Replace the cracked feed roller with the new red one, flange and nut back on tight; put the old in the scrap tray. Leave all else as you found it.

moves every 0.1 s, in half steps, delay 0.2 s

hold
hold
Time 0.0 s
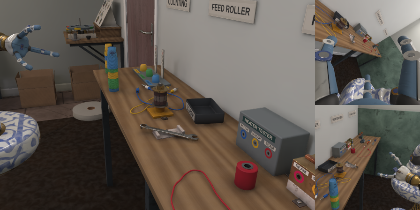C523 R395551503593507464469461413142t500418647i571541647m429541647e341486471

Re512498504
hold
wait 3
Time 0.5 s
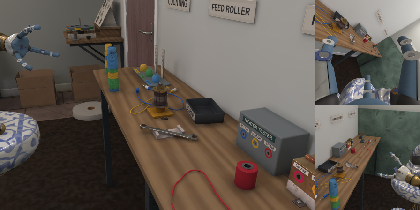C523 R395551503593507464470461413142t500418647i571541647m429541647e342486471

B506496500
B517490500
B529483500
B537478500
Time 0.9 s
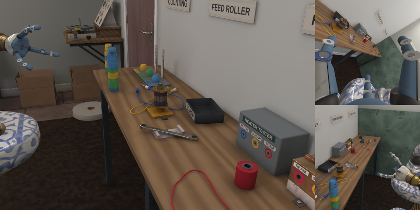C523 R396551503593507464469461413142t500418647i571541647m429541647e346486471

B539477500
B537478500
B532481500
B523486500
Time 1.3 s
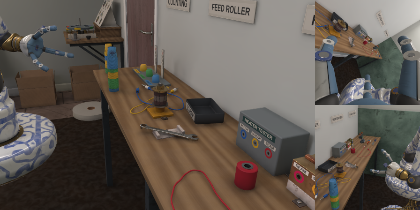C523 R414551500593507464469461413142t500418647i571541647m429541647e364486468

B511493500
hold
hold
hold
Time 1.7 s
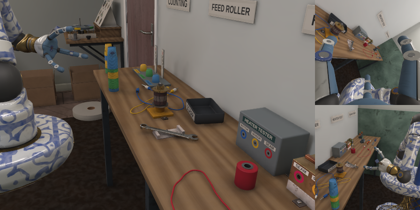C523 R424551499593507464470461413142t500418647i571541647m429541647e371486467

hold
hold
hold
hold
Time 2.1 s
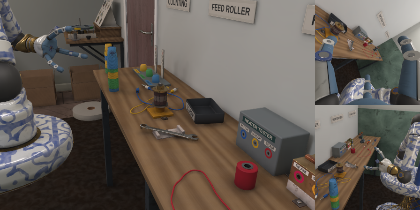C523 R423551499593507464469461413142t500418647i571541647m429541647e371486467

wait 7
R514502503508500502500t500502500i499499500m501499500
R530504507516502503500t500507500i494497500m506497500
R548506510524504507500t500512500i490494500m510494500
R558508512530504509500t500511500i490495500m510495500
R564510512534502509500t500508499i491495499m509495499
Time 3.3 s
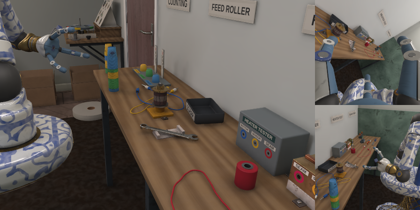C523 R428552500592511464469467411137t500423647i566538647m434538647e374485466

R564510512534502509500t500506500i491495500m509495500
R562508512534502509500t500505500i491494500m509494500
R563508514536502509500t500506500i490494500m510494500
R560508512536504509500t500507500i490494500m510494500
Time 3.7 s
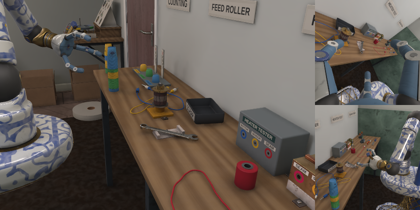C523 R442554502590526466468488406111t500435647i554531647m446531647e381482464

R560508512534504511500t500508500i490494500m510494500
R558508510534502511500t500508500i490494497m510494497
R556508510534502509500t500508500i490494493m510494493
R556508508536502509500t500508500i490494489m510494489
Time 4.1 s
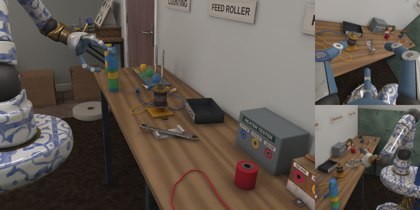C523 R455556505587540472465510407086t500444647i542524647m458524647e388479460

R558506510536502509500t500509500i489494489m511494489e517492481
R556506508534504509500t500511494i490494493m510494493
R552506510534504509500t500512490i490495497m510495497
R544506506528502509500t500512487i494497499m506497499
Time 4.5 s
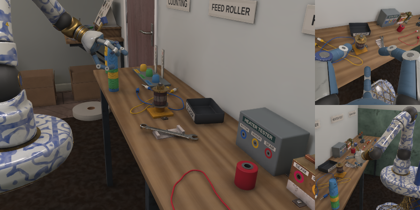C523 R467558507583552482461531413057t500455646i528516635m472516635e392478457

R532504503520500505500t500511491i495497499m505497499
R516502501510500502500t500508496i496497500m504497500
R504500502t500506499
Rt500505500i498499500m502499500
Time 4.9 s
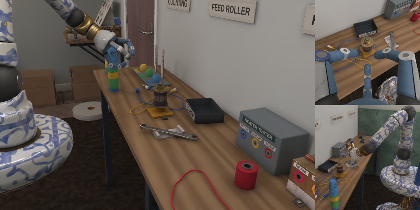C523 R476560509581558490458544421034t500471633i520512633m480511633e395477455

Rt500505500
R500500500504502500500t500502499i499500499m501500499
R500500500518512499500t500504498i495497497m505497497
R500500500536526497500t500502500i499500500m501500500
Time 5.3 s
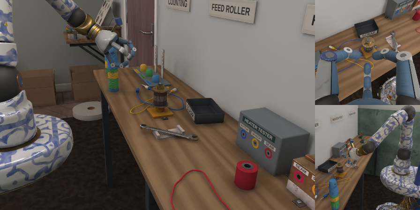C523 R476560509580559490458545421026t500477633i518510633m482510633e395477455

R500498500558544492500t500502500i498499499m502499499
R500498500576558489500t500501501i502501501m498501501
R500500500582562489500
R500500498584562491500
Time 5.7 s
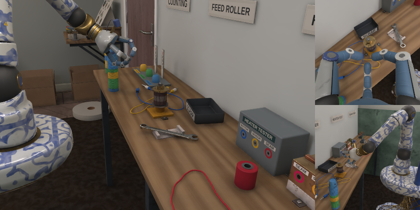C523 R476560509580559490444568453021t500480632i515509632m485509632e394477455

R500500500586562491500e488502502
R500500500586562489500
R500500500584564489500
R502500498586564491500
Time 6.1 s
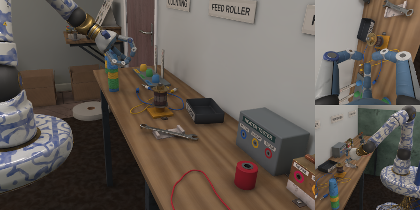C523 R476560509580559491445579528023t500480632i517510632m483510632e392477456

R500498500584562491500
R498498500584562489500
R500500500586564489500
R500500500586564491500e484504509
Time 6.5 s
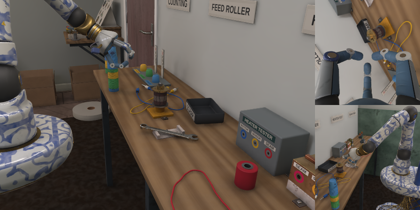C523 R476559509580559491484536592023t500480632i517510632m483510632e390478456

R500500500586564491500
R500500500584562489500
R502500500584564489500
R500498498584564491500
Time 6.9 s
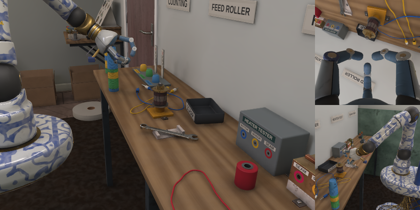C523 R476560509580559491525482595023t500480632i517510632m483510632e387479458

R500498500586564489500
R500500500586562489500
R500500500586562489500e470510513
R500500498584562489500
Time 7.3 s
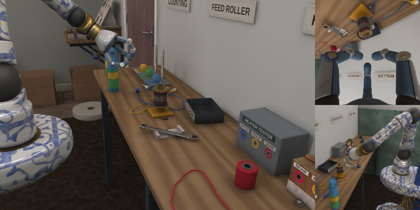C523 R476560509580559490556431546023t500480632i517510632m483510632e383480460

R500498500586564489500
R500498500586564491500
R500498500586562491500
R500500500582560489500
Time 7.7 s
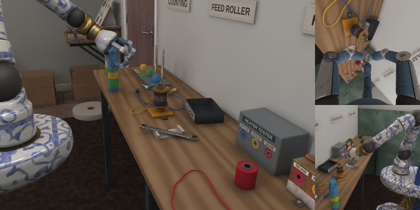C523 R476560509580559490554421470023t500480632i517510632m483510632e376483464

R500500500566550491500
R504500500548536494500
R518506497528520505500
R530512495511508518500
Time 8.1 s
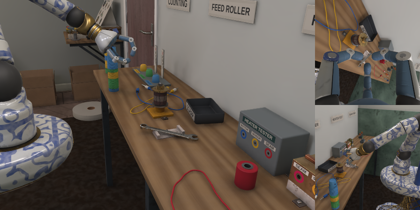C523 R476560509580559491526451417023t500480632i517510632m483510632e370487468

R540516492503502526500
R542516494503500532500
R542516494505502534500
R544514494507502536500
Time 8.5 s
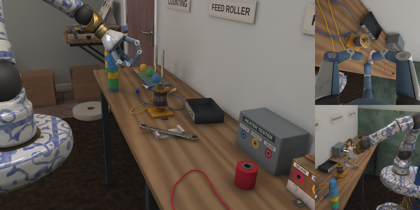C523 R482563508571570491526462411023t500480632i517510632m483510632e384483466

R542514494507500536500
R542514494505500536500
R542516494505502536500
R542518494507502536500
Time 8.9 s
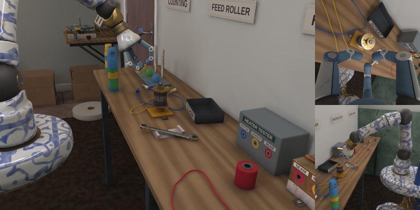C523 R491567507550586493533473410023t500480632i517510632m483510632e401482466

R542520492507502536500
R542522494507502536500
R540526496505500534500
R538528497505500532500
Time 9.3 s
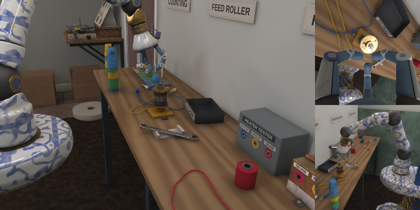C523 R499571506525597496537486408023t500480632i517510632m483510632e418487470

R530528495505502526500
R522524497505502522500
R510516500
hold
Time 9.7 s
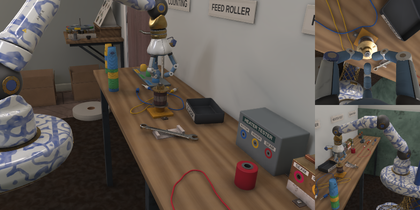C523 R506577505503600499538498408023t500480632i517510632m483510632e433496473

hold
R500498498
hold
hold
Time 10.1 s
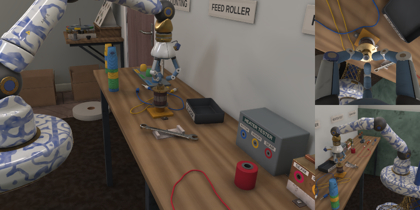C523 R506579505500600500538500408023t500480632i517510632m483510632e434497473

R498500500500498500500
R496502498500494500500
R494504496500492500500
R492504496500490500500
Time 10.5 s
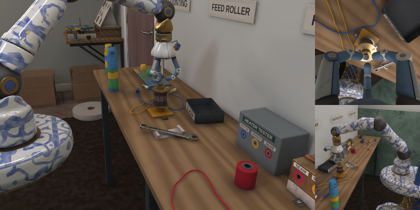C523 R506579505500600500539500408023t500480632i517510632m483510632e433496472

R492504496500490500500
R492504496500490500500
R494506496500492500500
R498508498
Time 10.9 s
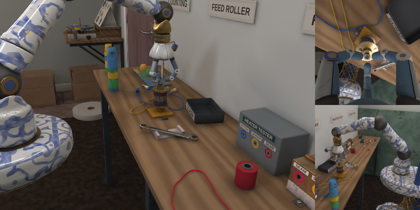C523 R505580504500600500546500411023t500480632i517510632m483510632e432495472

R500510500
R500510500
R500510500
R500510500
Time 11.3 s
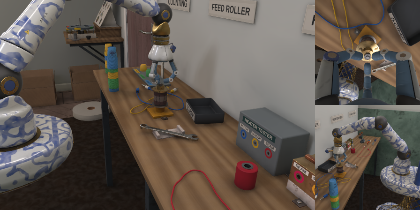C523 R504582504500600500548500412023t500480632i517510632m483510632e432495472

R500510500
R500510500
R500510500
R500498500
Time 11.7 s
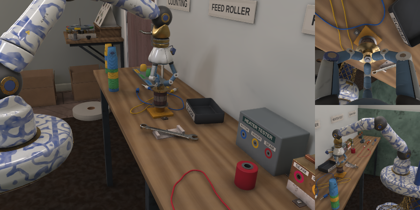C523 R504584504500600500548500412023t500480632i517510632m483510632e433496472

R500498500m499501501
hold
hold
hold
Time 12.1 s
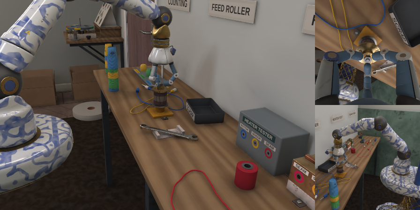C523 R504584504500600500548500412023t500480632i517510632m483510632e433496472

hold
R500498500t500504500i497498500m504498500
R500496500t500505500i496498500
Ri496498500m500499500
R500498500t500504500i496498500m499500499
Rt500504500i500500501
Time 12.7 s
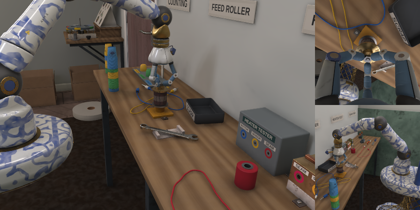C523 R504583504500600500548500412016t500486633i513508633m484509632e433496472

Rt500501499i497498498m504498498
Rt500505496i491494493m511494494
Rt500506495i488493491m512493493
Rt500507495i488493491m510495494
Rt500509493i486492489m511493492
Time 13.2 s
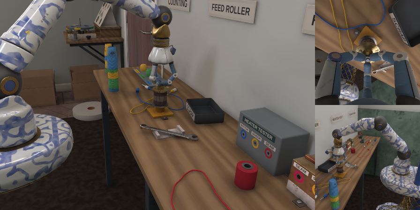C523 R504583504500600500548500412011t500487632i513507632m488507630e433496472

Rt500510492i483492487m512492490
hold
R500500500500498500500
R500500500500494500500
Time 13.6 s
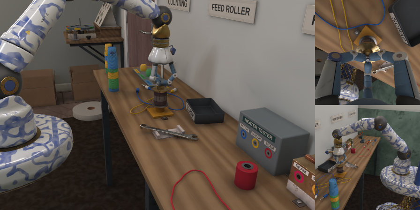C523 R504583504500600500548500412011t500487631i513506632m489507630e433496472

R500500500500488500500t500510493
R500500500500478500500
R500500500500470500500
R500500500500458500500
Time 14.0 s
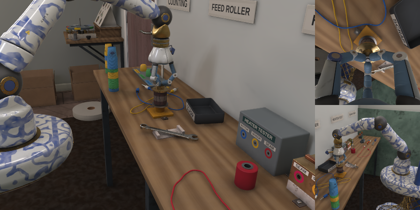C523 R504583504500600500556500417011t500487631i513506632m489507630e433496471

R500500500500446500500
R500500500500432502500t500511492i482492485m513490489
R500500500500420502500t500512491i480491483m515489487
R500500500500406500500t500514489i478490481m516488485
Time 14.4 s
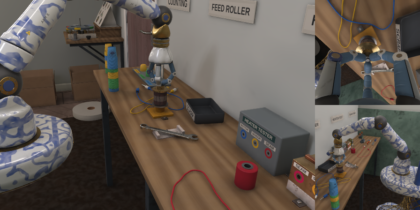C523 R504583504500600500583500445011t500487631i513506632m489507630e435495469

R498500500502396500500i477490480m517487484
R498500500502390500500t500515489
R498502502500386500500
R498502502500386500500
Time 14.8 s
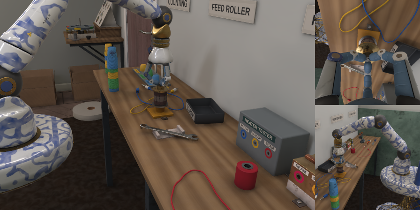C523 R504583504500600501599500516011t500487631i513506632m489507630e437494465

R498502502500388502500
R498502502500388502500
R498502502500388500500
R496502502502386500500
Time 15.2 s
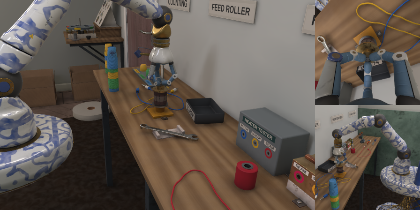C523 R504583504500600500554500584011t500487631i512506632m489507630e441494461

R496502502500388502500
R496502502500390502500
R496504502500388500500e510502488
R496504502502388500500
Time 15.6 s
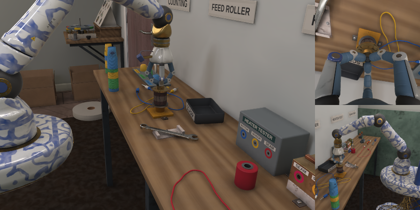C523 R505583504500600500473500596011t500487632i512506632m489507630e444494457

R496504502500388502500
R496504502500386502500
R496504502500386502500
R496504502502386502500
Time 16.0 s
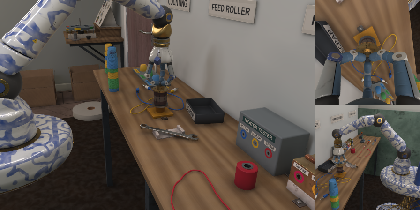C523 R505583504500600500411500545011t500487632i512506632m489507630e446495453

R496504502502388502500
R496504502500388500500
R496506502500396500500
R496506502500434502500
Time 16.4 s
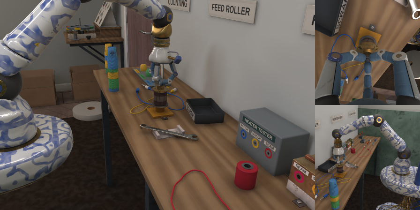C523 R505582504500600500407500464011t500487632i512506632m489507630e450496449

R496506502500476502500
hold
Ri477491479m517486483
R500500500500500500500
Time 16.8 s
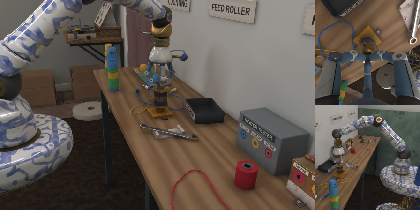C523 R505582504500600500421500438011t500487632i512506632m489507630e451496447

hold
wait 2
R498502502500502500500t500513490i480491483m515488486
R496504502500504502500t500506496i490496494m507494495
R496506502t500499500i500500501m500500501
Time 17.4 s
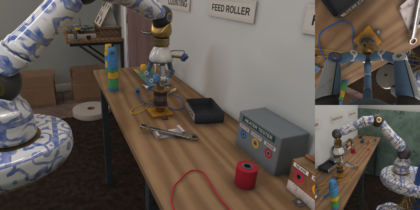C523 R505582504501600500422501438011t500487632i512506632m489507630e451496447

R496506502500504502500t500499500i501501500m499501500
R498506502500510500500t500498500i501501500m498501500
R498504500500520500500t500498500i501502499m497502500
R498502500500548500500t500495500i503503499m495503500
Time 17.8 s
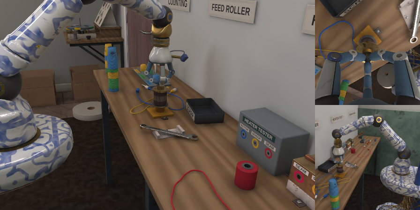C523 R505583504500600500419500442014t500485632i514507633m488508630e451497447

R500500500498578500500t500494501i504503500m496502502
R500498500498600500500
R500498500498608500500t500499501i501501501m498500502
R500500498500612500500m499500501
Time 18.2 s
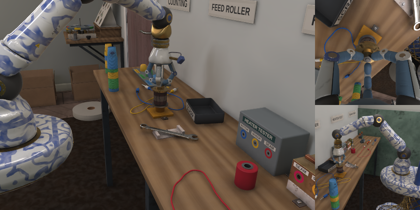C523 R504583504500600500402500479023t500480632i517510632m484510631e449496450

R500500500500612498500
R500500500498614498500
R500500500498612500500
R502500498500610500500
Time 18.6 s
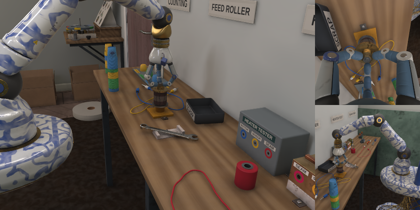C523 R504583504500600500419500558025t500480633i518510633m483510633e445494454

R502498498500612500500
R500498500500614500500t500499500
R500500500498612500500
R500500500498612500500
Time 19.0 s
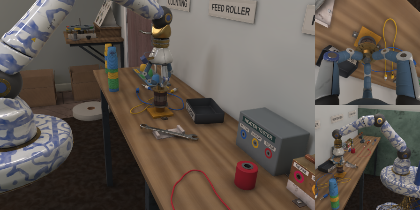C523 R504583504500600500489500599025t500480633i518510633m483510633e443494458

R500500500500612500500
R500500500500610500500
R500498498500612500500
R500498500500614500500
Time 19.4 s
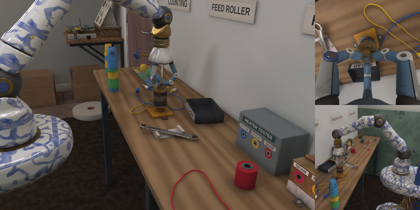C523 R504583504500600500566500575025t500479633i518510633m483510633e440494462

R500500500500612500500
R500500500498612500500
R500500500498612500500
R500500500500612498500
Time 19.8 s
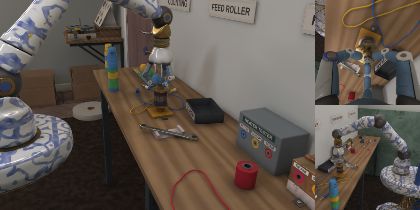C523 R504583504500600500600500501025t500479633i518510633m483510633e437494466

R500500498500612498500e483506525
R500498498500612500500
R502498500500612500500
R502498500500612500500
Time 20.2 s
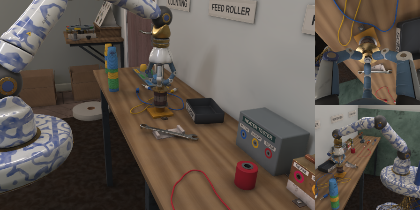C523 R504583504500600500568500426025t500479633i518510633m483510633e434496470

R500500500500612500500
R500500500498612500500
R500500500498612500500
R500500500500612500500
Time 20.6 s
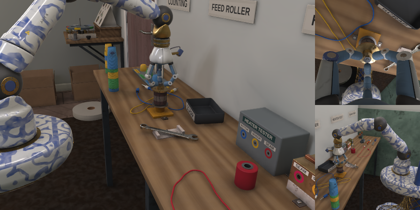C523 R504583504500600500491500400025t500479633i518510633m483510633e431498475

R500498500500606500500
R500498500500566500500
R500500500500524500500
hold
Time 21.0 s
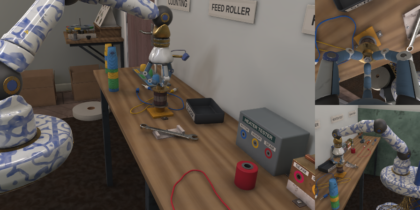C523 R504583504500600500424500435025t500479633i518510633m483510633e429500479

hold
R500500500500498500500t500503500i497499500m503499500
R500500500500496500500t500505500i495497500m504497500
R500500500500494500500t500505500m504497500
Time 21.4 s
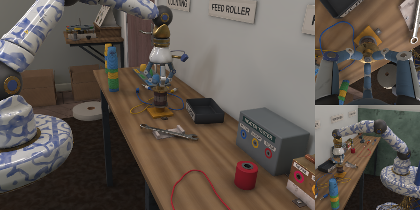C523 R504583504500600500421500439025t500479633i518510633m483510633e429500479

R500500500500492500500t500504500i495497500m505497500
R500500500500484500500t500504500i495497500m505498500
R500500500500472500500t500504500i500500499m500500499
R500500500500454500500t500500499i498499499m502499499
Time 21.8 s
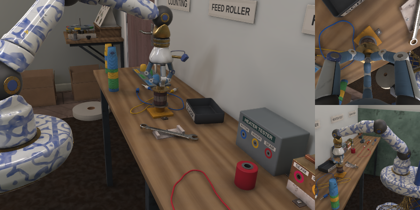C523 R504583504500600500424500434014t500485633i513508634m487507633e430499478

R500500498500434500500t500502498i494496496m506497497
R500500498500410500500t500504496i491494494m509495494
R500500500500394500500t500506496i490493493m511495493
R500500500500390500500i490494493e509492484
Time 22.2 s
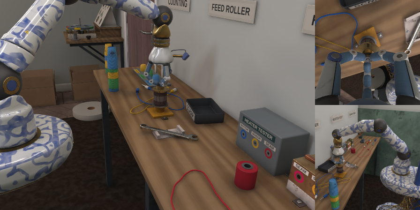C523 R504583504500600500457500410012t500486632i512507633m487506633e431498475

R500498500500388500500
R500498500502388500500
R500500500502388500500
R500500500500388500500
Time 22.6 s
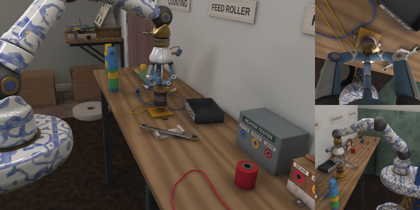C523 R504583504500600500537500407011t500486632i512507633m488506633e433496471

R500500500500388500500
R500500500500388500500
R500500500500388502500
R500500500500388502500
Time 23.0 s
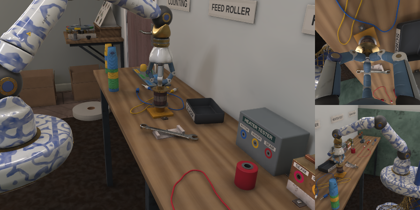C523 R504583504500600500594500465011t500486632i512506633m488506633e436494467

R500500500502386500500
R500500500502388500500
R500500500500388500500
R500500500500388500500
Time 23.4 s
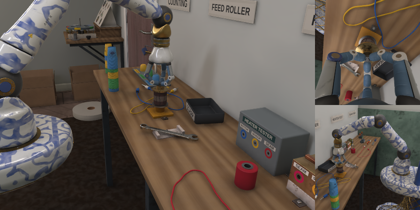C523 R504583504500600500589499546011t500486632i512506633m488506633e439494462

R500500500500388502500
R500500500500386502500
R500500500500386500500e510500488
R500500500502390500500
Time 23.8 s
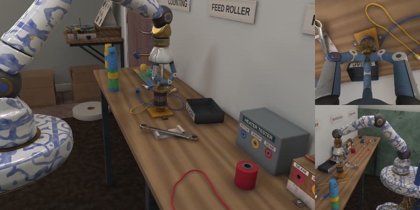C523 R505583504500600500525500597011t500486632i512506633m488506633e443494458

R500500500502390500500
R500500500500388500500
R500500500500386500500
R500500500500388500500
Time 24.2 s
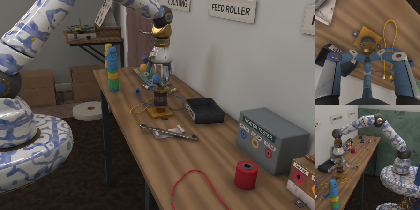C523 R505583504500600500445500584011t500486632i512506633m488506633e445494455

R500500500500388500500
R500500500500388502500
R500500500502386502500
R500500500502388500500
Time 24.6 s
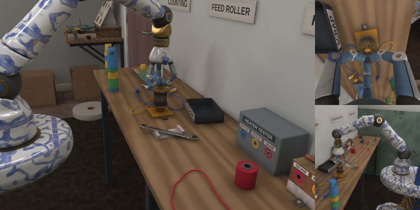C523 R505582504500600500401500515011t500486632i512506633m488506633e449495451

R500500500502396500500
R500500500500434500500
R500500500500476500500i490496494
hold
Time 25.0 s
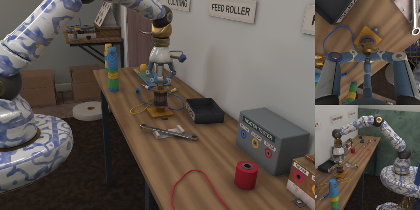C523 R505582504500600500419500442011t500486632i512506633m488506633e451497447

hold
R500500500500502500500t500504497i492497495m507496495
R500500500500504500500t500501499i497499498m503499498
R500500500500510500500t500499500i501500500m499500500
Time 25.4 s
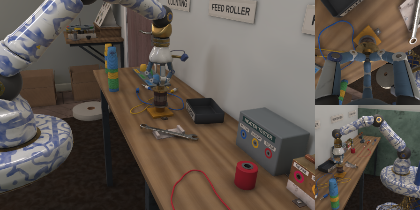C523 R505582504500600500421500438011t500486632i512506633m488506633e451497447

R500500500500520500500t500499500m499501500
R500500500500548500500t500498500i501501500m499501500
R500500500500578500500t500497500i502502500m498501500
R500500500498598500500t500494500i505504500m495503500
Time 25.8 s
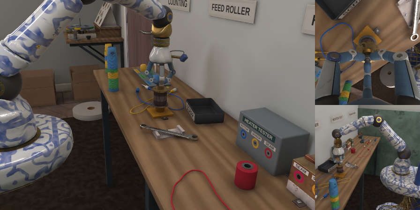C523 R505582504500600500411500454015t500484632i514507633m487508633e451496448

R500500500498608500500i505504499m494503499
R500500500498612500500t500498500i503502499m496502499
R500500500500612500500i500501500m499501500
R500500500500614498500i499500500
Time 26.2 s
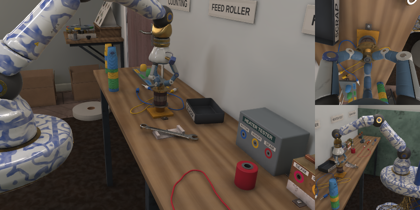C523 R505583504500600500404500529026t500479632i519510633m482510632e448495451

R500500500498614500500
R500498500498612500500
R500500500500612500500
R500500500500614500500
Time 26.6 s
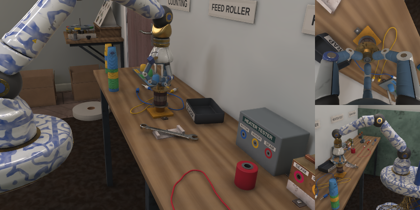C523 R505583504500600500458500591026t500479632i518511633m482511633e445494455

R500500498498612500500e481498525
R500500500498612500500
R500498500500612500500
R500500500500614500500
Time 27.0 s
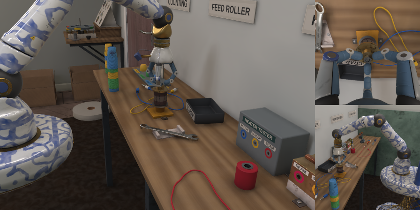C523 R504583504500600500539500592026t500479632i518511633m482511633e441494460

R500500500498612500500
R500500500498612500500
R500500500500612498500
R500500498500612498500
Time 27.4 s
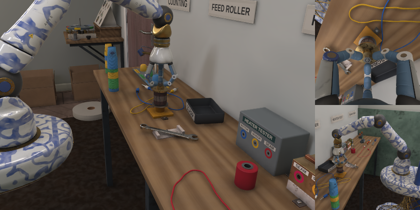C523 R504583504499600500595501532026t500479632i518511633m482511633e439494464

R500498500500612500500
R500500500500614500500
R500500500500614500500
R500500500500612500500
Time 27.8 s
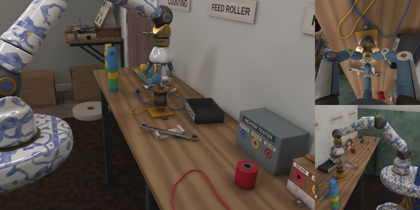C523 R504583504500600500587500451026t500479632i518511633m482511633e436495468

R500500500498612500500
R500500500498612500500
R500500500500612500500
R500498498500610500500
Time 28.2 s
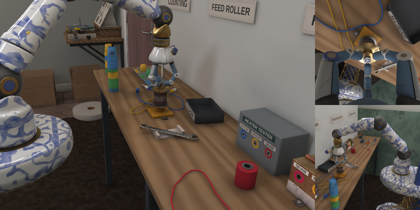C523 R504583504500600500522500402026t500480632i518511633m482511633e433496473

R500498498500610500500
R500500500498612500500e483516529
R500500500498606500500
R500500502500566500500
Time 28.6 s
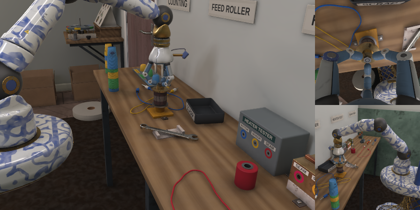C523 R504583504500600500442500418026t500480632i518511633m482511633e430499477

hold
hold
hold
Rt500502501i498498500m502498500
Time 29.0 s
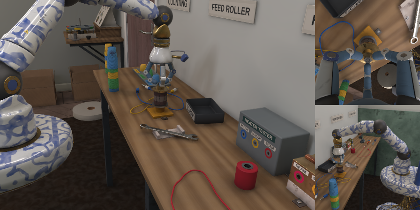C523 R504583504500600500421500438026t500480632i518511633m482511633e429500479

R500500500500498500500t500504501i496497500m504497500
R500500500500494500500t500504500i496497500m504497500
R500500500500492500500t500505500i496498500m505497500
R500498498500484500500t500504500i495498500m505498500
R500498500500472500500t500504500i499500500m505498500
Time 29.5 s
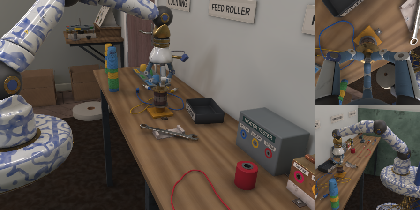C523 R504583504500600500423500436016t500484633i514508633m486508633e429500479

R500500500500454500500t500500499i499499499m502499499
R500500500500434500500t500502497i495497496m505498496
R500500498500410500500t500504496i491494494m508496493
R500500500500394500500t500506496i490494493m510495493
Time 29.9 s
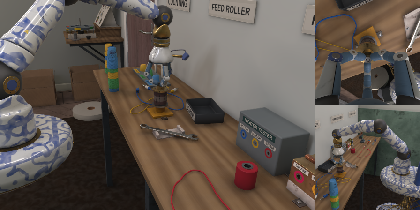C523 R504583504499600500449500414013t500486632i513508633m487507633e430499477

R500498500502390500500i491495494
R500498500502388500500i492495494m509496494
R500498500502386500500
R500498500500386500500
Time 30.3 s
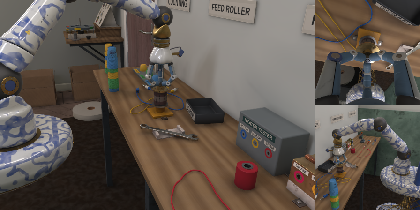C523 R504583504500600500536500407011t500486632i512507632m488506632e433496472

R500498500500386500500
R500498500500386500500
R500498500502388500500
R500498500502388500500
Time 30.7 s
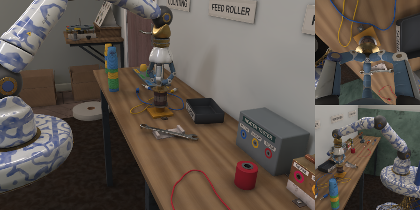C523 R504583504500600500590500456011t500486632i512507632m488506632e436495468

R500498500500388500500
R500498500500388500500
R500498500500386502500e512500488
R500498500500386502500
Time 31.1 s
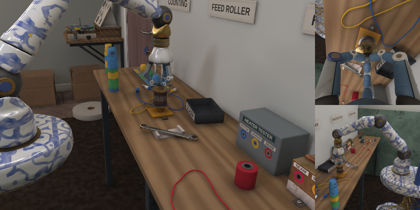C523 R504583504500600500593500536011t500486632i512507632m488506632e439494463

R500498500500388500500
R500496500502388500500
R500496500500390500500
R500498500500386500500
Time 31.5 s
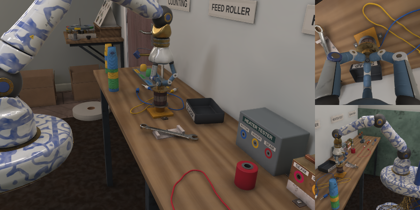C523 R505583504500600500536500593011t500486632i512507632m488506632e441494460

R500498500500388500500
R500496500500388502500
R500496500500388502500
R498498500502388500500
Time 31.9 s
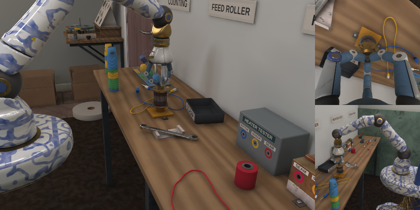C523 R505583504500600500454500589011t500486632i512507632m488506632e444494456

R498498500502388500500
R500496500500388500500
R500496500500388500500
R500496500502386502500
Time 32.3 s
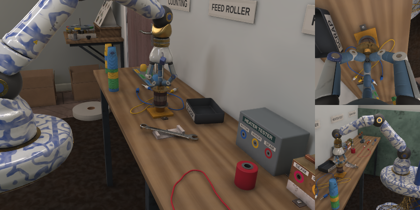C523 R505582504500600500403500526011t500486632i512507632m488506632e448495451

R500496500502386502500
R500496500502396500500
R498496500500434500500
R498496500500476500500
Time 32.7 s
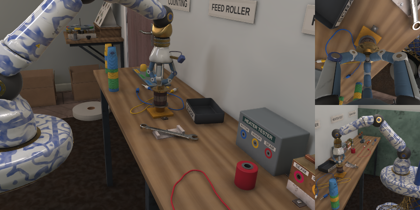C523 R505582504500600500415500447011t500486632i512507632m488506632e451496447

R500496500500496500500
hold
R500500500
hold
hold
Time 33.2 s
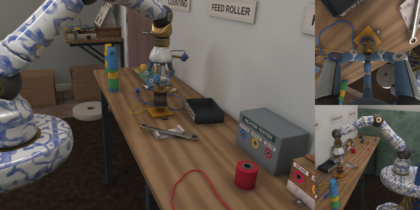C523 R505582504500600500421500438011t500487632i512507632m488506632e452497447

hold
R498498500t500504498i493496495m508496495
R498496500500504500500t500502499i497498498m503498498
R500496500500510500500t500499500i500501500m499500500
R500498500500518500500i501501500m499501500
R500498500500548500500t500498500m499501500
R500498500500578500500t500498499i501501499m498501499
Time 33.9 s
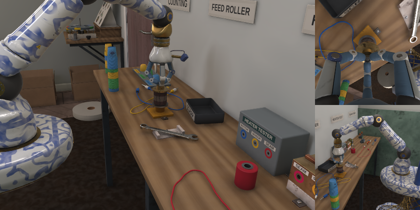C523 R505582504500600500418500443014t500485632i514507633m487507633e451497447

R500500500500596500500t500495499i504502499m496502499
R500500500498604500500t500496500i504503500m496502500
R500500500498608500500
R498500500498608500500t500499501
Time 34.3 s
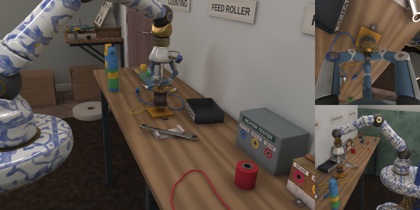C523 R505582504500600501400500497021t500481631i516509632m484509632e449495450

R498500498498606500500
R500500500498608500500
R500500500500610498500
R500500500500608498500
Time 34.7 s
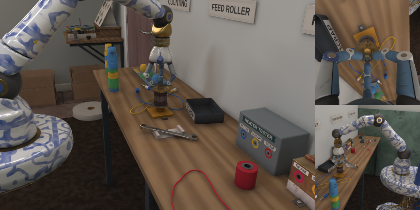C523 R504582504499600500436500577025t500480633i518510633m483510633e446494454

R500498498500606500500
R502498500500608500500
R500500500498610500500
R500500500498608500500
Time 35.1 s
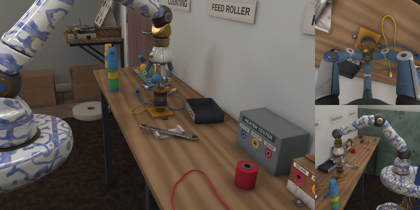C523 R504582504500600500501500600025t500480633i518511633m483510633e443493457

R500500500500606500500
R500500500500608500500
R500500500500610500500
R500500500500608500500
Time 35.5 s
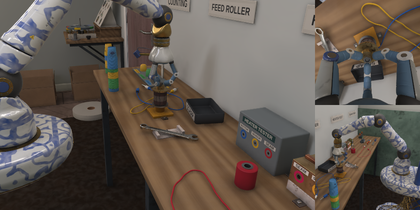C523 R504582504500600500572500569025t500480633i518511633m483510633e440494461

R498498500500606500500
R500498500498608500500
R500500500498606500500
R500502500500608500500
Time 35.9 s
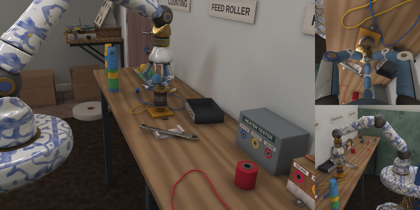C523 R504582504500600500600500496025t500480633i518511633m483510633e437494465

R500500498500608500500
R500500498500608500500
R500500500498608500500e483508527
R498498502498602500500
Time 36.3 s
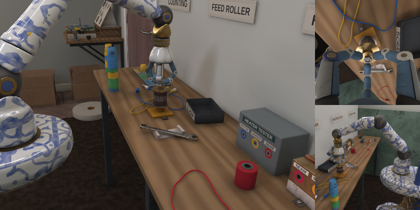C523 R504583504499600500567501425025t500480633i518511633m483510633e435495469

R498498502500564498500
hold
R502500498500502500500
hold
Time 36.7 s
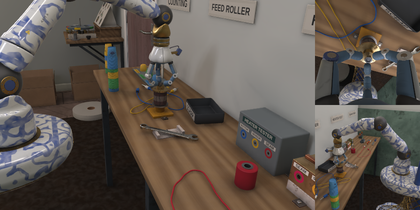C523 R504583504500600500514500401025t500480633i518511633m483510633e432496473

hold
Rt500503500i498499500m502499500
R498498500500498500500t500505500i496498500m504498500
R500500500500494500500t500505500m504498500
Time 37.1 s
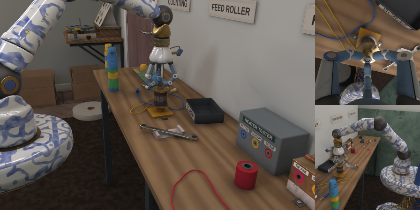C523 R504583504500600500514500401025t500480633i518511633m483510633e433496473

R500500500500492500500t500504500i496497500m504498500
R500500500500484500500t500504500i496497500m504498500
R500498500500472500500t500504500i496497500m504497500
R500500500500454500500t500500499i498499498m502499498
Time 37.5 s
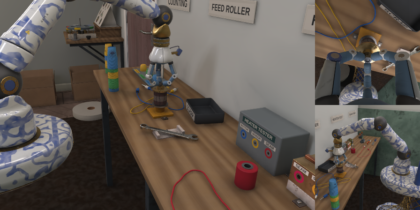C523 R504583504500600500519500402015t500486633i514508633m487508633e433496472

R500500500500434500500t500503497i495497495m506497495
R500500500500412500500t500505495i492495493m509495493
R500498500500398500500
R500498500502394500500
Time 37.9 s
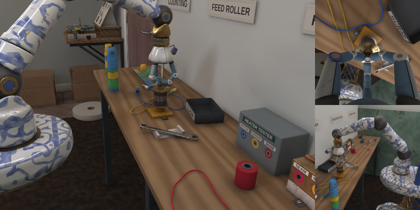C523 R504583504500600500556500417012t500486632i513508632m487507632e435495470

R500498500502394500500
R500496500500392500500
R500496500500392500500
R500498500500392502500
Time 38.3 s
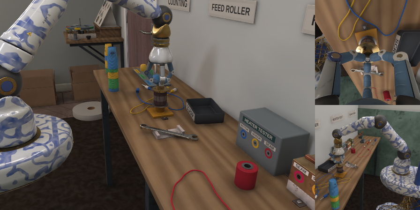C523 R504583504500600500598500481012t500487632i512507632m488506632e437494465

R500498500500392502500
R500496500500392500500
R500496500502392500500
R500498500502394500500
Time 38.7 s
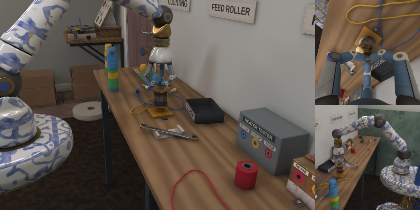C523 R504583504500600500581500558012t500486632i512507632m488506632e440494461

R500498500500394500500
R498496500500392500500
R498496500500392502500
R498496500500390502500
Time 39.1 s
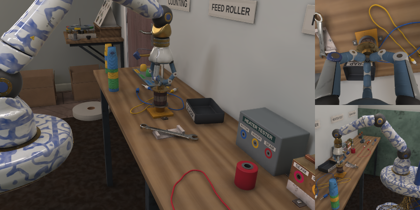C523 R505582504500600500516500599012t500486632i512507632m488506632e443493457

R500498500500392500500
R500496500502392500500e508502488
R498496500502392500500
R498496500500394500500
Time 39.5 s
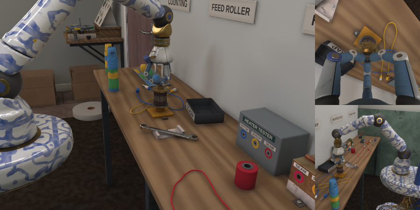C523 R505582504500600500439500579012t500486632i512507632m488506632e446494454

R500496500500394500500
R500496500502392500500
R500496500502392500500
R500496500500392500500
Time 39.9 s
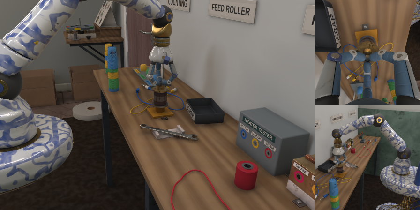C523 R505582504500600500401500512012t500486632i513507632m488506632e449495450

R500496500500400500500
R500496500500438502500
R500496500500478500500
hold
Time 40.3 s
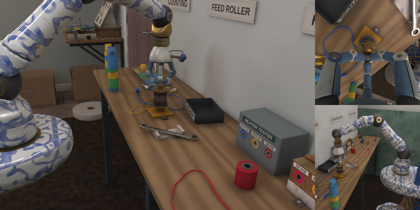C523 R505582504500600500419500442012t500486632i513507632m488506632e452497447

hold
R500500500500500500500
hold
hold
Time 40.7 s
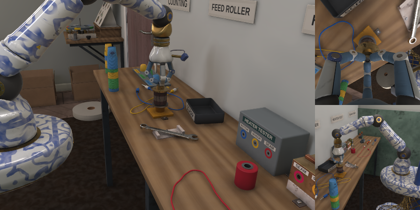C523 R505582504500600500421500438012t500486632i513507632m488506632e451497447

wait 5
Rt500505498i494495496m508496494
R500498500t500502499i497498498m504498497
R500496500500504500500t500499500i499500500m500500501
R500496500500510500500i500501500m499500500
R500498500500518500500t500498500i501501500m499501500
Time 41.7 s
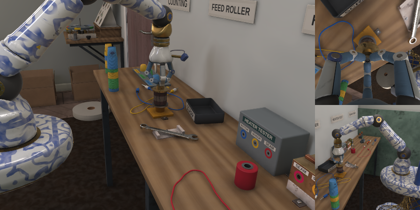C523 R505582504500600500421500439012t500486632i513507632m488507632e451497447

R500498500500548500500t500498499i502501499m498501499
R500498500500578500500t500497499i503502499m497501499
R498500500500598500500t500496500i503502500m495502500
R500500500500608500500m497502500
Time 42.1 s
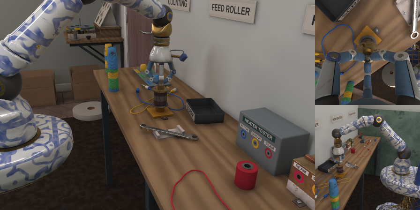C523 R505582504500600500408500461017t500484632i515508632m486508632e450496448

R500500500500612500500t500498501
R500500500498612500500
R498500500498612500500
R500500500500614500500
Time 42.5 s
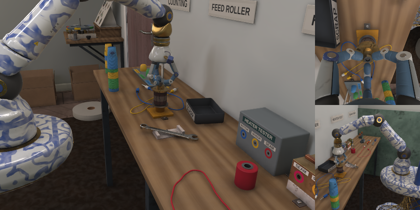C523 R505582504500600500408500539024t500480632i517510632m483510632e447495452

R500500500500612500500
R500500500500614500500
R500498500498612500500
R500498498498612500500
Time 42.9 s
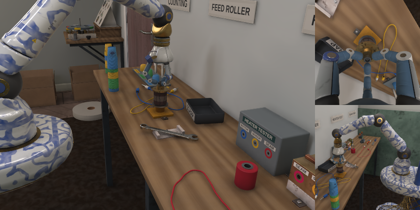C523 R505582504500600500468500595024t500480632i517510632m483510632e444494456

R500500500500612500500
R500500500500612500500
R500500500498612500500
R500500500498614500500
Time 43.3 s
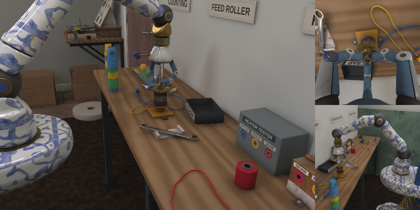C523 R504582504500600500548500588024t500480632i517510632m483510632e441494460

R500500500500614498500
R500500500500614498500
R500498500500612500500
R500500500500612500500
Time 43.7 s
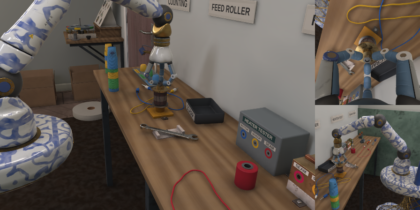C523 R504582504500600500598500522024t500480632i517510632m483510632e438494464

R500500498500612500500
R500500500500612500500
R500500500498612500500
R500500500498614500500
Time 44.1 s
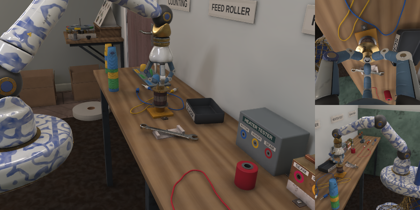C523 R504582504500600500582500443024t500480632i517510632m483510632e436495468

R500500500500612500500e483508527
R500498500500612500500
R500500500500612500500
R500500500500612500500
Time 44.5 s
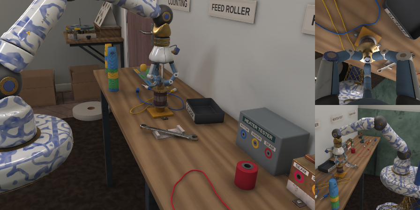C523 R504582504500600500512500401024t500480632i517510632m483510632e432496473

R500500500498614500500
R498500500498604500500
R500500500500564500500
R500500500500522500500
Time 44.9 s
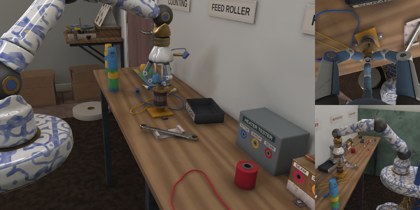C523 R504582504500600500434500425024t500480632i517510632m483510632e430499478

hold
hold
Rt500503500i498499500m502499500
R500498498500498500500t500505500i496498500m504498500
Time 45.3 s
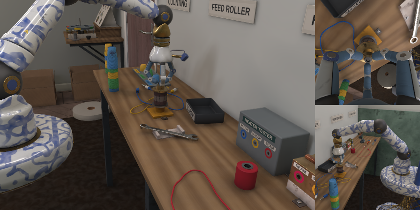C523 R504583505500600500421500438024t500480632i517510632m483510632e430499478

R500498498500494500500t500505500
R500500500500492500500t500504500i496498500m504498500
R500500500500484500500t500504500i496498500m504498500
R500500500500472500500t500504500i501500500m504498500
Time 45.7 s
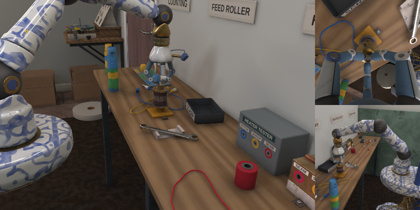C523 R504582504500600500423500436016t500485632i514508632m486508632e430499478

R500500500500454500500t500500499i498498498m502499498
R500500500500434500500t500503497i494496495m506497495
R500500500500410500500t500506495i490494493m509495493
R500500500502396500500i490494493m510495493
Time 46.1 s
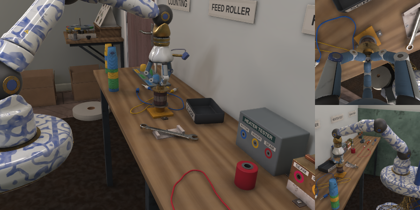C523 R504582504500600500443500418013t500486632i513508632m487507633e431498476

R500498500502390500500
R500498500500386500500
R500498500500386500500m509494493
R502498500500388500500
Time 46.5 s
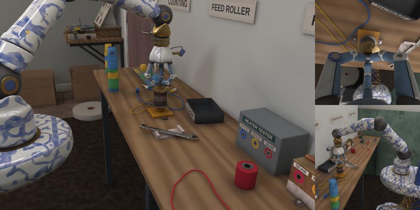C523 R504582504500600500516500401011t500487631i512507631m488507632e433496471

R502498500502388500500
R502498500502388500500
R500498500500388500500
R500498500500388500500
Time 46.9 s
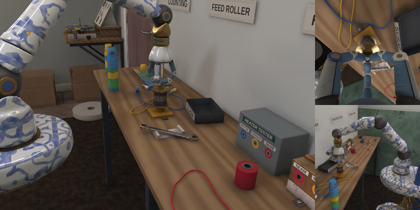C523 R504582504500600500584500446011t500487632i512507631m488507632e436494466

R500498500500388502500
R500498500500388502500
R500498500500388500500
R500498500502388500500e510500488
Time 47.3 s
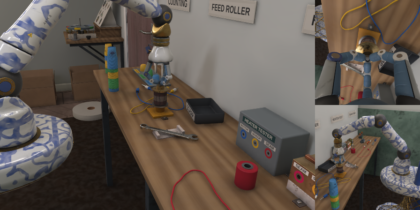C523 R504582504500600500596500527011t500487632i512506631m488507632e439494462

R500498500500386502500
R500500500500388502500
R500500500502390500500
R500500500502388500500
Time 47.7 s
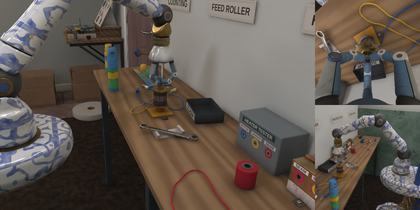C523 R504582504500600500544500590011t500487632i512506631m488507631e442494459

R500498500500388500500
R500500500500388500500
R500500500500388500500
R500500500500388500500
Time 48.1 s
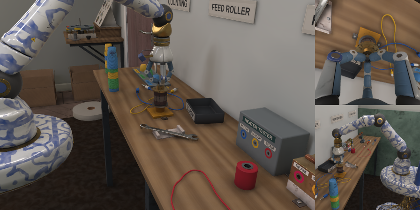C523 R505582504500600500454500589011t500487632i513506631m488507631e445494455

R500498500500388500500
R498498500502386502500i490497495
R498500500502388502500
R500500500500388500500
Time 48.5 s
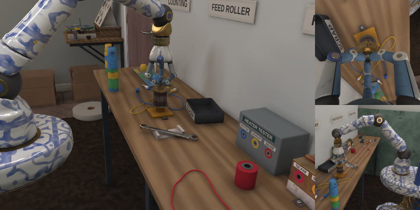C523 R505581504500600500406500535011t500487632i513506631m488507631e448495451

R500498500500388500500
R500498498502394500500
R500500498502434500500
R500500500500476500500
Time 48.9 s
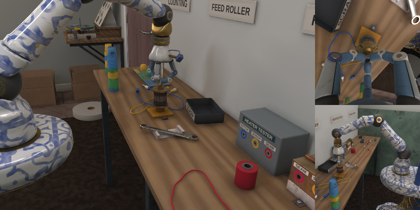C523 R505581504500600500411500455011t500487632i512507632m488507631e451496447

Ri492497495m507495495
Rt500504497i494497496m505496496
hold
hold
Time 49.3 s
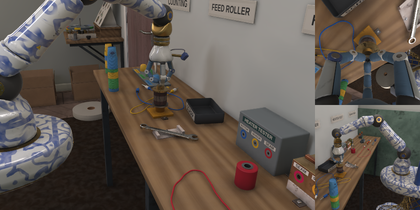C523 R505581504500600500422500438011t500487632i512507632m488507632e452497446

R500498500
R500496500
R500494500
R500494500
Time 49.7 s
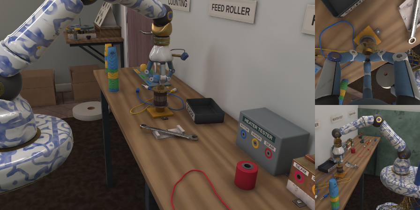C523 R505581504500600500421500438011t500486632i512507632m488506632e452497446

R500494500
R500492500
R500492500
R500494500
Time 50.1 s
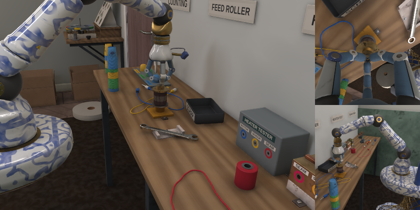C523 R505580504500600500421500438011t500486632i512507632m488506632e451496446

hold
hold
hold
R492488494500508500500
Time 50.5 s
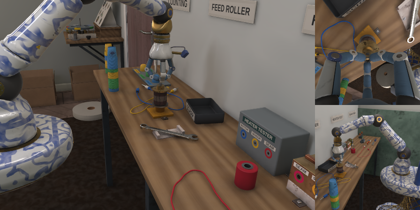C523 R505579504500600500421500438011t500486632i512507632m488506632e451496446

R484478489500516500500
R473480481500524500500
R465490477500532500500
R463496475500538500500
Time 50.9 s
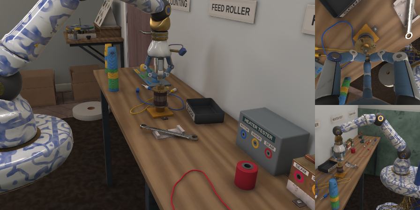C523 R501576502500600500415500447011t500487631i512507632m488506631e448493444

R463496475500540502500i494496496m506496496
R463498477500540502500t500505497i493496495m507496495
R463500477498538500500t500506496i492495494m508495494
R463502475498538500500
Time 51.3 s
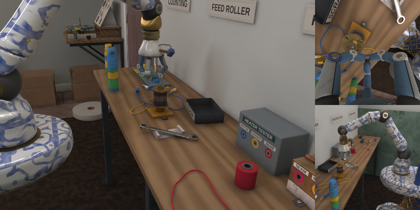C523 R494575497500600501404500473011t500487631i512507632m488506631e440486441

R463506477500540500500
R465512479500540502500
R469520479498538502500
R475528483498538500500
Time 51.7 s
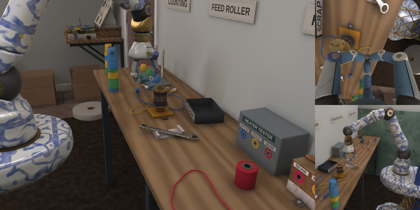C523 R486577492500600500400500502011t500487631i512507632m488506631e432482439

R479534487500540500500
R486538491500540500500
R490542494500540500500
R494542496500538500500t500505497i494495496m507496496
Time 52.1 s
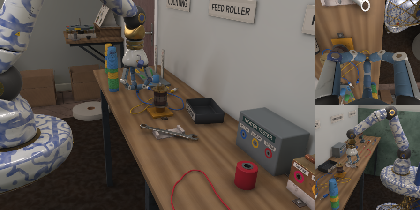C523 R481584489500600500405500532011t500487631i512507632m488506631e430481440

R498542498500540500500i495495496m506496496
R500542500500538500500t500504498m505497497
R500544500500538500500i495496496
R500544500500536500500
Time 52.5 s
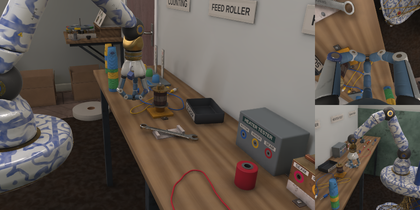C523 R481594489500600500418500558011t500486632i512506632m488506632e433483443

R500542498498530500500
R500544498498522500500t500504497
R498546500500514498500
R500542500
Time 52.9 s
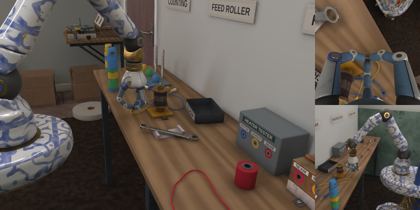C523 R480603489499600499433500574011t500486632i512506632m488506632e438486447

R500532500t500505497m506497496
R500518500m505497496
Rt500504497
hold
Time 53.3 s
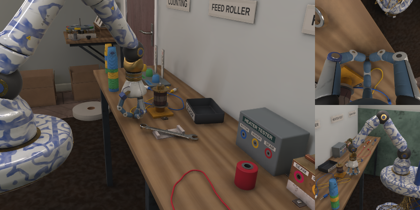C523 R481611489500600500435500576011t500486632i512506632m488506632e441489449

hold
R500502500
R500506498
R500508498
R500508500
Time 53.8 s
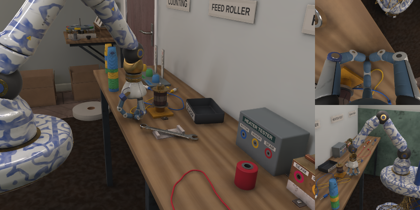C523 R480611489500600500435500576011t500486632i512506632m488506632e441489449

R500508500
R500500500t500505497
Ri494496496m506497496
hold
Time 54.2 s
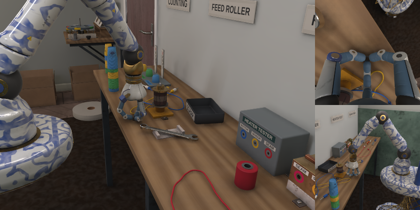C523 R480612489500600500435500576011t500486632i512506631m488506631e441490449

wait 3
R500498500500502500500i495496497
Rt500502499i498498499m502499499
R500500500500502500500t500499500i501500500m499500500
R500500500500502500500i501501500m499501500
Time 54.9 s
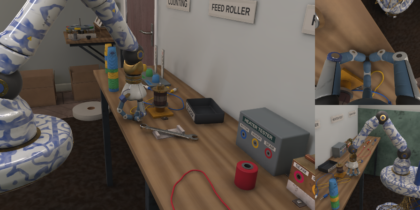C523 R480612489500600500436500577011t500486632i512506632m488506631e441489449

Rt500498500i502501500m498501500
Rt500495500i504503500m496503500
Rt500490501i509506501m491506501
Rt500487502i511507501m488507501
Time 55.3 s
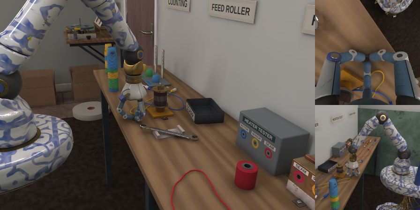C523 R480612489500600500437500577014t500485632i513507632m487507631e441489450

hold
R500490500500502500500t500495500i505503500
R500468500500504500500m498502500
R500446500500508500500
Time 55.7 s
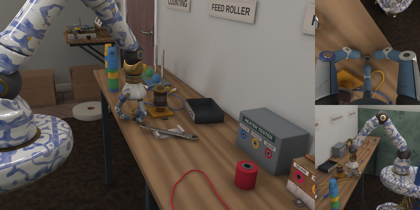C523 R480612489500600500437500577040t500472634i524513632m476513632e441489449

R500428500500518500500
R500418500500526502500
R500416500500532502500
R506418504500536500500
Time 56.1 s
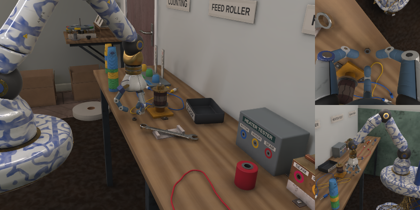C523 R480599489501600500445500583042t500471633i525514632m475515632e433483445

R514418509500538500500
R529428519500538502500
R547448530500538502500
R564470540498538500500
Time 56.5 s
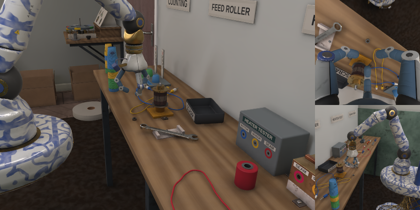C523 R482581490500600500469500595043t500471633i525514632m475515632e428480444

R570488545498538500500
R570504545500538500500
R564518542500536498500
R551530532500532498500
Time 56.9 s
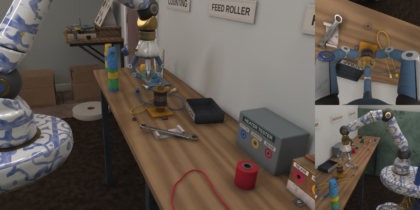C523 R496576498499600499497501600043t500471633i525514632m475515632e438488451

R527538517502526498500
R510540506502520498500
R502532500
R500522500
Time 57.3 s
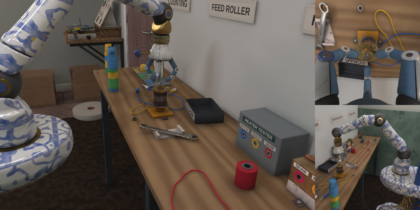C523 R504582504499600500519500598043t500471633i525514632m475515632e444494457

hold
hold
hold
hold
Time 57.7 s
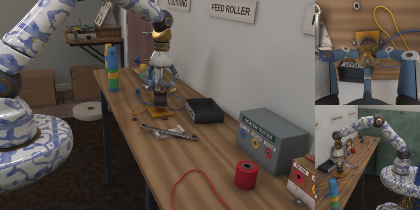C523 R505586504500600500522500598043t500471633i525514632m475515632e444495457

Rt500506500i496498500m504498500
hold
Rt500505500i496498500m504497500
Rt500503500i496498500m504497500
Rt500502500i496498500m504497500
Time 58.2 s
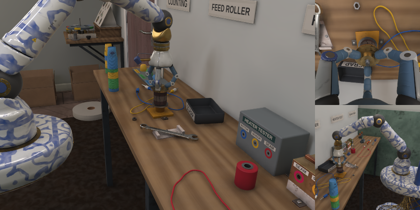C523 R505586504500600500522500598033t500476633i522512632m478513632e444495457

Rt500503500i496498500m504498500
Rt500503500i498499500m502499500
Rt500500499i498499499m502499499
Rt500502497i495497496m506497496
Rt500505496i491495494m510495494
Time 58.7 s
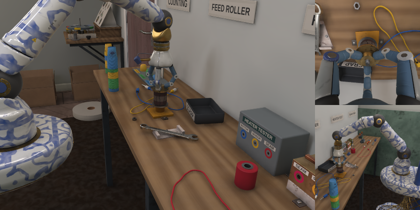C523 R504586504500600500522500598027t500479633i519511633m481511633e444495457

Rt500506496i490494494m510495494
Ri491495495
Rm508495495
hold
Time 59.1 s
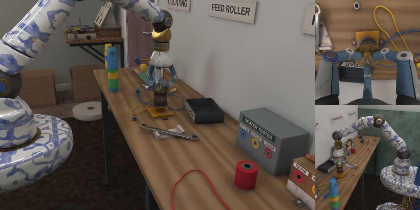C523 R505586504500600500522500598025t500479631i518510631m483510632e444495457

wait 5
R500488500
R500476500
R500460500500502500500
R498452496500506500500
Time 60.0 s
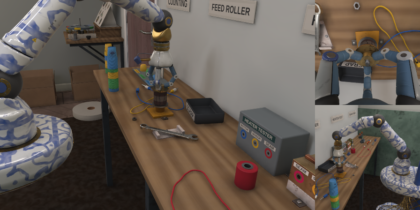C523 R505584504500600500522500598025t500479631i518510631m483510632e444494457

R491454478500514500500
R482462455500522500500
R471476425500530500500
R464492407500534500500
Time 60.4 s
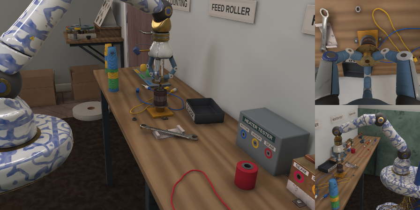C523 R503576501500600500529500596025t500479631i518510631m483510632e439489453

R464510407500536502500
R469530421498536502500
R478560445498536500500
R489586468498534500500
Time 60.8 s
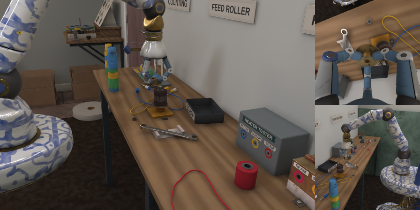C523 R496576482500600501552499585025t500479631i518510631m483510632e430481444

R495604486498534502500t500505498i491496495m508494495
R498604494500534500500
R498586498500530498500
R498566500500524500500
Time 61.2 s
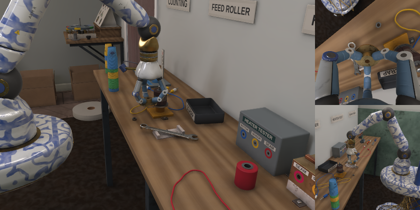C523 R494595476499600500572501569025t500479632i518510631m482510632e436485447

R500546500500514500500
R500532500
R500520500
R500512500500500500500
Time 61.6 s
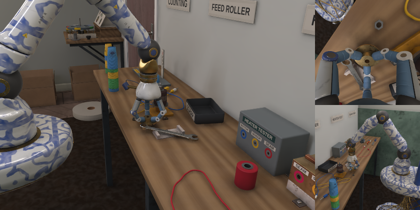C523 R494609476499600500582501558025t500479632i517510631m482509632e441490451

R500506500
R500500500
hold
hold
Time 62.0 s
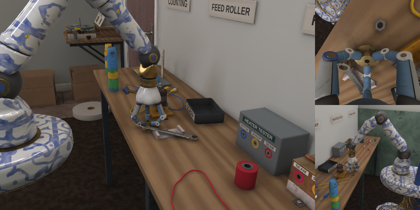C523 R494611476500600500582500558025t500479632i517510631m482509632e442491451

R500500500500502500500t500504498i494497497m506496496
Rt500501499i498499499m502499499
R500498500500502500500t500499500i501500500m499500500
R500498500500502500500t500499500i501501500m499501500
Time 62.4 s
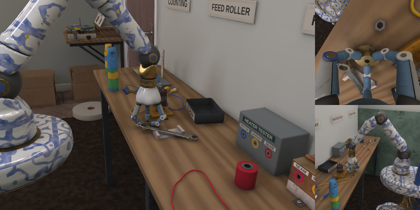C523 R494611476500600500582500557026t500478632i518510632m482509632e442491451

Rt500498500i501501500m499501500
Rt500498500i502501500m498501500
Rt500494500i505503500m495503500
Ri505503500m495504500
Ri504503500
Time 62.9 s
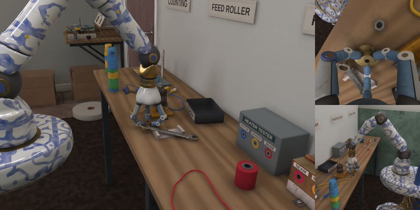C523 R494611476500600500583500556031t500475632i520511632m479511632e442491451

hold
R500496500t500496501i505503502m496503502
R500476500t500493506i509505509m491505509
R500450500500502500500t500487513i510506512m490506512
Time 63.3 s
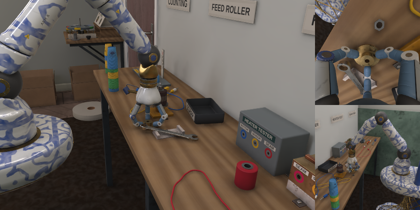C523 R494611476500600500583500556042t500471632i525514632m475514632e442491451

R498428500504510498500i508505510m492505510
R500414500506520498500
R500408500508528498500t500497502
R502410502510530498500t500500499
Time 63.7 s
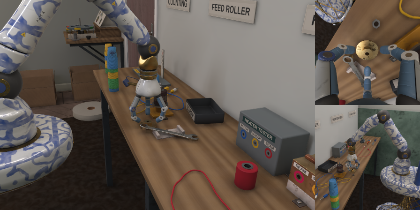C523 R494599476501600502586498552068t500458645i536521645m464521645e434484447

R505412514510534498500
R511418528510536498500
R520442551512536498500
R527466569512536498500
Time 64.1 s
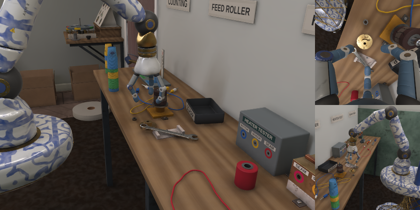C523 R495578480505599509596493526069t500458645i537521645m463522646e425479443

R531486581512536496500
R531502583512536496500
R527520573510532496500
R522538557508526496500
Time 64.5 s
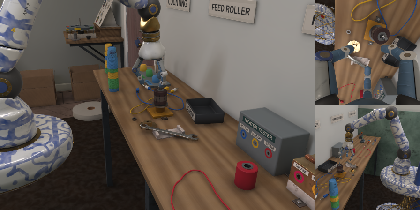C523 R500573494510598515599490502069t500458645i537521645m463522646e428482449

R513558532508520496500
R504572510506514498500
R500568500
R500554498
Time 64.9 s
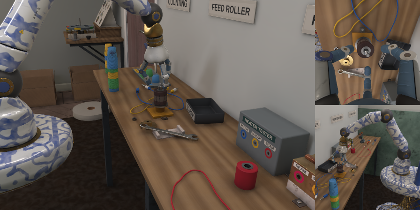C523 R504585504515597518598489482069t500458645i537521645m463522646e433486455

R500536498
R500524500
R500514500
hold
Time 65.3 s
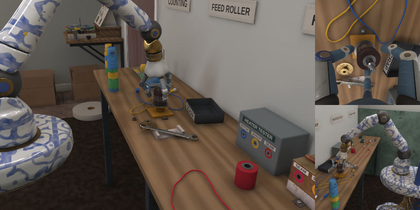C523 R504593504515597518598488482069t500458645i537521645m463522646e436489457

hold
hold
Rt500505495i496498494m504497494
Rt500505494
Rt500504494i496498494m503498494
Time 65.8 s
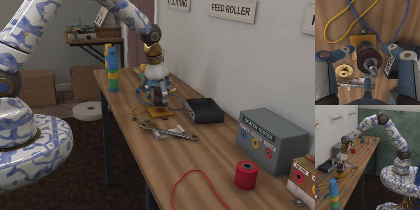C523 R504594504515597519598488482069t500458645i537521645m464521645e436489457

Rt500504495i496498494m503498494
Ri496497494m504498494
Rt500502498i500499499m504498495
Rt500501498i501500502m504498497
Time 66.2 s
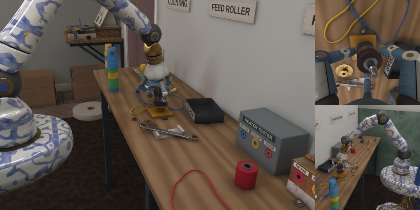C523 R504594504515597519598488482055t500465637i531518637m470518637e436489457

Rt500502497m504498498
Rt500503497m503498499
Rt500503499m501499500
Rt500503500
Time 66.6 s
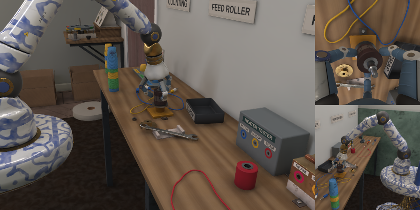C523 R504594504515597519598488482050t500468633i532518638m474515633e436489457

Rt500500501i496498499m504498498
Rt500505499i488493496m510494495
Rt500510496i481489492m516491491
Rt500512495i481489491m517491490
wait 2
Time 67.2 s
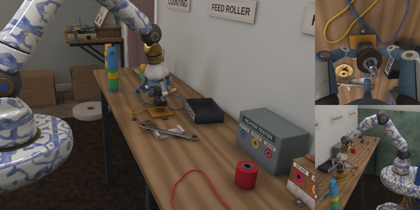C523 R504594504515597519598488482046t500469634i530517638m475514632e436489457

hold
hold
R498500502
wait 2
R500490502
R500480502
R498468502
R498458502
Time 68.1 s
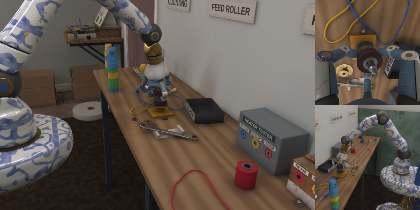C523 R504594504515597518598489482046t500469634i529517638m475514632e436489457

R500446502
R500434502
R500424502
R502424502
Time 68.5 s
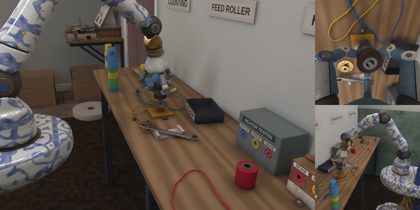C523 R504583504515597518598488482046t500469634i529517638m475514633e432486454

R514430501500502500500
R534442499500504500500
R568460495500506500500t500512494i483489492m516491491
R594480494500506498500
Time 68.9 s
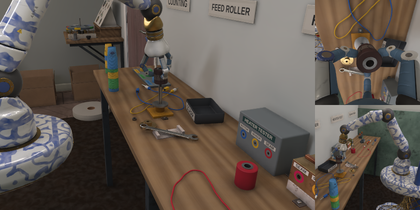C523 R507569504515597518597488481046t500469634i529517638m475514633e431484453

R606494494500506498500
R610498492502506498500
R608502492502506498500
R604508492500506498500
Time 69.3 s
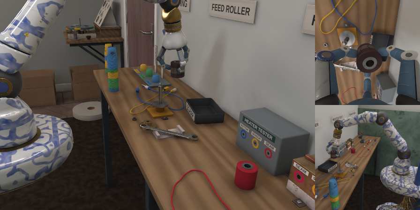C523 R526566503516597517597488477046t500469634i530516638m475514633e445496457

R582534495500508498500
R560558496502508498500
R532572499502506498500t500513493i483490492m515490491
R512574500500506498500
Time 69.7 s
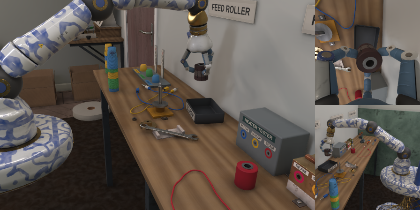C523 R545572501516597516595489472046t500469634i530516638m475514633e461514459

R502562500500506498500
R500544500
R498520500500502498500
R498504500
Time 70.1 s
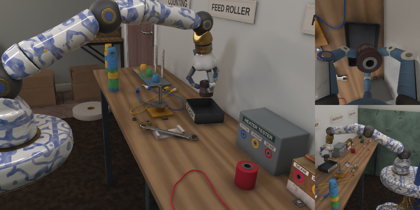C523 R548587501517597516594488468046t500469634i529517638m475514633e462518460

hold
hold
R496518494
R494540488
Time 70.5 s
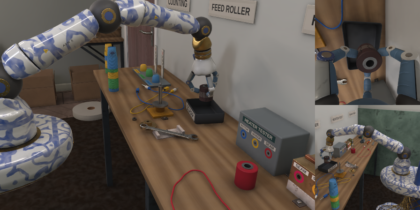C523 R548589501518597516594488467046t500469634i529517638m475514633e462517461

R496550490
R498546496
R500538500
R500528498
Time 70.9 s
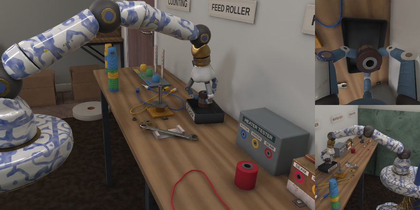C523 R548597499518597516594488467046t500469634i529517638m475514633e462518461

R498518498
R498510500
hold
Rt500513492i483490493
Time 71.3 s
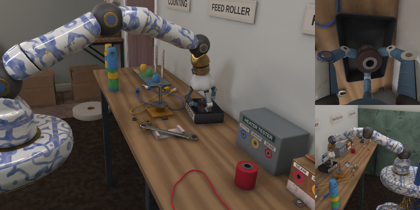C523 R548604499518597516594488467046t500469634i529517638m475514633e463520461

R500498498
hold
hold
hold
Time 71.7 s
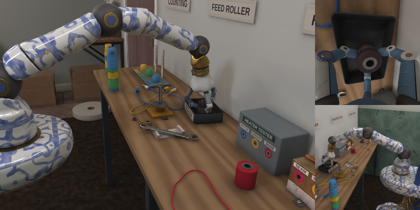C523 R548604499518597516594488467046t500469634i529517638m475514633e463520461

R500498500m514489492
R500502500
R498504500
R500498500
hold
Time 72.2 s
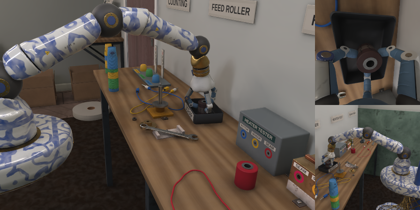C523 R548604499518597516594488467046t500469633i529517638m475514633e463520461

hold
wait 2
Ri485489493m515490491
R498500500t500512494i487490495m513491493
Rt500505497i494496498m506496497
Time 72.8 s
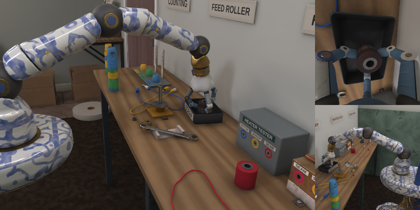C523 R548604499518597516594488467046t500469633i529517638m475514633e463520461

R498500500502502500500t500500501i500500501m499500500
R500500500502504500500t500499500i500501501
Rt500498502i500501502m498501500
Rt500497504i501501503m498501500
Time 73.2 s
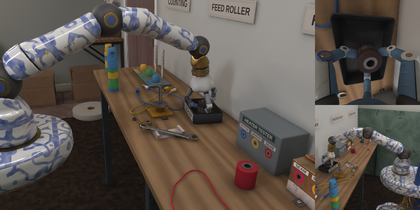C523 R548604499519597516593488466049t500468634i531518639m474514633e463520461

R500500498t500496505i503502506m495503503
Rt500493509i508504506m490506512
Rt500493507i506503504m491506511
Rt500494504i503501501
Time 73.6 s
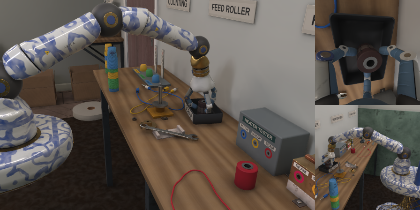C523 R548604499519597516593488465060t500463640i535521645m468518638e463520461

Rt500498500i499499499m499501502
R498488500t500499500i500499500m499501502
R500462500t500498502i501500501
R500436500500502500500
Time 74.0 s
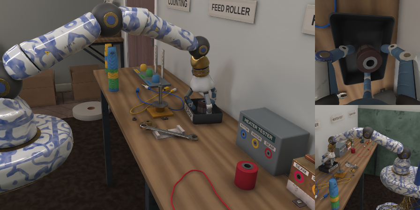C523 R548603499518597516593488466069t500459644i537522646m462522645e463519461

R500412500t500498502
R502400490500506500500
R503404468500510500500
R506418444500512500500
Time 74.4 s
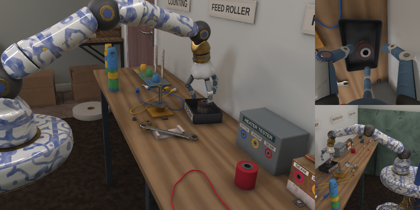C523 R548586498519597516592488463073t500456647i538522647m461522646e460514459

R509442418500514500500
R510468404498516502500
R512486395498516502500
R512496393500514500500
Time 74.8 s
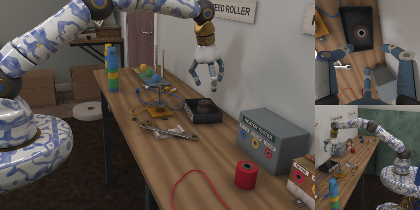C523 R550573479520597513587488453073t500456647i538522647m461522646e458506452

R510498394500514500500
R510498392500516500500
R510500394500516500500
R510500394498516500500
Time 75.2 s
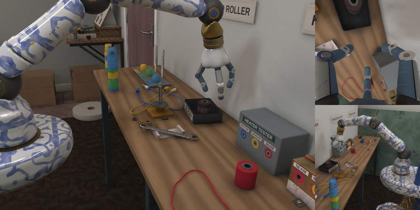C523 R552573459522597512582488445073t500456647i538522647m461522646e457502443

R510500394498516500500
R512500393500516500500
R512500393500516500500
R512500393498516500500
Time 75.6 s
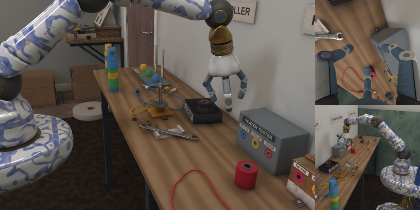C523 R554573436523597509575488435073t500456647i538522647m461522646e459501434

R510502396498516500500
R510514398500516500500
R510530400500516500500
R509546416500514500500
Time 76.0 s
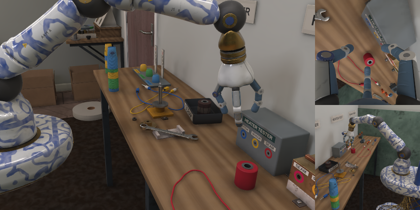C523 R556574413524597506567488427073t500456647i538522647m461522646e462504425

R506560440500514500500
R505564464498514500500
R501554484498512500500
R500534496
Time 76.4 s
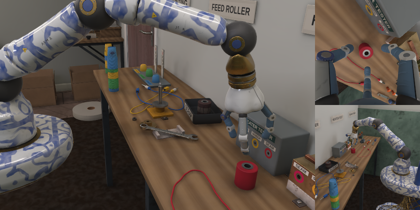C523 R558586399523597503559489420073t500456647i538522647m461522646e466510419

R500514500500502498500
hold
R500500502
hold
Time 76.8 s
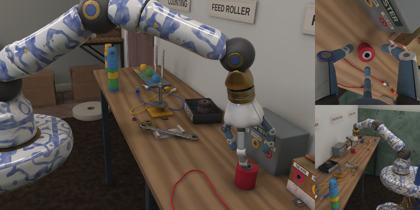C523 R558590399524597503556488418073t500456647i538522647m461522646e466511420

R498504496
R497514486
R499530482
R502546488
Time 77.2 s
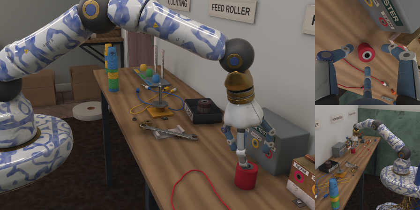C523 R558592397524597502556488418073t500456647i538522647m461522646e466512419

R500550496
R498544500
R500532500
R500524500
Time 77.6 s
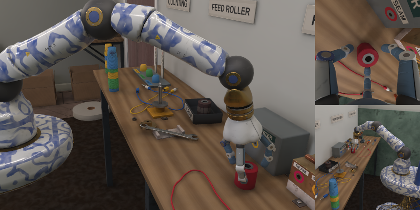C523 R558602396524597503556488418073t500456647i538522647m461522646e469515418

R500514500
hold
R500500500
hold
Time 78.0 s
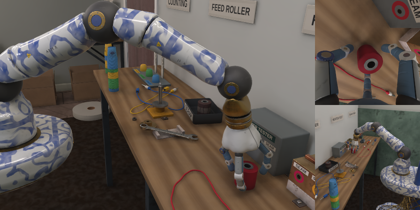C523 R558605396524597503556488418073t500456647i538522647m461522646e469517418

hold
Rt500505494i495497493m505497494
Ri495497494
Rt500505494i496498494m504498494
Rt500505494i497498494m504498494
Ri496498494m504498494
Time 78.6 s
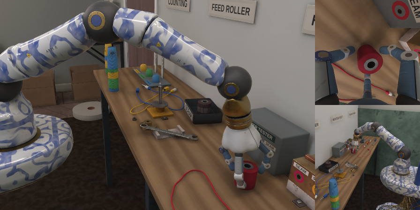C523 R558605396524597503556488418061t500461641i533519641m467519640e469517418

Rt500503497i496498494m504498494
Rt500501498i500500501m504498496
Rt500502498i501501502m501500500
Rt500502497m499500501
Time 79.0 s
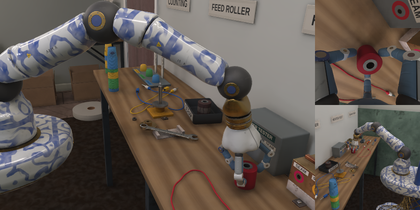C523 R558605396524597503556488418052t500466636i530517635m471517634e469517418

Rt500503497m499500501
Rt500503499
Rt500503500
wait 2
Rt500498501i497498499m503499499
Rt500503499i490494496m510494496
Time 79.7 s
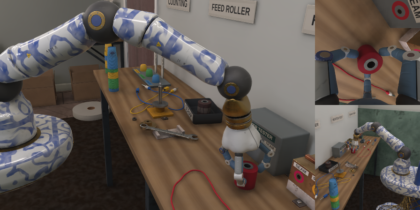C523 R558605396524597503556488418051t500470633i531518637m471517635e469517418

Rt500508497i483490492m516491492
Rt500511495i481489491m517490491
Ri482491492
hold
hold
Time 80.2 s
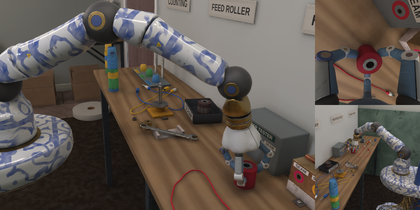C523 R558605396524597503556488418046t500470633i528515636m473515634e469517418

R500488500
R500472500
R500448500500496500500
R498428502500492500500
R494408510500488500500
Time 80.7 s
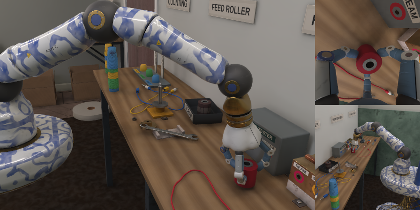C523 R558602396524597503557488419046t500470633i528515636m473515634e468515418

R487396525500484500500
R478402543500482500500
R470416561500480502500
R461434580500480502500
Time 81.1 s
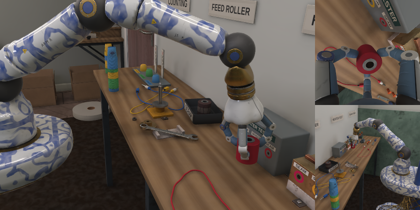C523 R556582400524597505564487424046t500470633i528515636m473515634e462506420

R453450590500480500500
R450464598500480500500
R450478600500482502500
R450488602500482502500
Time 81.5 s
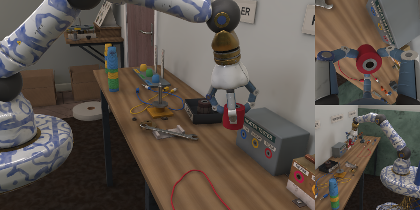C523 R547569417524597508575487435046t500470633i528515636m473515634e452494427

R450494600502480502500
R450496600502480502500
R450498600500480500500
R450498600500480500500i483493493
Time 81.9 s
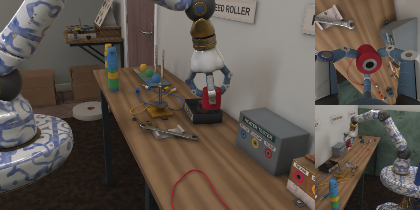C523 R537568439522597511583488446046t500470633i528515636m473515634e443487434

R448498600500480502500
R450498598500482502500
R450498600500482500500
R450498600502480500500
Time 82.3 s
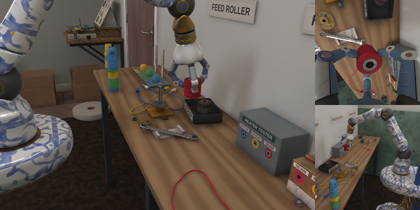C523 R526568461520597514590488459046t500470633i528516636m473515634e436483439

R450498600502480502500
R454498594500482502500
R457498588500484500500
R467498569500486500500
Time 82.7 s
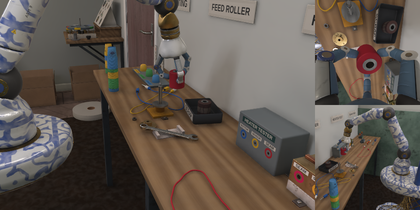C523 R515568483517597517595488472046t500470633i528516636m473515634e432482444

R474498549502488500500
R487498525502492500500
hold
hold
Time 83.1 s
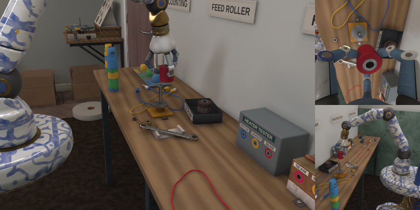C523 R509568496516597518597488481046t500470633i528516636m473515634e430482447

hold
hold
hold
hold
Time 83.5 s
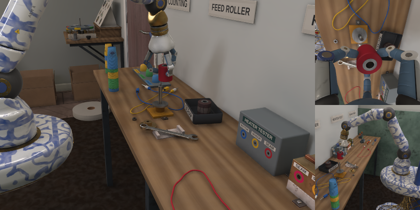C523 R509568497516597519598488482046t500470633i528516636m473515634e430483447

hold
R489502520498500502500
R478506541496500504500
R477512539494500502500
R485516525496500502500
R492520512498500502500
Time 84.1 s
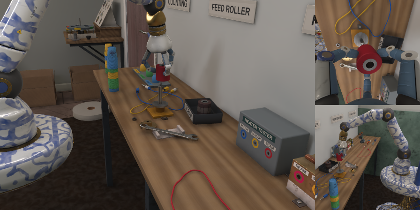C523 R505570503514598516598489482046t500470633i528516636m473515634e431484451

R498522504
R498524500
R498524498
R500522498
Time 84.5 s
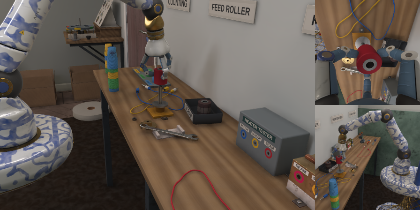C523 R504575504513598515598490482046t500470633i528516636m473515634e432485453

R500520500
R500512500
hold
Rt500511494i484492493
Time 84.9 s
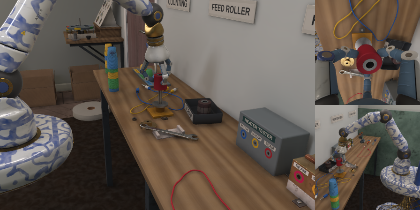C523 R504580504513598515598490482046t500470633i528516636m473515634e433486453

hold
R498500500
R498518498
R500536498
R500548500
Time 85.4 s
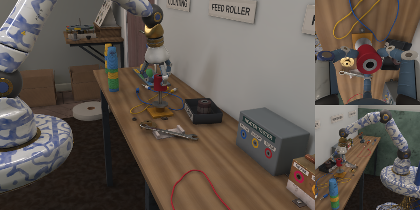C523 R504581504513598515598490482046t500470633i528516636m473515634e434486454

R498548500
R498538498
R500530498
R500520498
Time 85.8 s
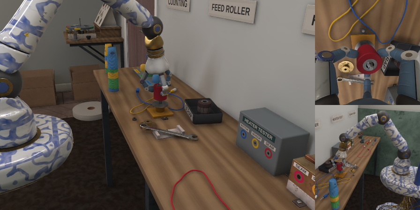C523 R504592504513598515598490482046t500470633i528516636m473515634e437489456

R500512500
R498504500
hold
R500502500
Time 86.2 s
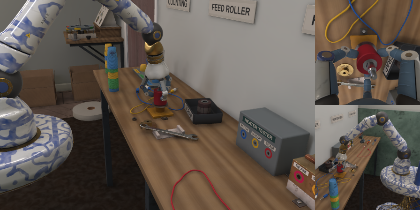C523 R504595504513598516598490482046t500471633i528516636m473515634e438490456

hold
R500498500i484492494m516489491
hold
hold
hold
R500498500
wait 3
Ri485493494m515490491
R500502500500502500500t500505498i492496498m508495497
R500504500t500500501i500500501m500500501
R500504500500502500500t500499501i501500502m499500502
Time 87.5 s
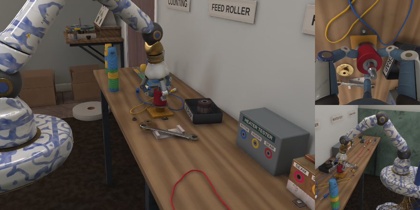C523 R504594504513598515598490482046t500470633i528516636m473515634e438490456

R500502500t500498503i501501503m499501503
R500488500498502500500i501501503m498501503
R500472500t500498503i502501504m498502504
R498452500t500491509i506504507m494504508
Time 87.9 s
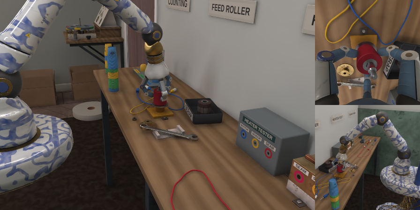C523 R504594504513598515598490481050t500468635i530517639m471516637e438490457

R500442500i505503504m494504507
R500460500t500493505
R500484500t500497502i501501500m498502501
Ri501501500
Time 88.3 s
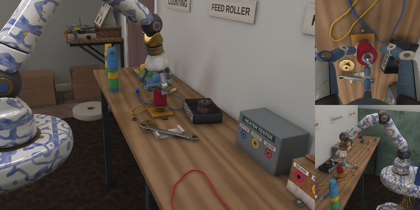C523 R504584504514598515597489480065t500460644i536520645m464520644e434487455

R500500500
R500496500t500496501i498499497m502499497
R500472500500492500500t500502497i493496490m507496490
R500448498498484502500t500507492i490494488m510494488
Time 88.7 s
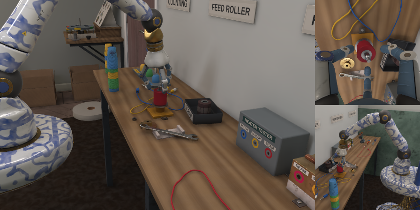C523 R504584504514598514598489480069t500457646i536521645m463521645e434487455

R495446484494476502500t500512488i497498494m504498494
R489460468492470502500t500510490i497498496m503498496
R480478447492466502500t500506498i499500500m501499500
R473490429492464504500t500501504i493496497m507496497
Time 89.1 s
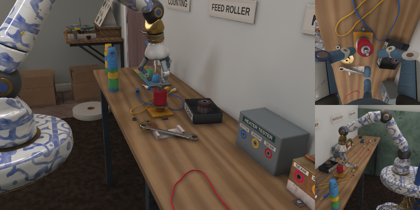C523 R503574502511598513599490494049t500466636i528516634m472516634e432484451

R469502421492462504500t500495502i499499499m502499499
R469512421492462504500t500501497i499500499
R473534433490462504500t500504495i495497497m505497497
R480556447490462502500t500502497i501501500m499501500
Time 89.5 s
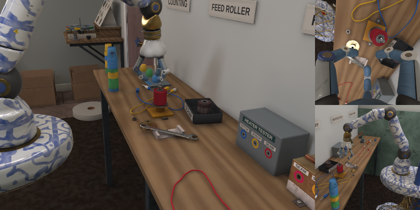C523 R497573487506599510597492522043t500467637i524514632m476514632e427480443

R487574466490462502500t500503498i498499500m502499500
R491582480490464504500t500499500i503502502m497502502
R498580492492468502500t500499500
R500574498494472502500t500499501
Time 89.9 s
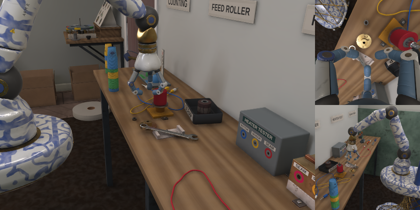C523 R493586477502600504587496549039t500471632i523513632m477513632e431482443

R498558500496480500500
R500542500498488500500m499500500
R500520500
hold
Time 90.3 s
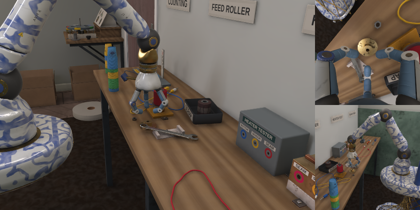C523 R493601476500600500577500564042t500470633i525515633m475515633e438486446

Rt500500499
hold
R500502500
R500516500
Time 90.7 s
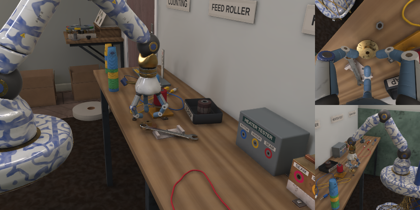C523 R493602476500600500576500565043t500470632i525515633m475514633e439487446

R500530502498500500500
R500532502
R500530500
R500522498
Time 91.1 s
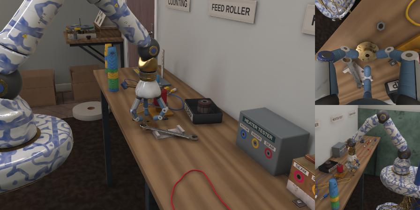C523 R493607477500600499576501565043t500470632i525515633m475514633e441489448

R500516500
R498508500
hold
hold
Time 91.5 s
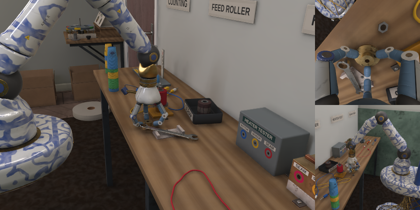C523 R493611476500600500576501565043t500470632i525515633m475514633e443491449

hold
Rt500506500i496497500m505498500
hold
Ri495497500m504497500
Rt500503500i495498500m504497500
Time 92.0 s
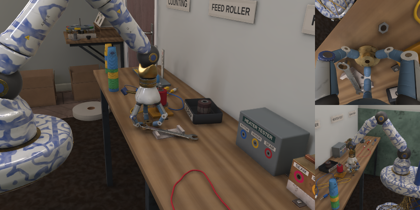C523 R493611476500600500576500565035t500475632i522513633m478513633e443490449

Ri495498500m504497500
Rt500503500i495497500m505497500
Rt500503500i500500499m500500499
Rt500500499i497498498m503498498
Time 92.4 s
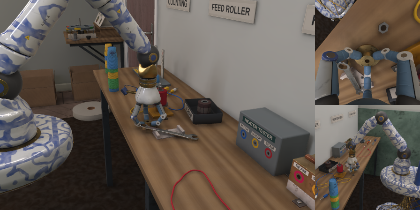C523 R493611476500600500576500565027t500478633i518510634m481511634e443490449

Rt500503497i493496495m507496495
Rt500505496i489494493m511494493
Rt500506497
Ri491495495m510495495
hold
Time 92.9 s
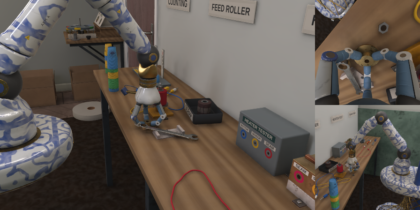C523 R493611476500600500576500565025t500478632i517510632m482510632e443491449

Rt500506497
hold
R500490500500498500500
R500472500500496500500
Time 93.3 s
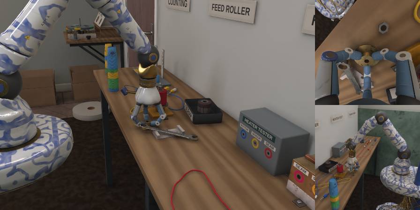C523 R493611476500600500576500565025t500478632i517509632m482510632e443491449

R500446500500490500500
R500418500500480500500
R502400502500470500500
R502394506500464502500
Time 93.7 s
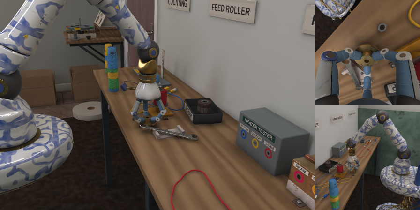C523 R493603476500600500573500569025t500478632i517509632m482510632e438486445

R509402520500464502500
R518418541500462500500
R527448565500460500500
R533478587500460502500
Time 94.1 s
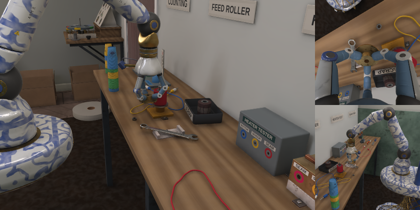C523 R495581479500600500552500585025t500478632i517509632m482510632e432482442

R535494591500462502500
R531502577500464500500
R524502559502466498500
R518502541502472498500
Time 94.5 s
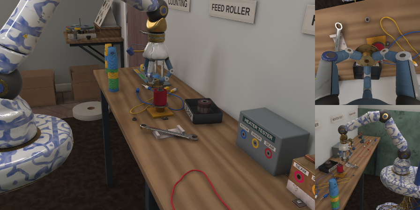C523 R501576497499600499526501597025t500478632i517509632m482510632e441490450

R509502524502482500500
R502500510502492500500
hold
hold
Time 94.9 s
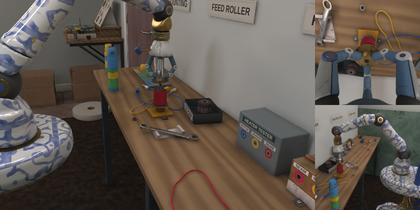C523 R504577504499600500508500600025t500478632i517509632m482510632e445494453

R502506500
R502516500
R500526500
R500528500
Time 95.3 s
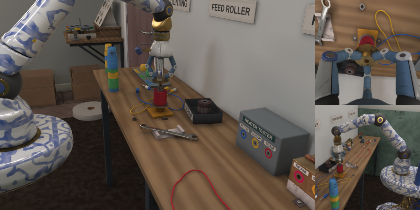C523 R505578504500600500508500600025t500478632i517509632m482510632e445494453

R500526500
R500524498
R500520500i492495495m509494494
R500514500
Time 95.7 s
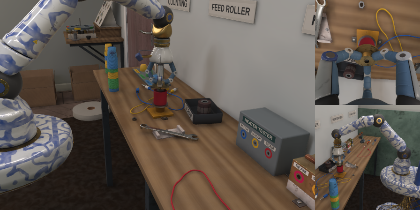C523 R505584504500600500508500600025t500478632i517509632m482510632e447495454

hold
hold
Rt500505497i493496496m507496496
R500502500500502500500t500502499i498499499m502499499
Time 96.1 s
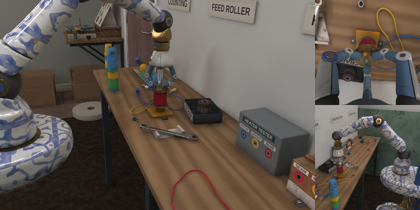C523 R505586504500600500508500600025t500478632i517509632m482509632e447496454

Rt500499500i501500500m499500500
R500502500500504500500t500499500i501501500m499500500
Rt500498500i501501500m499501500
Rt500498500i502501500m498501500
Rt500495500i505503500m495503500
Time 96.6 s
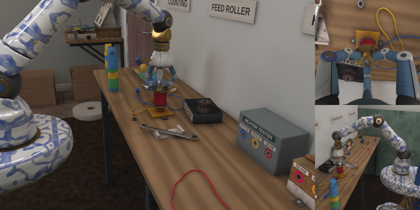C523 R505587504500600500511500599029t500476632i519510632m481510632e447496454

Rt500496501m496503500
Rt500499501
R500492500500498500500
R500472500
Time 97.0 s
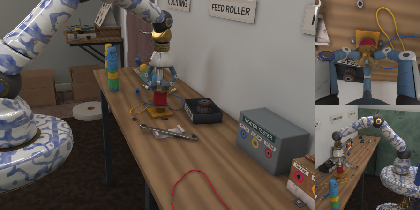C523 R505587504500600500511500599038t500472632i523513632m477513632e447496454

R498454498500494500500
R488452490500486500500
R471462481500478500500
R447476464500472500500
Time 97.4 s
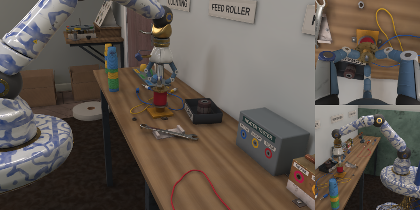C523 R504580504500600500507500600038t500473633i524513632m476513632e444493453

R426490451500468500500
R420502445500466500500
R426518451498466502500
R442546460498466502500
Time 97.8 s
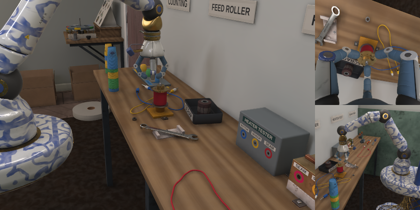C523 R492576496501600501485500599038t500473633i524513632m476513632e433483444

R461570473500466502500
R479588487500466502500
R492594494498466502500
R498582498500468500500
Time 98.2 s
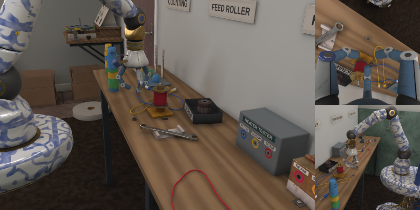C523 R481590489500600500457500591038t500473633i524513632m476513632e432482442

R500566500500470500500
R500546500500476500500
R500530500500482500500
R498514498500490498500
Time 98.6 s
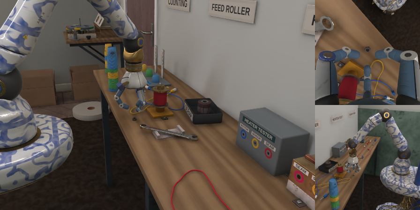C523 R481604488500600500440500580038t500473633i524513632m476513632e440487445

hold
hold
hold
R502500500500498500500t500505500i497498500m503499500
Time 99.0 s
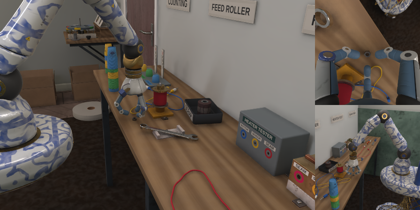C523 R480607488500600500435501576038t500473633i524513632m476513632e441488445

R500502500500496500500t500506500i496498500m504498500
R500506500500492502500t500505500i496498500m504498500
R500508500500490502500t500499500i499500500m502499500
R500508498502490500500t500500499i497499499m503499499
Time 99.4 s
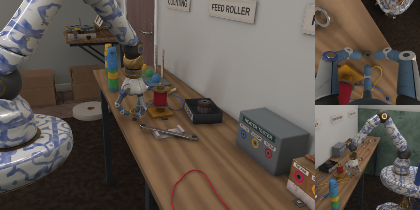C523 R480608488500600500433500574030t500478633i520511632m479512632e442488445

R500506498502492500500t500501500i498499500m502499500
R500506498500492500500t500501499i497498499m503498499
R500508500t500500501i500500501m500500501
R498510500t500501500i499499500m501499500
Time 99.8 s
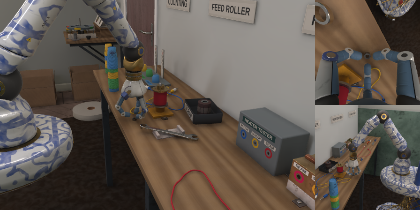C523 R481609488500600500428500569025t500479632i518510632m482510632e443489445

R500510500t500500501i500500501m500500501
R500510500t500501500
R500510500
R500510498
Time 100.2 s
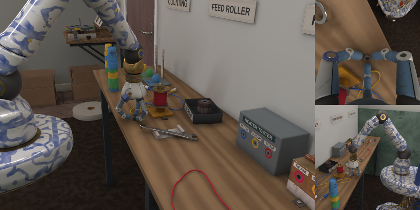C523 R480612488500600500427500569025t500479633i518510633m482510633e444490445

R500510498
R500508500
R500500500
hold
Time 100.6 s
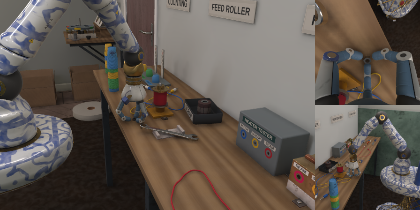C523 R480613488500600500428500569025t500479632i518510633m483510632e445491446

hold
Rm499500500
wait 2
R500498502500510500500t500501500i498499500m501499500
R502498504500520500500t500505500i496497500m504498500
Ri495497500
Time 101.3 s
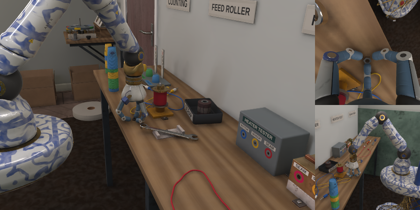C523 R480613488500600500429500571024t500480632i517510633m482510632e445491446

R500500502500506500500t500504500i495497500m504498500
Rt500504500i495498500m504498500
Rt500504500i495497500m504498500
Rt500500499i498499498m502499499
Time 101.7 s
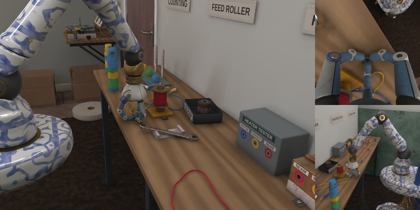C523 R481613489500600500435500576014t500485633i512507633m486508633e444491447

Rt500502497i495497495m505497496
Rt500505496i492495493m508495494
Rt500506496i491495493m508495493
Ri492495495m508496495
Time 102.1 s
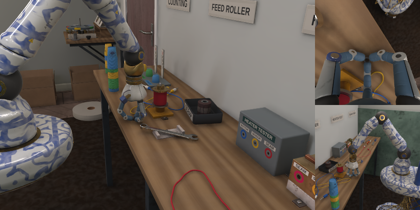C523 R481613489500600500435500576011t500486632i511506632m488507632e444491447

hold
R500496500t500503498i494497496m505498497
R500482500500496500500
R500468500500490500500i494497496
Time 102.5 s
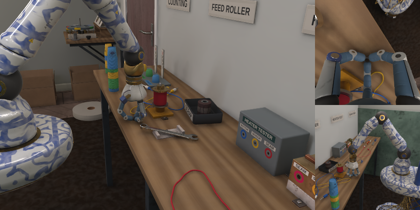C523 R481613489500600500434500576011t500486631i511506632m488507632e444491447

R500452500500480500500
R500442500500472500500
R500438500500466500500
R500440500500462500500t500504498m506497496
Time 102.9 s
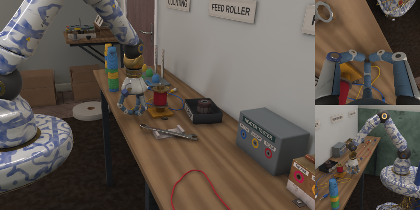C523 R481603489500600500425500566011t500485632i511506632m488507632e440487443

R500440502500460500500i493496495m507496495
R502440502500460502500t500505497i492496495
R508442504500462502500
R516444509500462502500
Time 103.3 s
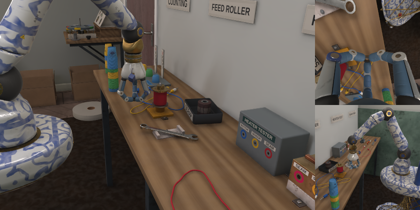C523 R481590489500600500409500541011t500485632i511506632m488507632e435483438

R525452517500460500500
R535462523500460500500
R545476528500462500500
R549488532500460500500
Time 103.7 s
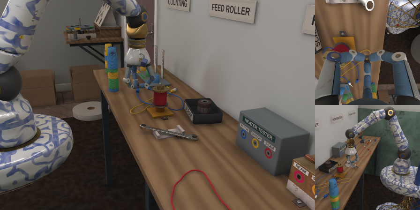C523 R486579492500600500401500513011t500486632i511506632m488507632e436483437

R551498534500460500500
R551502532500460500500
R549504530502462500500
R543504528502466500500
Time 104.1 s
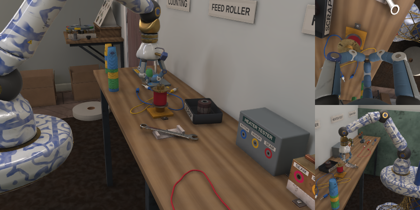C523 R497578499500600499401500484011t500486632i511506632m488507632e446491440

R533504521500470498500
R523502515500476498500
R512500510502486500500
hold
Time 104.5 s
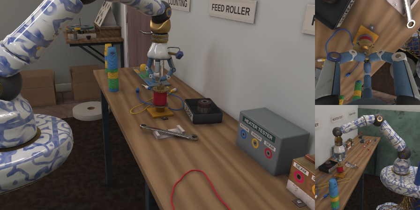C523 R504579503500600499407500462011t500486632i511506632m488507632e453497444

hold
hold
hold
R500502498
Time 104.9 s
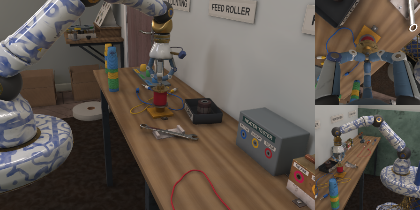C523 R505579504500600500408500460011t500486632i511506632m488507632e453498444

R498504498
R498504500
R500504500
R500506500
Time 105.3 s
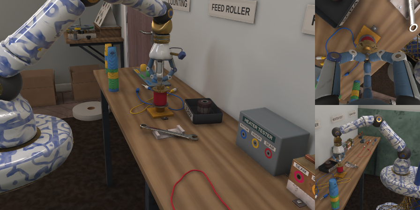C523 R505579504500600500408500460011t500486632i511506632m488507632e453498443

R500508500
R500508500
R500506500
R498506500
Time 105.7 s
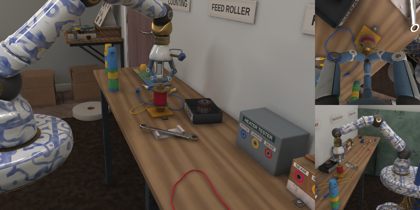C523 R505581504500600500408500460011t500486632i511506632m488507632e454498444

R498506500
R500500500
hold
hold
hold
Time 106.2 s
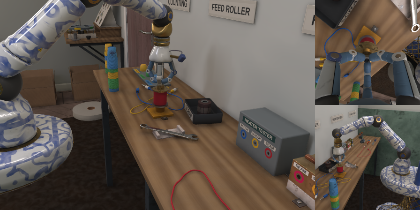C523 R505581504500600500408500460011t500486631i511506632m488507631e454498444

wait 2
R498500500500512500500
R498500500500526498500
R500500500498544498500i492495494m506495496
R500500500498560500500
R500500500500582500500
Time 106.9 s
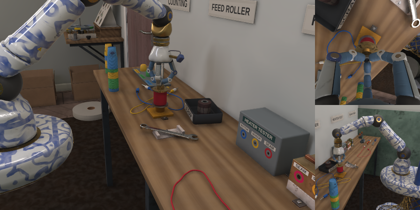C523 R505581504500600500402500478011t500486631i511506632m488507631e453497445

R500500500500600500500
R500500500500610500500
R500502500498610500500
R502502500498610500500
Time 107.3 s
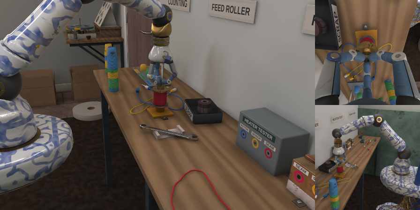C523 R504582504500600500411500545011t500486631i511505632m488506631e450496448

R502502500498610500500
R502500498500610498500
R500500498500610498500
R500502498500612500500
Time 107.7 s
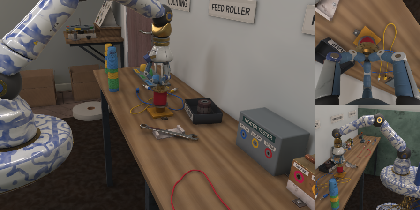C523 R504582504500600500472500596011t500486631i511505632m488506632e447494452

R500502498500612500500
R500502498498610500500
R500502498498612500500
R500502498500610500500
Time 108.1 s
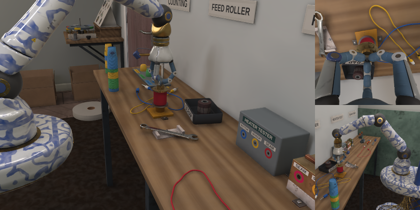C523 R504582504500600500552500586011t500486631i511506632m487507632e443494456

R500502498500610500500
R500502498500610500500
R500502498500610500500
R498502498500610500500
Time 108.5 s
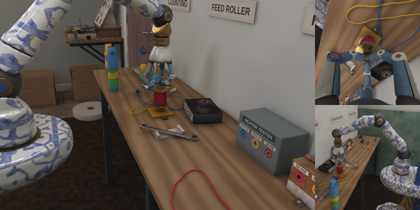C523 R505582504500600500598500521011t500486631i511506632m488506632e441494460

R498502498498610500500
R498502498498612500500
R498502500500610500500
R498502500500610500500
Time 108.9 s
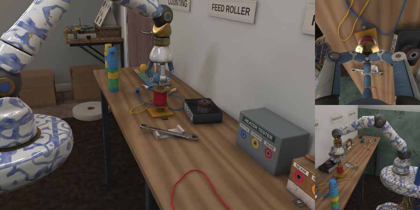C523 R505582504500600500576500434011t500486631i511506632m488506632e438494464

R498502500500612500500
R498502500498610500500
R498502500498610500500
R498502502498612498500
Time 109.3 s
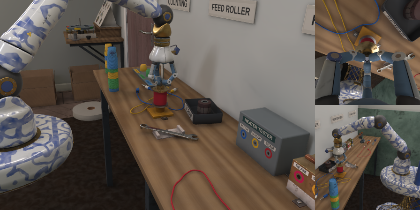C523 R505582504500600500514500401011t500486631i511506632m488506632e436495468

R498502502500610498500
R500502502500610500500
R500502502500602500500
R500502502500564500500
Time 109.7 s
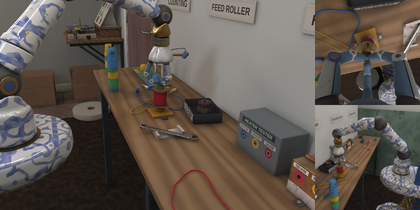C523 R504582504500600500436500423011t500486631i511506632m488506632e433496472

hold
hold
hold
R500500500500500500500
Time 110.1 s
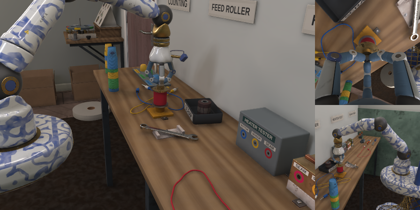C523 R504582504500600500417500444011t500486631i511506632m488506632e432497474

hold
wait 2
R500502502500498500500t500503498i495497496m504497497
R500502504498496500500t500501500i499499500m501499500
R502502504498490500500t500499500i501500500m499500500
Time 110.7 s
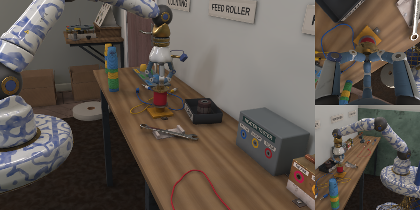C523 R504582504500600501417500444011t500486631i511506632m488506632e432497474

R502502502500480500500t500498500i501500500m499501500
R500502500500452500500t500497500i501500499m498501500
R500500500500422500500t500497500i502500499m498501500
R500500500500402500500t500497500i503501499m496502500
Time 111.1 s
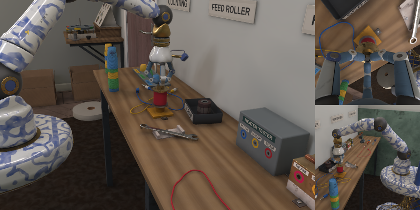C523 R504583504500600500429500430016t500484631i513507633m486508632e432497473

R500500500500390500500i503501499
R500500498500388500500m498501500
R500498498500386502500t500499500i502502500
R500498498500388502500t500499501i501501501
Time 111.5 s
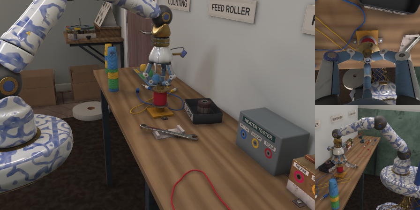C523 R504583504500600500499500400022t500481631i517509632m483509632e435495469

R500500500502388500500t500499501i501501501m500501501
R500500500502386500500
R500500500500388500500
R500500500500388500500
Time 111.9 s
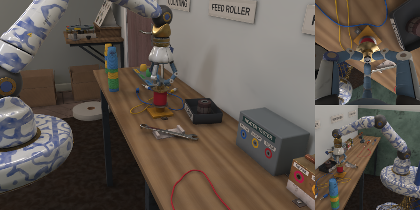C523 R504582504500600500574500433024t500480632i518510633m483510633e438494464

R500500498500388502500
R500498498500388502500
R500500500500390500500
R500500500502386500500
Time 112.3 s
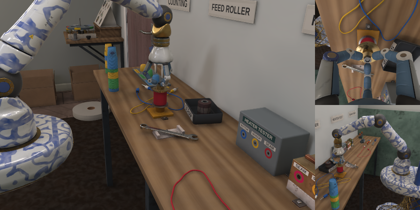C523 R505582504500600500600500509025t500480632i518510633m483510633e441494460

R500500500500386502500
R500498500500388502500
R500498500500388500500
R500500500502388500500
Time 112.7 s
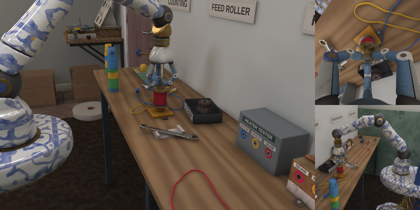C523 R505582504500600500559500580025t500480632i518510633m483510633e444494456

R500500500500388502500
R500500500500388502500
R500500500500386500500
R500500498502388500500
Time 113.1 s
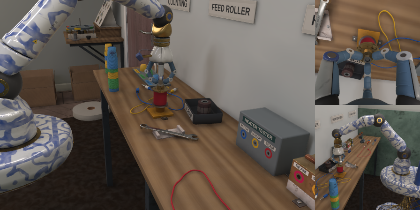C523 R505582504500600500480500598025t500480632i518510633m483510633e447495452

R500500498502388500500
R500500500500388500500
R498498500500388500500
R500500500500390502500
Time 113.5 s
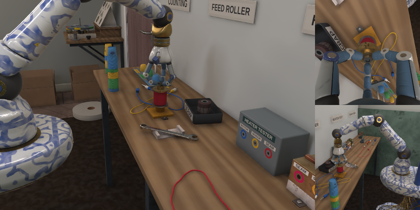C523 R505582504500600500409500541025t500480632i518510633m483510633e450496448

R500500500500388502500
R500500500500386500500
R500498500502394500500
R500498500502434500500
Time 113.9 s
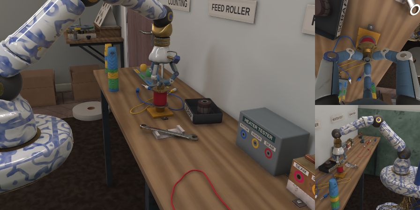C523 R505582504500600500405500470025t500480632i518510633m483510633e454498444

hold
R498500500500496500500
hold
hold
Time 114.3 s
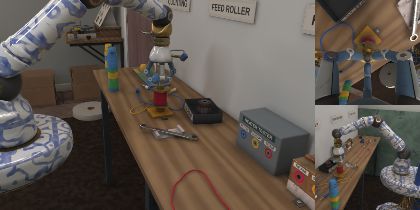C523 R505582504500600500417500444025t500480632i518510633m483510633e455499443

R500500500500502500500t500503500i497499500m503498500
R500500500500504500500t500505500i496498500m505497500
R500500500500506500500t500505500i495498500
R500500500500508500500t500504500i496498500m505497500
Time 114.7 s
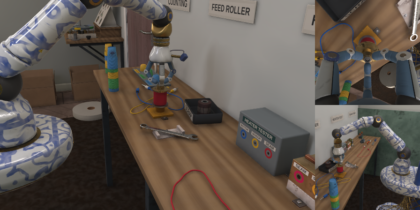C523 R505582504500600500417500445020t500482632i516509633m485509633e455499443

R500500500500516500500t500504500i496497500m505497500
R500500498500526500500t500499500i499499499m501499499
R500500498500546500500t500501498i496498497m504498496
R500500500500568500500t500504496i493497494m507495493
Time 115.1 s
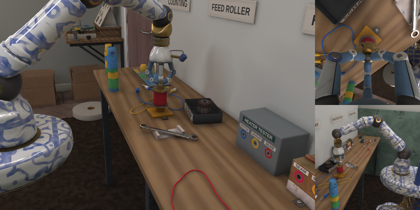C523 R505582504500600500411500455013t500485633i513507633m488507634e454498443

R500500500500590500500t500507496i491496494m509494493
R502498500498606500500i492496495
R502498500498610500500t500505497
R500498500498612498500
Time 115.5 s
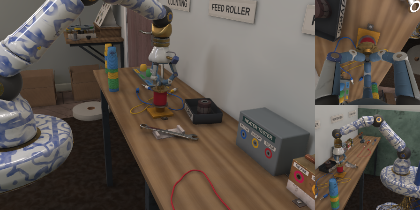C523 R505582504500600500401500516011t500486632i512507632m488507632e452497447

R500498498500612498500
R500498498500614500500
R500498498500614500500
R502500500498612500500
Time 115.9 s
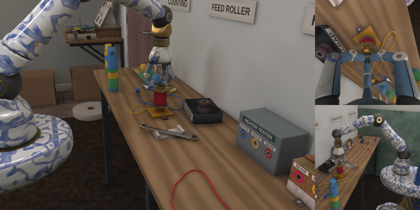C523 R505582504500600500446500584011t500486632i512507632m488507632e448495451

R500500500498612500500
R500500498500614500500
R500500498500612498500
R500500498498614500500
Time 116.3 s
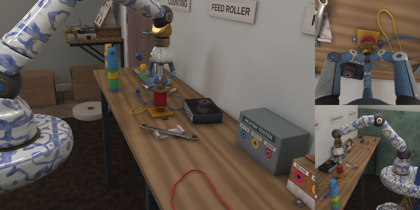C523 R505582504500600500526500597011t500486632i512507632m488507632e445494455

R500500498498614500500
R500500498500612500500
R500498498500612498500
R500500500500612500500
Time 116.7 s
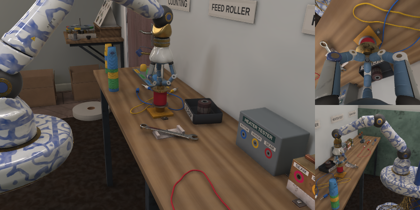C523 R505583504500600500589500545011t500486632i512507632m489507632e442494459

R500500500500614500500
R500500500500614500500
R500500500498614500500
R500500500498612500500
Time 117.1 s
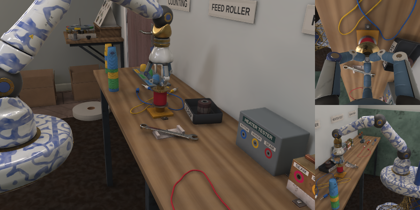C523 R505583504500600500593500464011t500486632i512506632m488506632e439494463

R500500500500612498500
R500500500500614498500
R500500500500612500500
R500500500500612500500
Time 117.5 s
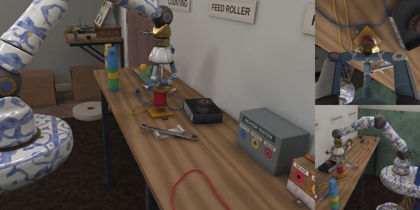C523 R504583504500600500536500407011t500486632i512506632m488506632e436495467

R500500502500612500500
R502500502498612500500m508495495
R502500502498612500500
R500500500500604500500
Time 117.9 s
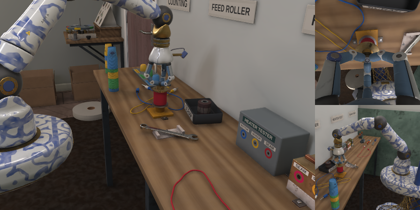C523 R504583504500600500446500416011t500486632i511507632m488507632e434496472

R500500500500566498500
R502500500498524500500
hold
hold
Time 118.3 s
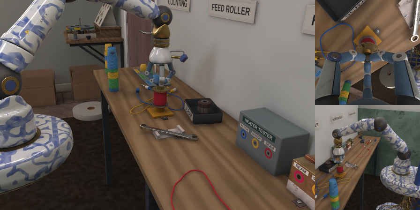C523 R504583504500600500417500444011t500486631i511507632m488507632e432497474

R500500500500500500500
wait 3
R502500500500498500500i494497496m507495495
R502500500500496500500t500502499i497498499m503498498
R502500500500490500500t500499500i501500500m500500501
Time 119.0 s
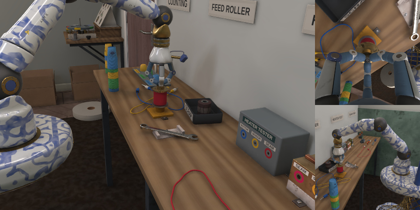C523 R504583504500600500417500444011t500486631i511507632m488507632e432497474

R500500500500480500500i501500500m499500500
R500500500500452500500t500498500i502501500m499501500
R500500500500422500500t500497499m498501499
R500500500502402500500t500495500i504502500m496503500
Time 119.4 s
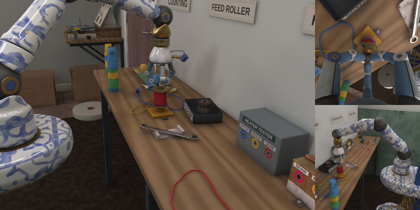C523 R504583504500600500425500434014t500485632i513508632m487507633e432497473

R500500500502392500500i505502500m496503500
R500498498500386500500t500498501m497502500
R500498500500386500500i502501500
R500498500500388500500
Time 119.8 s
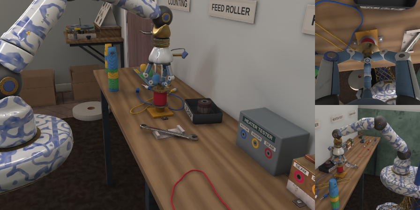C523 R504583504500600500489500401024t500480632i517510632m483510633e435495469

R500500500500390500500
R500500498500388502500
R500500498500388502500
R500500500502386500500
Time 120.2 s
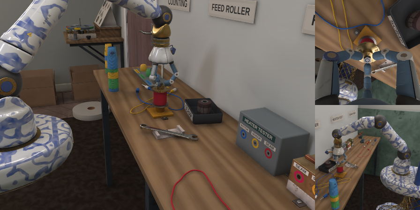C523 R504583504500600500566500425025t500480632i518510632m482510633e438494465

R500500500502388500500
R500498500500388500500
R500498500500388500500
R500498500500388502500
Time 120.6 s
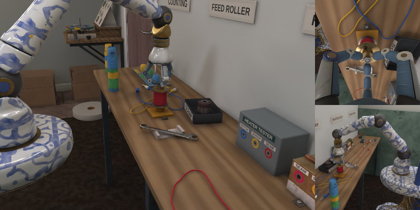C523 R505583504500600500600500509025t500480632i518511632m482510633e441494460

R500500500500386502500
R500500500500388502500
R500500500500388500500
R500500500502388500500
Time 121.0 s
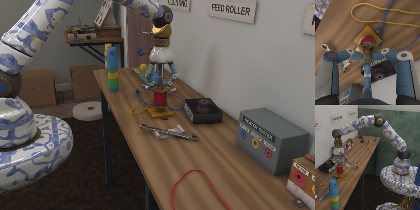C523 R505583504500600500567500574025t500480632i518511632m482510633e444494456

R500500500500388500500
R500500498500388500500
R498500500500390502500
R500500500500388502500
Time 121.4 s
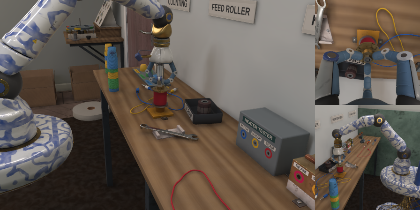C523 R505582504501600500491500600025t500480632i518511632m482510633e447495452

R500500500500386500500
R500498498502386500500
R500498498502388502500
R500500500500388500500
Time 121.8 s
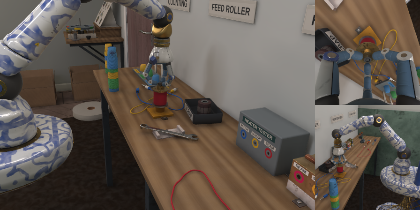C523 R505582504500600500420500559025t500480632i518511632m482510633e450496448

R500500502500388500500
R498500500500388500500
R500500498500396502500
R500500500502434500500
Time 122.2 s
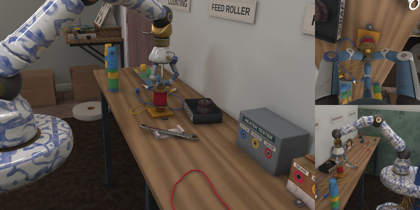C523 R505582504500600500402500481025t500480632i518511632m482510633e454498444

R500500500502474500500
R498498500500496500500
hold
R500500500t500503500i498499500m503499500
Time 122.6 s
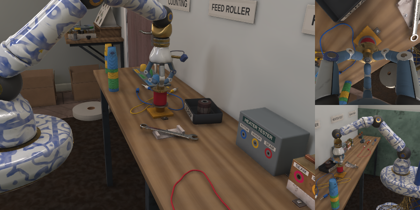C523 R505582504500600500418500443025t500480632i518511632m482510633e455499443

R500500500500502500500t500505500i496498500m505497500
R500500500500504500500i496498500
R500500500500506500500t500504500i496497500m505497500
R500500498500508500500t500503500i496497500m505497500
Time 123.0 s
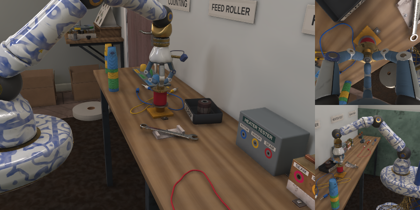C523 R505582504500600500417500444019t500483632i516509632m485509633e455499443

R500500500500516500500t500499500i496497500m505497500
R500500500500526500500t500500499i499500500m502499499
R500500500500546500500t500503498i496499497m504497496
R502500500500568500500t500506496i493497494m507495493
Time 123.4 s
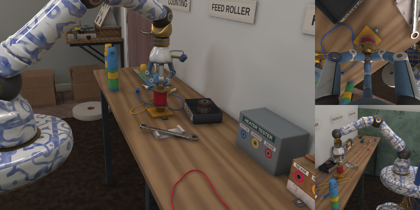C523 R505582504500600500412500453013t500484633i513507633m488507634e454499444

R502500500500590500500t500507496i491496493m509494492
R500500498498604500500t500506497m509494494
R500498498498612500500
R500498500498614498500i493495495m509495494
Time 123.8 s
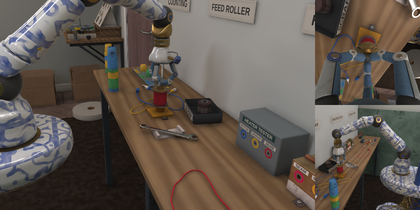C523 R505583504500600500400500505011t500486631i512507632m488507632e452497447

R500498500500612498500
R500500500500612500500
R500500498500612500500
R500498498498612500500
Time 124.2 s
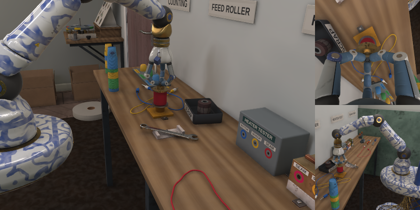C523 R505583504500600500438500578011t500486632i512507632m488507633e448495451

R500498498498612500500
R500500500500612498500
R500500500500614498500
R500498500500612500500
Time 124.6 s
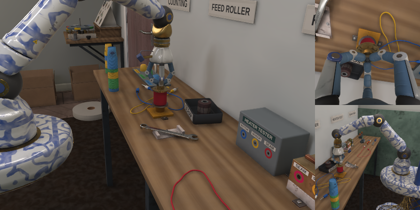C523 R505583504500600500516500599011t500486632i512507632m489507633e445494455

R500498500500612500500
R500498500500612500500
R500498500500614500500
R500498500498612500500
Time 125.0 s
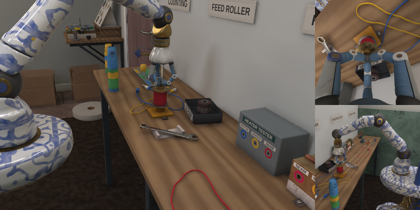C523 R505583504500600500584500555011t500486632i512507632m489507633e442494459

R500498500498614498500
R500498500500614498500
R500498500500612500500
R500498500500612500500
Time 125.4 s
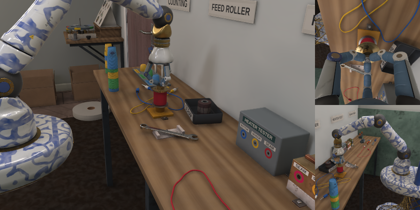C523 R504583504500600500597500474011t500486632i512507632m489507633e439494463

R500498500498612500500
R500498500498614500500i492496495m508494493
R500500500500612500500
R500500500500612498500
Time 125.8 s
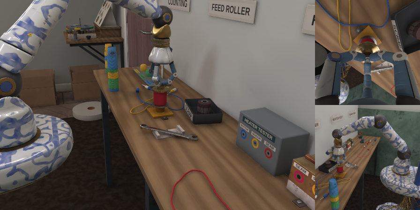C523 R504583504499600500545500411011t500486632i512507632m489507633e436495467

R500498500498612498500
R500498500498614500500
R500498500500612500500
R500498500500604500500
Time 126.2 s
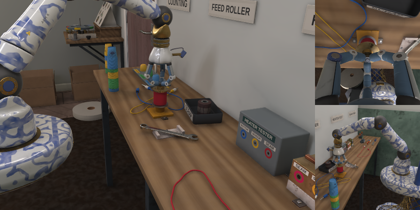C523 R504583504500600500464500407011t500486632i512507632m488506633e433496472

R500498500500566500500
R502498500500526500500
Rt500504497i494496496m507495494
Ri495497496m507495495
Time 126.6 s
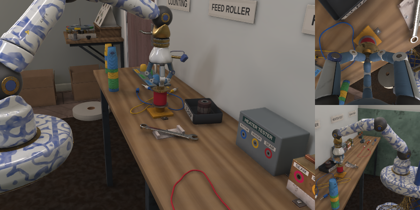C523 R504583504500600500417500444011t500486632i512507632m488506632e432497474

Rt500503498i496497497m506496496
Rt500501500i498499499m502499499
R500500500500496500500t500499500i501500500m499500500
R500500500500490500500t500499500i501500500m499500500
R500500500500480500500t500498499i501501499m499501499
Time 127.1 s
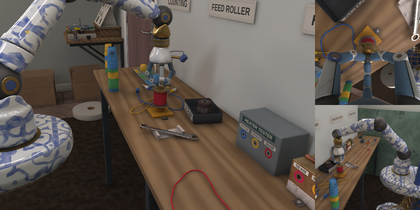C523 R504583504500600500418500443013t500486632i513508633m487507633e432497474

R500500500500452500500t500497499i502501499m498501499
R500500500500422500500t500495500i504502500m495503499
R500498500500400500500m496503500
R500498500500392500500
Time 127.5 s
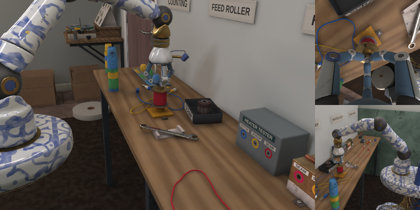C523 R504583504500600500442500419019t500482632i515509632m485508632e433496472

R500500498500388500500
R500500498500386500500
R500500498500388500500t500500501i501500500
R500500500500388500500
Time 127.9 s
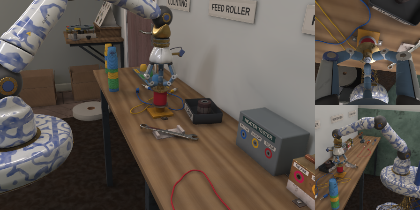C523 R504583504500600500520500402025t500480632i517510632m482510633e436495468

R500500500500390502500
R500498500500388502500
R500498500500388500500
R500500500502388500500
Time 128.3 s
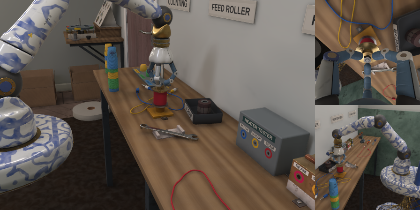C523 R505583504500600500586500449025t500480633i518510632m482510633e439494464

R498500500502386502500
R500498498500386502500
R500498500500388500500
R500500500500388500500
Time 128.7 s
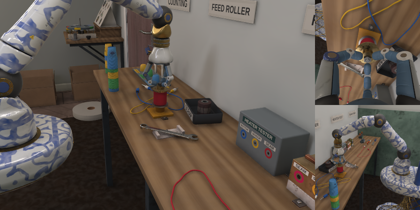C523 R505583504500600500595500530025t500480633i518510632m482510633e441494459

R500500500500386500500
R500500500500388502500
R500500500500388502500
R500500500500386500500
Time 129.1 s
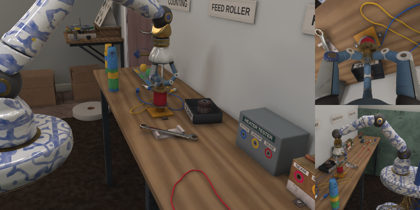C523 R505583504500600500542500591025t500480633i518510632m482511633e444494455

R500500498502388500500
R498500498502390502500
R500500500500386502500
R500498500500386500500
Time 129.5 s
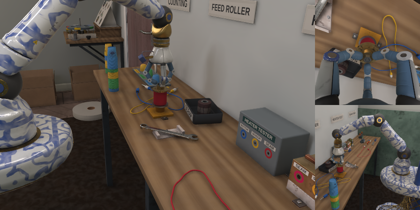C523 R505583504500600500461500592025t500480633i518510632m482511633e448495451

R500498500500388500500
R500500500500388500500
R500500500502388500500
R500500500502388502500
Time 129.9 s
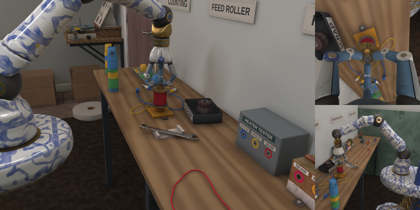C523 R505582504500600500405500532025t500480633i518510632m482511633e451497447

R500498498500388500500
R500500500500394500500
R500500500500434500500
R500500500500476500500
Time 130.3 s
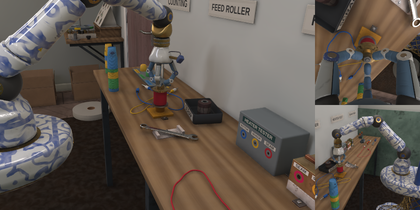C523 R505582504500600500412500453025t500480633i518510632m482511633e455499443

hold
hold
R500500500500502500500t500503500i498499500m502499500
R500500500500504500500t500505500i496498500m504497500
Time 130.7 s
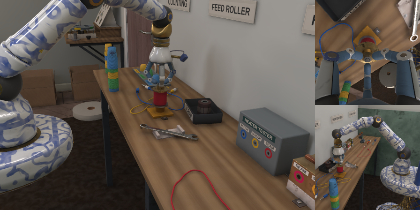C523 R505582504500600500417500444025t500480633i518510632m482511633e455499443

Rt500505500i496498500
R500498500500504500500t500504500i496498500m504497500
R500498500500504500500t500504500i496498500m505498500
R500500500500506500500t500499499i496498500m505498500
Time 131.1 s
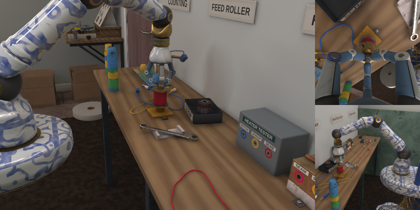C523 R505582504500600500416500446016t500485633i514508633m486508633e455499443

R500500498500514500500t500502498i496498498m504498498
R500502498500528500500t500509494i489494491m511493491
R500502500500546500500t500515490i482490484m518490483
R500502500500566500500t500516489i481489483m520489482
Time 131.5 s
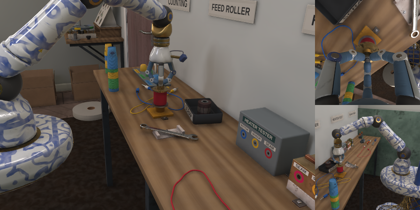C523 R505582504500600500410500456011t500486632i512506632m488507633e454499444

R500502500500588500500t500515489m520489482
R500502500500604500500
R500502500498612500500
R500502500498612500500
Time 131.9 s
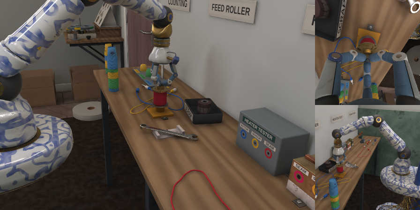C523 R505583504500600500401500516011t500487632i511507632m488506632e452497446

R500502500498612498500
R500502500500614498500
R500502500500612500500
R500502500500612500500
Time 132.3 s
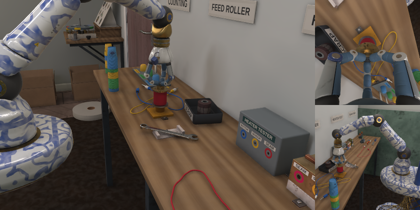C523 R505583504500600500446500584011t500487632i511507632m488506632e448495451

R500502500498612500500
R500502500498614500500
R500502500498612500500
R500502500500612500500
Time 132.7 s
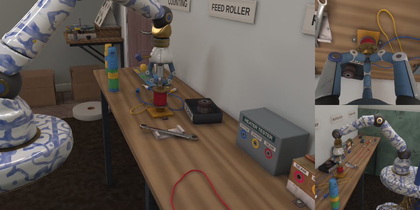C523 R504583504500600500526500597011t500487632i511507632m488506632e445494455

R500502500500612500500
R500502500498614500500
R500502500498612500500
R500502500500612498500
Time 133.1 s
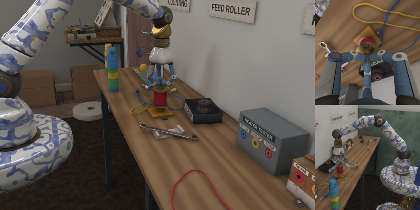C523 R504583504500600500589500545011t500487632i511507632m488506632e442494459

R500502498500614498500
R500502498498612500500
R500502498498612500500
R500502498500614500500
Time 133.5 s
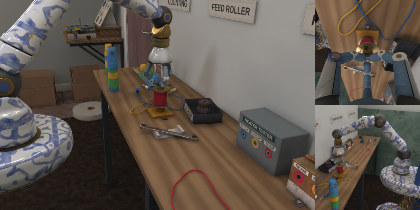C523 R504583504500600500593500465011t500487632i511507632m488506632e439494463

R500502500500612500500t500514490i482487484m520489481
R500502500500614500500
R500502500498614500500
R500502500498612500500
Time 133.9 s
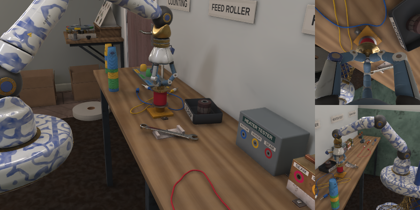C523 R504583504500600500525500403011t500487632i511507632m488506632e436495467

R500500500500610500500
R500500500500612500500
R500502500500612500500
R500500500498604500500
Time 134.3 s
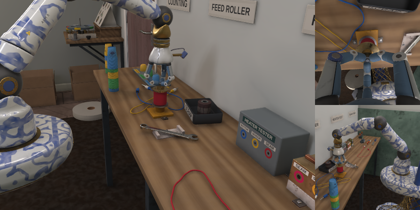C523 R504583504500600500454500411011t500487632i511507632m488506632e433496472

R500500500498566500500
hold
hold
hold
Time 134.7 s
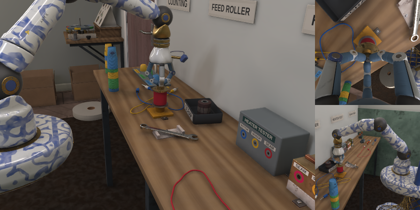C523 R504583504500600500417500444011t500487632i511507632m488506632e432497475

Rt500507495i490493492m512494491
R500500500500496500500t500500501i499500500m501500500
R500500500500492500500t500499500i501500500m499500500
R500502500500482500500t500498500i502501500m498501500
R500502500500452500500t500498499
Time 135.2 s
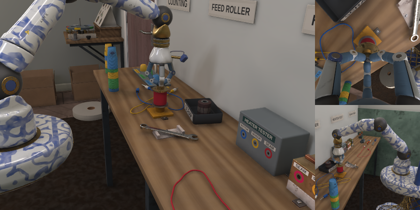C523 R504583504500600500419500442013t500486633i512508632m487507633e432497474

R500500500500420500500t500497500i502501500m498502500
R500500500500400500500t500494500i505502500m496503500
R500500500502392500500i506503500
R500500498500388502500t500497500i504502500
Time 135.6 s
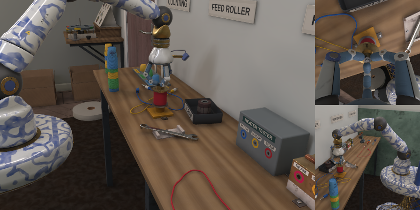C523 R504583504500600500459500409020t500482632i515509632m484508633e433496472

R500498498500388500500i501500500m499501500
R500498500502388500500
R500498500502388500500t500501500
R500500500500386500500
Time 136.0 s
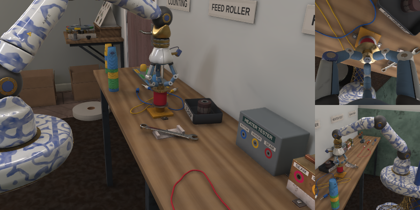C523 R504583504500600500539500408026t500479632i518510632m482510632e436494467

R500500500500386500500
R500500500500388502500
R500498500500388502500
R500500500500386500500
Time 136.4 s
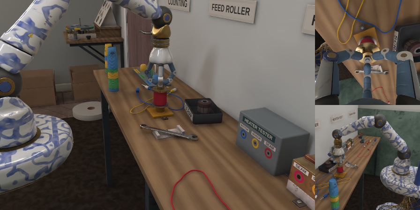C523 R504583504500600500595500468025t500480632i518510632m482510632e439494463

R498500498500388500500
R498500500500390502500
R500498500500388502500
R500498500502388502500
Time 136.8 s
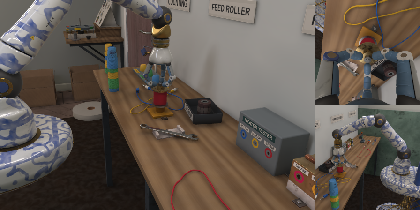C523 R504583504500600500587500549025t500480632i518510632m482510632e442494459

R500500500502388500500
R500500500500388500500
R500500500500388500500
R500500498500386500500
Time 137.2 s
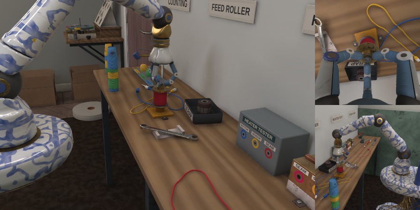C523 R504583504500600500522500597025t500480632i518510632m482510632e445494454

R500500498500388502500
R500500500500386502500
R502500500502388500500
R500498500502388500500
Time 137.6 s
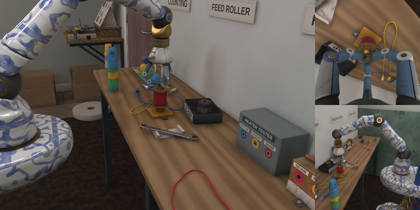C523 R505583504500600500442500581025t500480632i518510632m482510632e449495450

R498498500500388500500
R500500500500388500500
R500500500500386500500
R500500500500388500500
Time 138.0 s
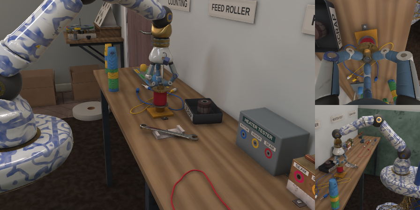C523 R505583504500600500401500512025t500480632i518510632m482510632e452497446

R500500500500396502500
R500500500500434502500
R500500500502476500500
hold
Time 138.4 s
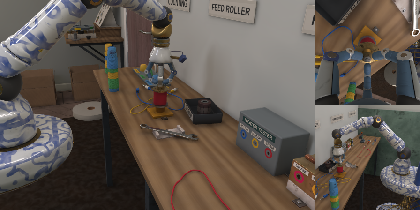C523 R505583504500600500416500446025t500480632i518510632m482510632e455499443

hold
R500500498500502500500t500502500i498499500m502499500
Rt500505500i496498500m504498500
R500498500500504500500m504498500
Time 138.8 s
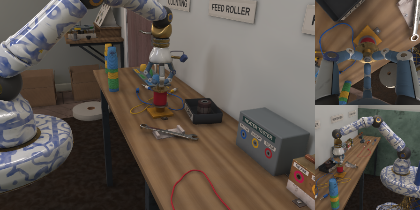C523 R505583504500600500417500444024t500480632i518510632m482510632e455499443

Rt500504500i496498500m504498500
R500500500500504500500t500504500i496498500m504498500
R500500500500506500500t500501500i496498500m504498500
R500500500500516500500t500498500i498499500m501500500
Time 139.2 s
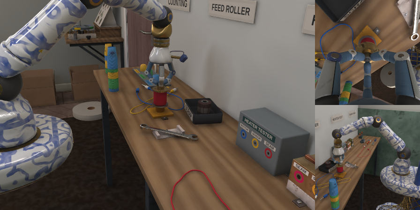C523 R505583504500600500416500446014t500485633i513507632m487507633e455499443

R500502500500528500500t500505496i493496495m508496494
R500502500500546500500t500512492i485492488m515491487
R500502500498566500500t500516489i480489482m519488482
R500500500498588500500
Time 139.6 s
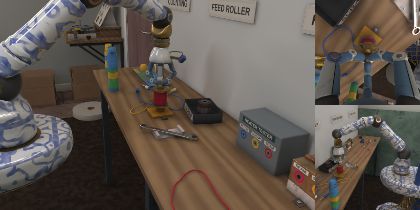C523 R505583504500600500406500465011t500486631i511507632m488507632e454498444

R500500500500604500500
R500500500500612498500
R500500500498612500500
R500500500498614500500
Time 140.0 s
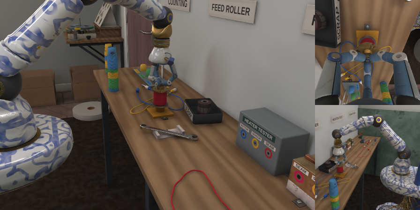C523 R505583504500600500407500536011t500487631i511507632m488507632e451496448

R500500500498614500500
R500500500500612500500
R500500500500612500500
R500500498498614498500
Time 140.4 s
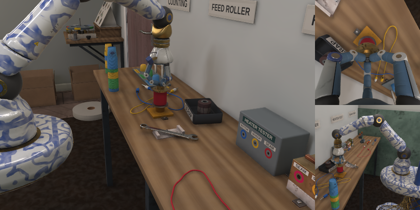C523 R505583504500600500464500593011t500487632i511507632m488507632e447495452

R500500498498614500500
R500500498500614500500
R500502500500608500500
R500500500500472500500i478490481m518484482
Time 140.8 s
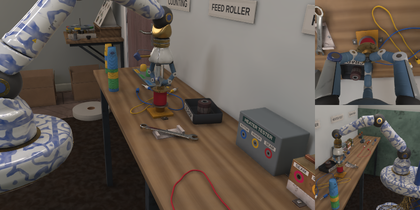C523 R505583504500600500544500590013t500486632i514505632m490510632e444494456

Ri476492481
Rm518483481
hold
hold
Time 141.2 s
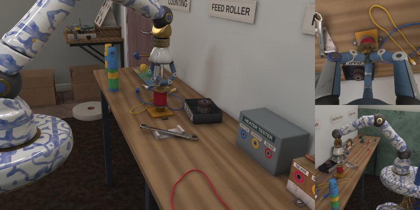C523 R504583504500600500533500594012t500486632i513506632m488509633e445494455

Rt500510493i485493489m513489488
R502500498500502500500t500502499i496498498m504497498
R502500498500504500500t500499500i501500500m499500500
R502500498500504500500t500498500i501501500m499501500
R500500500500504500500t500497500i502501500m497501500
R500498500t500497500i502502500m497501500
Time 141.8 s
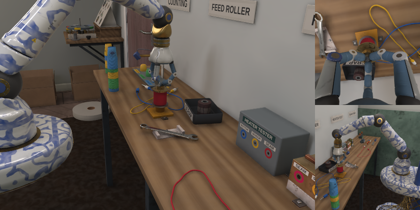C523 R505583504500600500535500594014t500485632i514506633m488509633e445494455

R500498500500502500500t500494500i505504500m494503500
R500498500500504500500t500489501i509507500m490505500
Rt500490501i509506500m490504500
Rt500494500
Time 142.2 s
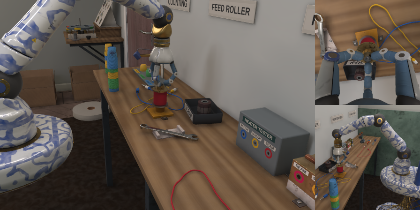C523 R505582504500600500537500593028t500478633i519510633m482512633e445494455

hold
hold
R500482498500506500500
R498466492500512500500
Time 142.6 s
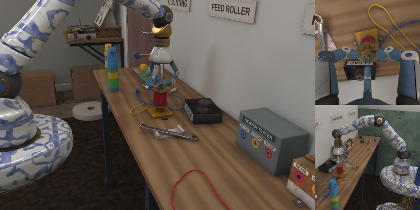C523 R505582504500600500537500593041t500472633i525514633m475514633e444494455

R491468476500522500500
R486480458500530500500
R484490451500534500500
R482494449500536500500
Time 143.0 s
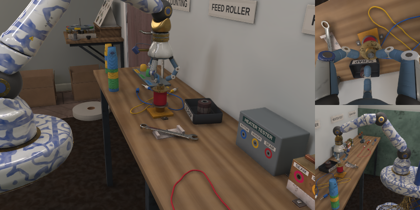C523 R503577499500600500551500586041t500472633i525514633m475514633e440490452

R482498447500540500500
R482498447498540502500
R482498447498538502500
R482500449500538500500
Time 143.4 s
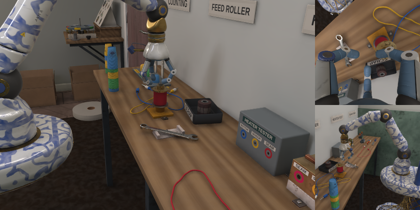C523 R499576488500600500573500568041t500472633i525514633m475514633e434485447

R482500449500540500500
R482500449498538502500
R484504449498538500500
R484510451500538500500
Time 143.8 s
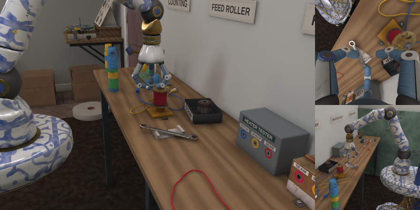C523 R495576477500600500590500544041t500472633i525514633m475514633e429481443

R482520455500540500500
R484530459500540500500
R489540468498538500500
R493546474498538500500
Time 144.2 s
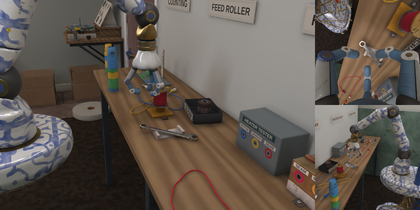C523 R492581467500600500599500516041t500472633i525514633m475514633e425479440

R495550484500538500500
R496552490500538500500
R498552496500534500500
R500554498500530500500
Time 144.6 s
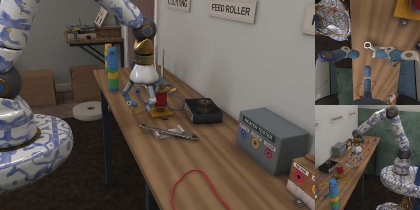C523 R491591463500600500599500488041t500472633i525514633m475514633e428480441

R500546500500522500500
R500536500500514500500
R500518500
hold
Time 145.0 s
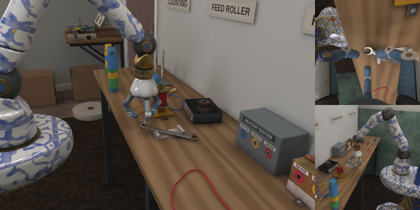C523 R491601463500600500596500471041t500472633i525514633m475514633e434483445

R498500500
hold
R500502500500502500500
R502512504500510510500
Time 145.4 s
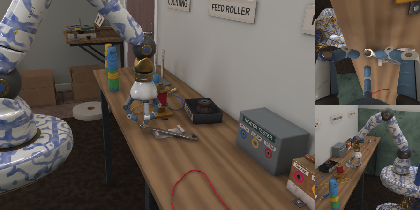C523 R490602463500600500595500470041t500472633i525514633m475514633e434484445

R502524508503518518500
R502528506503516516500
R498524502502510508500
R496518500
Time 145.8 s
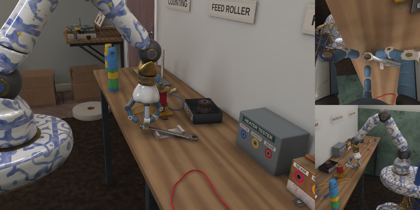C523 R491607464490599502591510460041t500472633i525514633m475514633e440487446

R498514500
hold
hold
hold
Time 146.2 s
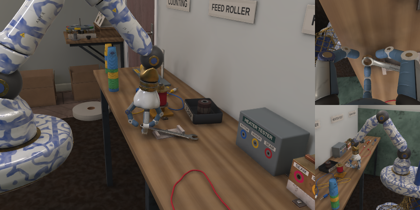C523 R490610464490599502591511460041t500472633i525514633m475514633e442489447

Rt500507500i495498500m505497500
R500500500
Ri495498500m505497500
Rt500503500i495497500m505497500
Rt500502500i495497500m505497500
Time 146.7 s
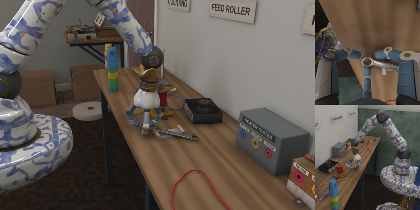C523 R490609464490599502591510460032t500478633i521512633m479512633e442489447

Rt500503500i495497500m505497500
Rt500503500i499499500m501500500
Rt500499500i498499499m502499499
Rt500506495i489494492m511494492
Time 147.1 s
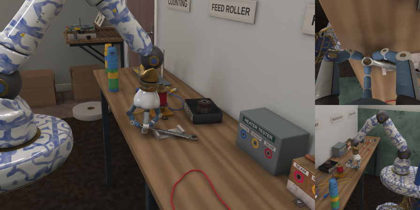C523 R490609464490599502591510460023t500481633i517510634m483510634e442489447

Rt500513490i480489483m520488483
Rt500518487i475487478m525486477
Rt500516489i477488481m525487479
hold
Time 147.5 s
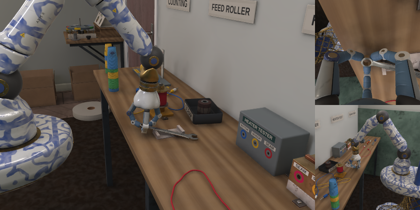C523 R490610464490599502591510460019t500483630i515507630m484508631e442489447

Rt500515491i477489483
hold
Rt500515490
hold
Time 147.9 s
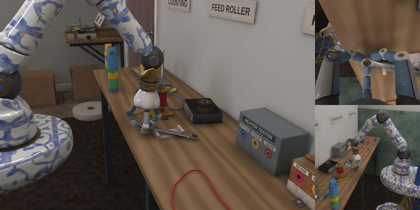C523 R490610464490599502591510460018t500483631i515507631m484508631e442489447

R500496500500500496500
R498490500497500486500
R498482500497500478500
R498474500497500478500i476489480
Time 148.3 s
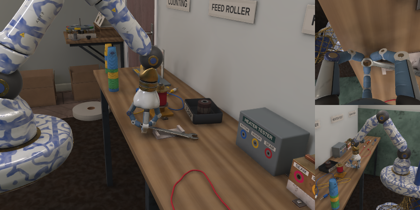C523 R490609464494600502591506460018t500483630i515507631m484508631e439487447

R500460500497500478500
R500444502495498476500t500513493m525487478
R496438498497496480500
R492436492500492490500
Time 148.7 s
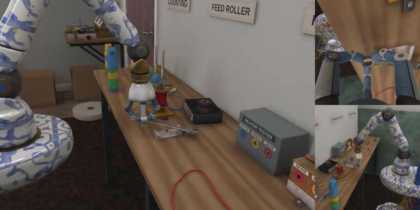C523 R491600464511599500591490460018t500484629i515508632m484508632e428481446

R491446482500484498500
R491456470498474500500
R493466462500466502500
R494468458500462502500
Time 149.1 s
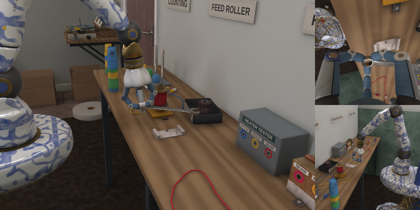C523 R489589460515599501595485471018t500484629i515508632m484508632e418476439

R496470458500462500500t500512494i475489479
R498472460500462500500
R501478464500462500500
R503480470500462500500
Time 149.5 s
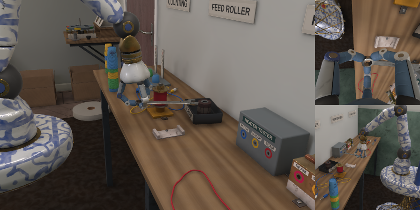C523 R488582452514599505599486499018t500484629i515508632m484508632e413474433

R505482472500460500500i475490479m526488477
R509486474500460500500
R515492477500460500500
R515496481500462500500
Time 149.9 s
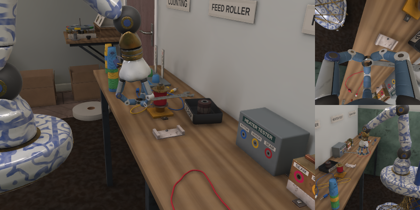C523 R489578445512599509595486528018t500484629i515508632m484509632e413474431

R519496483500462500500
R521498485500462500500
R526500489500462498500
R528500491502460498500
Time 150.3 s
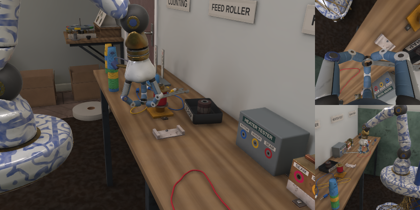C523 R493578442508599512584487553018t500484629i515508632m484509632e417475431

R530498495502460500500t500511495i475490478m526487476
R532498499500462500500
R536500505500462500500
R536500509500460498500
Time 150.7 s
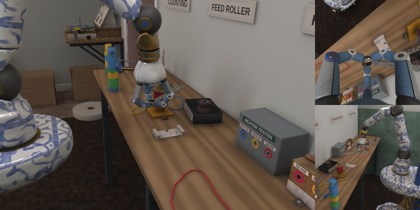C523 R499578440504599514565487575018t500484630i515508632m484508632e424477431

R538500511502462498500
R539500515502462500500
R539500519500462500500
R541502522500462500500
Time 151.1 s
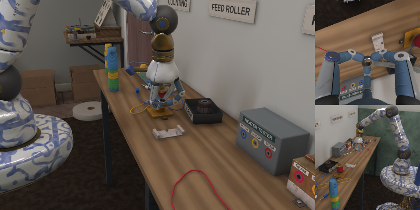C523 R508578443499599515537487592018t500484630i515508632m484508632e433481431

R537502529502464500500
R533502531502466498500i475490477m527488475
R525502531502472498500
R519504529500478500500
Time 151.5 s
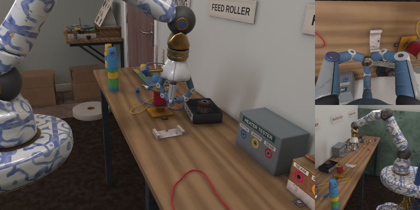C523 R515578449495599514514486598018t500484630i515508632m484508632e442486433

R511504522500486500500
hold
hold
R500500500502500500500
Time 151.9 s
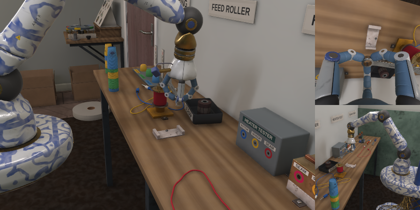C523 R518579453494599514503487599018t500484630i515508631m484508632e446489434

hold
hold
R494510506500498498500t500511496
R488522512498496498500
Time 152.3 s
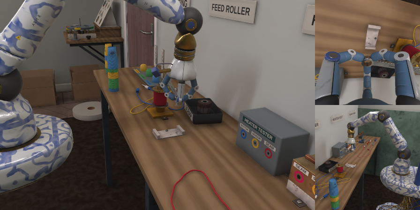C523 R518580453494599514503486599018t500484630i515508631m484508632e446489434

R489524514496496498500
R490518510
R494510504498498498500
hold
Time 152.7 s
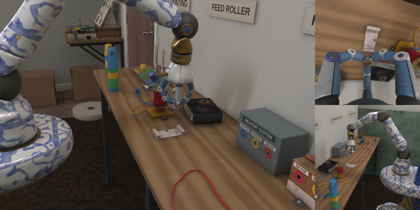C523 R516584456495599512500488599018t500484631i515508631m484508632e445489436

hold
hold
R500498502498502500500
R500500504494502500500
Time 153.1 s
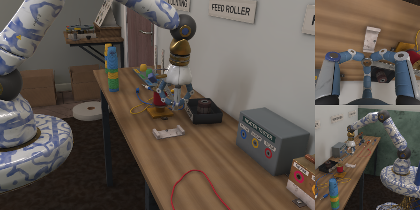C523 R515585456496599511499489599018t500483632i515508631m484508632e445489436

R500500504490502500500
R500500502490502498500
R500502502492502498500
R500504500
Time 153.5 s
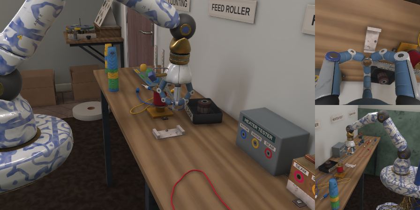C523 R516585456496600505501495600018t500483632i515508631m484508632e445489438

R500502500498500500500t500511493i475491478m527488474
hold
Rm527489475
hold
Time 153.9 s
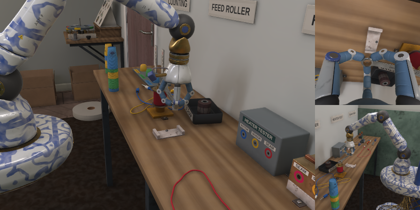C523 R516585456496600502502498600018t500484631i515508631m484508631e445489439

hold
hold
R500500502500498502500
R498500506498498504500
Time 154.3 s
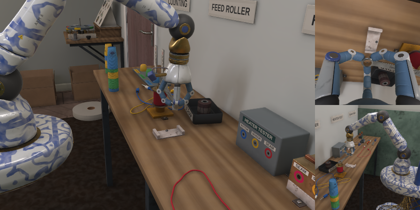C523 R515585456496600503501498600018t500484631i515508631m484508631e445489439

R500500508498498504500
R500500508498496502500
R500500510
R500498512
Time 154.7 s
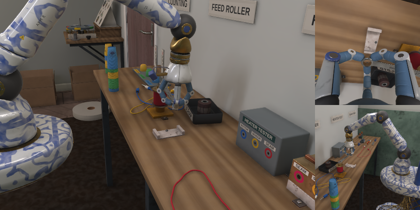C523 R516586457494600501500499600018t500483631i515508631m484508631e446490440

R499498514i475492480m527490477
R498498512
R496498510
R496500510
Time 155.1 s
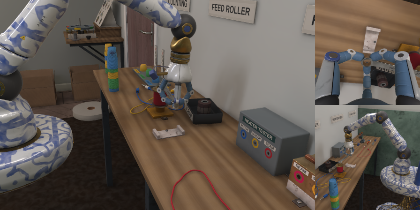C523 R516585459494600501499499600018t500483631i515507631m484508631e446491441

R494500510
R494498512
R494498512
R500498502500500500500
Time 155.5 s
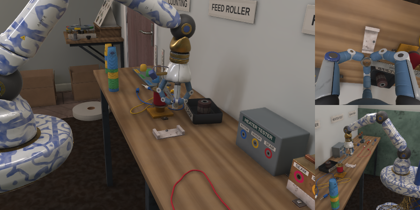C523 R515586460494600501499499600018t500482632i515506631m484507631e446491441

hold
hold
hold
hold
hold
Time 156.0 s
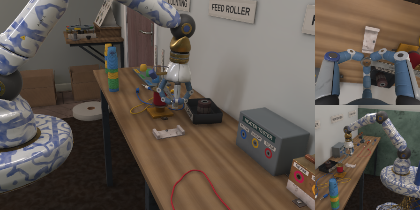C523 R515586460494600501500499600018t500482631i515507631m484507631e446491441

hold
R502498504500496504500
R508498506498494506500
R510500506498492506500
R508500506498492504500
R504498508
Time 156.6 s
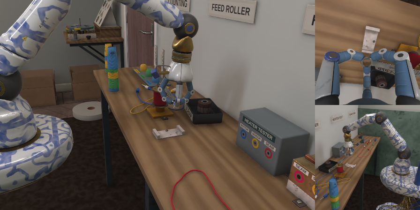C523 R517585460491600500496500600018t500483631i515507631m484507631e449493442

R502498510500496500500
R498498510i474494479m526491478
R496498512
R496498512
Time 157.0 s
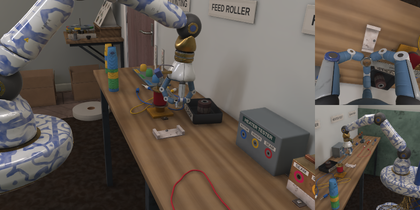C523 R517585461490600499493501600018t500482631i515507631m484507631e450494442

R496498510
R496500508
hold
hold
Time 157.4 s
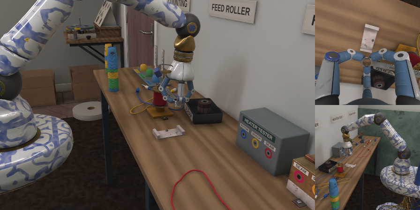C523 R517585462491600499493501600018t500482632i515507631m484507631e449494443

hold
R490498502498506500500
R478498499496512498500t500512492m526491479
R466498495496520498500
R456498496498528500500
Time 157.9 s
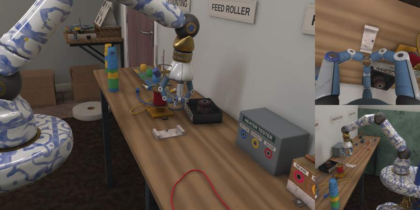C523 R515586461491600498497502600018t500482631i515507631m484507631e448492443

R448498496500532502500
R440498498500536502500
R440498502500536500500
R440496506500536500500
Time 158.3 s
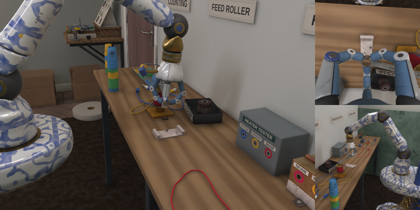C523 R505586460491600499520502598018t500483631i514507631m484508631e440487442

R438496510500536502500
R438498512498536502500
R441498516498538502500
R441498520500538502500
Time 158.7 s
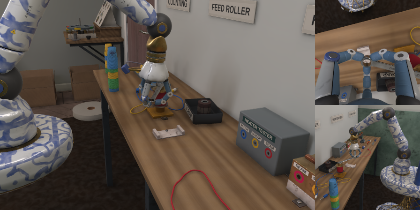C523 R493585462491600502545502589018t500483631i514507631m484508631e431481441

R443498524500536502500
R443498528500536502500m527491480
R445498532500536502500
R447496534500538502500
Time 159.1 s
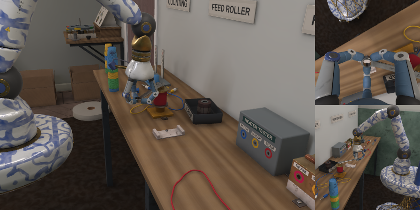C523 R482585466492600504567502574018t500483631i514508631m483508631e423478440

R451498538500538502500
R451498540500536502500
R454498544500536502500
R458498548500536502500t499510493
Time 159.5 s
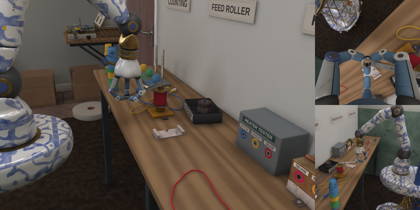C523 R473585473493600506584503554018t500484631i514508631m483509631e417476440

R464498545500532500500
R470498541500528500500
R475498535500522502500i476493480
R481498529500516502500t499510494
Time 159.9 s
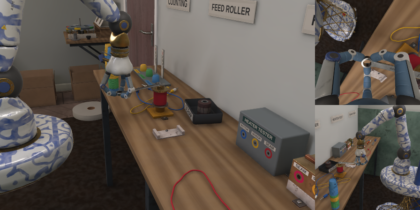C523 R467585481495600507595503532018t500485631i513509631m483509631e414475441

R487498521500510500500t499509494
Rt499509494
R492498508t499509494
Rt499509494
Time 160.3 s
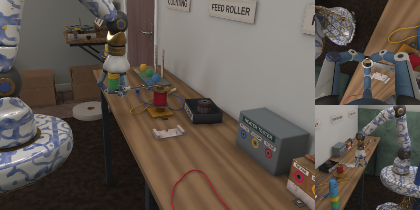C523 R465585485495600507597503525018t500485631i513509631m482510631e414475442

Rt499509494
R492498510502502500500t499509494
R493500514502506500500t499509494m529490479
R491500518500506500500t499509494
R491500518500506500500t499509494
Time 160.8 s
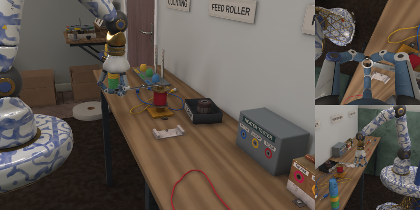C523 R465585485495600508597503523018t500485631i513509631m482510631e413475442

R491498518500506500500t499509493
R491498518500506500500t499509493
R491498518500506500500t499508494
R491498520502506500500t500513490i480486481m527485480
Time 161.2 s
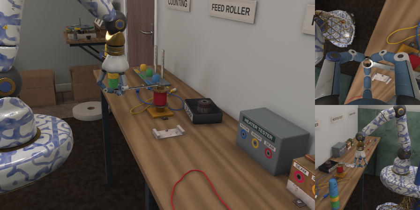C523 R464585487495600508598503518018t500486630i512509631m481510631e413476443

R489498522502508500500
R498500502500500500500m529485479
Rt500512491
hold
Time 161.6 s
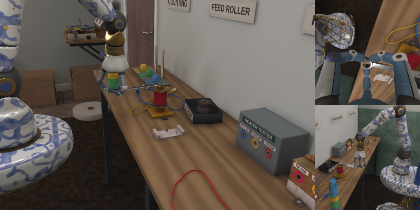C523 R464586487496600508599503515017t500486630i510507631m479510631e413476443

hold
R494498506
hold
hold
R494498508t500513489i480487479m530485477
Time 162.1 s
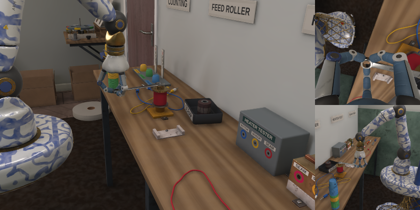C523 R464586487496600508599503516017t500486630i510507631m479510631e413476443

R494498512500502500500
R495500514
R493500516502502500500
R493498516502502500500
R491498516500502500500
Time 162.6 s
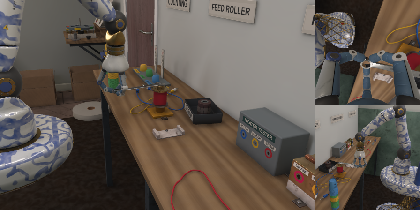C523 R464586488496600507599503514017t500486630i510507630m479509631e414476443

R491498518500502500500
R498500504500500500500
R498498502
hold
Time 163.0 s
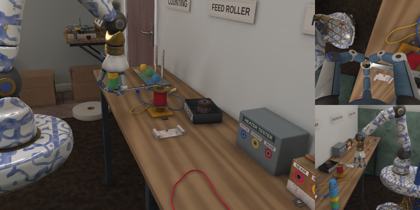C523 R464586488496600507599503513017t500486629i509507630m479510631e414476443

hold
hold
hold
R500496494504492504500
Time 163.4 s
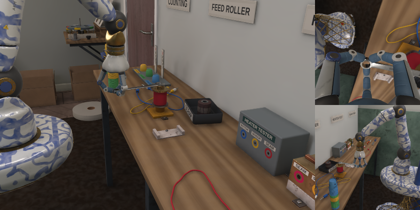C523 R464586488496600507599503513017t500486630i510507630m479509631e414476443

R503494480508482506500
R501494476506484506500
R495498476502490502500
R489500478502494498500
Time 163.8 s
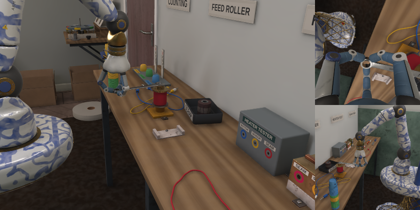C523 R465585485492599510597505522017t500486629i511507630m480509631e414475441

R485500477504494496500
R483496477506496492500
R481496477508498488500
R479490477509498486500i479487478m529485478
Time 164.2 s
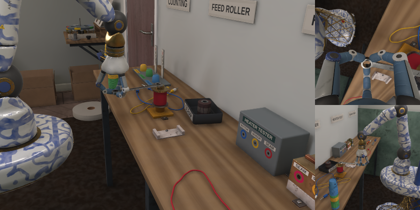C523 R464585481496599512597501526017t500486629i511507631m480510631e410474438

R481484481509498486500
R487478486508500490500t500513492m530484475
R490474488506500494500
R492468490t500512495m529483474
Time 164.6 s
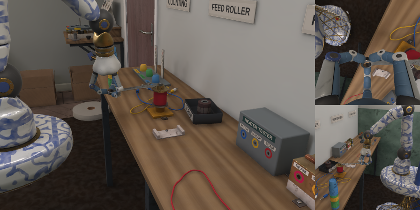C523 R460582477505598518596490526016t500487627i512506630m481510633e401472430

R496464494
R498462498
R500464500
R500468500i477490478m528483473
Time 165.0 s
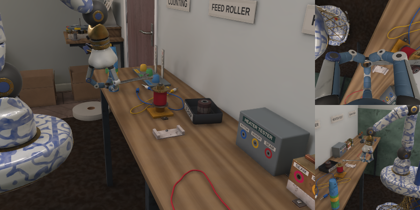C523 R459574476507598519596489526016t500486628i512505630m481510633e395472425

R502472502
R502484500
hold
hold
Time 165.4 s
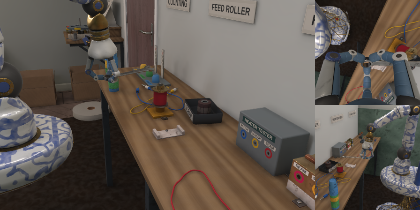C523 R459569476506598519596489526016t500486628i512506630m481510633e393472424

hold
R500498500500500498500i478490479m529483472
R502498500500502498500
R514500495498508498500
R530500489496516498500
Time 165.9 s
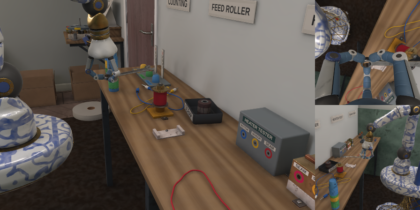C523 R459569476507598519596488526016t500486628i512506630m481509633e393472424

R549500478494524498500
R567498469494528498500
R581500465494530498500t501512495i477491479m529483471
R587506465492532496500
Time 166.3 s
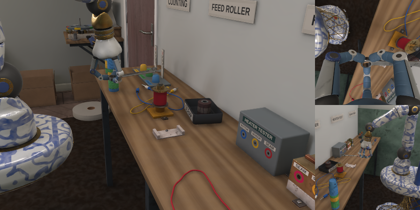C523 R469569471510599514599488510016t500486628i512506630m481509633e398472427

R579528465492532496500
R567550469492532496500
R549572478492530496500
R530586489492528496500
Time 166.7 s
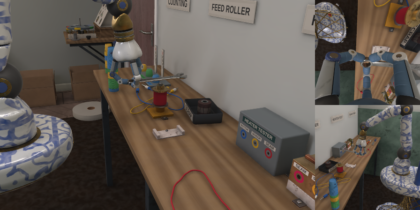C523 R484573464513599507599488490017t500485629i511506630m480509633e411474434

R514594493494524496500
R504594498496520496500
R498584500
R498570500t501513493m529483470
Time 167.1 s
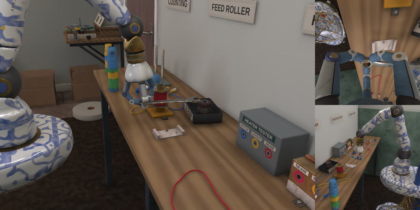C523 R491591462515599499595486472017t500485629i511506630m480508633e423478443

R498550498500500498500
R500534498
R500518500500500498500
hold
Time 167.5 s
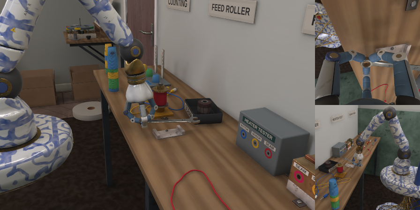C523 R491605462515599498594485469017t500485629i511506630m480508633e430482447

hold
Rt501513494i479490480m530485469
hold
R498502500498496504500
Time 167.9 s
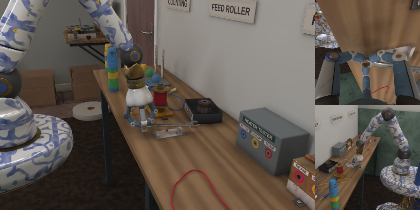C523 R491607462516599498594484469017t500485629i511506630m480507633e431483447

R498506500496490506500
R500506502496488508500
R498506502496488508500
R498508500
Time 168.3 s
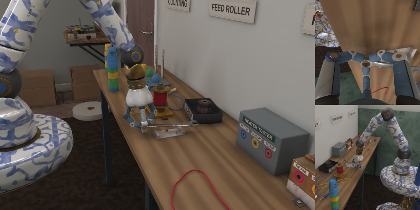C523 R490608462512599497596487474017t500485630i511506630m480508633e433484448

R500508500
R500508500
R500508500
R500508500
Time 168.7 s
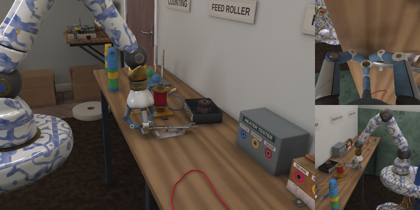C523 R490610462510599496597490478017t500485630i511506630m480508633e434485448

R500506500
R500504500
hold
hold
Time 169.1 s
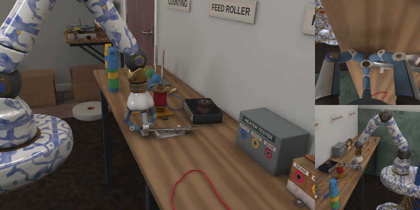C523 R490611462509599496597490478017t500485630i511506630m480508633e435486449

hold
R500498500500500500500t500507497i488495492m518491487
R500496500t500500499i499500500m501499500
R500496500500502500500t500499500i500501500m500499500
Rt500499500i501501499m500500499
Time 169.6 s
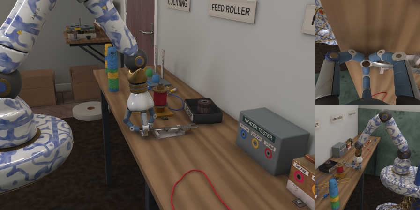C523 R490611462509599496597490478018t500484630i511506631m480508633e435485449

Rt500498500i501501499m500500499
Rt500497500i501501499m499500499
Rt500490502i511507501m495504499
Rt500487502i516510501m492508500
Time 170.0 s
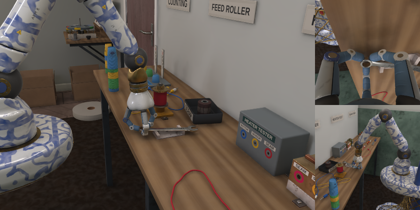C523 R490611462509599496597490477022t500482630i513507631m478509633e435485449

Rt500491502i512507502m495506500
Ri505503501m499503500
R500492500t500496503i505503505m497503504
R500478500t500493506i506503507m496503506
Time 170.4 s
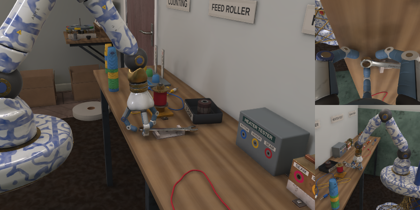C523 R490611462509599496597490477047t500470632i527515632m472516633e435485449

R500466500498500500500
R500462500494494496500
R498462502488488492500t500499501
R494464504484482491500
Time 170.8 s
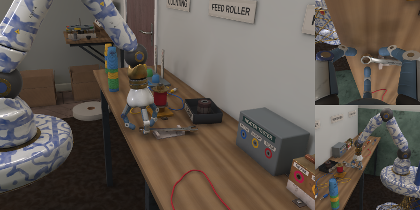C523 R490606462510599495597489477059t500463638i533518639m468519639e431483448

R492468506480480489500
R490470506475478487500
R488470508473476487500
R488470508473474487500
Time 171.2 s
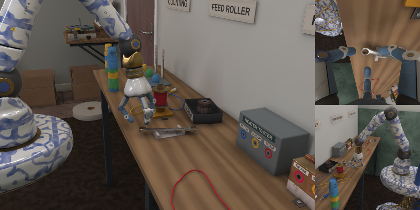C523 R489598463519597484598480493059t500463639i533519639m467519639e423480450

R488470508473474485500
R486470509473474485500
R486472509475476485500
R486472509475476485500
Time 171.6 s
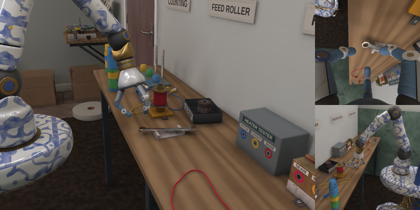C523 R487592464533590471594470516059t500463639i533519639m467519639e415478452

R486472509475476487500
R484474509473476487500
R484474509478480489500
R486472511482484491500
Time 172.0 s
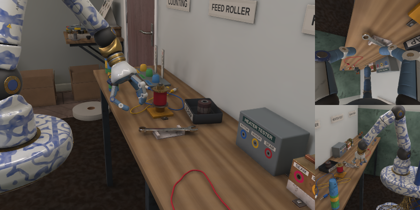C523 R484585466548579463586466538059t500463639i533519639m467519639e410477452

R490476506486488493500
hold
R498498500498498498500
R500500500
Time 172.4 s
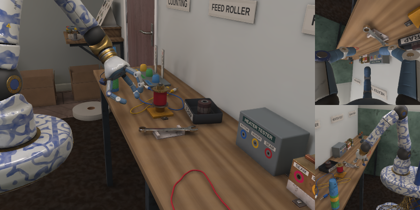C523 R482580468558571460578466552059t500463639i533519639m467519639e407477451

hold
hold
hold
hold
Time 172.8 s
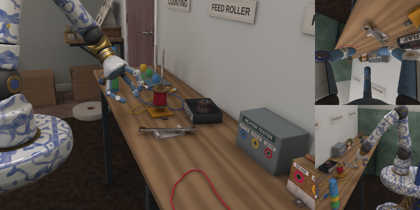C523 R482580468558571460578465552059t500463639i533519639m467519639e407477451

hold
hold
hold
hold
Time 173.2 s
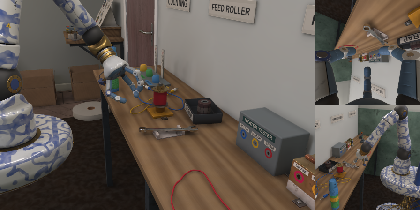C523 R482580468558571460578465552059t500463639i533519639m467519639e407477451

hold
hold
hold
hold
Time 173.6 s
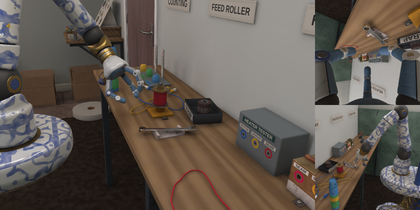C523 R482580468558571460578465552059t500463639i533519639m467519639e407477451

done
